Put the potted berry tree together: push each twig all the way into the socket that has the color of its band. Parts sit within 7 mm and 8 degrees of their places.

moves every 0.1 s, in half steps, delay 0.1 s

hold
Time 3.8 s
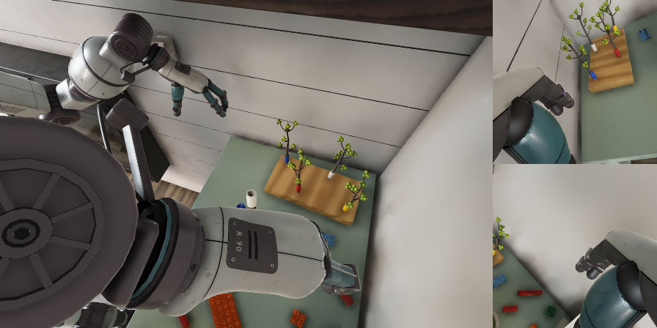C556 R501578264500600500600500496119t521486652i530630654m506630655e428547161 L455627387501600500400501504119t521513652i530370654m506370654e332630403

hold
Li501500500m501500500
Li503500500m502500500
Li503500500m503500500
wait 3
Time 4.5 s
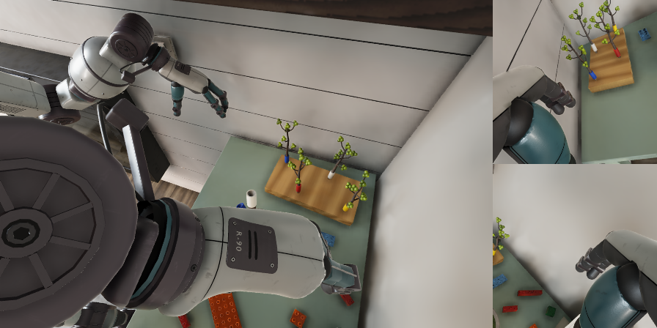C556 R501578264500600500600500496119t521486652i530630654m506630655e428547161 L455627387501600500400501504119t521514652i533371654m509370654e332630403

hold
Li501501501
R498504501502500499500t500503501i500497501m500496500 L501500497500496500500t500497501i501506501m500504500
R497512502504500500500t500507501i500493501m500493500 L503498493499492498500t500493501i500510501m500507500
R493522504510500496500t500510501i500490501m500490500 L507496484498484497500t500490501i500510500m500510500
R490532504514502496500t500510500i500490500m500490500 L509492476497478495500t500490500m500510500
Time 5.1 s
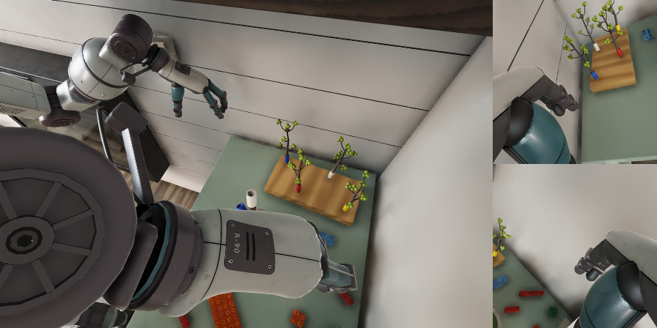C556 R501579265501600502600499496112t521492653i530623655m506625654e428548160 L455627386501600499400501500110t522508653i533380656m509376654e332630402

R487542501518502496500t500510500i500491500m500489500 L511490468496470493500t500490500i500506499m500511500
R485550498522502494500t500510500i500491500m500489500 L514488461495464491500t500490500i500508500m500511500
R484554496524502493500t500511500i500490500m500489500 L513488457495462489500t500490500i500510500m500511500
R484556496524502493500t500511500i500490500m500490500e455546462 L515488456494462487500t500489500i500510500m500510500
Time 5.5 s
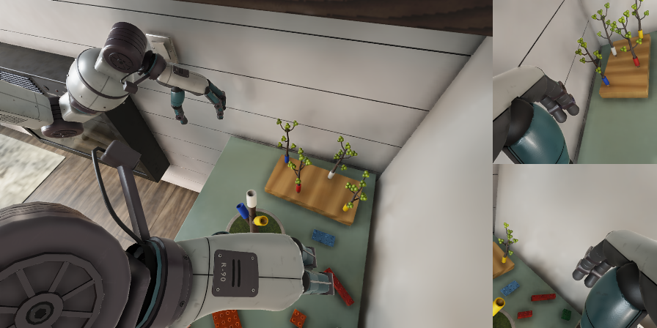C556 R499587266504599513600496495088t521503653i530612655m506612654e422556156 L457626381506600497402505481088t522497653i533388655m509388654e335636394

R484554496524502493500t500511500i500490500m500490500 L517488455495464484500t500489500i500510500m500510500
R482552497524502493500t500509500i500491500m500495500 L517488452495464484500t500489500i500510500m500510500
R482552497525500494500t500503500i500496500m500495500 L518488449496464482500t500490500i500511500m500511500
R485550495525500494500t500502500i500497500m500496500 L520488448495464480500t500491500i500505500m500505500
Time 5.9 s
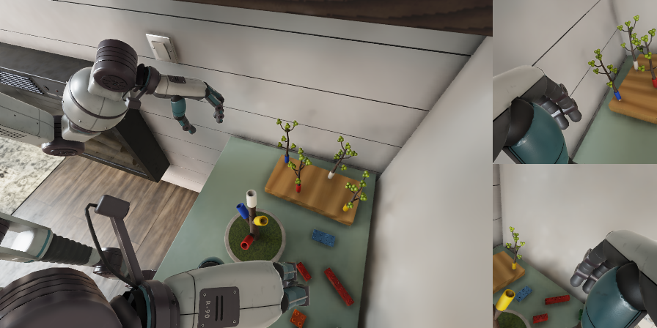C556 R495599266510595530599492492061t521518653i530598655m506600655e413565149 L461623371518598495413514453058t521481653i533403655m509403655e338643380

R486552492525502494500i500497500m500499500 L520492445495466480500t500498500i500505500m500505500
R485552495524502493500t500511499i500491499m500497499 L522494444494468478500t500498500
R486550497524502493500t500501500i500500499m500499500e449540475 L527498444493468476500m500501500e503514444
R487548498524502493500i500503500e450536479 L529504445492470475500t501489499i500506499m500505499e501504486
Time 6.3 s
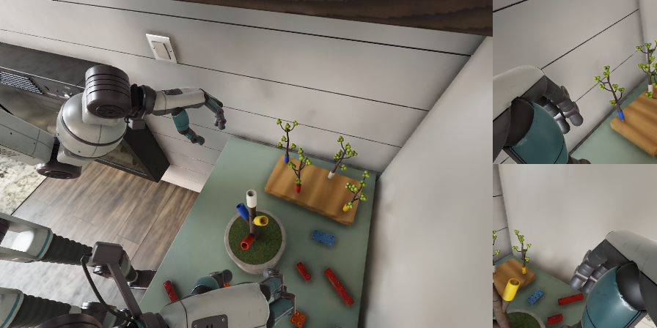C556 R492608266514588545599489490050t522523653i530592654m506596654e403575143 L466621360534594496429523433047t522476653i533410655m509409654e341649362

R487548498524502493500 L535514450493472474500t500498500i500501500m500501500e499500498
R486550499524500493500 L538526455491474473500i500499500e496502493
R487550498525500494500 L542538469489476471500e489502493
R489548497525502494500 L546548486486478469500e482500502
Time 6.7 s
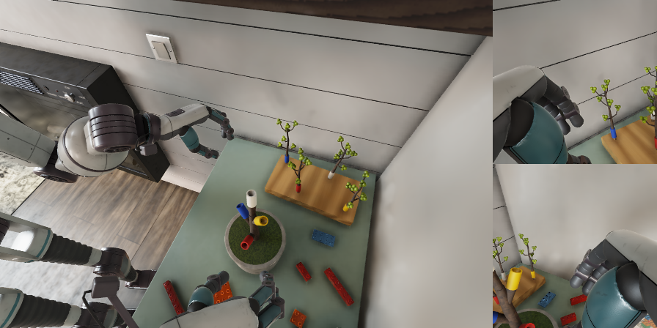C556 R490618266518579559598486488056t521520653i530596655m506596654e393583139 L474624350551586499449529419042t522473653i533411655m509411654e341649359

R489546502524502493500 L544558506485480467500e475498508
R489548505524502493500 L541564524483480468500e471500506
R490546506524500493500 L538564535482482467500e468502494
R491546505525500494500 L538562540480484468500e471502487
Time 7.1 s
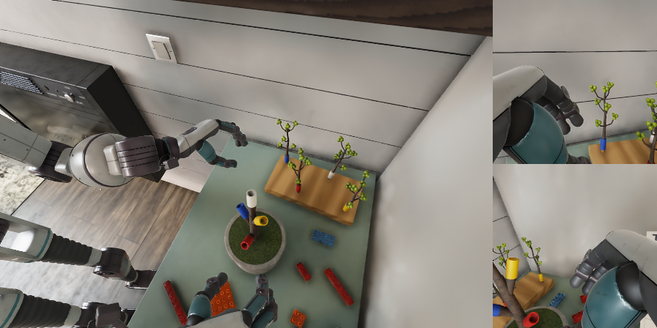C556 R488625266522569569598484485056t521520653i530596655m506596654e383592139 L483633351566575499466530411043t522474653i533410655m509411654e337649359

R491546505525502494500 L538562543479488466500e481496511
R494544506524502493500 L541560548477490467500e490494522
R494546513524502493500 L543562551476492468500e498498508
R497540518524502493500 L547556551474492469500e507504484
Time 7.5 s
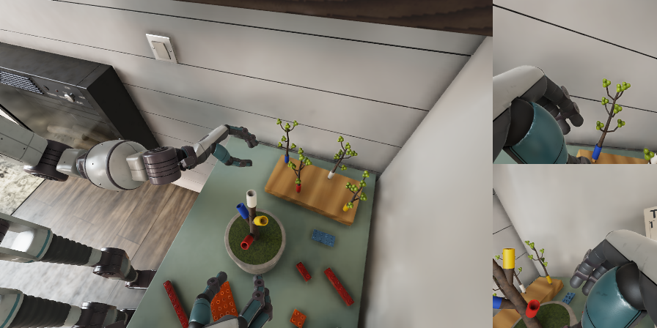C556 R487635268525554580597483482056t521520653i530596655m506596654e374603142 L492646360583556496481521404043t522474653i533410655m509411654e333649360

R498540520525502494500 L550552544472494470500e518504487
R502534522525502494500 L553548538472496473500e529500498
R505526523520502495500 L552538527475498478500e534496510
R505516520516502495500 L546528518480498482500e534498502
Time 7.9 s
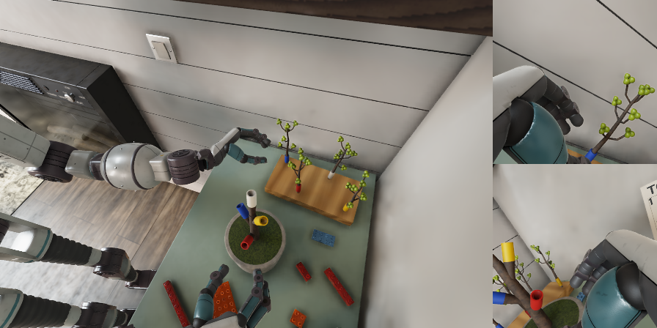C556 R487641273527539588596482478056t521520653i530596655m506596654e364618151 L503655368592537490487506401043t522474653i533410655m509411654e336649359

R504510514511500498500 L534518510485500488500
R501506509506500499500 L521512504491500494500
hold
R499502503
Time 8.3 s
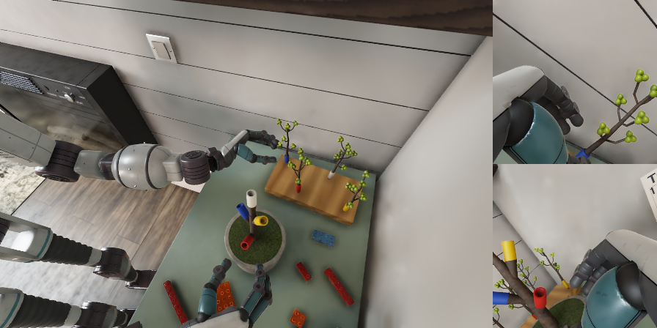C556 R487643275528533590596482477056t521520653i530596655m506596654e361625158 L509658370595528487487498401043t522474653i533410655m509411654e341649359

hold
hold
hold
R503502505502500499500 L509504499499500498500t500496500i500504500m500503500
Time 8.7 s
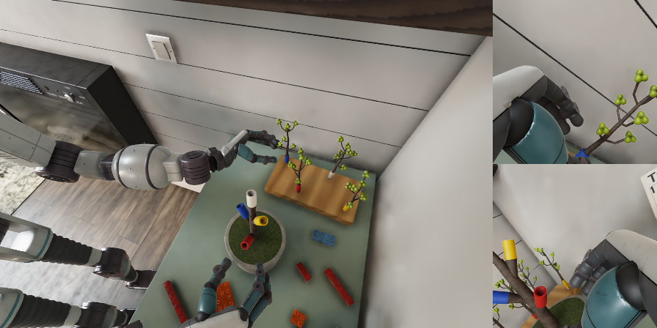C556 R487643276528533590596482477056t521520653i530596655m506596654e360626159 L510658370595528487487498401043t522474653i533410655m509411654e342649359

R505502516 L521506499t500495500i500505500m500505500
R510506531 L532510499t500495500i500505500m500505500
R515506540 L536508501t500496500i500505500m500505500
R516510549 L534510498t500496500i500505500m500505500e533496496
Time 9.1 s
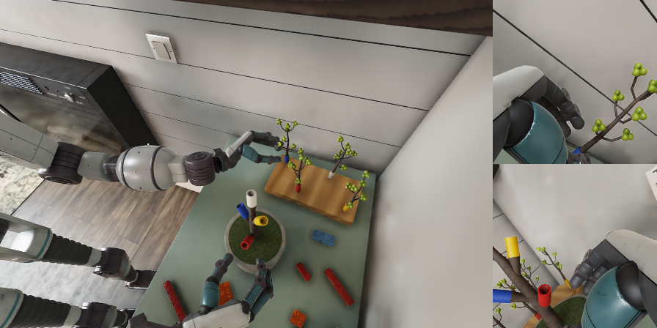C556 R489643280528532590595481477056t521520653i530596655m506596654e361627162 L514659369595527487487497401033t522469653i533416655m509416654e345649357

R517510551 L527508498t500496500i500505500m500505500e528496499
R514508550 L520504497t500496500i500506500m500505500
R514508543 L513504499t499496500i500506500m500505500
R513508537 L509502499t499496500i500506500m500505500
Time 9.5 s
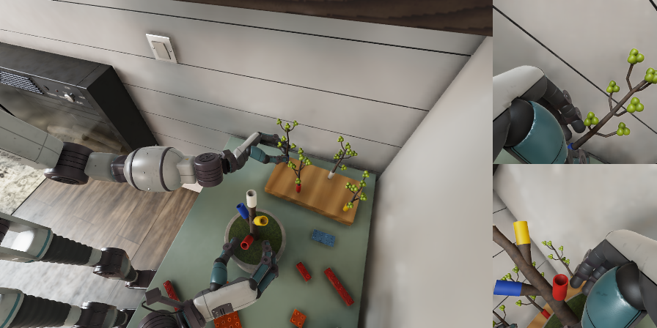C556 R492645289528532590596481477056t521520653i530596655m506596654e365631170 L519661369595528487487497401023t522465653i533422655m509421655e351649356

R512504530 Lt500495500i500506500m500505500
R505504520 L503502501t500495500i500506500m500505500
R502502511 Lt500495500i500506500m500505500
Lt500495500i500506500m500505500
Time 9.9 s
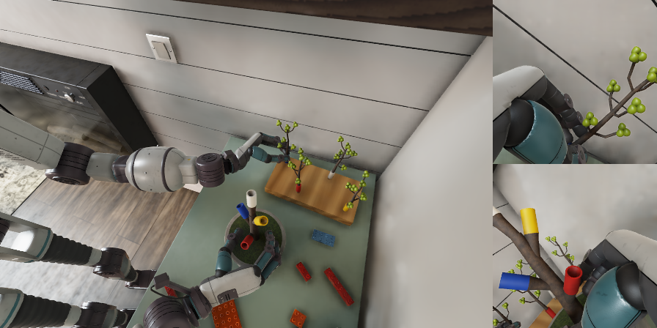C556 R494646295528532590595481477056t521520653i530596655m506596654e368633176 L520661369595528487487497401010t522459653i534429655m509428655e352649356

R500500500 Lt500494498i499503498m500503498
Lt502482493i498507496m499508495
Lt503471488i497512494m499513492
Lt504470487i497513494m499515492
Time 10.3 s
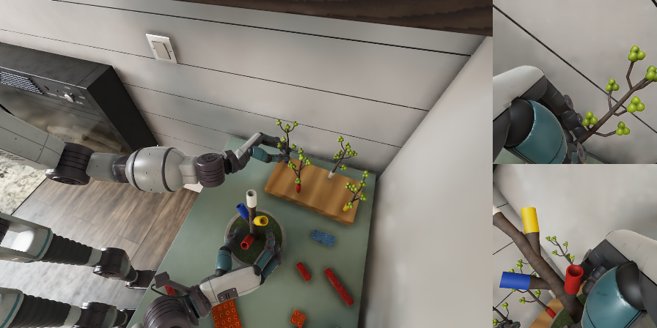C556 R494646295528532590595481477056t521520653i530596655m506596654e368634177 L520661369595528487487497401005t521456653i533433654m509429654e352649356

Li497514494
R500500500
L499496498
L497492499
L498484501
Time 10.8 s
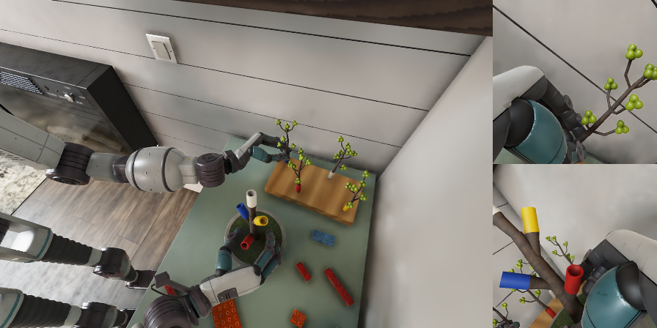C556 R494647295528532590595481477056t521520653i530596655m506596654e368634177 L520661369595528487487498401003t522455652i532434654m509429654e352649356

L497474502
R500500500 L496454500499500498500e496498516
L490434499499502498500e492496529
L484416496497510495500e482492544
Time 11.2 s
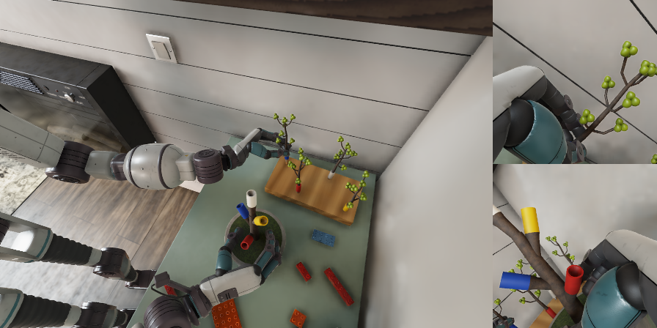C556 R494646295528532590595481477056t521520653i530596655m506596654e368634177 L520656369595527487487497401003t522454652i532433654m509429654e351648357

L472408489494520490500e468488562
L461414482492526486500e452484574
L452426471491530482500e444482577
L451430462490532480500t502473489i498514494m498516492e443480568
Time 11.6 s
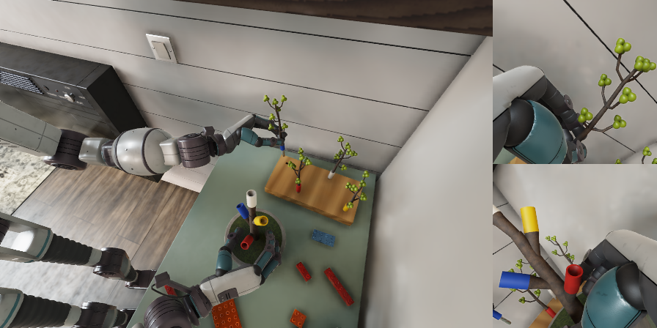C556 R494647295528532590595481477056t521520653i530596655m506596654e368634177 L514639367595521476476495403003t522454652i533433654m509429654e346646368

L449438454490534480500e444482558
L446442451489534478500e444484543
L443450446491532477500e446488531
L444452443490532476500
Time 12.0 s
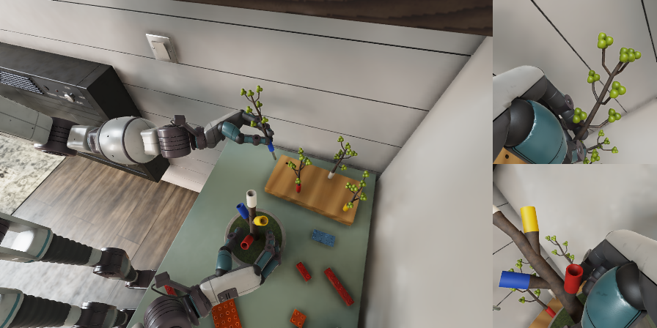C556 R494647295528532590595482477056t521520653i530596655m506596654e368634177 L504625357589507455455494411002t522454652i534434654m507430654e335643380

L445456437491532477500t500476490i498509497m501516492
L447460436490532476500
L448464434490530476500
L448470431490530476500t498475489i498508496m498517491
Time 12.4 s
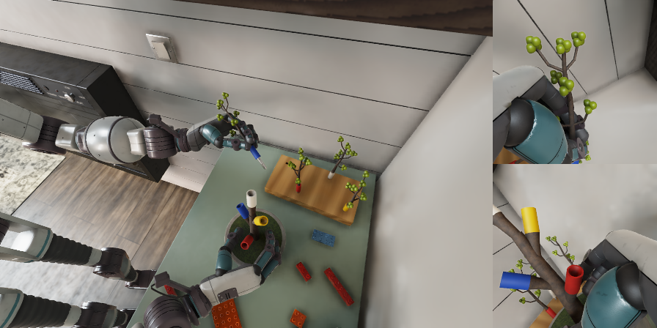C556 R494646295528532590595481477056t521520653i530596655m506596654e368634177 L492614344577490437437497423000t524451652i533438653m509430654e325642381

L449472428490530476500
L452478426492528475500
L458486427492526475500
L470496439493522481500
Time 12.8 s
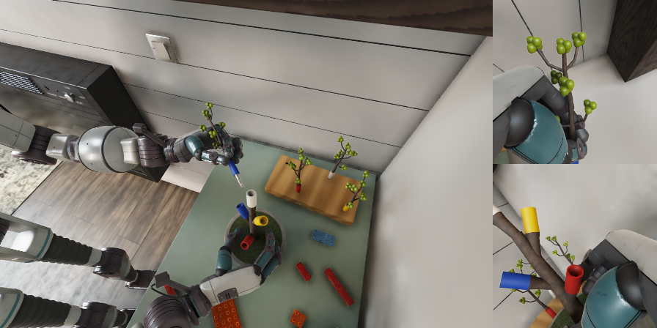C556 R494646295528532590595481477056t521520653i530596655m506596654e368634177 L480608328558473424422506438000t524451652i533438652m509430654e319644373

L484504458494514487500e499512461
L496506479498508492500t498475489i498507497e504508472
L501506490t496481493i499504499m499514493e506506482
L503504498t496484494i499502500m499513494e505500497
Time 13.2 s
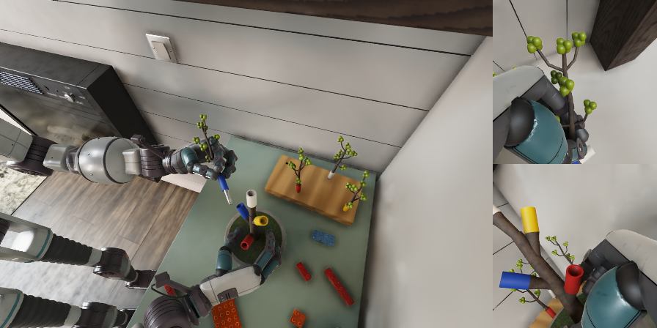C556 R494647295528532590595481477056t521520653i530596655m506596654e368634177 L477608320549466420418511445000t524451652i533438652m509430654e318647364

L502504499500502500500e503500501
Le503500501
R500502500501500502500
hold
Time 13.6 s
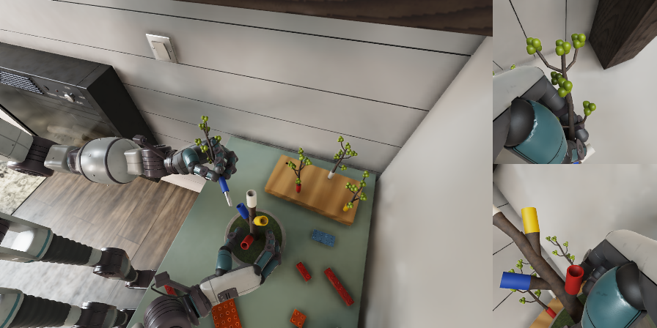C556 R494646295528532590595481477056t521520653i530596655m506596654e368634177 L477608320548466419417512446000t523452652i533437654m509430654e319647364

hold
L498500501502496503500
L497500499504494507500
L496496500510488513500
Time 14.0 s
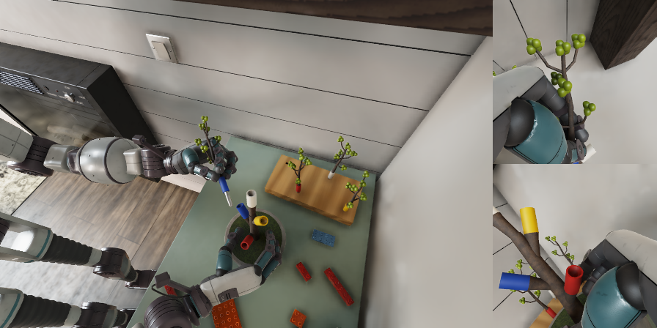C556 R494647295528532590596482477056t521520653i530596655m506596654e368634177 L477608320550467420418511444000t522453652i533437653m509431654e319647364

L494494501514484519500
L491492501519480524500t497481492i499504498
L493492500520478525500t497478491i499505498m498514493
L495490499520476525500t498475489i499506497m498516491
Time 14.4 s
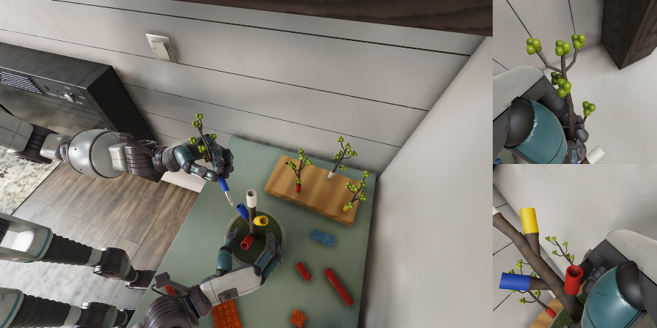C556 R494646295528532590596482477056t521520653i530596655m506596654e368634177 L476607320562482424423506436000t522452652i533438653m509431654e316644374

L496490498518476526500t499474488
L497492495518476526500t499473488i498506497m499517491
L500492496520478525500m499517492
L503492493520478525500e552498515
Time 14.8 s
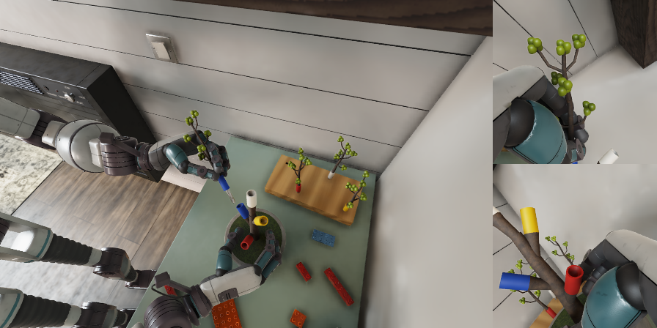C556 R494646295528532590596482477056t521520653i530596655m506596654e368634177 L476607320575504434434502425000t522451651i533438652m509433652e320639386

L505492492520478525500t505477490i497512495m499508497e558504500
L505494492517478525500m498508496e557512482
L506496494515482521500m498509496
L504496495512488516500t504476490i498513495
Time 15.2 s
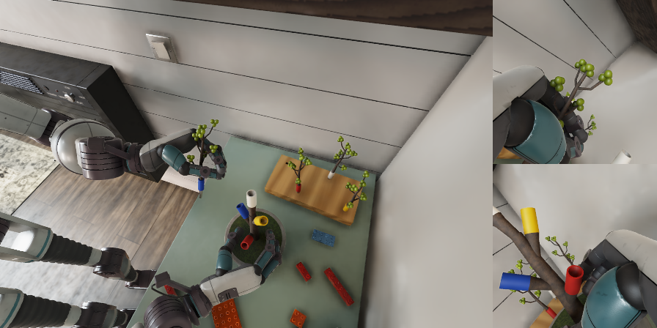C556 R494646295528532590596482477056t521520653i530596655m506596654e368634177 L477606319582524448446501416000t521447650i532437653m508437651e331640386

L502498496508492509500
L500498500503496505500t504479491i498512495
L500500500t503485494i498509497m500506498
Lt502491497i498505498m500503499
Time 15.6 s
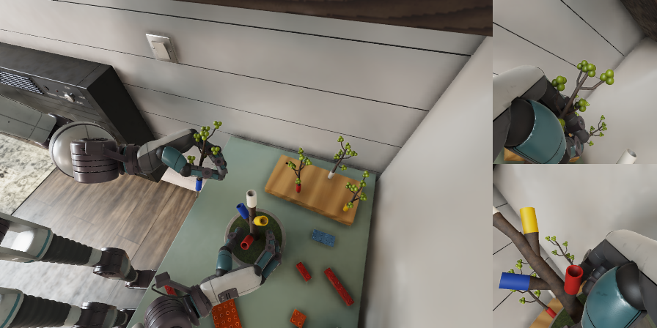C556 R494647295528532590596482477056t521520653i530596655m506596654e368634177 L477606319582532453450502413000t521447651i534438653m508437652e336642382

Lt502492497i498505498m500503499
Lt502490497
R497500495t500503500i500497500m500497500
R494498487t500507499i500496499m500498499
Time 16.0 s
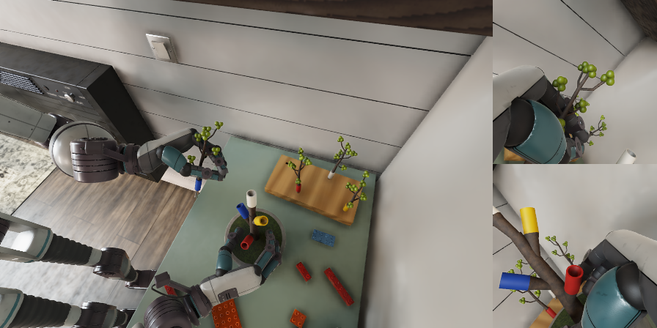C556 R494646295528532590596482477056t521520653i530596655m506596654e368634177 L477606319582532453450502414000t521448652i533438654m509437652e336642382

R491494470t500501500i500499500m500499500 Li499506498
R487488452t500503500i500497500m500499500
R476482437502504503500t501510499i500493500m500496500
R465476435504508510500t500501500i500499500m500499500e458480443
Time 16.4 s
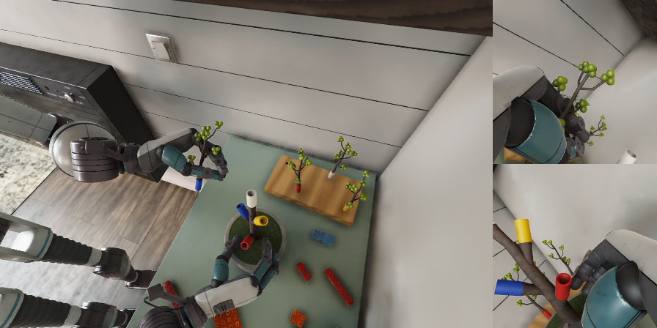C556 R492645288528532590595482476048t522524653i530592654m506594654e366632172 L477606319582532453450502414000t521448652i534438654m509437652e336642382

R454468444507512515500t500496500i500503500e450484449
R447458460508514516500i500504500e447492462
R435456481509516518500e443502479
R428448502508516516500e446512496
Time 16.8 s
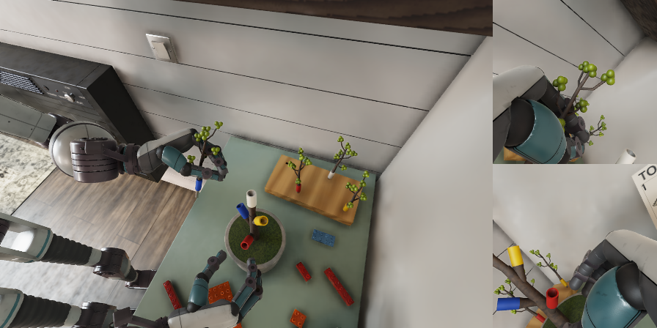C556 R483638278533531589594493467049t522523653i530593654m506593654e356629162 L477606319582532453450502414000t521448652i534438654m509437652e336642382

R424444525508514516500e451520516
R424444544508512516500
R429448564508510514500
R435458577507508512500
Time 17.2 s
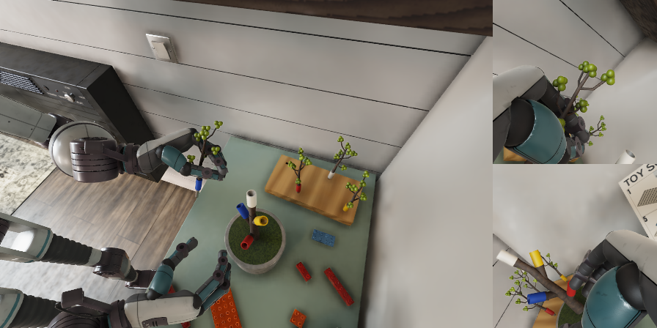C556 R468627283538531587591506458050t522523653i530593654m506593654e346632164 L477606319582531453450502414000t521448652i534438654m509437652e337642382

R448466588505504509500e492546582
R462472591504502507500e503540585
R475486581e507532577
R488494561504500502500e506524560
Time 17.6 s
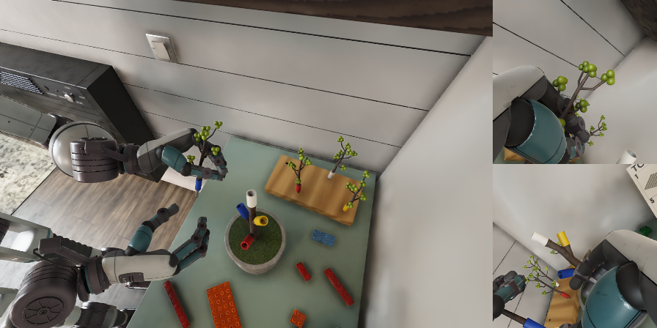C556 R458621300539530587589513455050t522523653i530593654m506593654e343641180 L477606319582532453450502413000t521448652i534438654m509437652e336642382

R497502537e506514536
R502500518e505506520
R502500508e504500507
hold
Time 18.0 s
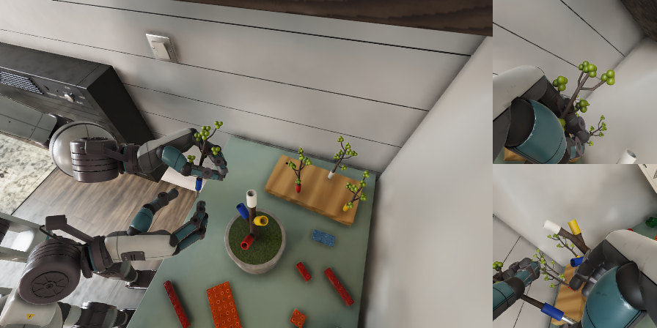C556 R457620307539529587589513456050t522523653i530593654m506593654e344645189 L477606319582532453450502414000t521448652i534438654m509437652e337642382

hold
hold
Li498506498
R500500500t500502500i500499500m500499500
R504500507498500501500t500506500i500495500m500495500
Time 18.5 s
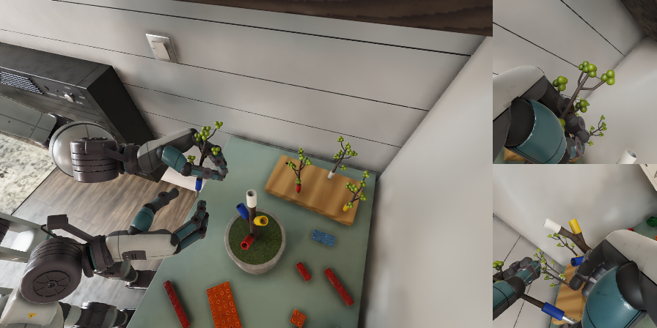C556 R458621307539529587589514456050t522523653i530593654m506593654e344645189 L477606319582532453450502414000t521448652i534438654m509437652e336642382

R508502516499500503500t500509500i500492500m500492500 Li498507497m500504499
R513504525499500503500t500510500i500490500m500490500
R512508528499500503500t500510500i500490500m500490500
R514506527t500509500i500489500m500489500 Lt503489496
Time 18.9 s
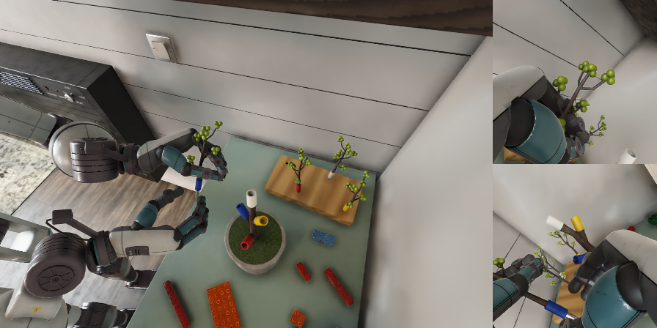C556 R459621310539530587589515456033t522531653i530585654m506585654e346646192 L477606319582532453450502413000t521449652i533439654m509437653e336642382

R510506524498500501500t499509500i500489500m500489500 Lt503488496
R509506518t499508500i500495500m500495500e515502512
R506506513t500502500i500496500m500496500
R505504509 Li498506498
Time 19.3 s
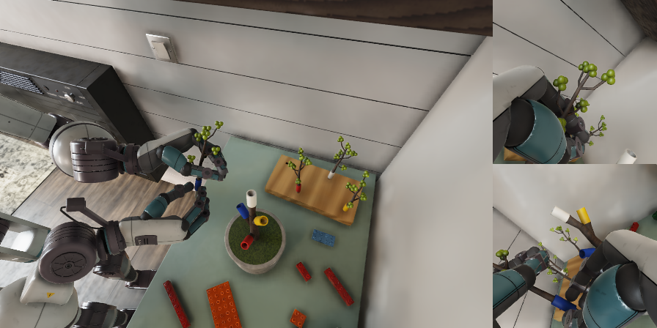C556 R461622315538531587588515456010t521542653i530573655m506573654e349647197 L477606319582532453450502413000t521448652i533439654m509438653e336642382

R501502506t501504498i500495498m500498499 Lt502487495i498507497m499505497
R500500504i500497498 Lt503484494i498509497m499506497
Rt500506499i500497499m500499500 Lt503481492i497510496m499507496
Rm500499500 Lt504478491i496511495m499508496
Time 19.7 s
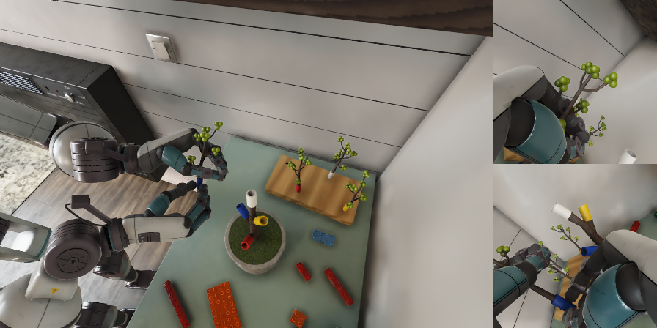C556 R462623316538531587588515456007t522543652i530571654m506570654e350647198 L477606319582532453450502414000t521448652i533439654m509438653e336642382

Rt500504499i500496499 Lt504475489i496512494m499510495
Ri500495499 Lt505472487i496514493m499511494
hold
hold
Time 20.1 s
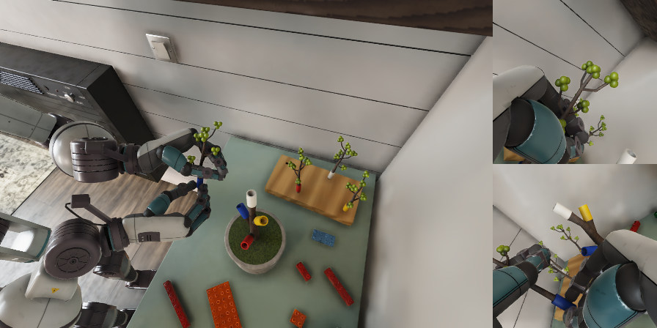C556 R462623316538531587588515456006t521544652i530572655m506570654e350647198 L477606319582532453450502414000t521447652i532438654m509438653e336642382

Rt500502500i500498499 Li499516493
Rt500500501i500501500
Rt500499500m500501500
Ri500501500 Li495514494
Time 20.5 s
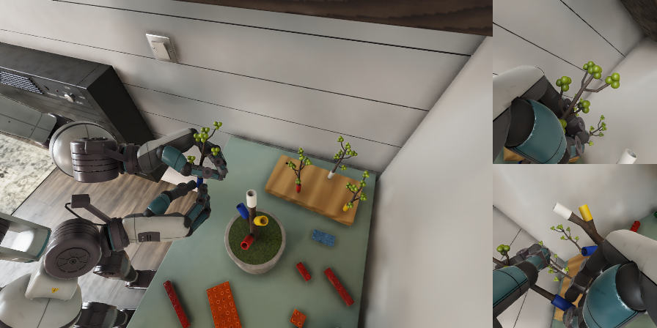C556 R462623316538531587588515456006t521544653i530571655m506569654e350647198 L477606319582532453450502414000t521447652i533439654m510438653e336642382

Rt500499499i500501500m500502500 Lm497512494
Rt500498500i500502500m500502500
Rt500494500i500506500m500506500
Rt500493501i500506500m500507501
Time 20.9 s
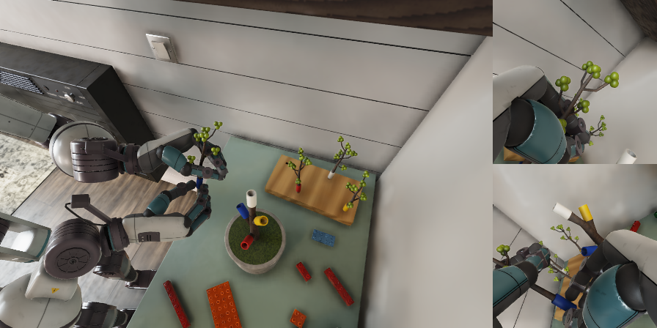C556 R462623316538531587588515456011t521542652i530574655m506572654e350647198 L477606319582532453450502414000t522447651i534440654m509438653e336642382

Rm500506501 Lt503475489i495513494m498510494
Rt500498501 Lt502482493i496509496m499507497
R501500502t500501500 Lt502489496i498504497m500504498
R502500503 Lt502489496
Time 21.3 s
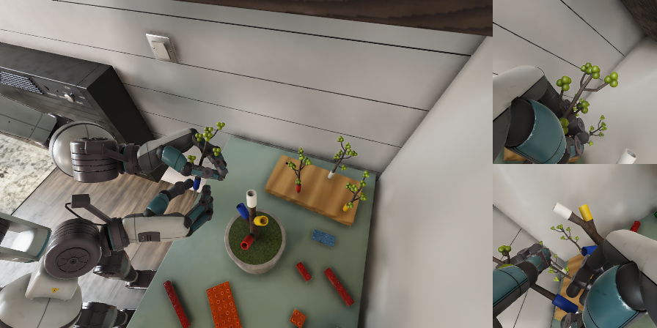C556 R462623316538531587588515456023t521536654i530579655m506579655e350647198 L477606319582532453450502414000t521447652i533439654m508438653e336642382

R500500504t500501500 Lt502489496
R500498504
hold
R501498502
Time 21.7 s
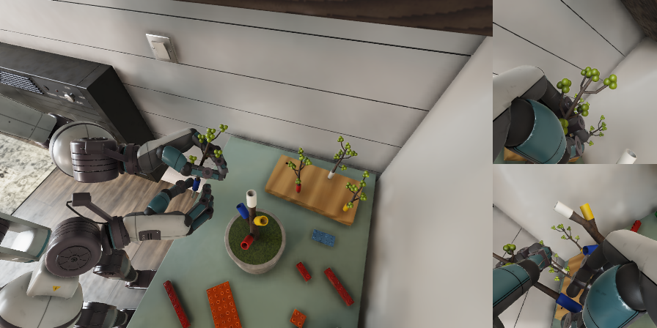C556 R462623317538531587588515456022t521537653i530579655m506579655e350647199 L477606319582532453450502414000t521447652i533437654m509438653e337642382

hold
hold
R499500498500500507500
R496498498498502513500
R495496496496502516500
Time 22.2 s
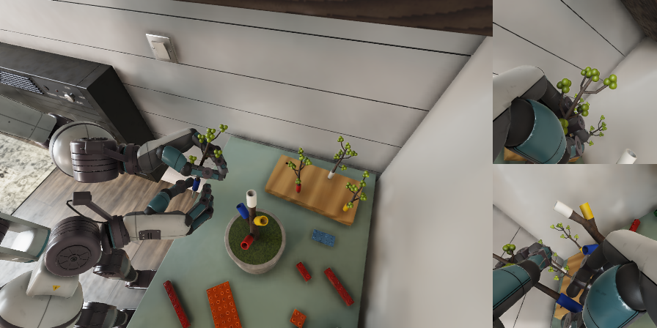C556 R462623317538532587588517456022t521537653i530580655m506579655e351647199 L477606319582532453450502414000t521447652i533437654m509438653e336642382

R493496497496502516500
R496496498
R497498499499500505500
hold
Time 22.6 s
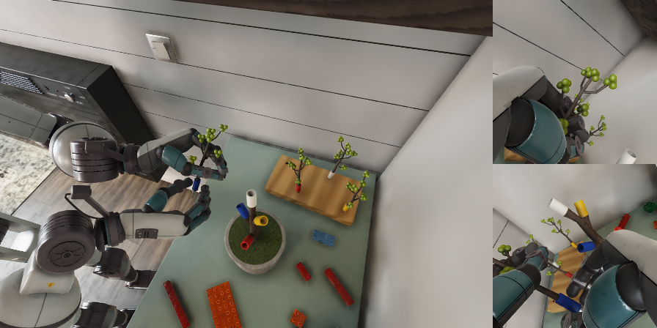C556 R461622316536537586586524454022t521537653i530580655m506579655e353647201 L477606319582532453450502414000t521447652i533437654m509438653e337642382

hold
hold
Rt500504500i500496500m500496500
Rt500506500i500494500m500495500
Rt500506500i500494500m500495500
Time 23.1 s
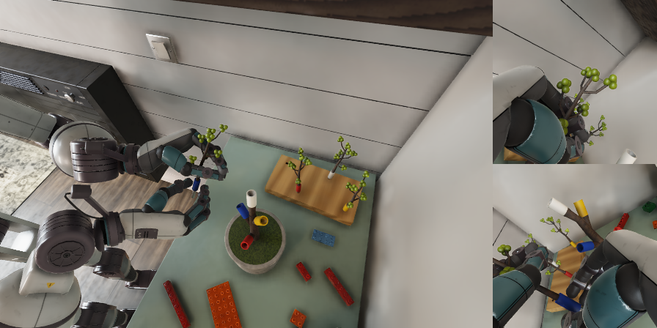C556 R461622316535537586585525454018t521539654i530577655m506577655e354647201 L477606319582532453450502414000t521447652i533437654m509438653e336642382

Rt500505500i500494500m500495500
Rt500501500i500498500m500495500
Ri500499499m500494499
Rt501508498i500493498m500498499
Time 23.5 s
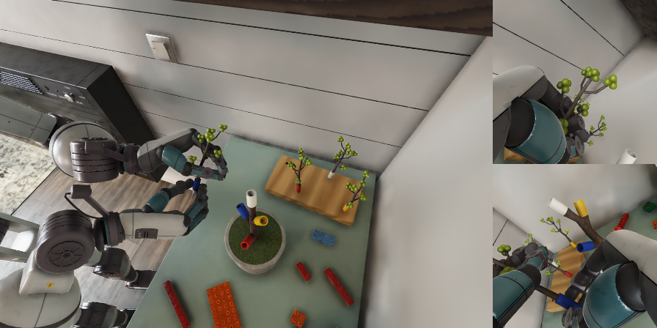C556 R461622316535537586585525454011t521541654i530574655m506571655e354647201 L477606319582532453450502414000t521447652i533437654m509438653e336642382

Rt502521493i499486495m500496497
Rt503532487i499479492m500493496
Rt504535485i499477490m500491495
Rt504533486m501490495 Li498507498
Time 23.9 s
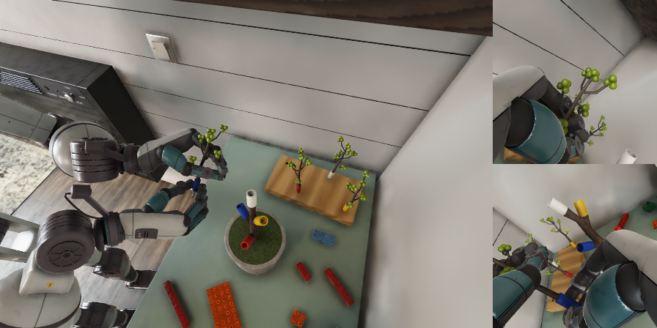C556 R461622316535537586585525454007t521544653i530572655m506570654e354647201 L477606319582532453450502414000t521447652i533437654m509438653e336642382

Li498508498
hold
hold
L499504498t501492497i499505498m500503499
L497508499t500497499i500502499m500501499
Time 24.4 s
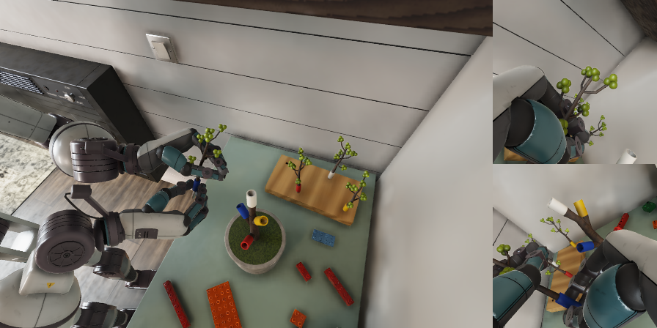C556 R461622316535537586585525454007t521544653i530572655m506570654e354647201 L477606319582532453450502414000t521448652i533438655m509438653e336642382

L497510499498500501500t500500499i500499500m500499500
L497510499497500502500t500501500
L497512499493500504500t500503500i500495500m500496500
L496514500489500505500t500506501i500493500m500493501
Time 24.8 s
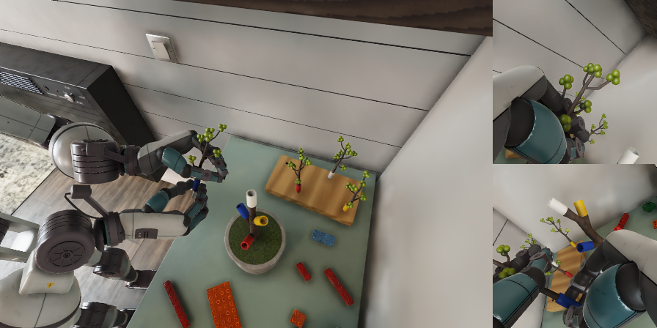C556 R461622316535537586585525454007t521544653i530572655m506570654e354647201 L477608319582532453450501413000t521449652i534437655m509437653e335642381

L496516500485500507500t500508501i501489501m500492501e491500501
L495516499482502509500t500510501i501486501m500490501
L493516500480502510500t500511500i500485499m500488500
L487516501477502509500t500512500i499485498m500485500
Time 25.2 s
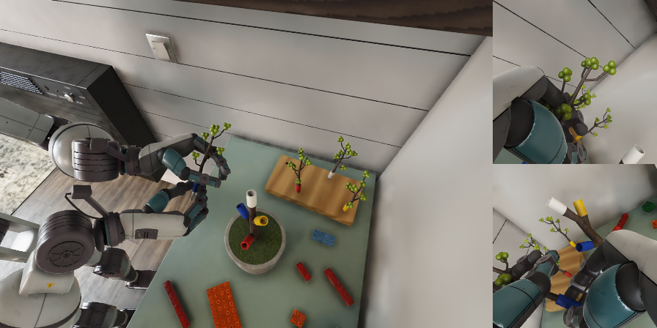C556 R461622316535538586585525454006t520544653i530572655m506570654e354647201 L476610319581531450450493414008t521456653i535427655m509429654e334642381

L478514502476500510500t500512501i498486498m500484500
R500500500t504521490i499484493m500496498 L471510506476500510500t500509500i498493499m500491500e470496509
Rt505521491 L467506511480502510500t500504500i500500501m500498500
L466506514482502509500i501504501m500503500
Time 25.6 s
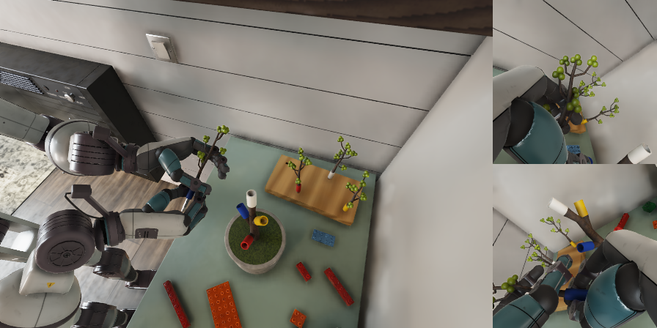C556 R461622316535537586585525454000t520555649i530566653m506565651e354647201 L472613319578527444450474418043t521472653i533407653m509409654e329642382

Rt501492504i500504502m500504503 L467502511484502508500i501504501
Rt501495503i500500501m500501503 L470502509488500507500
Rt501497502i499498501m500499502 L478500506491500505500
Rt501501500i499499499m500501500 L486502504495500503500
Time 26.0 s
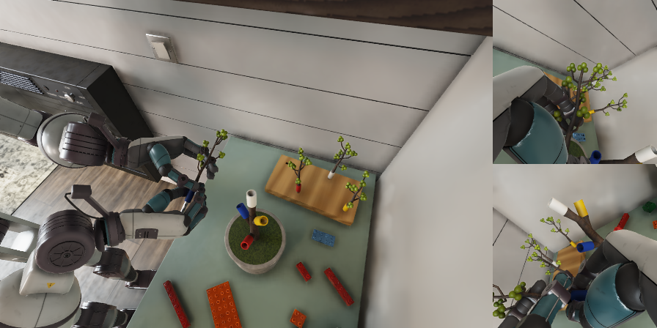C556 R461622316535537586585525454000t521551652i530568654m506567654e354647201 L465613321576525440451462422041t521473653i534411655m509412654e322640385

Rt502515495i499491496m500496498 L493500504
Rt504525490i499484493m500493496
Rt504525489i500483493 L500500500
Rt504523490i500483493
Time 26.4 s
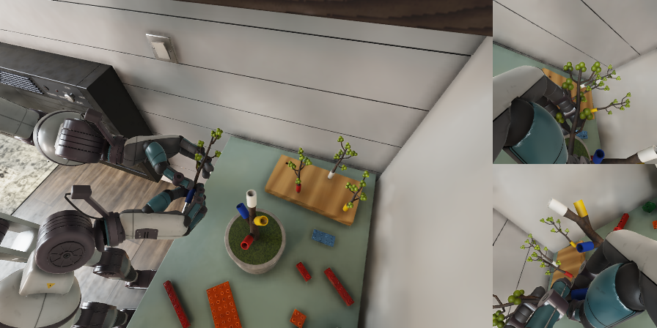C556 R461622316535537586585525454000t520554652i529566654m506564653e354647201 L463614322575525439451460423041t521473653i534411655m509412654e320639386

Rt503516493i499487495m500497498
R500502500t502509497i498492497m500499500 L500502500
R501508502 L501508502e498496508
R500516504e496500498 L500518504
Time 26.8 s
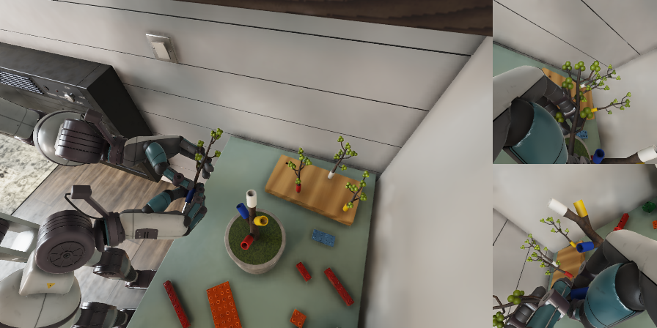C556 R461622316535537586585525454000t520554652i530566654m506564653e354647201 L463614322575525439451460423041t521473653i534411655m509412654e320640385

R501526506t503511496e492500498 L501528506
R502538508e487502498 L501540509
R502548511t503512496m501498499e482504502 L502550511
R503556512i500490497e480506505 L500560512
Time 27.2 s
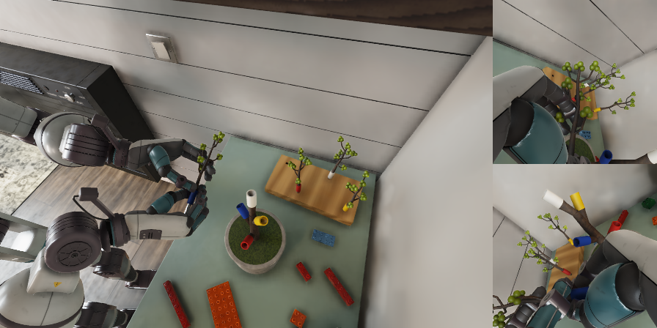C556 R461627317535537586585525454000t520554652i530566654m506564653e352647201 L464619323575525439451460423041t521473653i534411655m509412654e317638387

R504564514t503513495i500490496m500497499e476506507 L501570513
R504572514t503514495i499489496e476506510 L502576515
R502574515t503515494e475506513 L503580517
R502576515i499489495m500497498e476508515 L502582518
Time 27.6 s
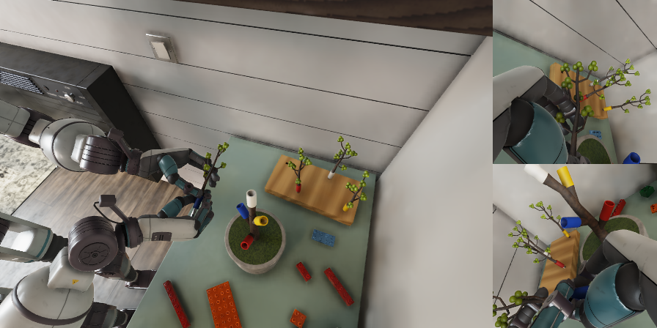C556 R462640320535537586586525454000t521554652i530566654m506564653e348648202 L464632325575525439451460423041t521473653i534411655m509412654e311637386

R503578517t503516494i500488495m501496498e478508518 L502582518
R503576517t503513495i500490496m501497499e482506520 L502580518498500501500
R503572517t503511496i499491497m500498499e483506522 L503576517t500499500
R504568514m500498499e485506521 L502574515
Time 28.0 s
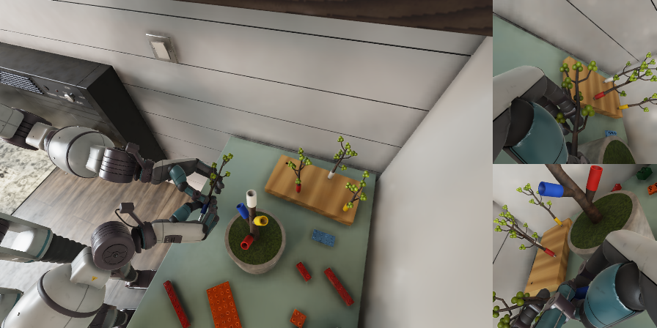C556 R462653323535537586586525454000t520555652i530566654m506563653e344649205 L465647328575525439451460423041t521473653i534411655m509412654e306637385

R503564512e485506521 L501568513
R502550511i500490496e488504519 L502554511
R501542509e492502517 L501546509
R501534506e494502513 L500536507t499499500
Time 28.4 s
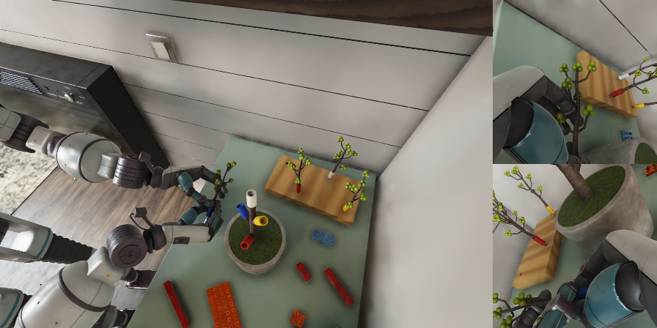C556 R463667326535537586586525454000t520554652i529567655m506564653e341650209 L465661331575524439451459423041t522473653i534412655m509412654e304638382

R502522503t502512496e496502509 L501524506
R501512502i499490496e499502505 L502514503
Re499500503
Rt503513495m500497499 Lt498499500
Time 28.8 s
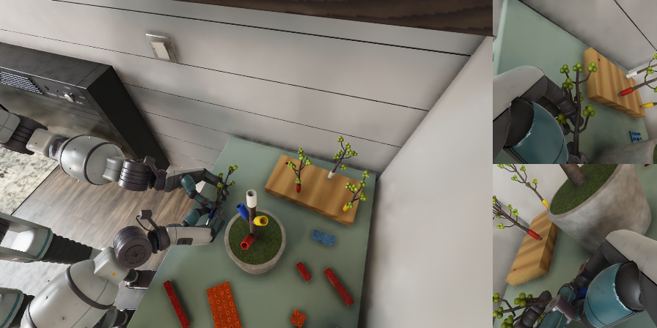C556 R463673327535537586586525454000t520554652i530566654m506564653e340651211 L466667333575525439451459423041t522473653i534412655m509412654e304638381

Rt503514495i499489496
Rt503515494 Lt498498500
Rt503516494i500487495m501496498
L501500502
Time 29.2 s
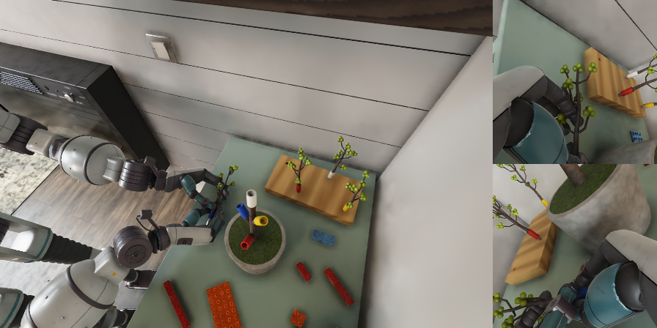C556 R463673327535537586585525454000t520554652i529567655m506563653e340651212 L466668333575525439451459423041t522473654i534412655m509412654e304638381

Rt503517494 L502500503
Rt503517493i499486494 L504500510t498499499
Rt503518493m500495498 L505500516
Ri498485494 L505500520t498499499
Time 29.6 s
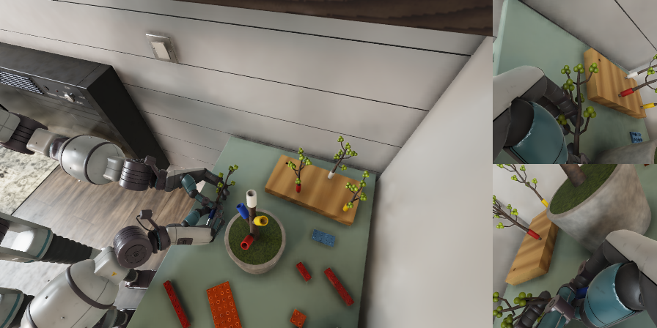C556 R464673327535537586585525454000t521555652i531566655m506564653e340651212 L466668333575525439451459423040t522472654i534412655m509412654e304638381

Rt503519492m500495497 L505498527
Rt503520492i498484494m500495497 L501498537
Rt503520491i499483493 L495500545
Rt504521491m501494497 L482500551t499497500i499500500
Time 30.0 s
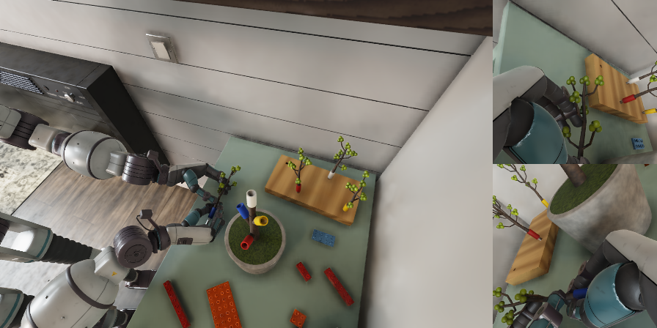C556 R464673327535537586585525454000t520555652i530566655m506563653e340651212 L467667339575525439451459423041t521473653i534412655m509412654e304636385

Ri499482492 L469496557502500499500t500498500e467468541
Rt504522490 L458490558507502496500t501500500e457462540
L458484554514504492500t501501500i501500500e453464531
L469482545519506489500i501500500
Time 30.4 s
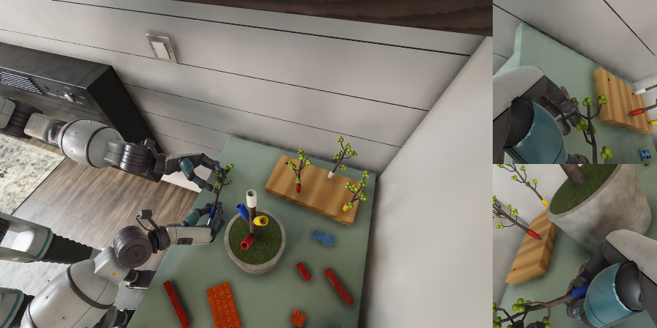C556 R463673327535537586585525454000t520555652i530566655m507563653e340651211 L461667349575525439450461423039t520471653i533412655m509412654e299630393

Rt504523490 L481484535522508486500
Rt504520492i499485494 L492482529524508485500
Rt503513495i500489496m500497499 L496482528524508485500
Rt503511496i500490496 L499480529524508485500
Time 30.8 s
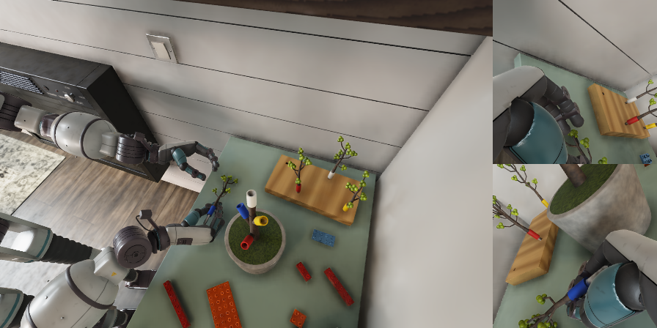C556 R463673327535537586585525454000t520555652i530566655m507563653e340651211 L457663357574528439444477421040t521472653i534412655m509412654e292626396

Rt503510496i500491496m500498499 L502476529524508485500
Rt502510497i499491497 L504474530520506487500
Rt502512496i499490497 L506476529515506491500
Rm500497499 L506480522509504495500
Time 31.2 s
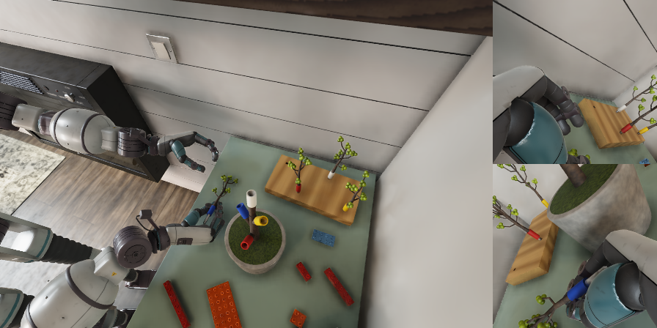C556 R463673327535537586585525454000t520554652i531566655m506563654e340651211 L457658363574531440438496422040t521472653i534412655m509412654e290625396

Rt502507497i499493497m500498499 L506486513
Rt502506498i499494497
Rt502507498
Rt502512496i499490497m500497499
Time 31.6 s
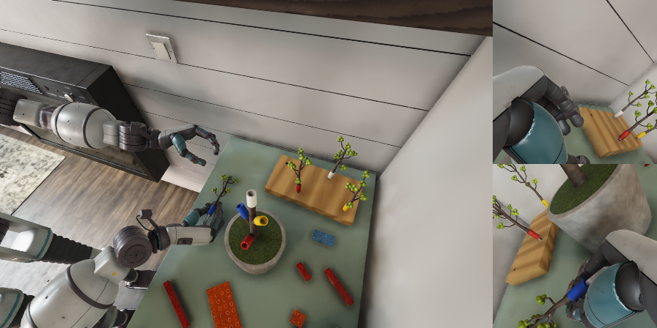C556 R464673327535537586585525454000t520554652i530566655m506563654e340651211 L458655366573532440437500423040t521472653i534412655m509412654e291623399

Ri499490497
Rt502508497i499492497m500498499
R500500500497500499500t502505499i500495498m500499500
R500500500496500500500
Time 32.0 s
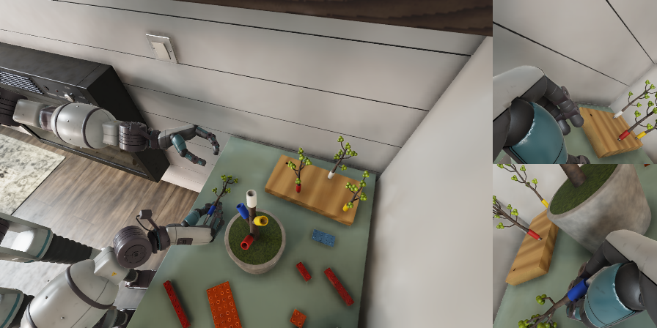C556 R463673327535537586585525454000t520554653i530565655m506563654e340651211 L458655366573532440437500423040t521472653i534412655m509412654e291623399

R500500500489498502500t502507498i500494498m500499499
R500500500483494503500t502504498i499495498m500499499
R502498499475492506500e550490479
R504496500469492507500t502507498i499493498 L500500500
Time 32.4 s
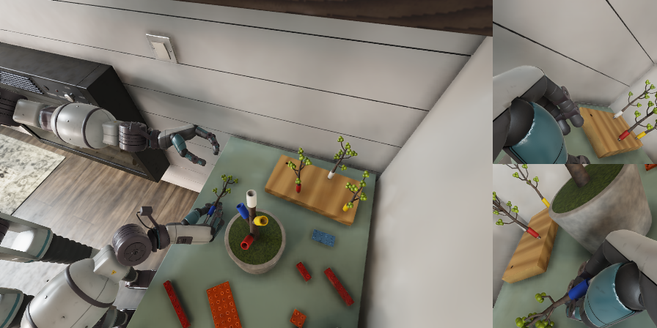C556 R463673327534543584586522454000t520553653i530566655m506563654e343650210 L458655366573532440437500423040t521472653i534412655m509412654e291623399

R503496501465490507500t503515495i499489496m500496498
R501498502463490509500t503516494i499488495e564486494
R500498500463488509500t503510497i500491497m500498499
R503498501462488507500t503508497i500492497
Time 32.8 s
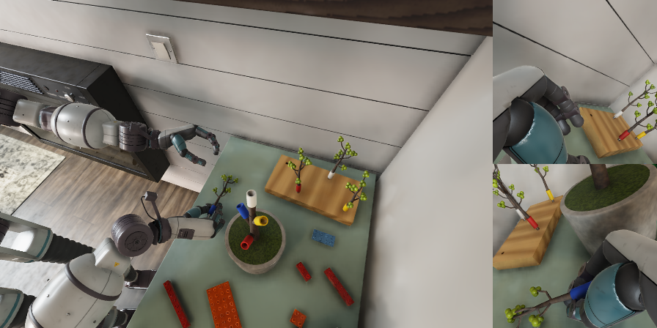C556 R463674327526563573588516455000t520554652i529565655m506563654e354648208 L458655366573532440437500423040t521472653i534412655m509412654e290623398

R504500502463490509500t503510497
R502500503463490509500t502507497i499493497
R502500503463490509500t503511496i499491496e558484523
R502500503462488507500
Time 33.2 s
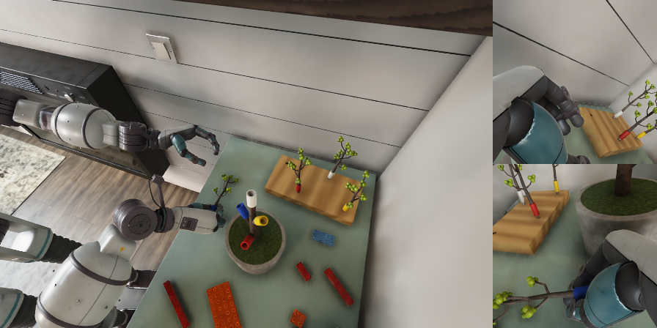C556 R464674326518580557590510458000t520554653i530565655m505563654e366645211 L458656366573532440437500423040t521472653i534412655m509412654e290623398

R502500503463490509500t504518494i500486495m501495498
R502502503463490509500
R502502503463490509500t502508497i499492497m500498499
R500502504465490507500t503515494i498489495m500496498e551480534
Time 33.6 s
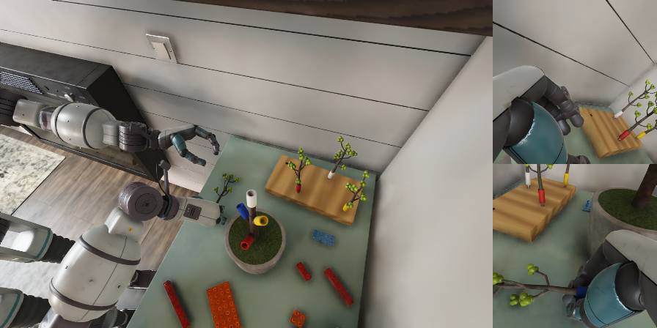C556 R463675326511592538592505462000t520555652i531565655m506563654e376642217 L458655366573532440437500423040t521472653i534412655m509412654e290623398

R502502503466492506500t501502499i499496498m500500499
R502502503473492505500t502504499i499495498
R501502502480494505500t502507498i499493498m500499500
R499502503486496504500t502510497i499491497m500497499
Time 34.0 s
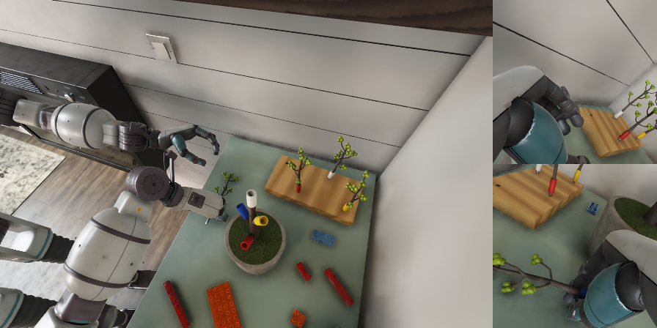C556 R463676326505599514595500468000t520553653i530566655m506563653e385639223 L458656366573532440437500423040t521472653i534412655m509412654e290623398

Rt502507498i500493498m500498500
Rt503514495i499489495m501496498
hold
hold
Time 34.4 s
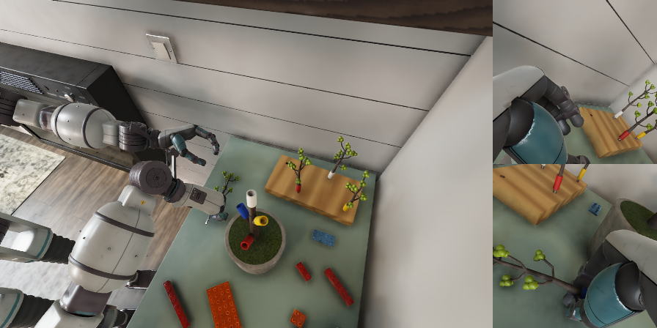C556 R463676326503600507595500469000t520554653i530565655m505563654e387638225 L458655366573532440437500423040t521472653i534412655m509412654e290623399

R500498500t502507498i500495498m500498499
R500498500500498500500t500499500i501500500m499500500
Rm500501500
Rt500499500i500501500m500501500
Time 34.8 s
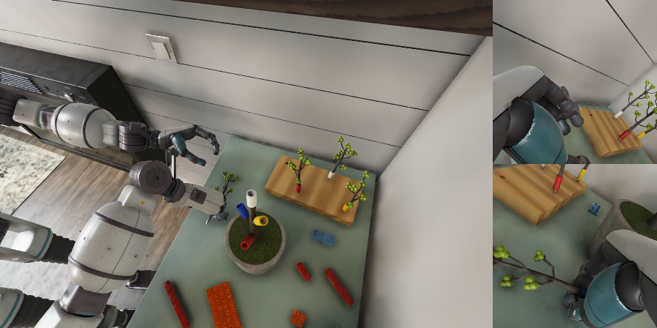C556 R463676326503600508595500469000t520554653i530566655m506563654e387638225 L458655366573532440437500423040t521472653i534412655m509412654e290623399

Rt500499500m500502500
Rt500498500
Rt500495500i500504500m500505500
Rt501491500i500507500m500509500
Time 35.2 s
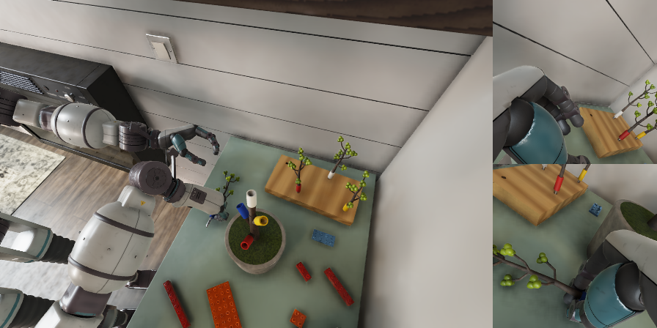C556 R463676326503600508595500470000t520553653i530568655m505565654e387638225 L458655366573532440437500423040t521472653i534412655m509412654e290623399

Rt501488501i500509500m500511501
Rt501487501i500510500m500511501
Rt501490500i500508499m500509500
Ri500505500
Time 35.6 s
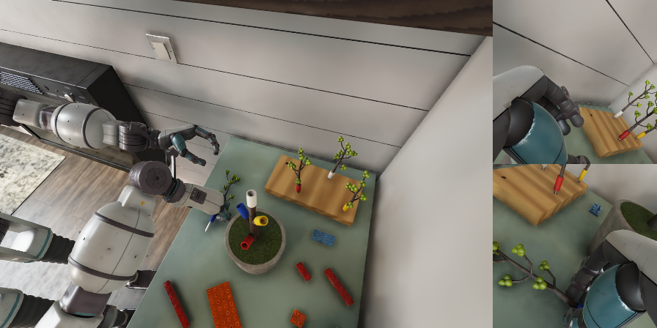C556 R463676326503600508595500470013t521542653i530576655m505575655e387638225 L458655366573532440437500423040t521472653i534412655m509412654e290623399

hold
Rt500499500
R504502502498506501500t500505500i500497500m500496500
R507504507497518502500t500505500i500494499
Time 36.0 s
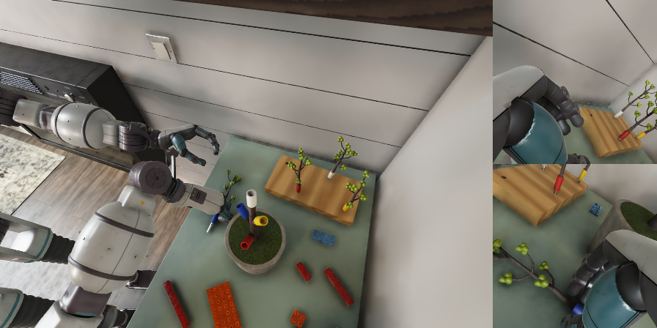C556 R463676326503600508595500470028t521534653i530582655m505582654e387638225 L458655366573532440437500423040t521472653i534412655m509412654e290623399

R508504509496524500500i500494500m500495500
R505504509497518499500t500503500i500495500m500495500
R503504505497510499500t500503500i500496500m500495500
Rt500503500i500494500m500495500
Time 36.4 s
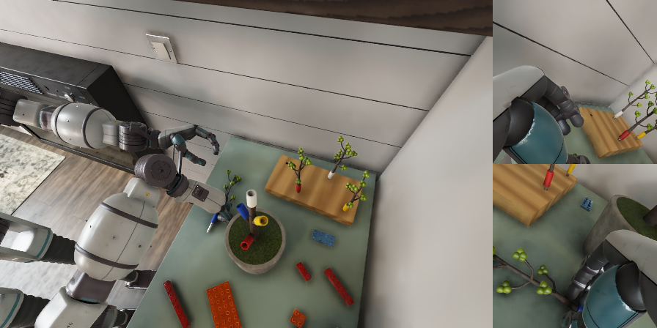C556 R465677327503600505591500459016t521539653i530576655m505576654e387638232 L458656366573532440437500423040t521472653i534412655m509412654e290623399

Rt500503500m500495500
Rt500503500i500495500m500495500
R500500500t500504500i500494500m500495500
Rt499500500i500496500m500499500
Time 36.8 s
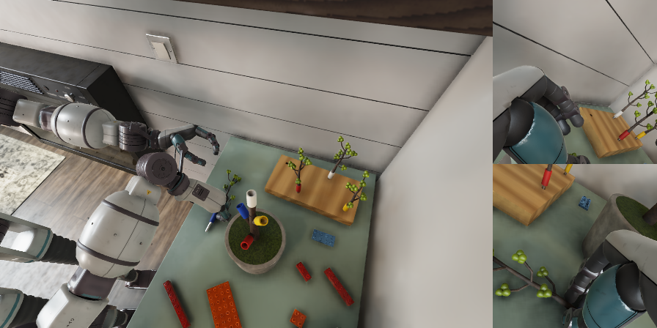C556 R465677327503600505590500457008t522542653i530570655m505571655e387638233 L458655366573532440437500423040t521472653i534412655m509412654e290623399

Rt501512497i499493497m501496498
R500500500t502524491i499487493m501493496
R500494500t504533486i499481490m501490494
R500488500t504531487i499481491e509496495
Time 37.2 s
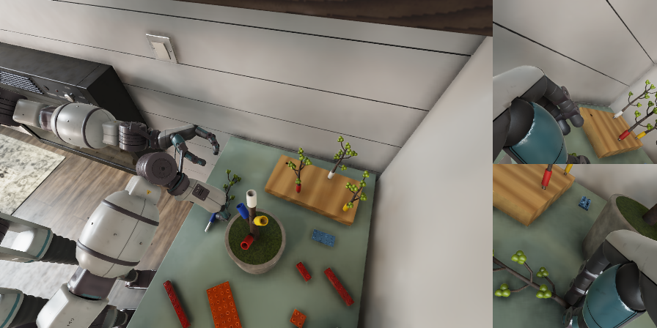C556 R465677327503600505590500457005t522543653i530567655m506569655e387638233 L458655366573532440437500423040t521472653i534412655m509412654e290623399

R500480500i499480491m501488494
R500478500m501488495
R500478500
R500484500
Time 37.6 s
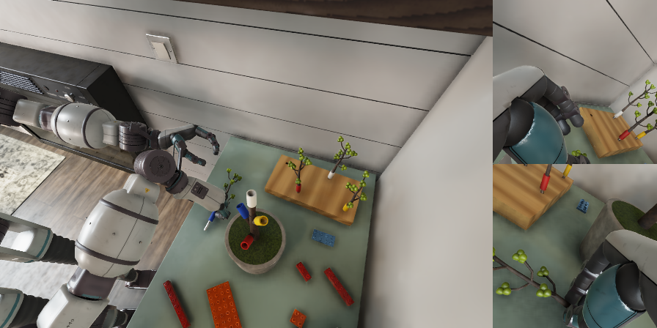C556 R465674327503600505590499457003t522545653i529567654m506569654e388637233 L458656366573532440437500423040t521472653i534412655m509412654e290623399

hold
hold
R500500500
hold
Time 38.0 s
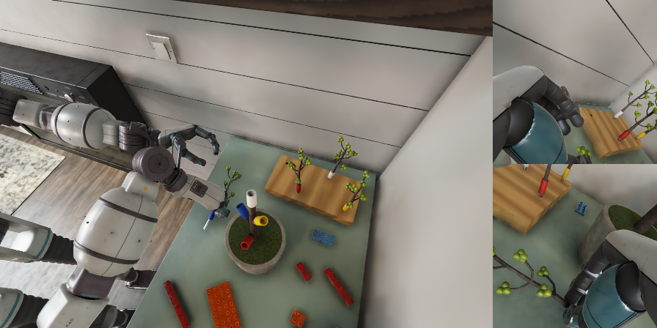C556 R465672327503600505590499457002t522545653i529567654m507569655e388637233 L458655366573532440437500423040t521472653i534412655m509412654e290623399

hold
R500490500t503524490i500482493 Lt501505500i500496500m500496500
R500476500i500482492 Lt501508500i500493500m500492500
R500466500503498498500t499495503i498502502m499503504 Lt500507500i500493500
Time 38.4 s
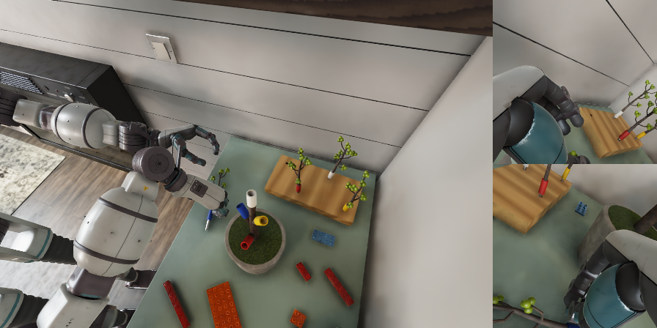C556 R465671327503600505590500457000t522553650i532564653m507561651e389637233 L458655366573532440437500423042t521473653i534411655m509411654e290623399

R500478500t500496503i494504502m499502503
Rt501495502i494503501m499503501
Rt503511496i498490496m500497498
R500500500t503515495i499489496m500496498
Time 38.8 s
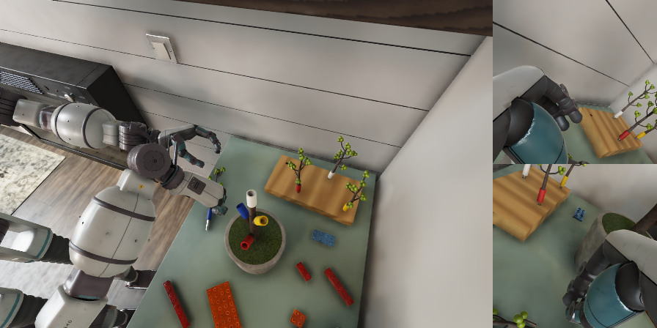C556 R465667327504600506591499458000t520551652i531565655m506564654e389636232 L458655366573532440437500423055t521479653i534404655m509404654e290623399

R498500501500498500500t502505498i499498498m500502500
R497500502500494500500t502489500i500511500m500509500
R492502502500490500500t501480502i500517501m500517502
R490502504502486499500t501482502i501517501m500516501
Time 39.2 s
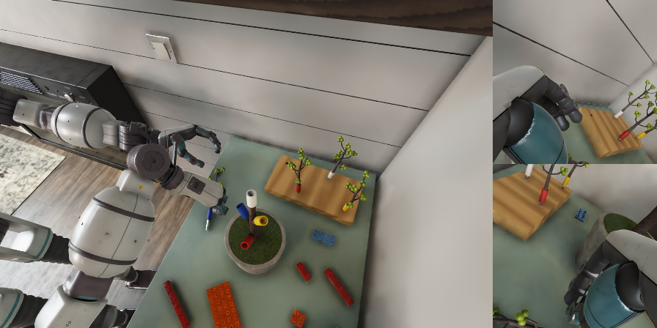C556 R464667327503600506592499460002t521548652i530570654m506569653e389636232 L458655366573532440437500423055t521480653i534404655m509404654e290623399

R489506505503484501500i500509501
R487508506503482501500t500497500i500503500
R485510507501480502500
R485512507500478500500
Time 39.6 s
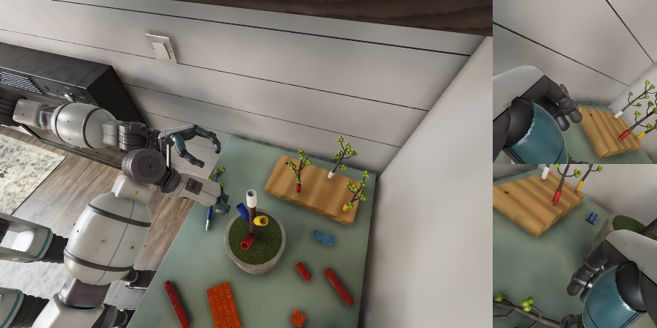C556 R462668328503600508595500469028t521534653i530583655m506582654e388637228 L458655366573532440437500423055t521480653i534404655m509404654e290623399

R487514506502480499500
R489518505503484501500
R492522502503488501500e500500481
R495524503500492500500
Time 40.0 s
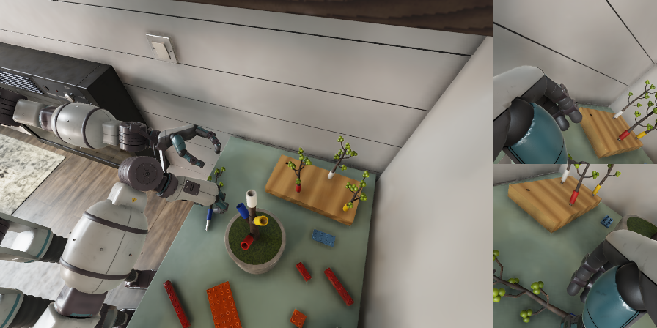C556 R459671329502600508599500483029t521534653i530583655m506583654e388637224 L458655366573532440437500423055t521480653i534404655m509404654e290623399

R497524502500494500500
R497522502
R500520500
R500516500
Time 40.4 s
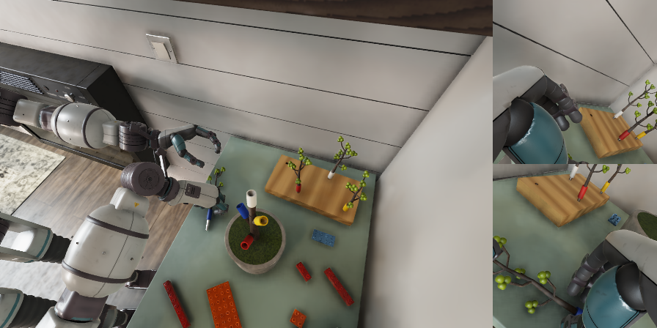C556 R459676330501600508599500487029t521534653i530583655m506583654e387637222 L458655366573532440437500423055t521480653i534404655m509404654e291623399

R500510500
R500506500
hold
hold
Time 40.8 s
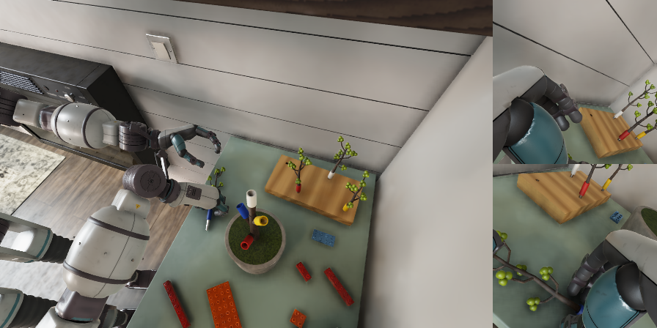C556 R459678330501600508599500487029t521534653i530583655m506583654e386638222 L458655366573532440437500423055t521480653i534404655m509404654e290623399

hold
Rt500503500i500496500m500498500
Rt500506500i500494500m500495500
Ri500493500
Rt500505500i500493499m500495500
Rt500504500i500493499m500495500
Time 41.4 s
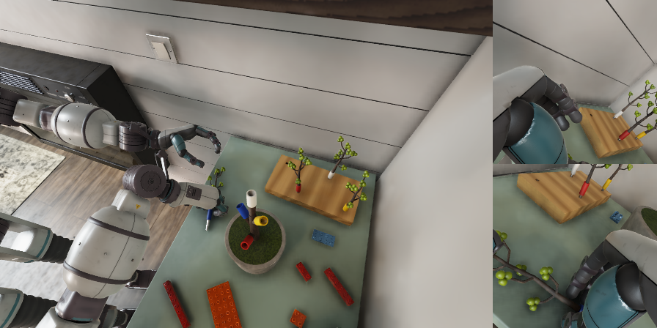C556 R459678330501600508599500487019t521538653i530577655m506579654e386638222 L458655366573532440437500423055t521480653i534404655m509404654e290623399

Rt500504500i500494500m500495500
Rt500504500i500496500m500495500
Rt500504500i500495500m500495500
Rt500501500i500498500m500499500
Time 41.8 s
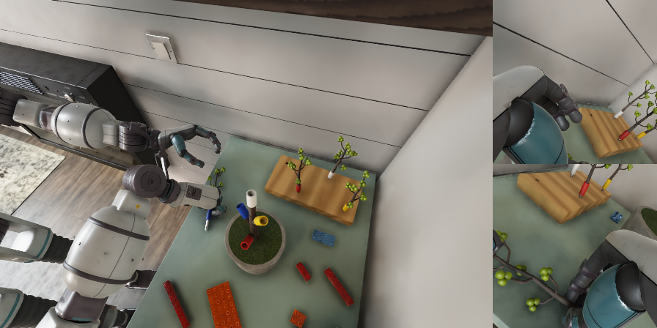C556 R459678330501600508599500487008t521543653i530570655m506573655e386638222 L458655366573532440437500423055t521480653i534404655m509404654e290623399

Rt500505498i500497499m500499499
Rt501509497i499495498m500498498
Rt501511496i499494497m500497498
Rt501510497
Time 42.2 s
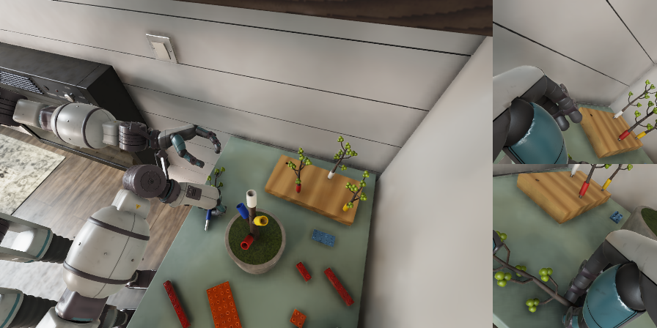C556 R459678330501600508599500487006t521544653i530568655m506572654e386638222 L458656366573532440437500423055t521480653i534404655m509404654e290623399

Rt501510497i500493498m501496499
hold
hold
hold
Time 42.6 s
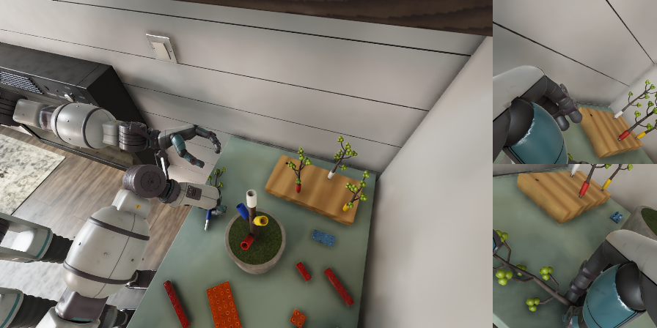C556 R459678330501600508599500487005t522544653i530568655m506572654e386638222 L458655366573532440437500423055t521480653i534404655m509404654e290623399

R500496500
R498492501
R500484500
R504478500
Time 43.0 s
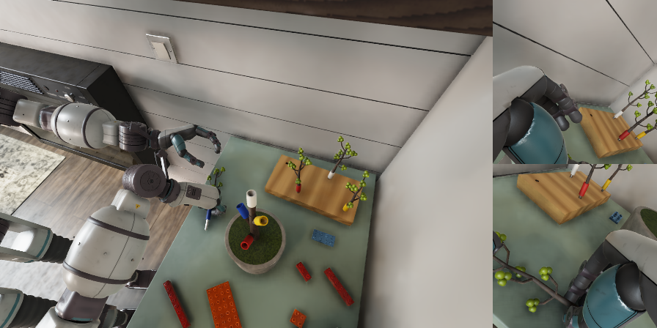C556 R459677330501600508599500487005t521544653i530568655m506572655e387638222 L458655366573532440437500423055t521480653i534404655m509404654e290623399

R517468497503500498500e515490493
R530458491506500494500e520488487
R541442487513502487500e517488473
R544428485520502479500
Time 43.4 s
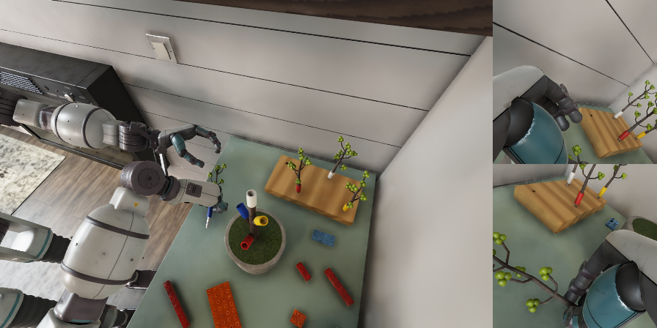C556 R462671329503599510599498487005t521544653i530568655m506572655e389636221 L458655366573532440437500423055t521480653i534404655m509404654e290623399

R538418486526502473500
R525418487526500470500
R514422489526500470500e482504452
R508422490528500469500e481502453
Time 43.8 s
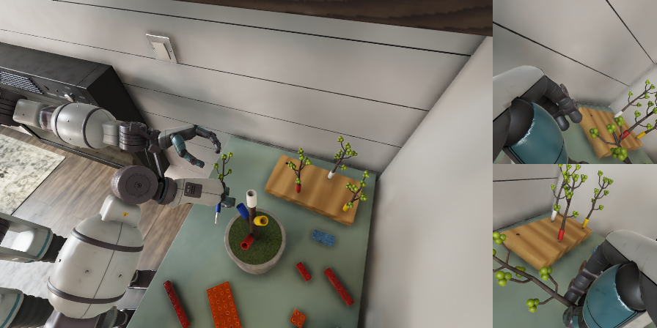C556 R470655327519595525598484485005t521544653i530568655m506572655e389636213 L458656366573532440437500423055t521480653i534404655m509404654e290623399

R505426492528500469500e476504456 L505498492502502499500
R501428490528500469500e471508459 L509494480
R499430491528498469500e470508462 L518490461503506498500
R498432489527498467500e466510464 L527484441504510495500
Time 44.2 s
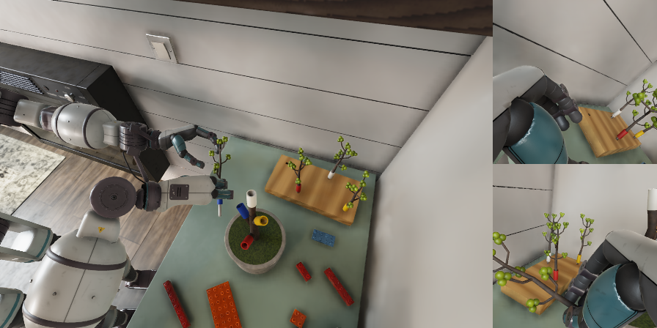C556 R472639326538583542592467480005t521544653i530568655m506572655e385636205 L459655365573532439436501423055t521480653i534404655m509404654e291624399

R498434489527498467500e466508467 L539478422506512494500
R500438488528496469500 L542478408506514494500
R502440487528496469500 L547474401507514493500
R502444485528496469500e460512477 L549476400507514493500e572526496
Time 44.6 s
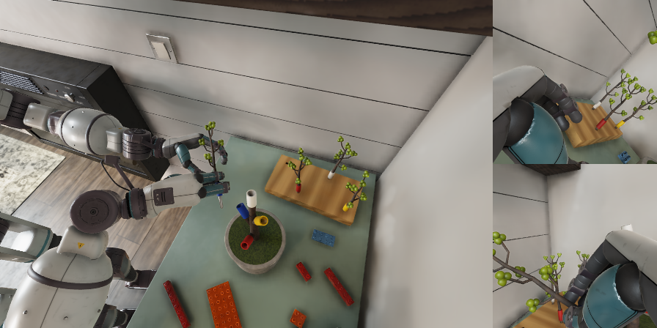C556 R472626325552566554585453475005t521544653i530568655m506572655e379638198 L464652353570531436431505427055t521480653i534404655m509404654e300628398

R503444482528496469500e461512482 L550480401507514493500e580524496
R506446480528496469500e459512487 L551482403507514493500
R511456477527496472500e460512492 L554486404506514494500
R515470474524496474500 L555488403506514494500
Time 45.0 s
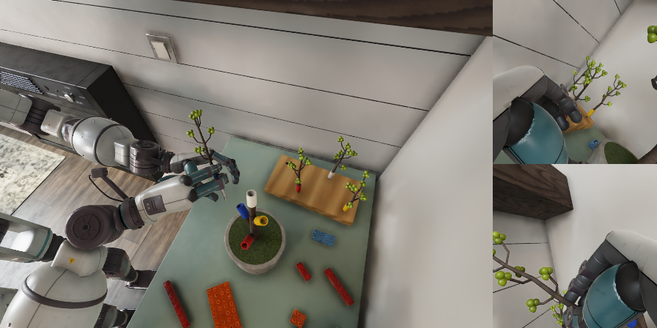C556 R473613322562543566575442468005t521544653i530568655m506572655e371640194 L474647332565531431425512435055t521480653i534404655m509404654e315633396

R514488477518496480500 L558494406506512494500
R511500484512498485500 L558498411505510497500
R509508488509498492500 L551502422
R506508494506498494500 L542504439e557518463
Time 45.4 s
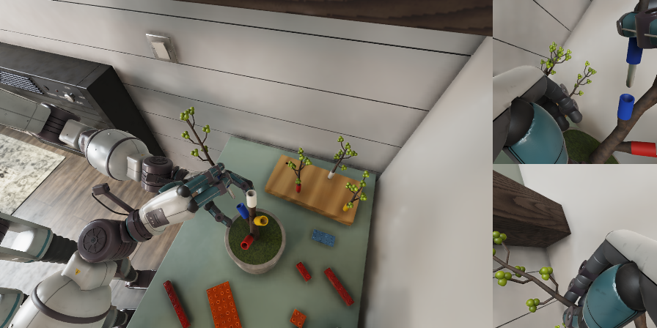C556 R476607317565522572565435461005t521544653i530568655m506572655e365642194 L486645310560532427420518442055t521480653i534404655m509404654e332638389

R502508496 L529506459500500500500e536514471
R500504500502500499500 L519502477
L508502490
hold
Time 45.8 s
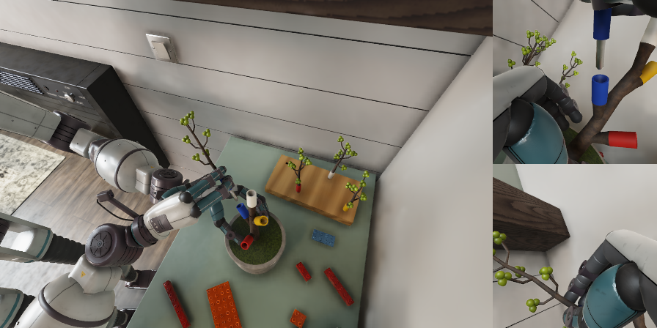C556 R477608316565519573564435460005t521544653i530568655m506572655e363643194 L493646301559532426420519443055t521480653i534404655m509404654e341641383

hold
R501502497500504500500
R501504495502506499500 L500502500
R503508493502506499500
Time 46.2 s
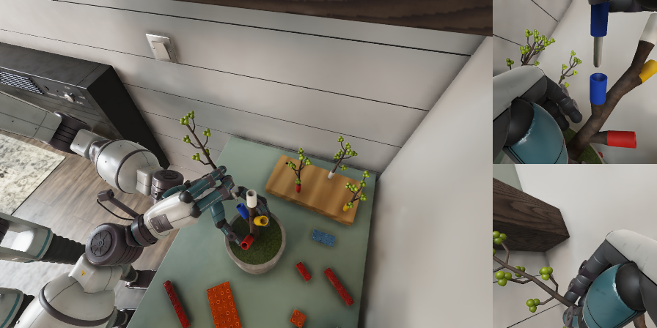C556 R477608316566519573564435459005t521544653i530568655m506572655e363643195 L493646300560532426420519443055t521480653i534404655m509404654e341642383

R506512491 L502502499
R510514489500504500500t501506498i500496498 L502502499
R512516488 L502504499
R510514489 L499506498
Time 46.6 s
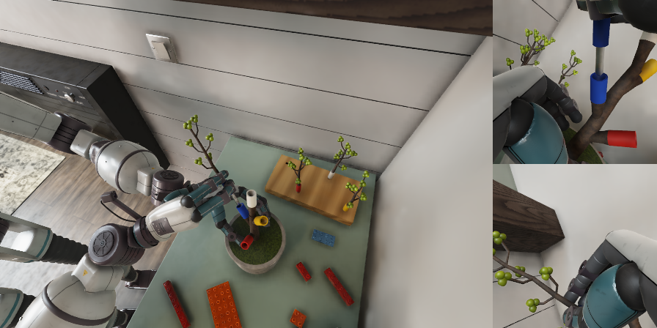C556 R478610314568518571562435457005t521544653i530567655m506572655e361644196 L493647300560532426420519443055t521480653i534404655m509404654e341642382

R506512491m500497499 L500504500
R504508495 L500504500
Rt499508498m500497498 L500502500
Rt498509498i499495498m500496498
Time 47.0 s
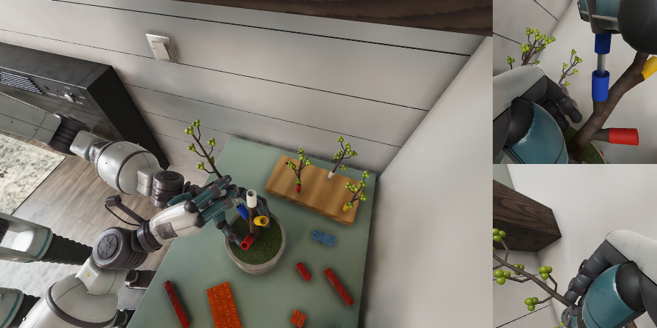C556 R479612313569518570562435456006t523544653i530568654m506572655e361644195 L493647300560532426420519443055t521480653i534404655m509404654e341642382

Rt498510498i499494498
hold
hold
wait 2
L503500498
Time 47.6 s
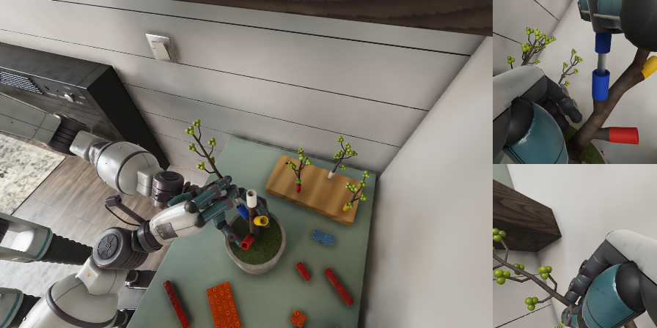C556 R480612313569518570562435456005t523544653i529568654m506572654e360644196 L493648300560532426420519443055t521480653i534404655m509404654e341642381

hold
L502500499
hold
Rt497509497
R502506496t498517494i500489496m500493497 L501506502
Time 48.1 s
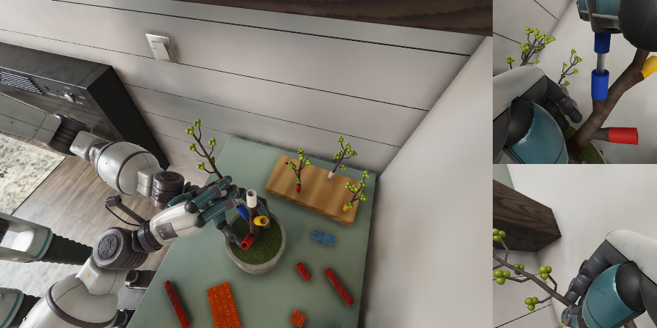C556 R480612313569518570562435456005t523544653i529568654m506572654e360644196 L493648300560532426420519443055t521480653i534404655m509404654e341642381

R504508495t499528489i500482492m500489495 L500516500
R506510494t500530487i499480491m500488494 L500526500
R507510493t500530487 L502530499t498501500
R510516489e505496490 L502530499t495503501
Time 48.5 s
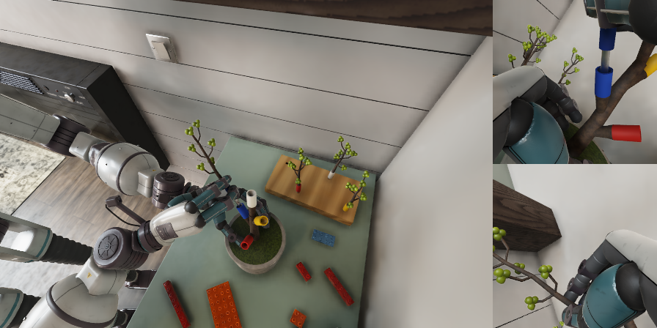C556 R480612313569517571562434456003t523546653i530567654m505571654e360644195 L493649300559531426420519443054t526478653i534404655m509404654e340643380

R513522487t500529488i501479491e504496488 L502530499t493503501
R518528484 L503528501t491505501m498501501
R523528484 L502526503t488507500
R524528481 L503526505t486508500m497503500
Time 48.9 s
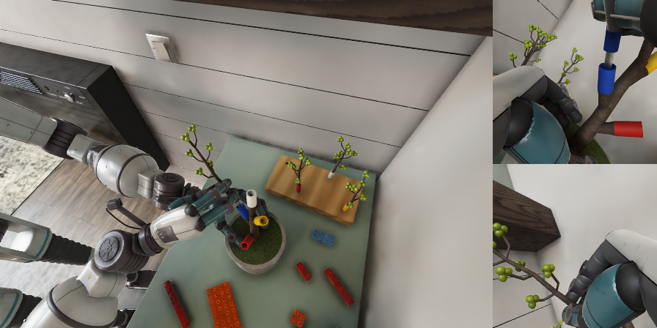C556 R480614312569517571561434456003t524546653i530566654m505572654e361643194 L492650300559530425420520444052t529475653i534404655m512402654e338643378

R524528481t497529487i499481491m501487494 L501526506t485509500m496503500
R522530479t500530487m501489495 L500526507t483510499m496504500
R522530479 L499526510t482511499
R521526480 Lt480511498m495505499
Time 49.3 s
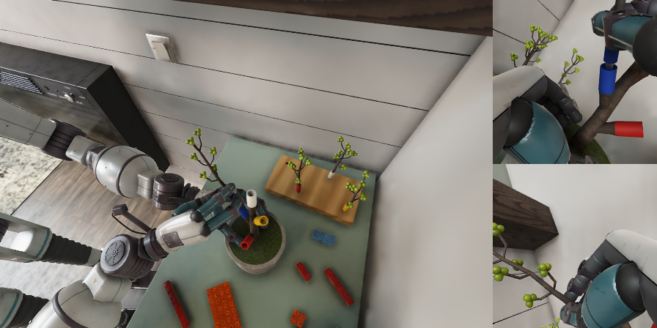C556 R482617310568517571562434456002t527546653i532567654m505572654e361643193 L492650301560529426420520443053t529476653i534404655m512401655e337644377

R518522480 Lt478512498
R515518482 L500526504t477512498m494506498
Lt476511498
Lt476511498m495506499
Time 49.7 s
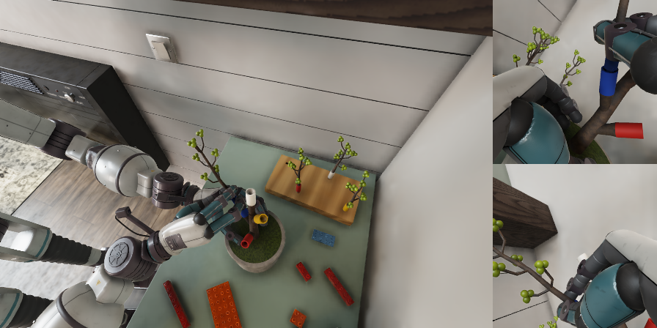C556 R482619310568517571562434457002t532547652i532567654m505572654e361643193 L492650302560529426420520443055t528478653i534404655m511402655e337644378

Lt475512498m495507499
Lt474511497
Lt474511497m496507499
Lt474511496m497507499
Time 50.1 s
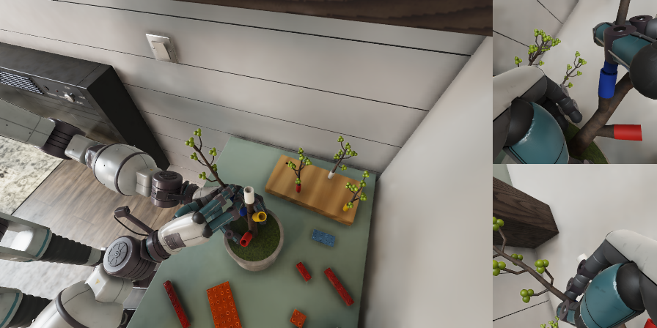C556 R482618310568517571562434457002t532547652i532566654m505572654e361643193 L491649303561529426421519442056t525479653i534404655m508403654e336644378

Lt473511496
Lm498506499
R519512481 L506536491t487503499i500501500m500502500
R515504486 Lt495496500i499503500m501502500
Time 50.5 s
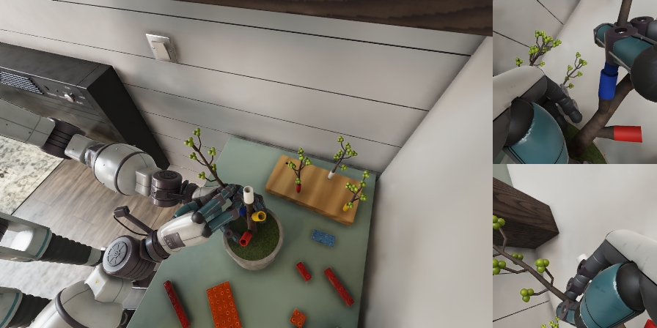C556 R481618310568517571562434457001t533547652i532566654m505571654e361643193 L491649303561529426421519442057t524480653i534404655m507403654e337643379

R513500490 L508536490t496492499i499505499m501504500
R511496491 Lt495492499
R507494493 Lt493495499i500501500
Lt493500500i500498501m497504501
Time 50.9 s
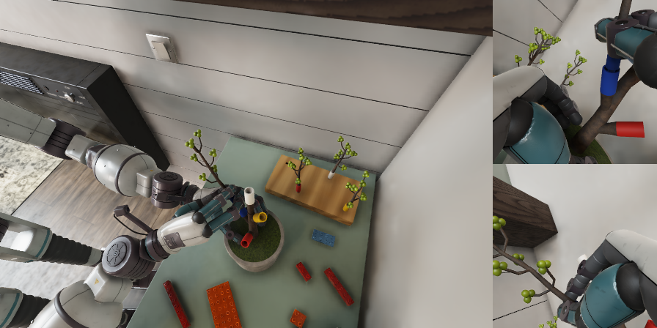C556 R482618310569518570562434457001t531547653i532565654m505571654e360643194 L491650302561530426420520443051t529476653i533408654m512402653e336644378

Rt496530487 Lt493502500m497503501
Lt493503500i500498500m497502501
L506526491t493503500m497501501
Rt499518493i498490496m501495498 Lt493497500i500504500m497504501
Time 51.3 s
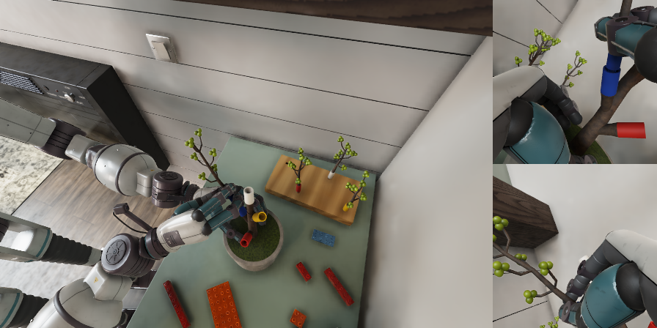C556 R482617311569518570562434457000t529547653i531564653m505570653e361643194 L492650303561530427421520443049t529475653i533407655m512404653e336644378

R506506491t500503499i500499500m500499500 L505524492t494486498i500509499m497509500
R507508493t500499500i501502500m500501500 L506520494t495475495i499514498m497514498
R507510493m500502500 L506510494t497475493i499513497m497517496
Rt497503499i500503500m500503500 L503500493t498486497i500508499m497514498
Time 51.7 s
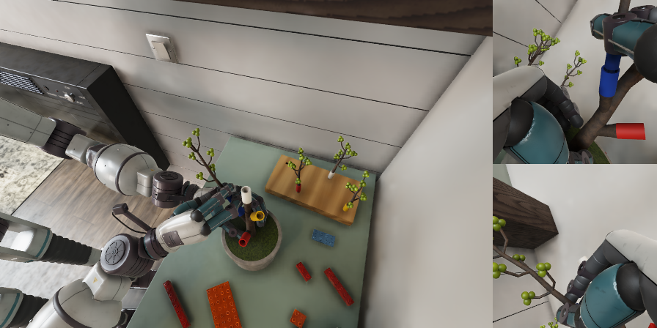C556 R481617310569518570562434456002t531543653i531563653m505568653e360643194 L492650303561531427421520443038t526467652i533413654m512406654e337643379

R507508496t497503499i500503501 L505490497t498494499i500500501m497509499e519486528
R504508495t495501499i500505501m499505501 L505486501t500500501i501497501m499501501
R498506489t491497499i500511501m500508501 L501486509t501503501i500496501m500497501
R489506478t488494499i499514501m500511501 L489492521t500507502i501495501m500497502
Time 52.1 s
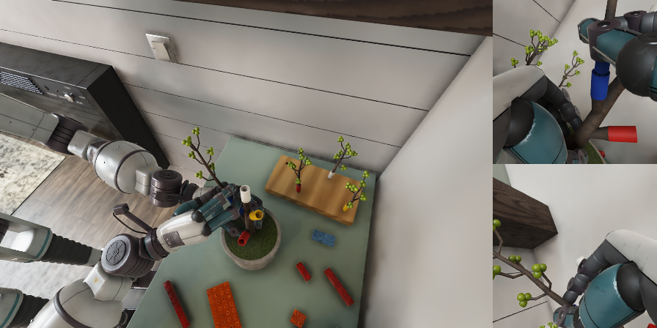C556 R482617310569518570562435456011t533539654i531567653m505572653e360643194 L492647302560531426420519443025t521464652i533419653m509417653e339642383

R480502468t486490498i499515501m501514501 L479492531t500510501i501493501m500495501
R478498464t488490497i499514500m501517501e482490459 L479492534t499511501i501493501m500494501
R485498476t493488498i499512500m501518500e491492470 L485496521t500506500i500495500m500496500
Rt501491501i499511500m500512500 L494504509498498501500t500501500
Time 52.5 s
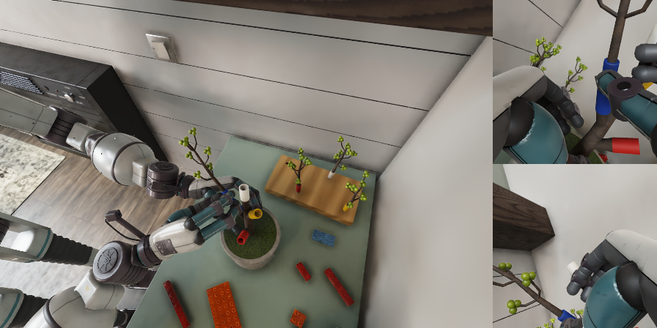C556 R478617305569518570562435456038t519527652i530585654m506587654e357643189 L489644307560532426420519443043t521474653i534411655m509411654e336639389

R499506503501498502500t505496502m499504501 L498508501
hold
hold
Rm500499500 L499504498
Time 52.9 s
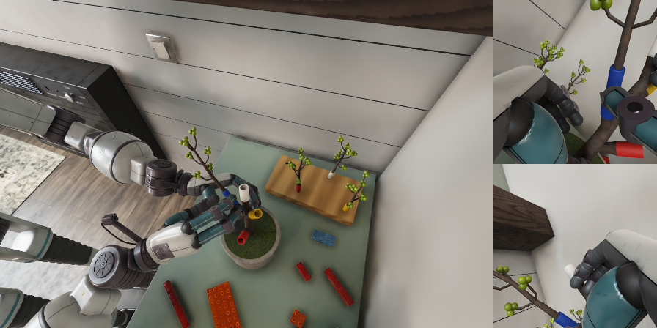C556 R478617305568518571562435456057t520519653i530595654m506598654e357642188 L488644308560531427420518442046t521476653i534409654m509409654e335639389

R499500498 L501500502
R495498496 L502496508498498501500
R491498489 L505496520497496502500
R484500477501498502500 L510498539495490503500
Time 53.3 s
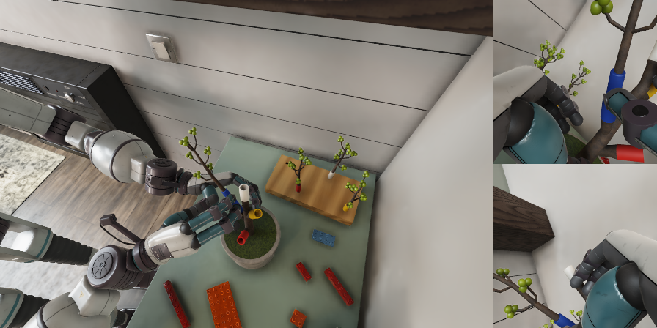C556 R478616304568518571562435456057t521519653i530596654m505596655e357642187 L489643309561531427421518442046t521476653i534409654m509409654e335639389

R480502463501496506500 L517496558492486502500
R483506445505490516500e485474429 L524500577490480504500e487506489
R492512430507486524500e495456407 L533508588488478503500e491508485
R508522420508484528500e507444397 L542520592486476504500
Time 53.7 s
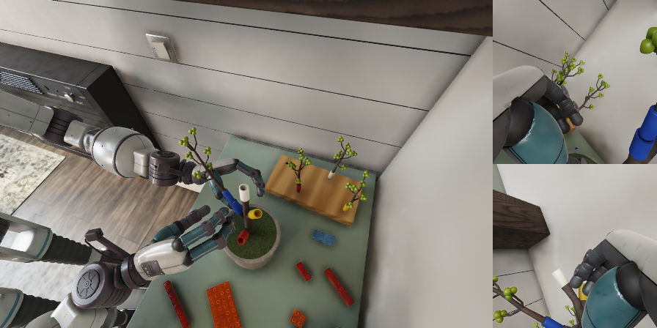C556 R474617296564521574569441458057t521519653i530596654m505596655e353639179 L493643322567528432427512433046t521475653i534409654m509409654e333639388

R521534424507482531500e516438403 L549530587488476503500
R532550434507480531500e524440417 L555544579488476503500
R539558445507482531500e532442434 L563550569488476500500
R540570459507482531500e538452451 L568552554488478500500
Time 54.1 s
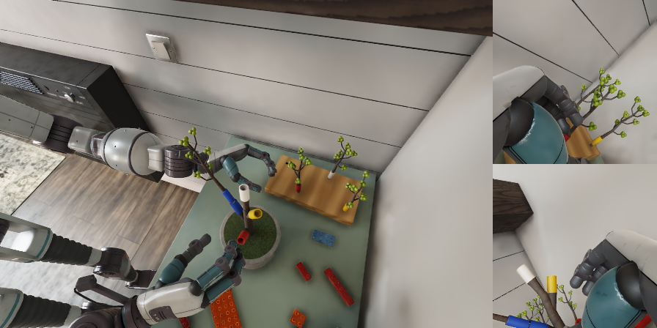C556 R477624282548528583584458465057t521519653i530596654m505596655e356628160 L503649340577523440438504422046t521475653i534409654m509409654e335642382

R537574473506482529500e541460468 L566548539491480501500
R528574488504484526500e538472482 L552538520493484500500
R520558497503488520500e534478491 L538522505496488500500
R509544504501492513500e527484495 L521512496
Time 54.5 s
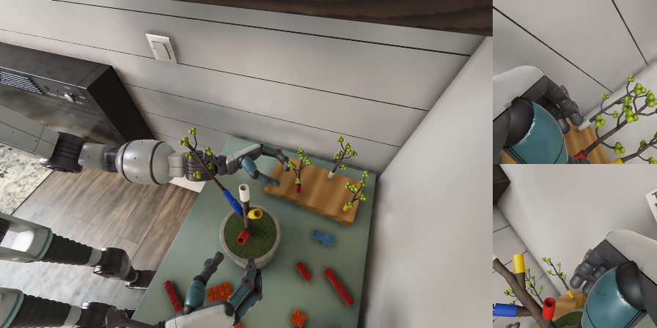C556 R484638278533532589594477474057t521519653i530596654m505596655e363621153 L516657347583519448447499415046t521475653i534409654m509409654e343647366

R505528504501496509500 L510506496500496500500
L503504498
hold
hold
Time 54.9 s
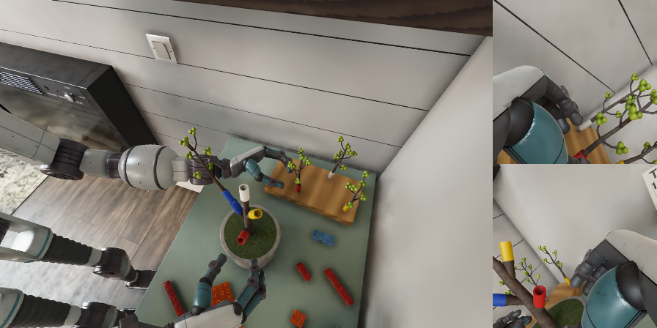C556 R484643278529532590595482476057t521519653i530596654m505596655e366619153 L518658347584519450449499414046t521475653i534409654m509409654e345649360

R498502501
R498502501
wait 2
L497500499
hold
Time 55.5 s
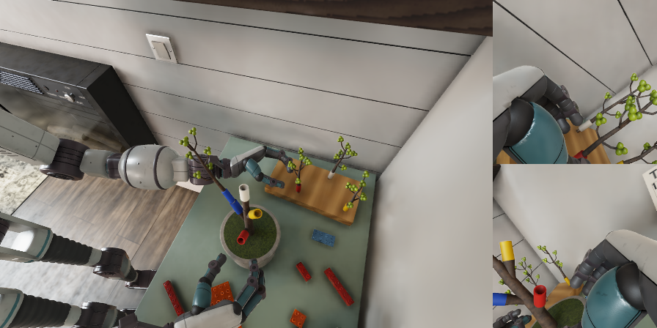C556 R484643278529533590595482476057t521519653i530596654m505596655e366619153 L518658347585519450449499414046t521475653i534409654m509409654e345649360

hold
hold
R502502508 L510504496t500497500i500501500m500502500
R506504517 L518508491t500494500i500504500m500505500
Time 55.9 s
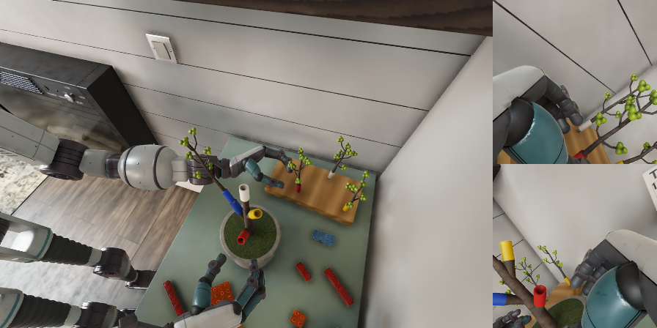C556 R484643278529533590595482476057t521519653i530596654m505596655e366619153 L517658346584519450449499414046t521475653i534409654m509409654e345649360

R510506531 L528512485
R512508539 L532514483t500495500i500504500m500505500
R516510549 L532510483t500496500i500504500m500505500
R515510552e534512536 L525508487t500496500i500504500m500505500
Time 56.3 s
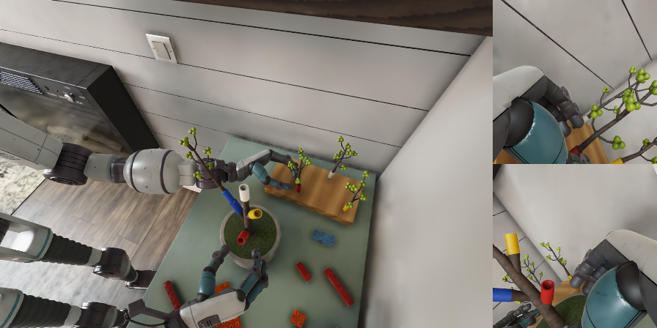C556 R486644285528532590595482476057t521519653i530596654m505596655e369621157 L523660344584519450449499414034t522469653i534414654m509415654e350649356

R515510552500498500500e534510536 L518504491501500497500t500496500i500504500m500505500
R514508546 L513504494t500496500i500504500m500505500
R511506538 L507502496t500496500i500504500m500505500
R509506530 L505500497t500496500i500504500m500505500
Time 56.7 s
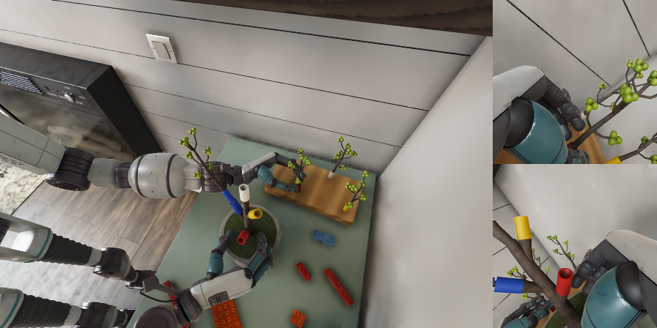C556 R489646294528532591596482477057t521519653i530596654m505596655e375623165 L526661342585519450449500414025t522465653i534418654m509421654e354649351

R505504520 Lt500495500i500504500m500505500
R503502512 Lt500495500i500504500m500505500
R502502503 Lt500495500i500504500m500505500
Lt500495500i500505500m500505500
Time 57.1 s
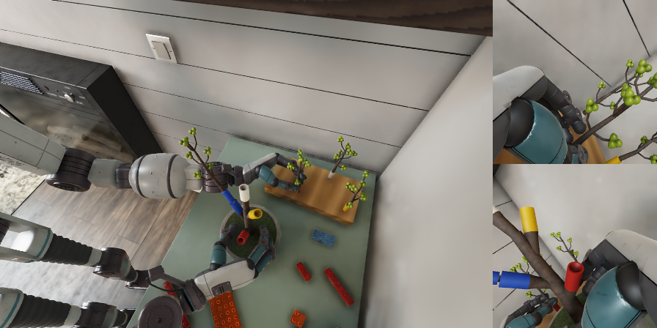C556 R490647299528532590596482477057t521519653i530596654m505596655e377625168 L527661342585519450449500414012t522458653i534424654m509428655e354649350

Lt499500500i500505500m500500499
Li500505500m500500499
Li500505500
Li500505500
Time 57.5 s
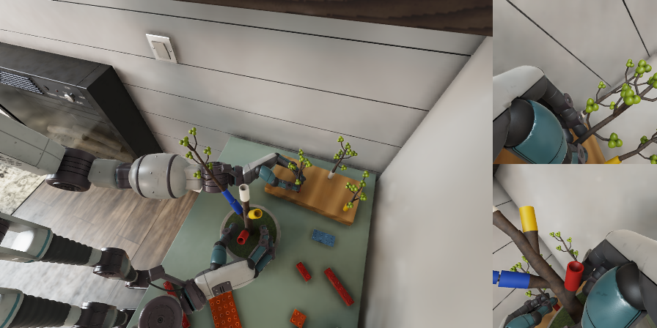C556 R491647299528533590596482477057t521519653i530596654m505596655e377625169 L527661342585519450449500414009t521458654i534430655m509428655e354649350

Lt500497500i500501500
Lt501493498i499501499m500502499
Lt501489497i499502498m500504498
Lt501488497i499504498m499506498
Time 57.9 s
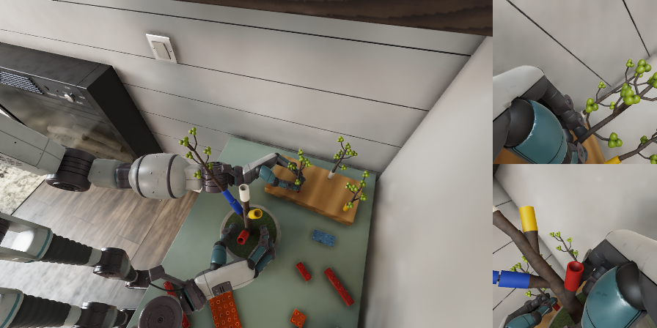C556 R491647299528533590596482477057t521519653i530596654m505596655e377625169 L527661341585519450449500414006t522456653i533432655m509428654e354649350

Lt501490497i499505498
hold
hold
L499496498
L499490498
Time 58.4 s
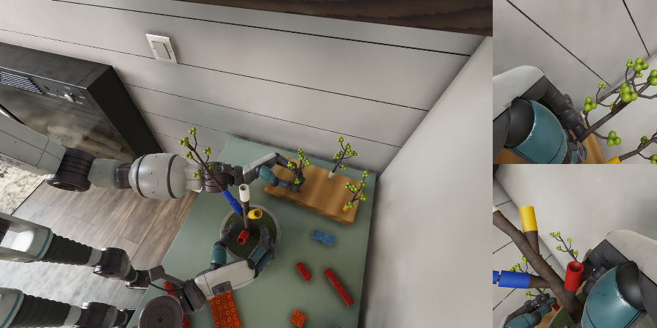C556 R491647299528533590596482477057t521519653i530596654m505596655e377625169 L527661342585519450449500414005t521455653i533432654m509428655e354649350

L498480501
L498470501
L497460502
L490456504e494492544
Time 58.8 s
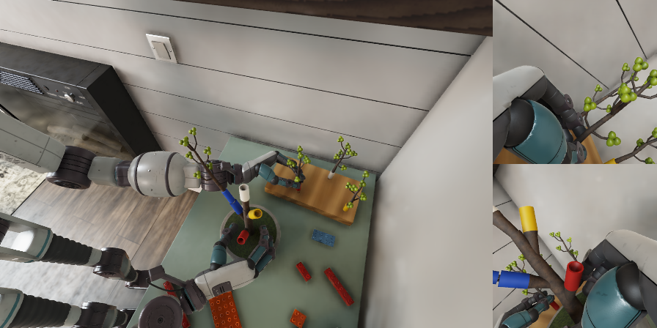C556 R491647299528533590596482477057t521519653i530596654m505596655e377625169 L527658342585519450449500414005t521455653i533432654m509428655e354649353

L466470506501500502500
L439490507505502501500
L411508503513504502500
L398512502521506499500e402502527
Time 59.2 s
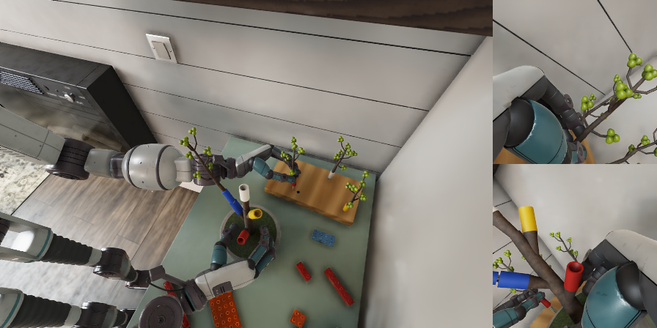C556 R491647299528532590596482477057t521519653i530596654m505596655e377625169 L523652342585520450450500414005t521455653i533432654m509429655e348648360

L390514497528508499500e395496531
L388514493531510500500e393490532
L388508486531510500500e395484527
L390504478531512500500e397480523
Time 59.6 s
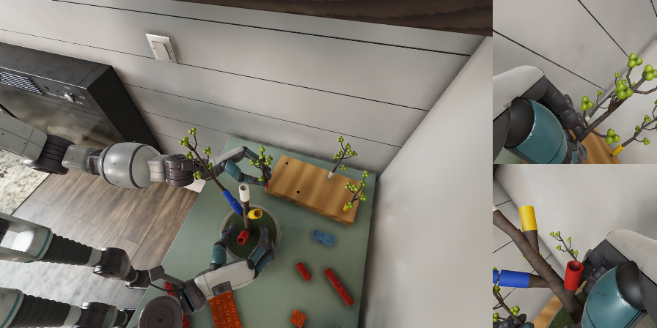C556 R490647299528533590596482477057t521519653i530596654m505596655e377625169 L502654343583528451446513417005t521455653i533432654m509429655e328648367

L393496467531512500500t500491497m500506497e402478520
L400488458528512499500e411478519
L412474444525510499500e428478520
L426464433523510500500e451480523
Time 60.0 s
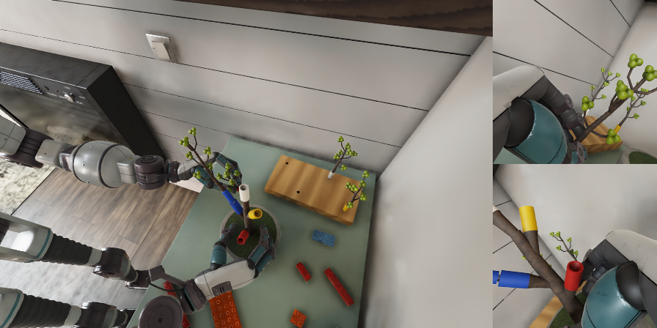C556 R491647299528533590596482477057t521519653i530596654m505596655e377625169 L480655338579539453441530425005t521456653i533432654m509429654e308643371

L447450420523512500500e479484527
L465446411523512500500e506490529
L485438406522512498500e536498527
L498438405521512499500e560504525
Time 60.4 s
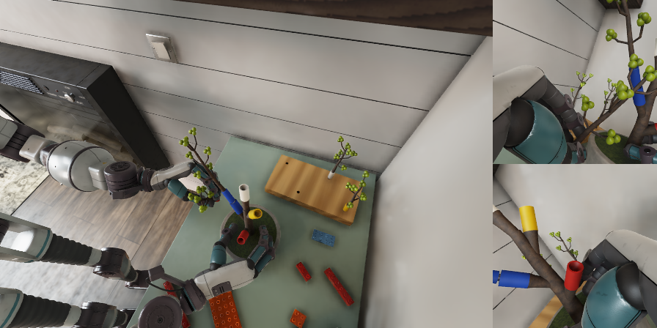C556 R490647299528533590596482477057t521519653i530596654m505596655e377625169 L466647324576547455436542436005t521456653i533432654m509429654e303640376

L511438407519512500500e576512517
L521438408519512500500e590516506
L528438408518514498500e598516496
L534440406517514497500e606516485
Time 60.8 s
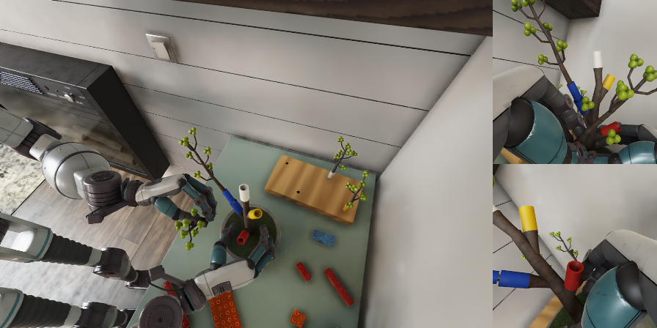C556 R490647299528533590596482477057t521519653i530596654m505596655e377625169 L466633303573554457432551448005t521456653i533432654m509429654e316642378

L541442409517512497500e610514477
L545448412515512498500e612512469
L549450419512512497500e608506467
L546462430511510498500e595502468
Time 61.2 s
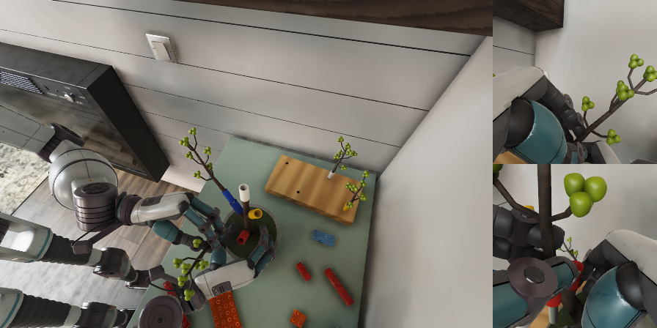C556 R491647299528532590596482477057t521519653i530596654m505596655e377625169 L474622285570557458429558460005t521456653i533432654m509429654e338646373

L536476455506506499500
L519492481502504499500
L507502496500502500500
L502502503
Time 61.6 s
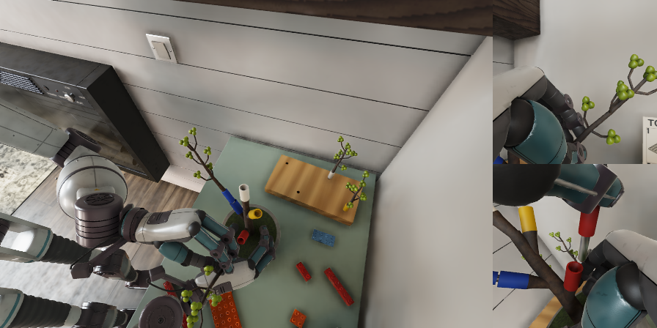C556 R491647298528533590596482477057t521519653i530596654m505596655e377625169 L481617274569559458428561467005t521456653i533432654m509429654e351646367

Lt499490497i500503499
hold
hold
hold
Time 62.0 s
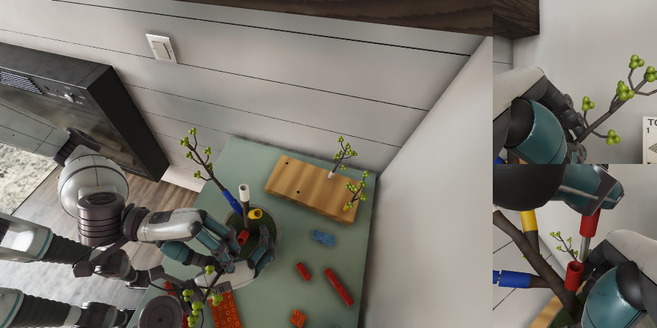C556 R490647299528533590596482477057t521519653i530596654m505596655e377625169 L481617275569559458428561467005t521456653i534432654m509429654e352646368

hold
L499500503503500498500
R500502500 L501502506506500499500
L504506510506500499500
R501504502 L505508511506500499500
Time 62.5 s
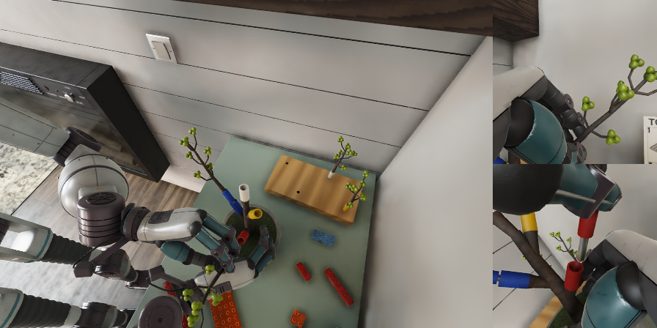C556 R491647299528533590596482477057t521519653i530596654m505596655e377625169 L481617275569559459428562468005t521456653i534432654m509429654e352646369

R503504501 L506510513
R502506499 L506510513
R500506500 L505510511
R498506501 L501510509
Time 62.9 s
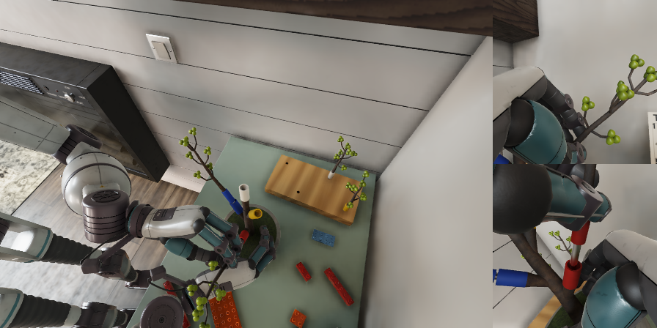C556 R491648299528533590596482477057t521519653i530596654m505596655e377626169 L482619278570560461429563470005t521456653i534432654m509429654e351645371

L501506506
hold
hold
hold
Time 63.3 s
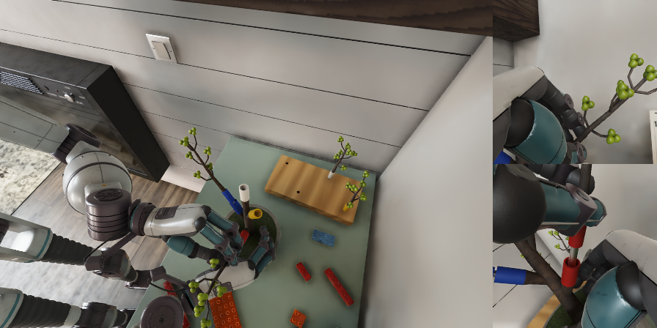C556 R491649299528532590596482477057t521519653i530596654m505596655e376626170 L483620279570560460429563470005t521456653i534432654m509429654e351645372

hold
R502512499 L503504505t500488496i498505498m499507496
R502522499 L505508509498498501500t501478492i497510496m499512494
R501528502 L506510510t502470488i497514495m499515492
R501532502 L507514512
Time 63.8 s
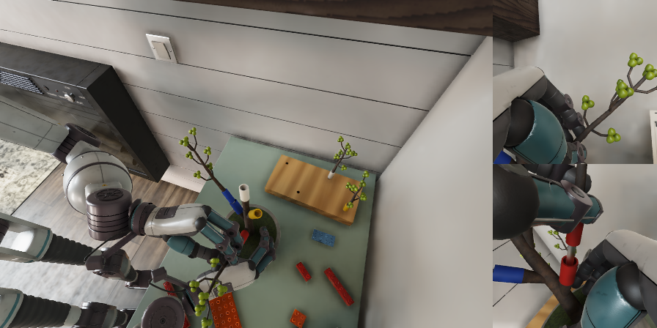C556 R491650298528532591596481477056t524519653i530596654m506596655e375627171 L483620279570560460429563470004t522455653i533432654m509429654e350645372

R501532502t496500500 L510516517i497514494m498516492e500496516
R503532501t494499500 L513520520
R503530498t492498500m497497500 L516526526t502470487m498515493
R504528495t490497500 L518530526
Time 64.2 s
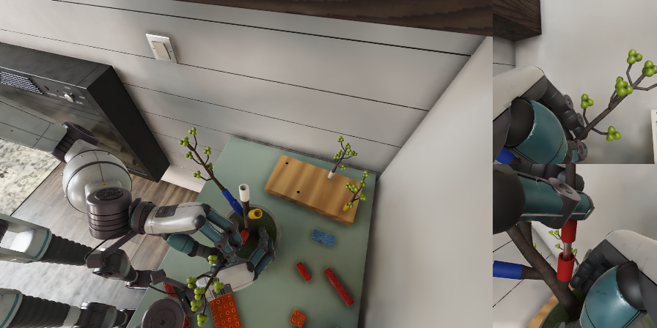C556 R490651298528531591595480478055t527522653i530596654m509599655e372630173 L482621280570559460429563470002t523453652i533433654m509429654e350644373

R503528493t489496499 L519528528
R505526492t487495499m495495499 L518526526
R504526491t486494499m494494499 L517526525
R505526490t484493500m494493499 L516524523
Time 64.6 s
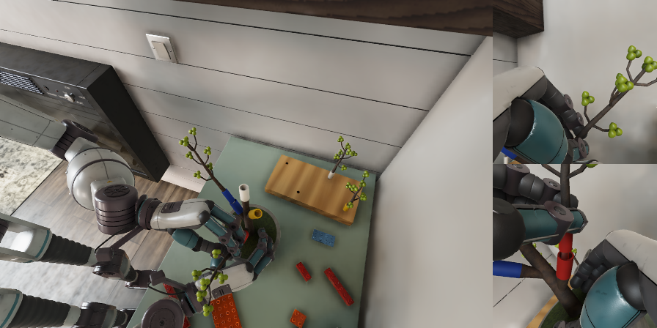C556 R490651298528530591595480477054t528523653i530596654m510600655e371631174 L483624283570559460429563470002t527452652i533431655m510428654e348644375

Rt484493499m494492498 L516522523
Rt483492499m494491498
Rt482492499m494491498 L513516518
Rt481493499m494491498 L514516515
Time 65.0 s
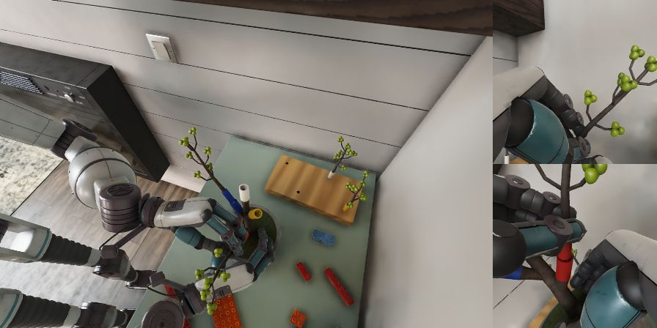C556 R490650298528530591595480478055t526522653i530596654m508599655e371631173 L484625284570559460429564470002t529452652i533431655m510428654e348643376

Rt481493499m493492499
Rt481493498
Rt481493498
Rt481494498 L512512512
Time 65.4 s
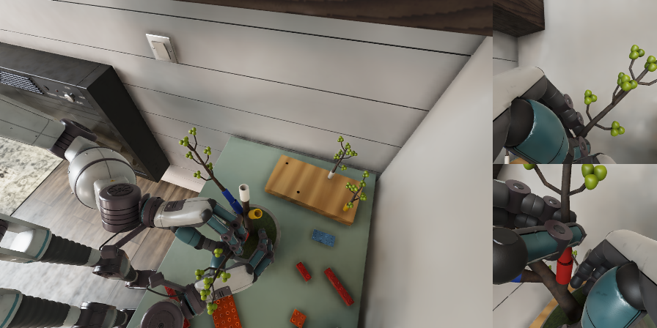C556 R490650297528530591595480477055t524520653i530596654m506596654e371631173 L484625284570559460429564470002t529452652i533431655m510428654e348643376

R503536498t481494498 L510506505
Rt480494498 L510502501
R504538500 L509500499
L507500500
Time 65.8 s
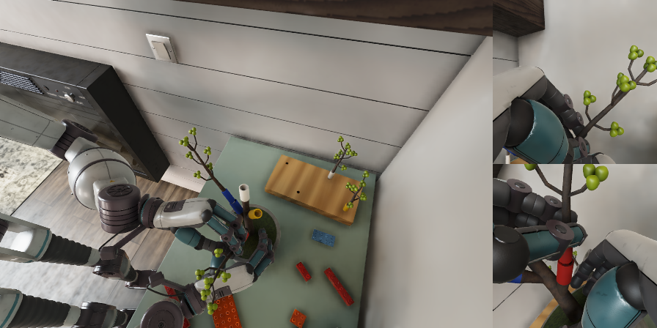C556 R490649297528530591595480477056t523519653i530596654m505595654e371631173 L484625284570560461429563470002t528452652i533431655m509428654e348644375

R503538501t480495497 L507500500
Rm496496500
Rt480496497
Rm497497500
Rt479494497i500503500m497500500 Lt499479491i498512495m499512495
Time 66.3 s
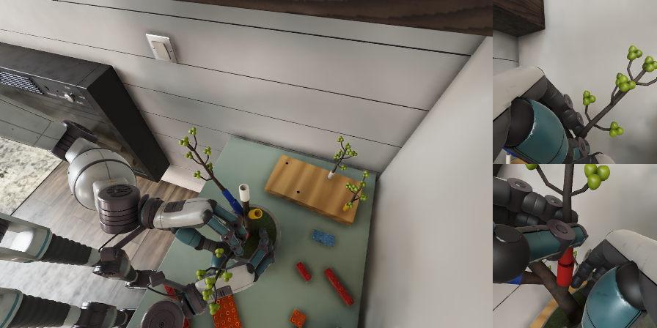C556 R490649297528530591595480477057t522518653i530596654m505594654e372630172 L484625284570560461429563469002t528452652i533431655m509428654e348644375

R502536499t479490497i500506500m496505501 Lt499493498i499504499m500504499
R502532499t479488497i500507500m496508501e511490491 L504504500t500501500i500499500m500499500
R502526499t479487497i500504500m497509501e514488489 L504506500
R502516499t479486497m497511501e513486487 L503508498i500499500m500499500
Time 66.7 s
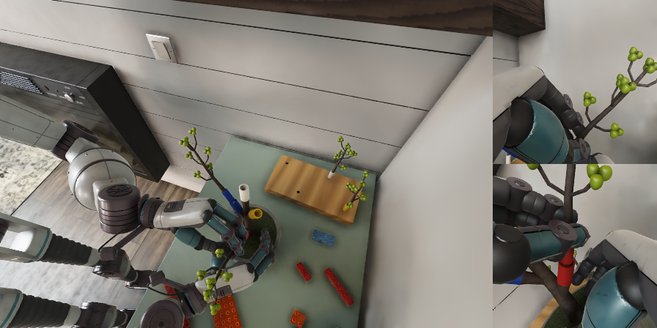C556 R490649297528530591595481477060t522518653i530601654m504595653e373629171 L484625284570560461429563469005t528454653i533430655m509428654e348644375

R502506499t479485496m497511501 L501506502t500500499i500499500m500499500
R500496500m498508501 L496500505t500502500i500497500m500497500
R497494499t482486496m502501500 L484490512t497507500i500492499m500493499e495492522
R496496498t486489497m504497500 L471480518t494512501i500490500m500491500e487490529
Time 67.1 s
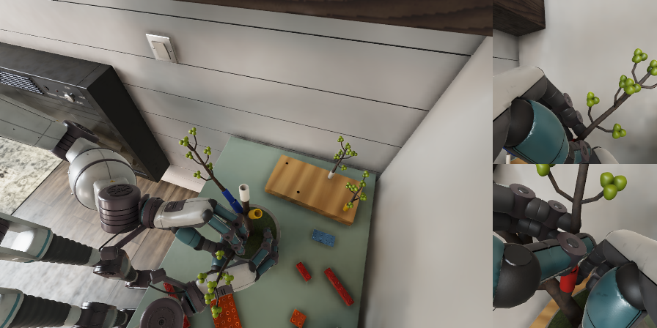C556 R491647298528531591596483476073t514511652i530603654m501607655e376626169 L484625284570560461429563469011t528456652i533427655m509424654e348644375

L464488517t494514500i500488500m500490500
Rt492495499m502497500 L458502516t497512500i500489500m500490500
R497510499t496497500 L447524525496496500500m500493500
Rt499498500 L438542540491492501500t499503500m500497500e396498507
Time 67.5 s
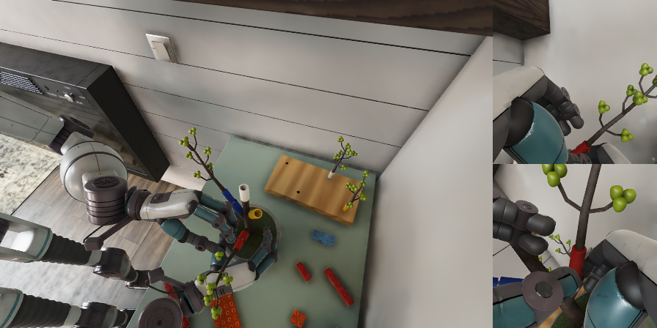C556 R491646297528532591596482477075t510508652i530603654m506604655e378624167 L476622288570560461429563469039t522472653i533413655m509412654e343643380

Rt501499500 L440558555487486501500i501499500e381498498
Rt503500500 L456558569483484499500
Rt505501500 L477562582479480501500
Rt505501501 L500560592477480500500e417500468
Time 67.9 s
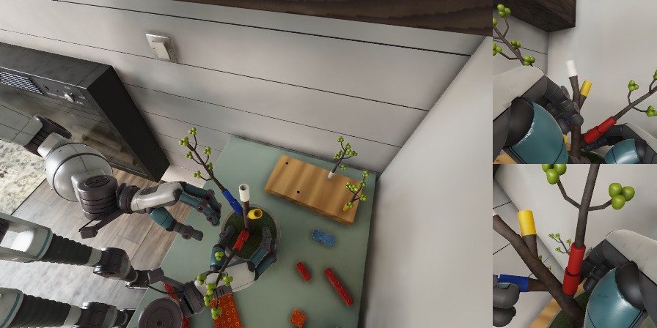C556 R491646297528533590596482477074t513508652i530603654m506603655e378624167 L466632300574555461432560457043t521473653i534411654m509410654e322642380

Rt506503501 L522556594477478500500e449502466
Rt505504501 L537552595478480499500e474506465
L554540591478480499500e499512463
Rt502502500 L560542587477480500500e519516465
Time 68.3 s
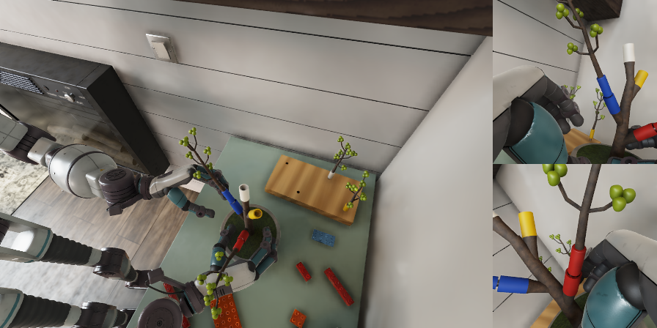C556 R491646297528532590596481477072t519511653i530603654m506603655e377624168 L470640317579549463439553441043t521473653i534411654m509410654e310642374

L572532580477480500500
L579528576477482500500
L585524570478484499500e564518470
L589524565478484499500e572516472
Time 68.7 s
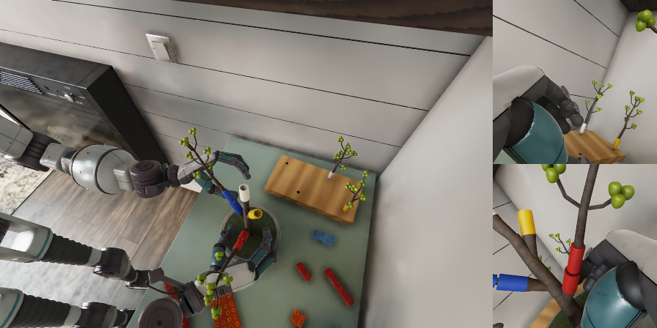C556 R491647297528532590596482477070t521513653i530603654m506603655e377624168 L484647334583543465447542426043t521473653i534411654m509410654e317646368

L595522559479484501500e581514472
L597520555479484501500e587512470
L599518547479486501500e593508471
L603518542478488502500e597504471
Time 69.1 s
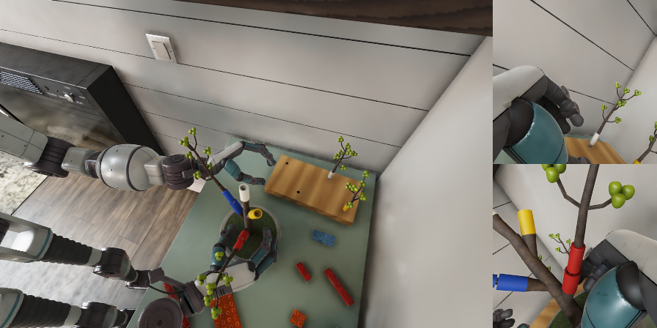C556 R491647297528533590596482477070t521513653i530603654m506603655e377624168 L505651348587537467456528415043t521473653i534411654m509410654e332648363

L606514536478488502500e602500468
L608516530479488501500e607494472
L607518521479488501500e609484490
L604516514480490503500e607478491
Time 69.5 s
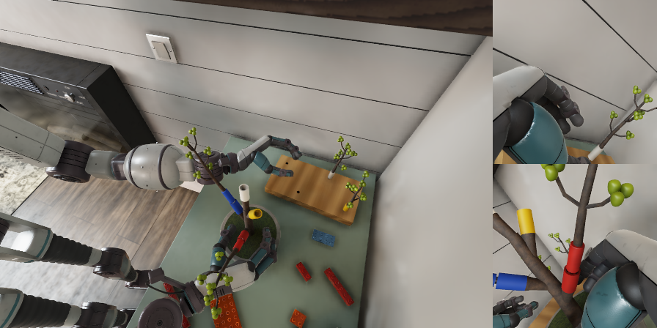C556 R491647297528533590596482477070t521513653i530603654m506603655e377625168 L526654355589532468462514408043t521473653i534411654m509410654e352648358

L590514506483492503500e593480480
L571516497488494503500e573484470
L545512493491496501500e548490475
L526502493
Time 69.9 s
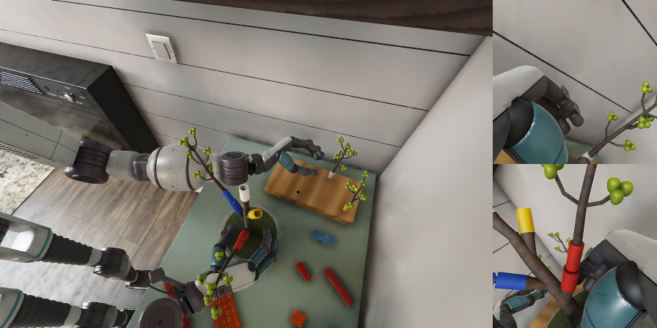C556 R491647297528533590596482477070t521513653i530603654m506603655e377625168 L542657355590529469466504406043t521473653i534411654m509410654e370645354

L510504496
hold
hold
hold
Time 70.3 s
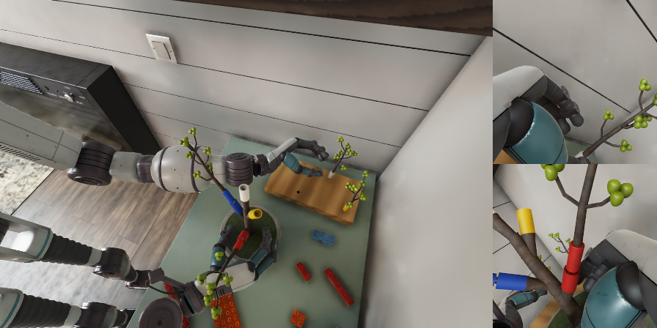C556 R491647297528533590596482477070t521513653i530603654m506603655e377625168 L545658355591528469467502406043t521473653i534411654m509410654e374644352

L508506498t500499500i500501500m500501500
L517508494t500496500i500505500m500504500
L527512491500498500500
L531514490t500497500i500505500m500504500
L530512488t500497500i500505500m500504500
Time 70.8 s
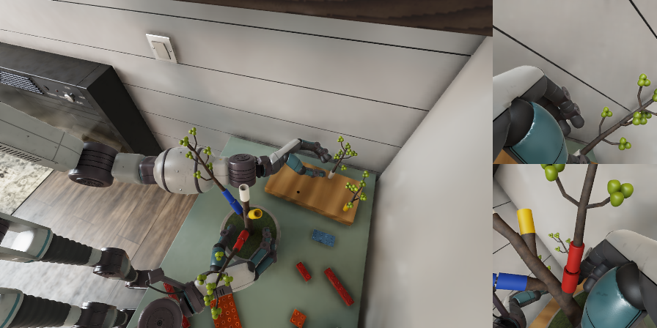C556 R491647297528533590596482477070t521513653i530603654m506603655e377625168 L548659354591528469467502406036t522470653i534415655m509413654e377643349

L525510492i500505500m500504500
L519508493t500497500i500505500m500504500
L512506497t500497500i500505500m500504500e514494501
L506502499t500497500i500505500m500504500e509496506
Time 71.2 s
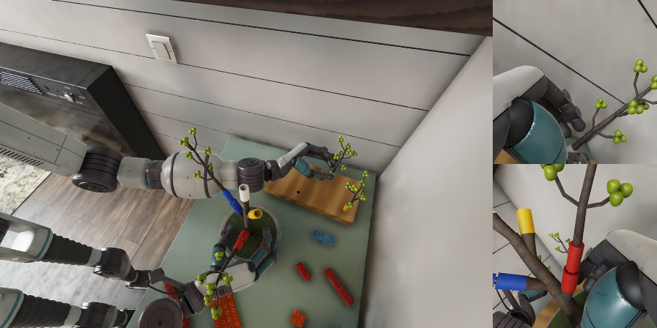C556 R491647297528533590596482477070t521513653i530603654m506603655e377625168 L554661352591528469468502405028t522468653i534421655m509418654e382641345

L504502500t500497500i500505500m500504500e505498504
Lt500497500i500505500m500504500e503498498
Lt499496500i500505500m500504500
Lt499496500i500505500m500504500
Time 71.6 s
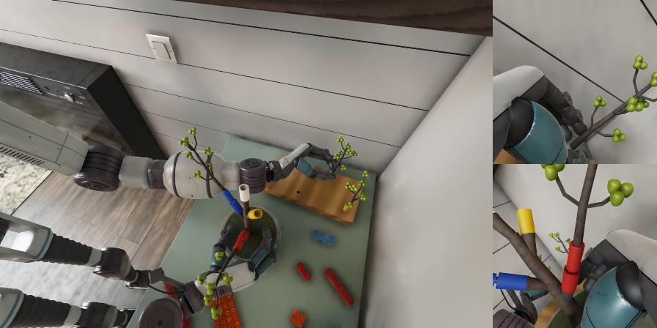C556 R491647297528533590596482477070t521513653i530603654m506603655e377625168 L555661351591528470468502405019t522464653i534427655m509423654e384641345

Lt500496500i500506500m500504500
Lt500496500i499506499m500504500
Lt500496500i499504499m500504500
Lt500501500i500501500m500505500
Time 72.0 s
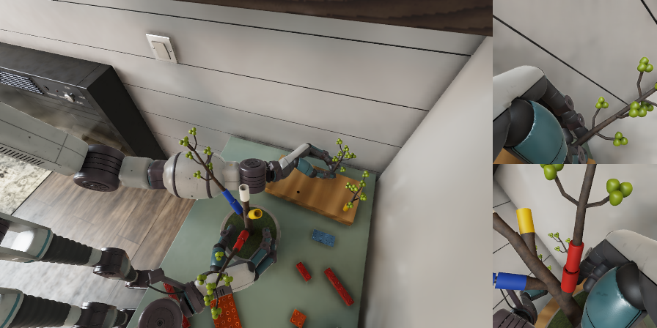C556 R491647297528533590596482477070t521513653i530603654m506603655e377625168 L555661351591528470468502405009t521460653i534433655m509428654e384641345

Lm500505500
Lt500495499i499502499m500500499
Rt500503500i500496500m500496500 L500498500t501490498i499504498m499501498
Rt500505500i500495500m500495500 L501494497t501487497i499505498m499503498
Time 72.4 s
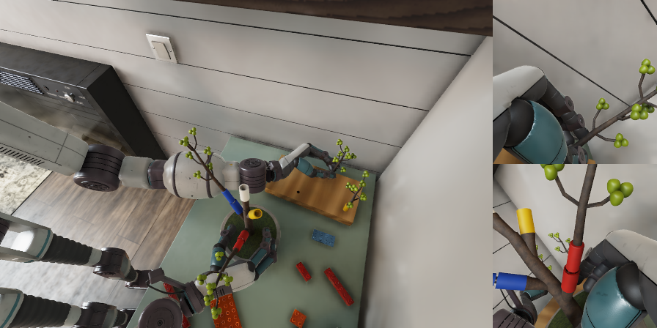C556 R491647297528533590596482477070t521513653i530603654m506603655e377625168 L555661352591528470468502405008t521460653i534434655m510431655e384641345

R501500502t500505500i500495500m500495500 L502484499
R499500503t500504500i500497500m500496500 L502472499
R500500504t500506500i500496500 L503452498m500505498
R499500505t500499500i500499500m500499500 L503430493499502503500i498506498e504492549
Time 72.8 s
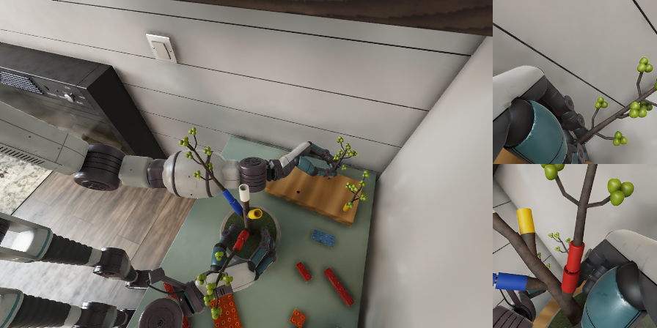C556 R491647298528532590596482477059t521518653i530597654m506597655e377625168 L555658351591528470468502405005t521458653i534434655m509430654e384641346

Rt500502500i500498500m500499500 L504408488498508508500e512480582
R499500503t500499500i500501500m500500499 L505400485496514516500e521468604
Rm500501500 L503402477495522522500e531456608
Rm500501500 L500412469492528526500e536446609
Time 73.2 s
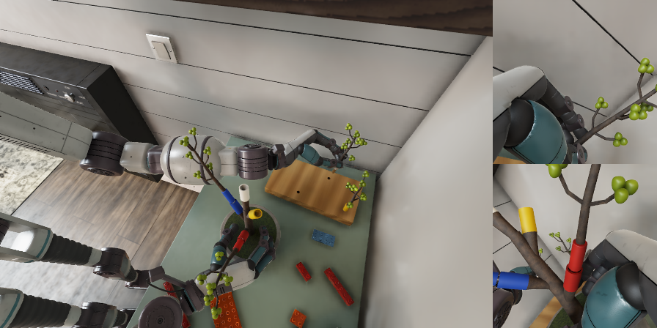C556 R491647298528532590596482477055t521520653i529595654m506596654e378625168 L556642349588532466464499407005t521458653i533434655m509430654e386637359

L495416465490532525500e536440602
L490416461486534523500e536440593
L484416458484534519500e531442582
L476418456482534516500
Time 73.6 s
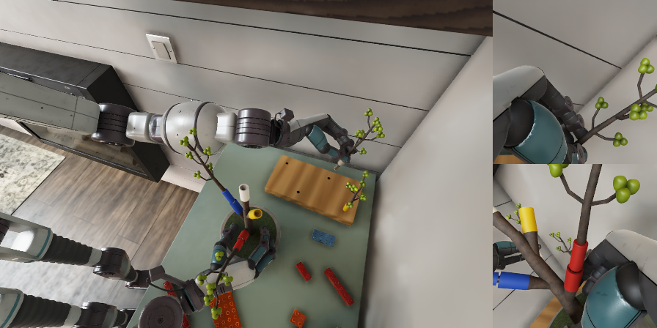C556 R491647298528532590596482477057t521519653i529596654m506597654e378625168 L555625341574542447448486416005t521458653i533434655m509430654e393627377

L470416455481536511500
L460422454478536506500
L452426456478536502500
L445430461477536497500e488470557
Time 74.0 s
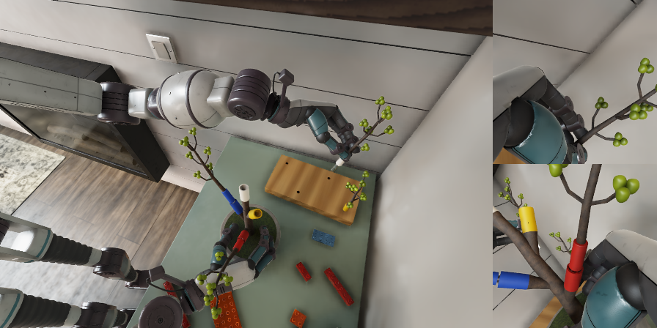C556 R491647298528533590596482477057t521519653i529596654m506597654e378625168 L548609331556539427432472433005t521458653i533434655m509430654e396618389

L443434464478536495500
L438440468479536492500
L434446472478536487500
L433450478481534484500
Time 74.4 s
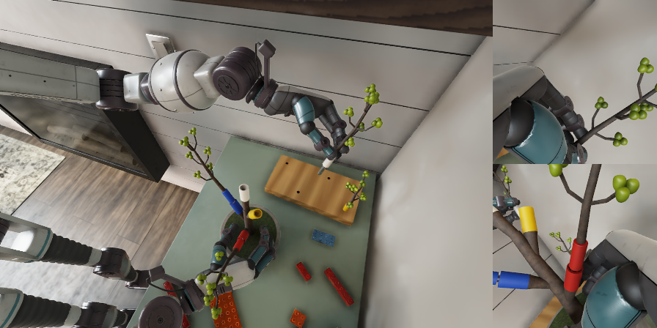C556 R491647298528533590596482477057t521519653i529596654m506597654e378625168 L535595322537526411417466455005t521458653i533434655m509430654e393614399

L432456481482534483500
L432460481482532483500
L432464485483532480500
L431468486485532479500
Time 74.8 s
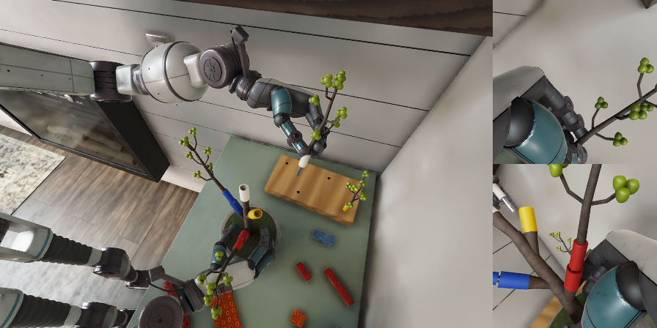C556 R491647298528532590596482477057t521519653i529596654m506597654e378625168 L521585317518513402406472479005t521458653i533434655m509430654e386612406

L432472488485532476500
L433476490485532476500i499504498
L433482490488532477500
L435488490490530476500
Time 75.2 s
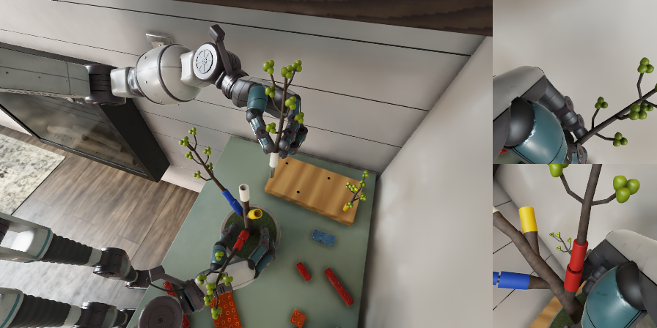C556 R491647298528533590596482477057t521519653i529596654m506597654e378625168 L506579314498503400401486502005t521458653i533434654m509430654e379616406

L445496494492526479500
L465504496493518485500
L483506499495512491500
L495510499
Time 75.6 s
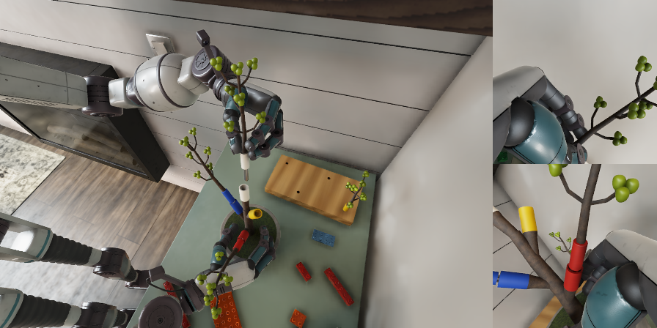C556 R491647298528533590596482477057t521519653i529596654m506597654e378625168 L494577313481499402402501519005t521458653i533434654m509430654e376622400

L500506500499504498500
hold
hold
hold
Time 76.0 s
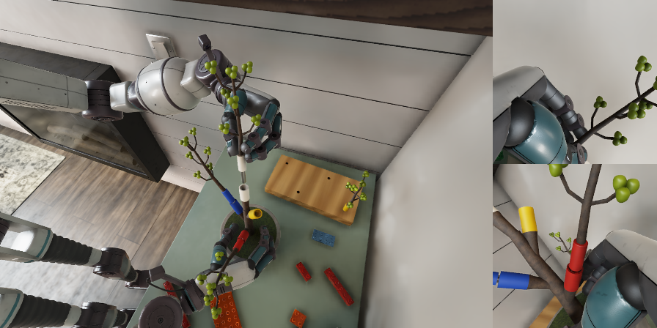C556 R491647298528533590596482477057t521519653i529596654m506597654e378625168 L493579312478499402403503522005t521458653i533434654m509430654e376624398

L499504498503500501500
R500502500 L500508496507500500500
R501504502 L499512494507500500500
L499514494507500500500
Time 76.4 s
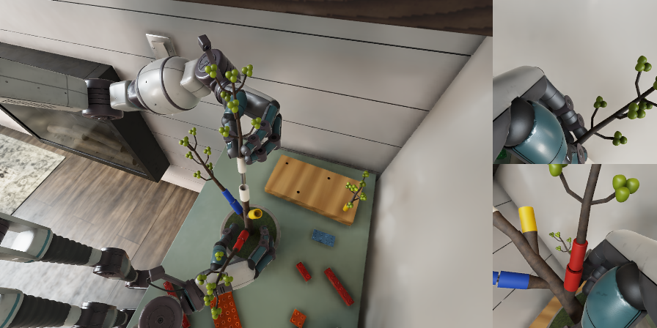C556 R491647298528533590596482477057t521519653i529596654m506597654e378625168 L493580312478501403403502522005t521458653i533434654m509430654e376623399

R500504500 L499518494
R500504500 L500516496
R500508500 L500516496
R500506500 L498512497
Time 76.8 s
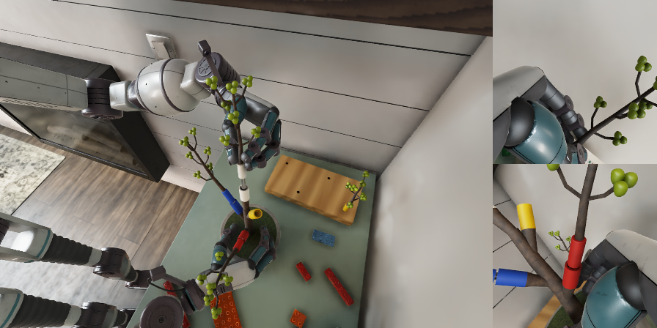C556 R491648299528533590596482477057t521519653i529596654m506597654e377625169 L492583311478504403403502522005t521458653i533434654m509430654e376623400

R500504500 L499508498
hold
hold
hold
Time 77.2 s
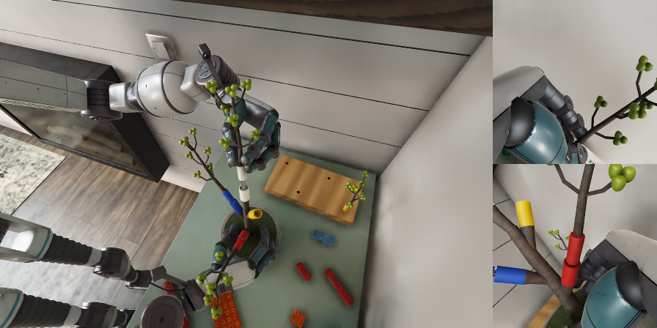C556 R491649299528533590596482477057t521519653i529596654m506597654e377626170 L492584310478503403403502522005t522458653i533434654m509430654e375624399

Lt499490497i500504499m499506497
R500506500 L502504499t500482494i499507498m499509495
R501516497 L501508497t502472489i497512495m498514492
R501524497 L501510497t502469487i496514494m498515492
R501528497t498500500 L502514496m498516492
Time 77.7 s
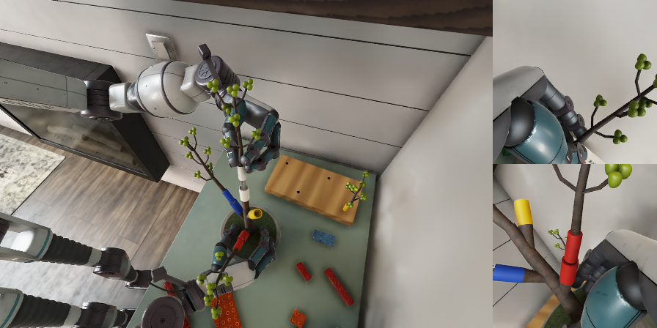C556 R491650299528532591596481477056t524520653i529596654m507597654e376627170 L492584310478503403403502522003t522456653i533435654m509431654e375624399

R500530500m498499500 L501520495t502470488
R503530501t494499500m498499500 L503526493i497514494
R504530502t493497500m497497500 L504532491t503470488i497516493m500515493
Rt491496500m496496500 L504538488
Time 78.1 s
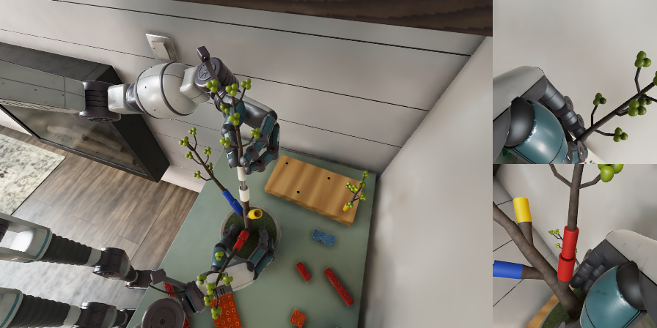C556 R490651298528531591595480478055t527522653i529596654m509599654e373629173 L492586310478503402402503522003t524455652i533435654m508430654e375624398

R505528504t489496500m495496500 L503538486
Rt488495499m494495500 L503538486
R506528506t487495499 L503536486
R506528506t486494499m494494500 L504534488
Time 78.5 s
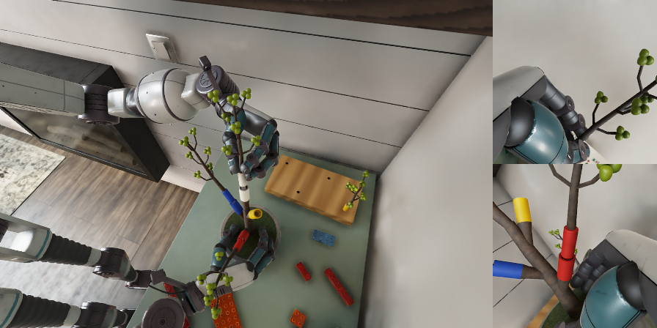C556 R490651298528531591595480477055t527522653i529596654m509599654e372630173 L492590309478503402402503522003t526455653i535435654m510430654e374626396

Rt485494500 L505530490
Rt484494500m495494501 L506524491
Rm494493500 L506522491
Rt483494499
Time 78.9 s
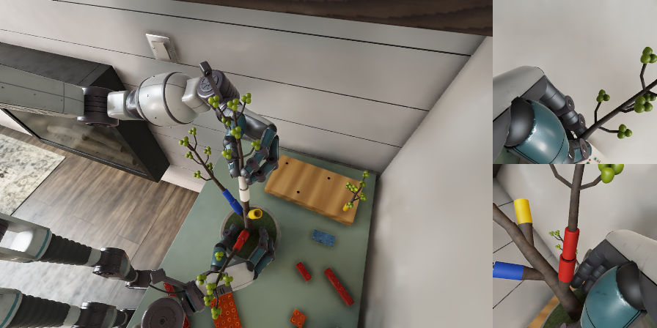C556 R490650298528530591595480477055t525521653i529596654m507598655e372630173 L492592309478503402402503522003t529455653i535434655m510429654e373627395

Rm494493500
Rt483493498
Rt483493498 L505520492
Rt482494498m495493499
Rt482494499 L506512494
R502536503m496493499 L507504496
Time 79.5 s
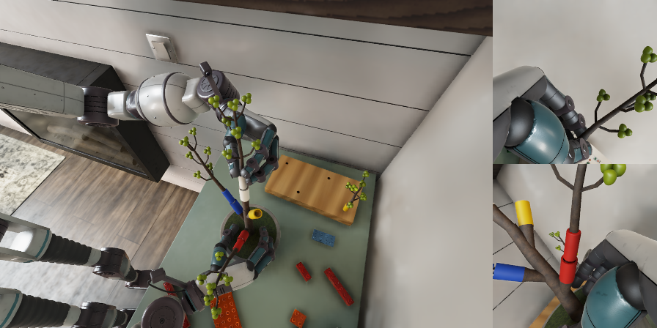C556 R490650299529530591595479477056t523520653i529596654m505597655e372630174 L492592309478503402402503522003t530455653i535434655m510429654e373627395

R503536501t482494498 L505502497
Rt481494498 L506500499501500502500
Rt481494498 L506500499
hold
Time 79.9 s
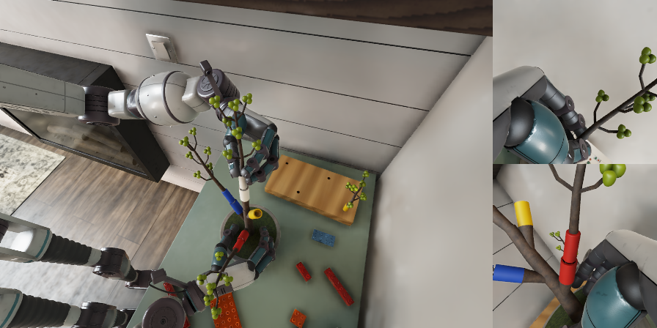C556 R491649299528530591595480477056t523519653i529596654m505596655e373630173 L492592309478504402402502522003t528455653i535435655m510429654e374627396

Rt481495498m497494499
Rt481495498m497495499
hold
R498536501t480491497i500504500m497500499 Lt499485495i498508497m499508497
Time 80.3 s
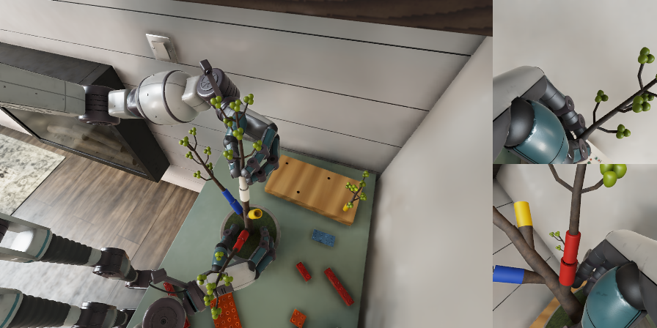C556 R491649299528530591595480477057t522519653i529596654m505595654e373630173 L492592308478504402402502522003t528455653i535435655m510429654e374627396

R498534501t480487497i500507500m497504500 L505504501t501500500i501500500m500501500
R498528501t480486497m497505500 Li500499500m500499500
R500520500t480484497m497506501 L507506503t500500499
R500510500t480483497m498507501 L508508505t500500499i499499499m500499499
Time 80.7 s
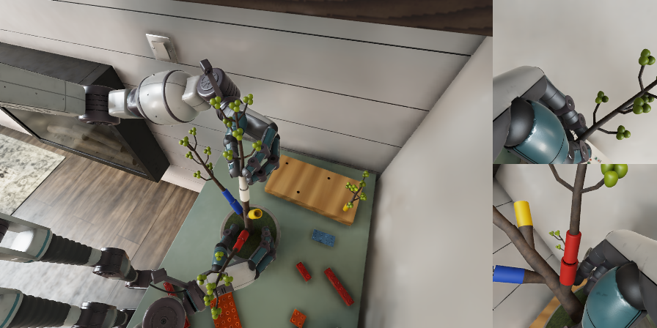C556 R491649299528530591596481477059t522519653i530601654m505597654e374629172 L492591308478504402402502522006t528457653i535434655m510429655e374627396

R498500501t481482496m498507501e518480484 L508508509i500499500m500499500
R497494502t482483496m501504500e518480484 L507506519t499503500i500494500m500495500
R497494499t485484496m503501500e512484488 L509504534t496507500i500488500m500492500
R496500500t490489498m503499500e503494493 L513510544t494512500i499486500m499490500
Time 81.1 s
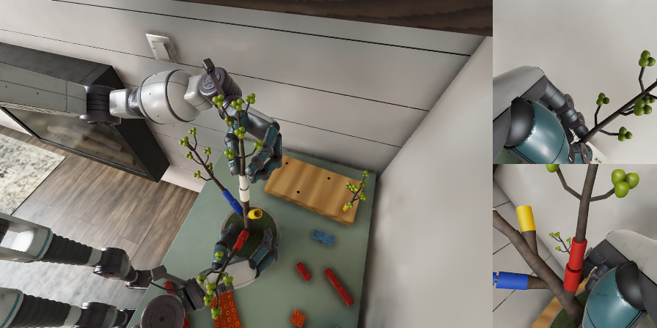C556 R491647299528531591596482477071t515512653i530603654m502604655e378625169 L493592310478504403402502522010t528460653i535432655m510427654e374626396

R497504499t493493498e499498498 L517514543t495512500i499486500m499489500
Rt497497499e497502502 L528534542503494501500t497509500i499489500m499490500
Rt500499500 L545552543504484500500t499504500
Rt502502500 L557572543507476500500t499501500
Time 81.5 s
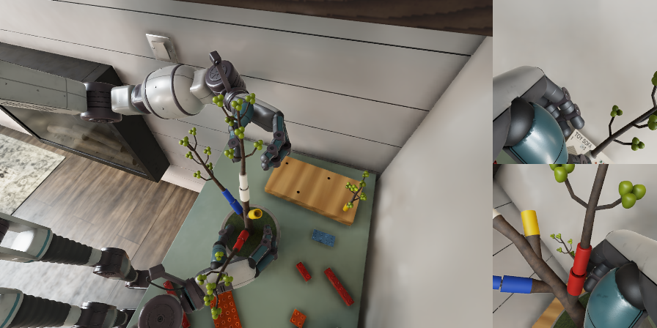C556 R491646299528532590596482477079t510504651i530603654m506604655e379624168 L496593318478504402402502522037t522472653i534415654m509414654e375625398

Rt505504501 L562580540508472502500
Rt506505501 L561582535510468501500
Rt507506501 L561584531510468501500
R498506501t506505501 L562586525510468501500
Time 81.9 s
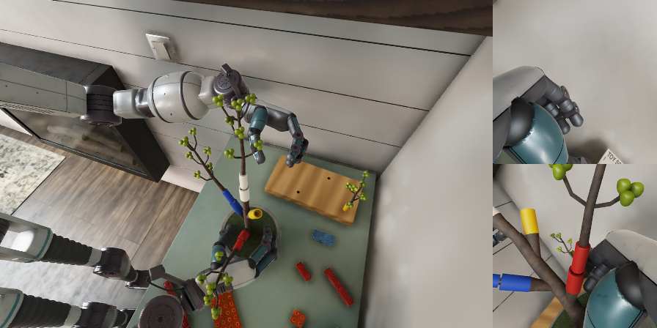C556 R491646299528532590596482477076t514507652i530603654m506604655e379624168 L508605326494508401400501506044t521474653i533411654m509410654e374627395

Rt504503501 L566584523510470501500
L566586520509472499500
L567586518509474499500e519512465
L568588515510474501500
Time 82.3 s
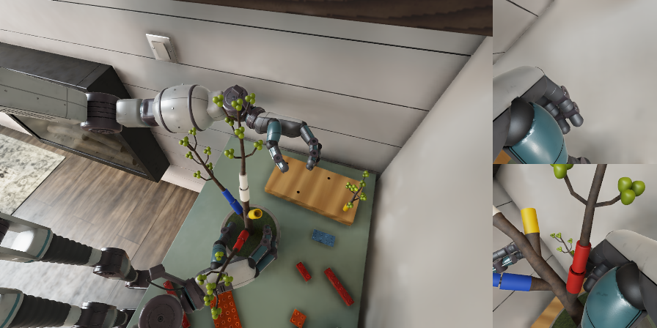C556 R491646299528532590596481477071t520512653i530603654m506604655e378624168 L522621332515514402401502486044t521474653i533411654m509410654e376630389

L568584512510474501500
L569584509509476499500
L569586505509478499500
L570582499509480499500
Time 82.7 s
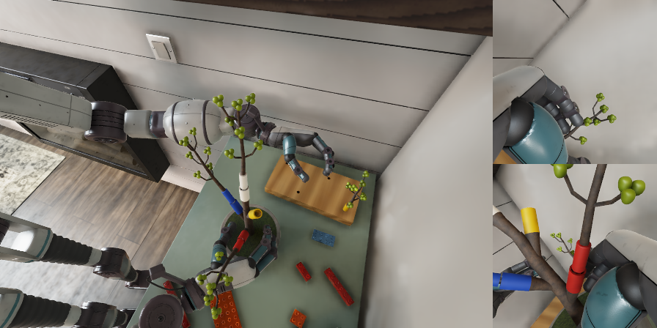C556 R491646299528533590596482477070t521512653i530603654m506604655e379624168 L538640335532520407405503468044t521474653i533411654m509410654e382632380

L570578495509482499500
L558566488507484500500
L540546485505488501500
L522526486
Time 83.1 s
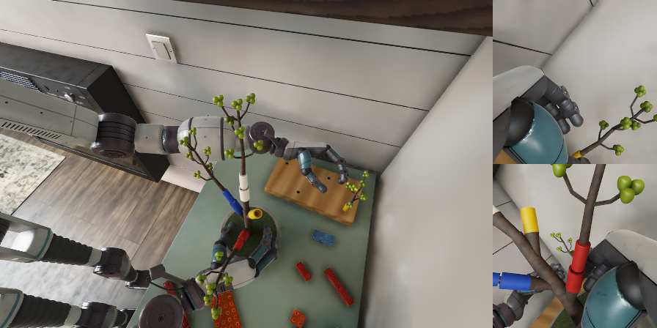C556 R491647299528533590596482477070t521512653i530603654m506604655e378624168 L552655335542524413410506458044t521474653i533411654m509410654e393631366

L511512491503496501500
hold
hold
hold
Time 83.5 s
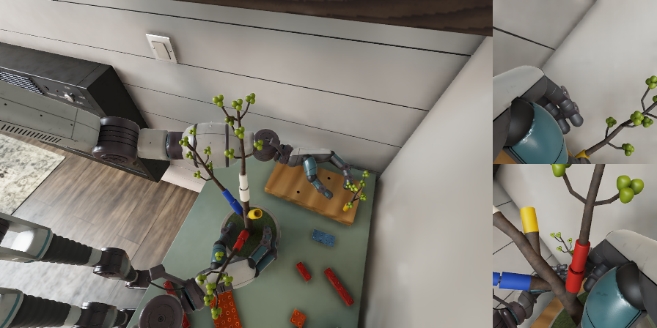C556 R491647299528533590596482477070t521512653i530603654m506604655e378625168 L555658333545525414411506455044t521474653i533411654m509410654e396631362

hold
hold
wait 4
R500502500 L506504491t500497500i500503500m500503500
L512508481t500495500i500504500m500504500
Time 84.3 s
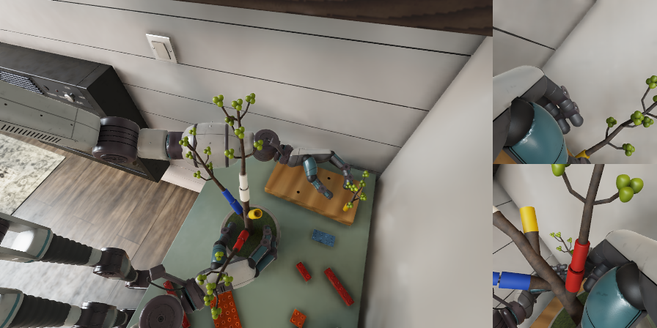C556 R491647299528533590596482477070t521512653i530603654m506604655e378625168 L555658333545525415411506455044t521474653i533411654m509410654e396631363

L517510471i500504500m500504500
L518512468498500501500t500496500i500504500m500504500
L516510469t500497500i500504500m500504500
L513508476t500497500i500504500m500504500
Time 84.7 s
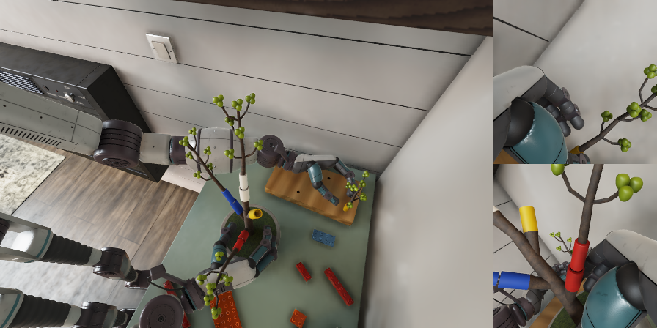C556 R491647299528533590596482477070t521512653i530603654m506604655e378625169 L559660327545525414411505455033t521469653i533416654m509415654e399630358

L510508482t500497500i500504500m500504500
L506506487t500497500i500504500m500504500
L505502492t500497500i500504500m500504500
L502502496t500496500i500504500m500504500
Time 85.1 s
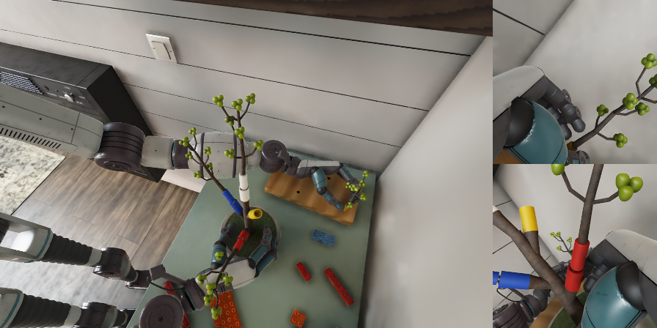C556 R491647299528533590596482477070t521512653i530603654m506604655e378625169 L561661324545525414411505455024t522465653i533421654m509421654e402629354

L501502497t500496500i500504500m500504500
Lt500496500i500504500m500504500
Lt500496500i500505500m500504500
Lt500496500i500505500m500504500
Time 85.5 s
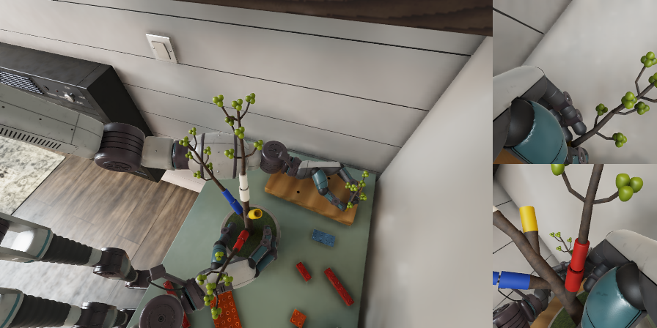C556 R491647299528533590596482477070t521512653i530603654m506604655e378625169 L561661323545525414411505455015t522461653i533426655m509425654e402629354

Lt499496500i500505500m500499500
Lt499496500i500505500
Lt500496500i500505500
Lt500499500i500501499m500501500
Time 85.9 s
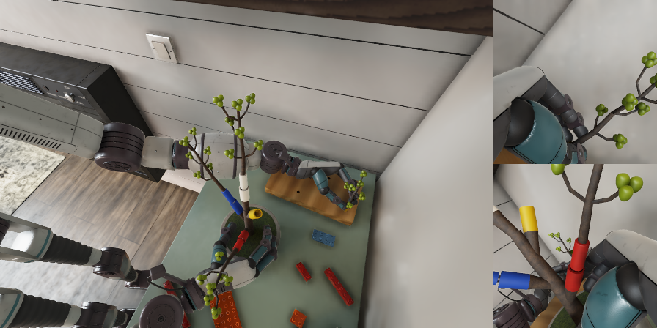C556 R491647299528533590596482477070t521512653i530603654m506604655e378625169 L561661323545525414411505455008t521456653i534431655m509425654e402629354

Lt501496498i499503498m500503499
Lt501492497i498505497m500505498
Lt501491497
hold
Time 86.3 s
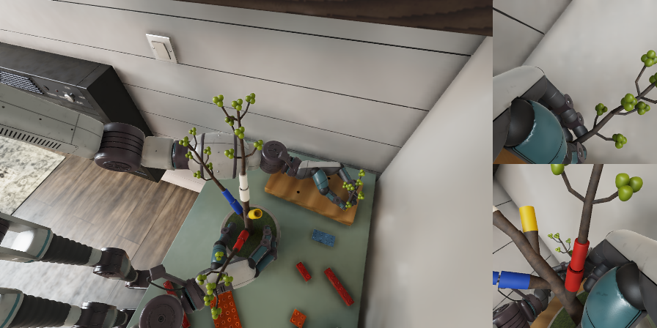C556 R491647299528533590596482477070t521512653i530603654m506604655e378625169 L561661323545525414411505455006t521455653i533432654m509427654e402629354

hold
Rt501503500i500496500m500496500 L500496500
Rt501504500i500495500m500495500 L500490500
Rt500504500i500495500m500495500 L499478498
R499500498t500504500i500496500m500496500 L499464498
Rt500499500i501500500m500499500 L497438495501502502500e489494551
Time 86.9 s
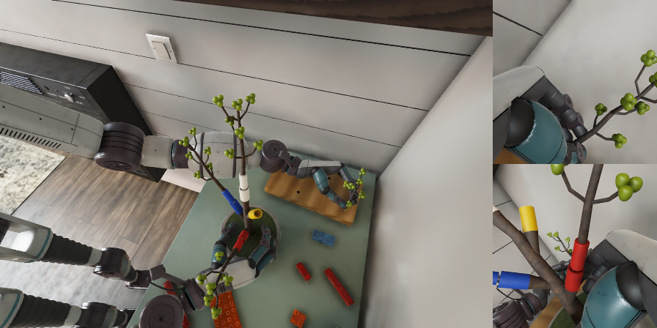C556 R491647299528533590596482477062t521516653i529598654m506599655e378625169 L561659323545525414411505455006t521455653i533432654m509427654e401629355

Rt500507499i500495499m500497499 L494414490499506503500e490484572
Rt500501500i500499500m500499500 L483400484501516509500e497472584
R498502501t500502500i500498500m500499500 L472406477499528514500e507466577
Ri500502500 L465412470500534519500
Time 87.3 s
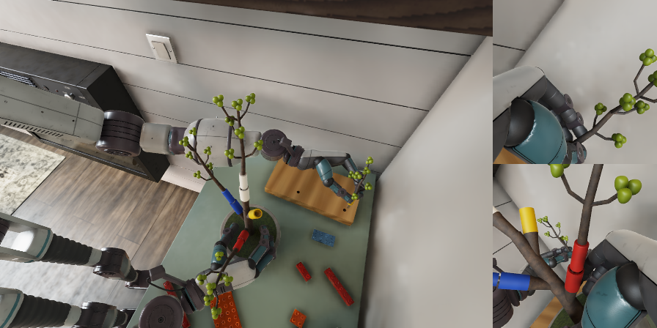C556 R491647299528532590596482477055t521520653i530595654m506596654e378625168 L560646321543525413410504457006t521455653i533432654m509427654e400626367

Ri500501500 L460418466501536521500
L455420462501538521500
L451422462501538521500
L447426460501538521500
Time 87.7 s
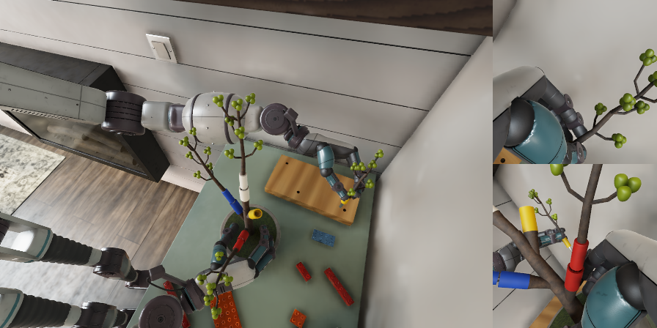C556 R491647299528532590596482477056t521520653i530596654m506596654e378625168 L550627314516531406402491481006t521455653i533432654m509427654e403619379

L445426461501538521500
L442428458501538521500
L439428458501538521500
L436428457501540521500
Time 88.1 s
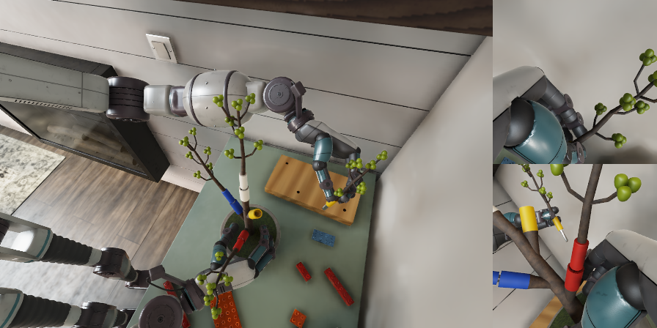C556 R491647299528532590596482477056t521520653i530596654m506596654e378625168 L540615306492532406402479502006t521455653i533432654m509427654e408611384

L435430455501540521500
L431432456499538522500e535462500
L428434455499538522500
L427444460500536519500
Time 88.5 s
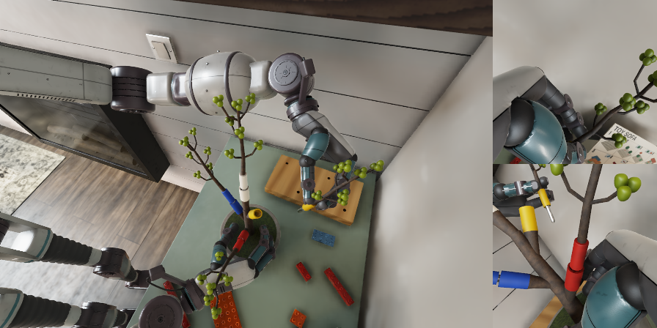C556 R491647299528532590596482477056t521520653i530596654m506596654e378625168 L523600297461529413411464528006t521455653i533432654m509427654e415604385

L431454465500532516500
L450474476500524512500
L472488489499514505500
L487502498499508503500
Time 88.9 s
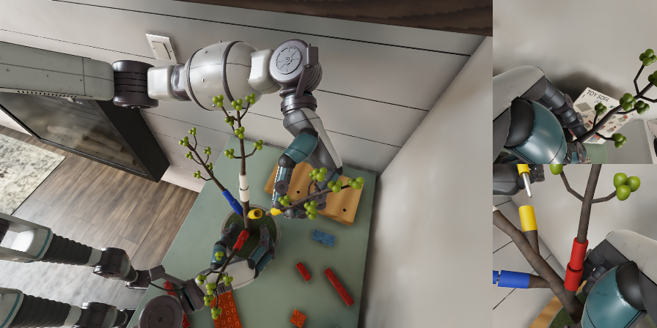C556 R491647299528532590596482477056t521520653i530596654m506596654e378625168 L509591290441525423423454544006t521455653i533432654m509427654e418601385

hold
L498500501498502501500
hold
hold
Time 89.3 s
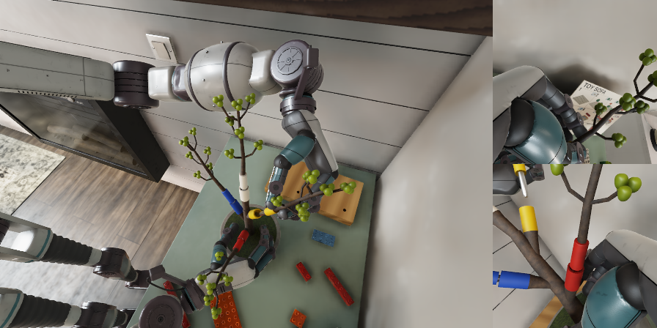C556 R491647299528533590596482477056t521520653i530596654m506596654e378625168 L507591290438523425425453547006t521455653i533432654m509427654e418601384

hold
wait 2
R500502500 L497504499504502500500
L496506498508504498500
R500504500 L495510499510506496500
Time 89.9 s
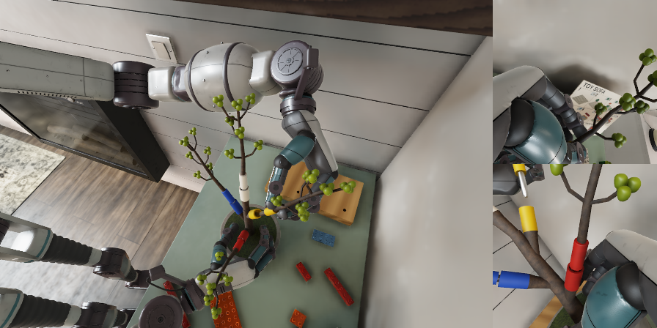C556 R491647299528533590596482477056t521520653i530596654m506596654e378625168 L507591290438524425425453547006t521455653i533432654m509427654e419601384

R502504499 L492514502510504496500
R502506499 L491518505
R500504500 L491516505
R498506501 L493514504
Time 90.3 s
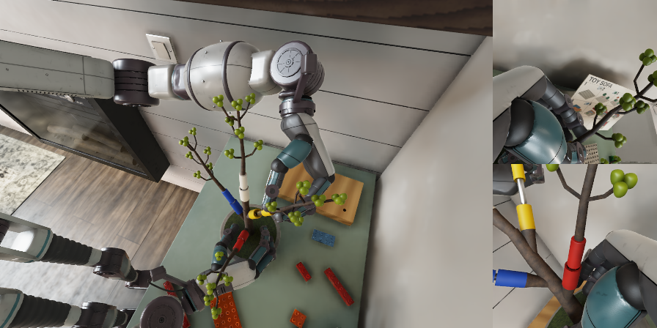C556 R491648298528533590596482477056t521520653i530596654m506596654e378625169 L506594291436529429426452546006t521455653i533432654m509427654e419600385

R500506500 L495510503
L498506504500502500500
L498504501
hold
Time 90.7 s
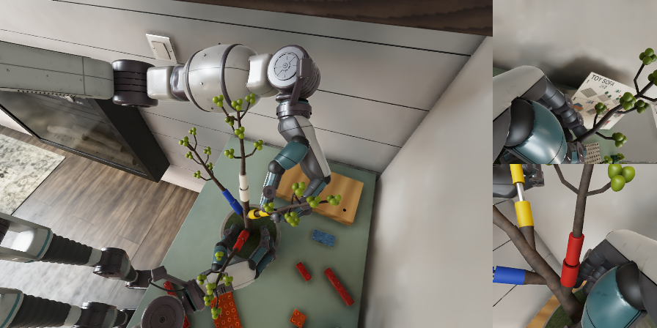C556 R491649299528533590596482477056t521520653i530596654m506596654e377626170 L505596291436529429426452547006t522455653i533432654m509427654e418601385

hold
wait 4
R501498502
hold
Lt500492498i500504499m499504499
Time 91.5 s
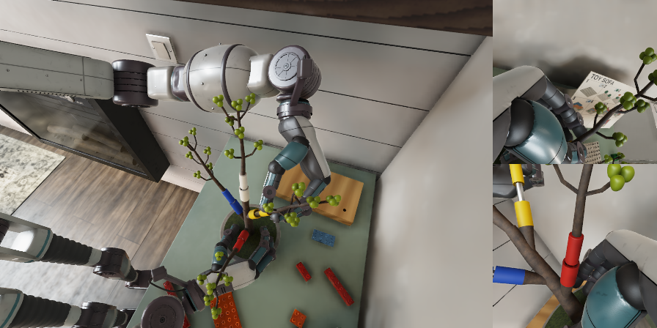C556 R491649299528533590596482477056t521520653i530596654m506596654e377626170 L505596291436529429426452547006t522455653i533432654m509427654e418600385

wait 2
R499510498 L498506501t500484495i498508498m500508497
R499522498 L497510502500498500500t502474489i497513495m500513494
R499528498 L495514503t502471488i497515494m499514494
R500532500m499500500 L494516506t502471487i497516493m498515493
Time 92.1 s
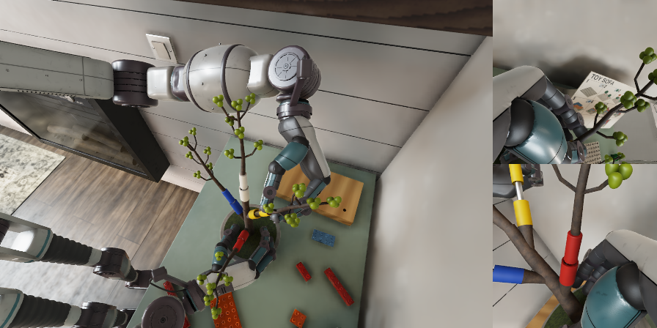C556 R491650298528532591596481477055t523520653i530596654m507596654e376627171 L504596291436529429426452547004t522454652i534432655m509428654e417601385

R502532499t496498500 L495522508t501471488
Rt494497500m498499500 L495528508i496515494m499515493
R506528499t492496500m497498500 L494530509
Rt490496500m496498500 L493530511
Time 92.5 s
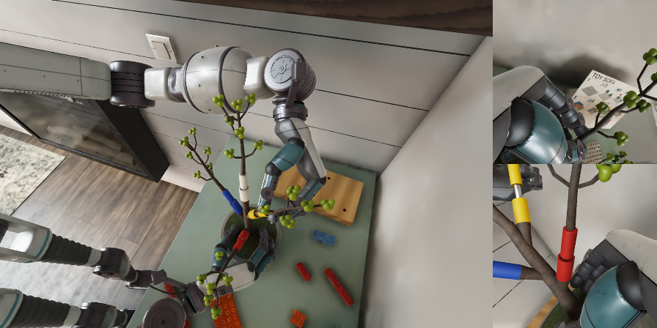C556 R490651298528531591595480478054t527522653i530596654m510598654e373630173 L503598292437529428425453546003t523453652i535432655m508427654e416602386

R508526498t488495500m495497500 L493530511
R510526496t487495499m494497500 L492530510
Rt486495499 L494526509
R510528496t485495499m494498500 L493526507t500472488i496517493
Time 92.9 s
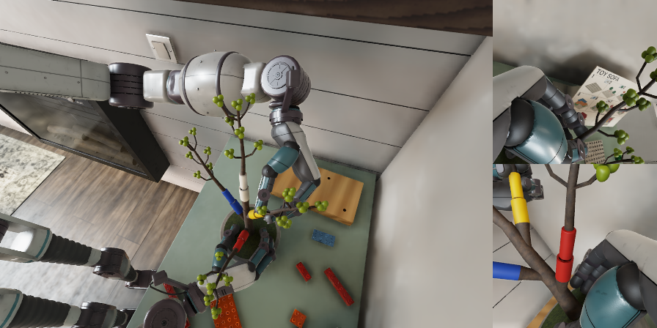C556 R491651298527530591595480478055t528522653i530596654m510597654e373630173 L502602293437529428425453546003t524453652i535431655m509427654e414604387

Rt485496499m494499500 L494526506
Rt484496499m493499500 L494526506
Rt483496499
Rt483496499m493498501
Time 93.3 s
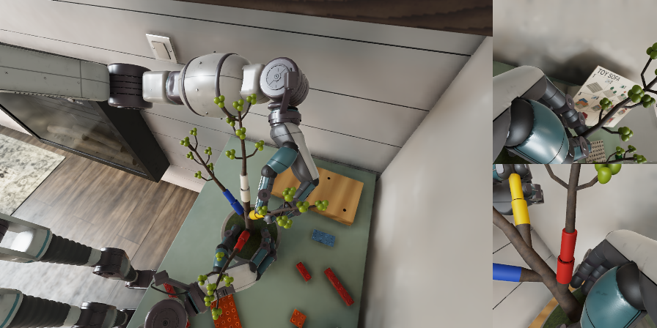C556 R491650298528530591595480478055t526520653i530596654m508596654e373630173 L502603294437529428425453546003t530452652i536431655m509426654e413604387

Rt482495499m493497501
Rt482494499 L490520504502502503500
Rt482493499m493496500
Rt481492499m493495500
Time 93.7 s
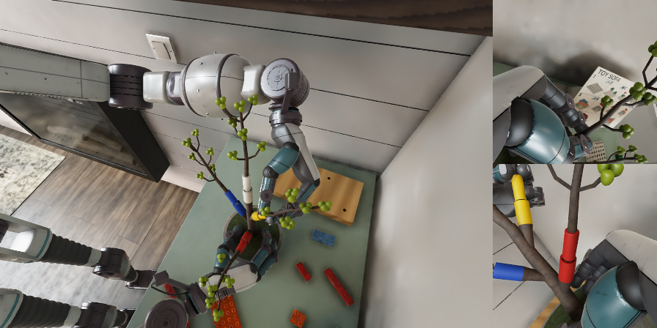C556 R492650297529530591595479477054t524523653i530596654m506599655e372630174 L502603294437529428425454547003t533450651i536429656m509424654e413604387

Rt481491498
Rt481490498m494493499 L488520507
L491518508
Rt481489498m495492499 L493512504
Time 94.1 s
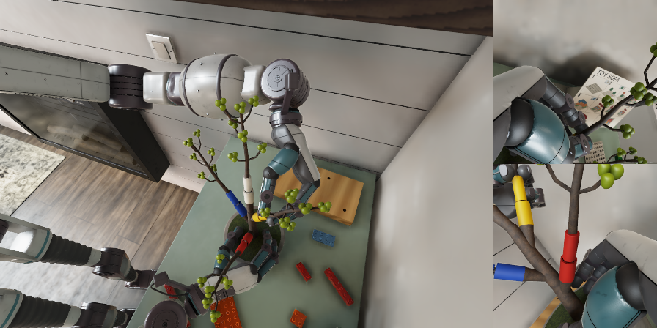C556 R492649297529530591595479476054t523523653i530596654m505600655e372631174 L502603293437529428425454547004t533450651i536429656m509423655e413604387

Rt481488498m496491500 L497506502
Rm496490499 L498502504
Rt481486497m496489499 L498502504
hold
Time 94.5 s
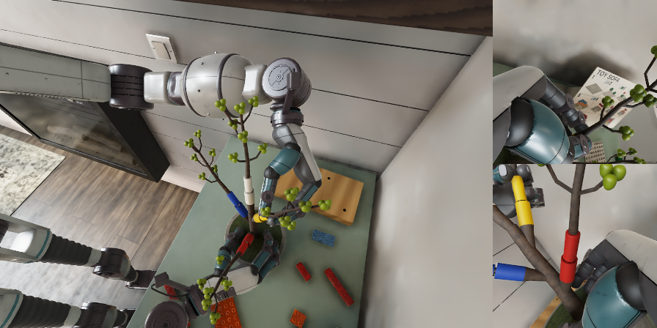C556 R493649296530530591595479476054t522524653i530596654m505600655e372630173 L503603293437529428425453547004t532450651i536429656m509423655e414604387

R493540511t481485498m497488499 L493504504
Rt481484498m497487498
Rm497486498
Rt482483498m498486498
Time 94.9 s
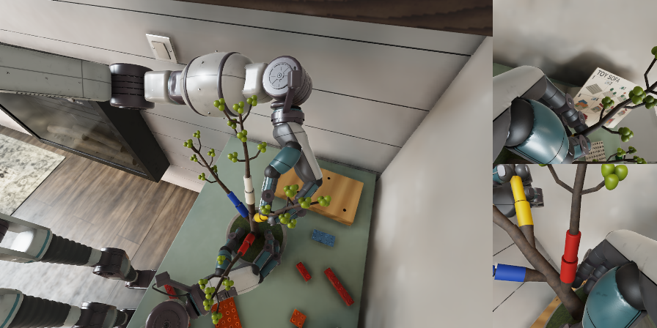C556 R494649296530530591595479476055t521523652i530596654m505600655e373630173 L503602293437530428425453546004t531450651i536429656m509422655e414604387

Rt482482498m498485498
R487542510m498484498
Rt482480498i500501501m497485498 Lt497476489i495518492m499519492
R486540511t482475497i500505500m497488497 Lt497488496i497509497m500509497
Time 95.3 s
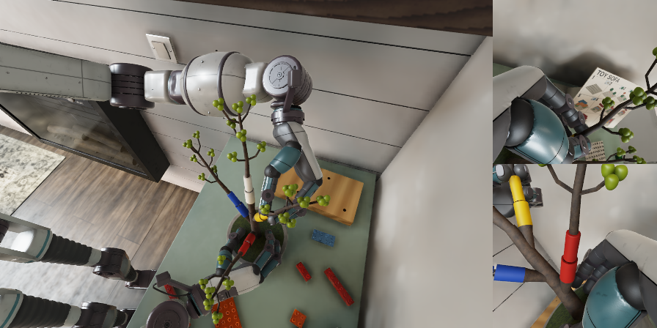C556 R494649296530530591595479476055t521523652i530596654m505600655e373630173 L503602293437530428425453546004t531450652i536429656m509422655e414604387

R486538511t482472496i500507500m497491497 L493510504t499500500i500499500m500501500
R487532510t481472496i500505500 Lt500501500m499500500
R489524509t481476495 L494508506t499501500m499500500
R491514508t494491499m499498500 L495504508t499501500i499502499
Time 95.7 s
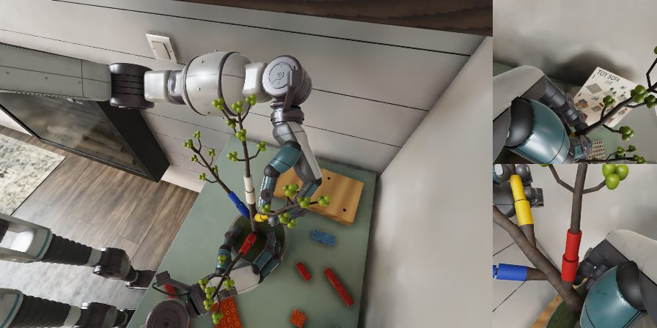C556 R494649297530530591595479476069t523513653i530602655m505602655e374629173 L503602293437530428425453546008t532451652i536426656m509419656e414604387

R491504508t498501500m501501500 L501502513t499502500i499502499m500503498
R490502504t500500501i500499500 L511500522t499506500i498498498m500500498
R492500495t500508501i500492500m501496500e510480482 L522494531t495511501i498492498m500497497
R489500478t501521499i500484498m500492499e497482476 L532492537499496503500t493514501i499488498m500495497
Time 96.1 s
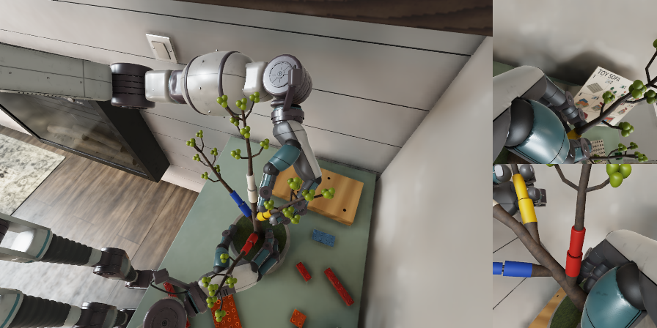C556 R492648297528532591595482477075t521508654i530603655m506602654e376627170 L503602295437529428425453547016t531454652i537422656m509414656e414604388

R481504465t502531497i500478497m500486498e480488470 L538492535499488505500t493514501i496490497m500494497
R467508454t501519497i500480497m500491498 L553496529499482510500t495515501i496491498m500491500
R458508443t499485500i500506500m500510501 L568494524499478510500t497514500i498493500m500490501
R463504443i500517501 L578492520500486504500t499511500i500494501m500491501
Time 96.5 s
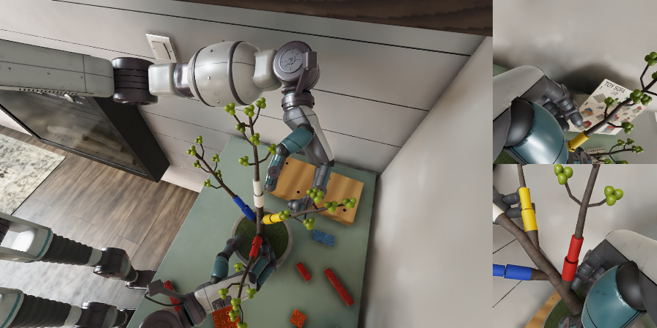C556 R490648291528533590595482477034t523534652i529589653m506590652e374623163 L512599301441527424424450542044t523471653i533407653m509406653e417600388

R473508444t499483501i500515501 L573500516502498499500t499507500i501497501m500496500
R480510460 L557504509504506495500m500499500
R489510474 L535506504503506493500m500502500
R491506489 L515506505502504496500m500502500
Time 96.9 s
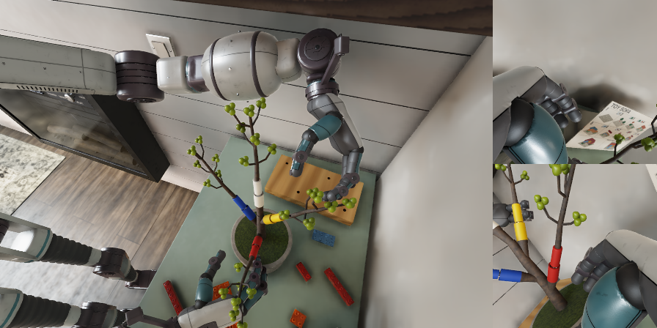C556 R484647280528533590596481477070t521513653i530604654m506603654e365622156 L526597304443527422423450539061t521482653i534402654m509398654e426592381

R493504497 Lm500503500
hold
hold
hold
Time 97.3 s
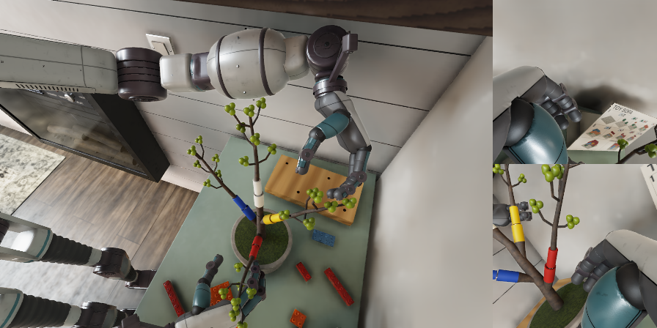C556 R483647279528533590596481477070t521513653i530603654m506603654e364622155 L527597305442528423423451540060t521482653i534402654m509401654e428590380

hold
hold
R498506501 L500508500
R496510500 L500510500
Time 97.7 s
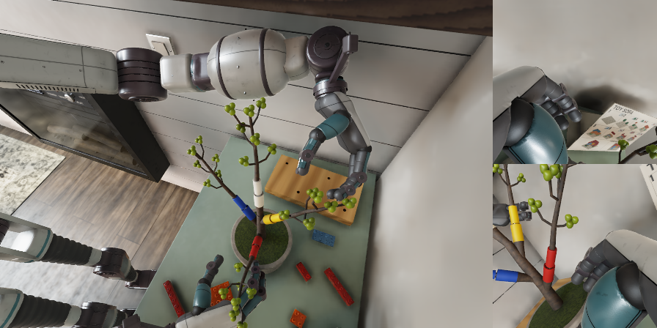C556 R484647279528532590596482477070t521513653i530603654m506603654e364622155 L528597305442528423423451540060t521482653i534402654m509402654e428591380

hold
L500508500
R500502500
hold
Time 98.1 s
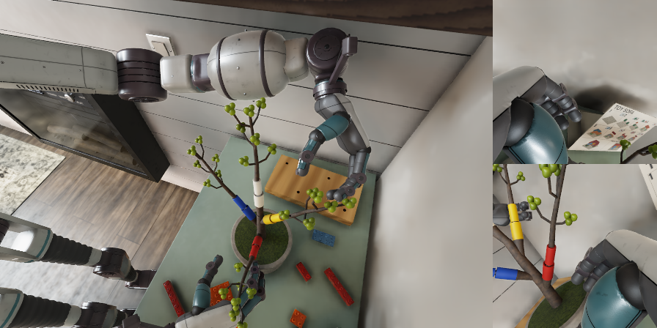C556 R483648279528532590596482477070t521513653i530603654m506603654e363623156 L528598305442528423423451540060t521482653i534402654m509402654e428591380

hold
R498502497
R496502490
R492498479
R486496469
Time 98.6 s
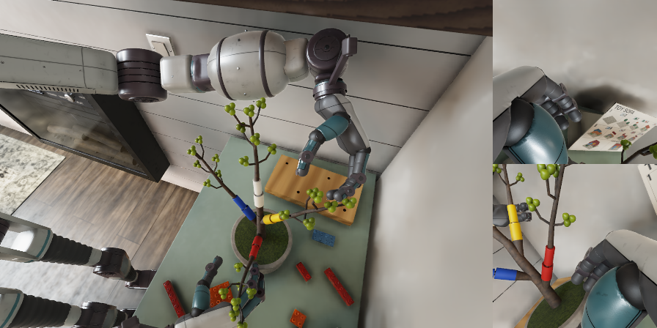C556 R483648277528533590596482477070t521513653i530603654m506603654e362622155 L528598305442528423423451540060t521482653i534402654m509402654e428591380

R481494458e476480468
R481494453e472480466
R482492459e472486473 Le500496504
R486498469e473494483
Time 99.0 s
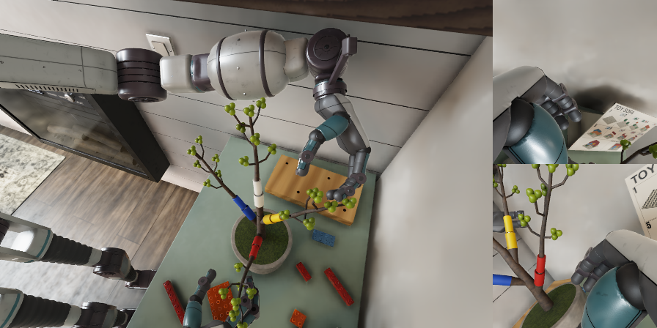C556 R479646269528533590596482477070t521513653i530603654m506603654e358619150 L528598305442528423423451540060t521482653i534402654m509402654e428591380

R493496481e481498493
Re492500498 L500500500
hold
hold
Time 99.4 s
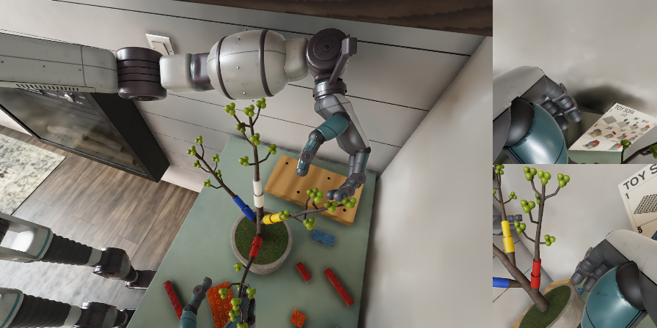C556 R478646266528533590596482477070t521513653i530603654m506603654e354618147 L528598305442528423423451540060t521482653i534402654m509402654e428590380

hold
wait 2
R500500500
R500498500
hold
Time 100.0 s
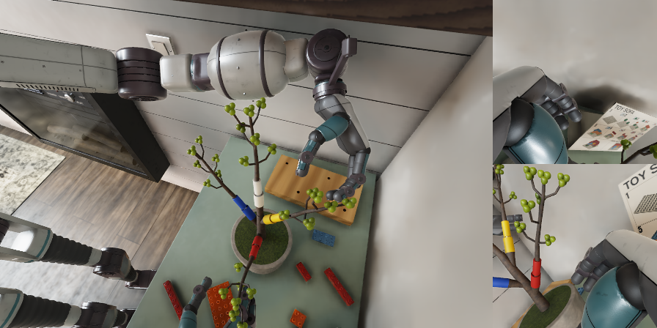C556 R478646266528533590596482477070t521513653i530603654m506603654e354618147 L528598305442528423423451540060t521482653i534402654m509402654e428590380

R500500500
hold
hold
hold
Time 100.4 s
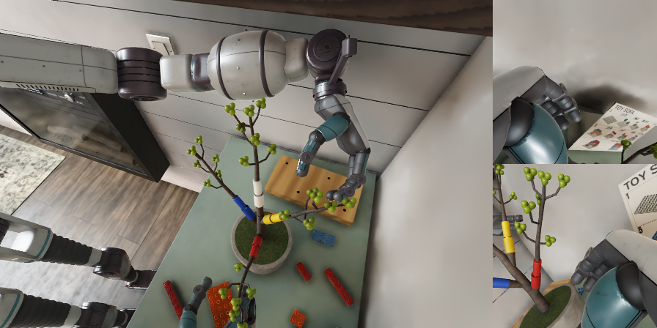C556 R478646266528533590596482477070t521513653i530603654m506603654e354618147 L528598305442528423423451540060t521482653i534402654m509402654e428590380

hold
hold
hold
hold
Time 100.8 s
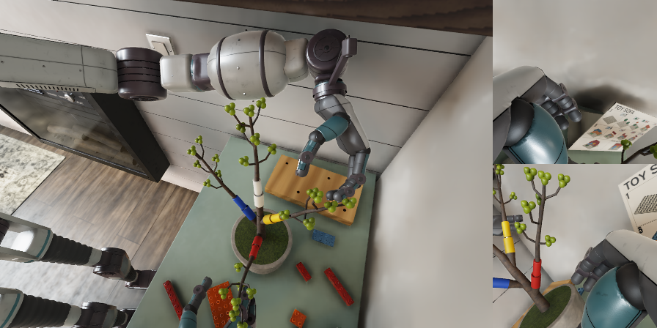C556 R478646266528533590596482477070t521513653i530603654m506603654e354618147 L528598305442528423423451540060t521482653i534402654m509402654e428590380

done
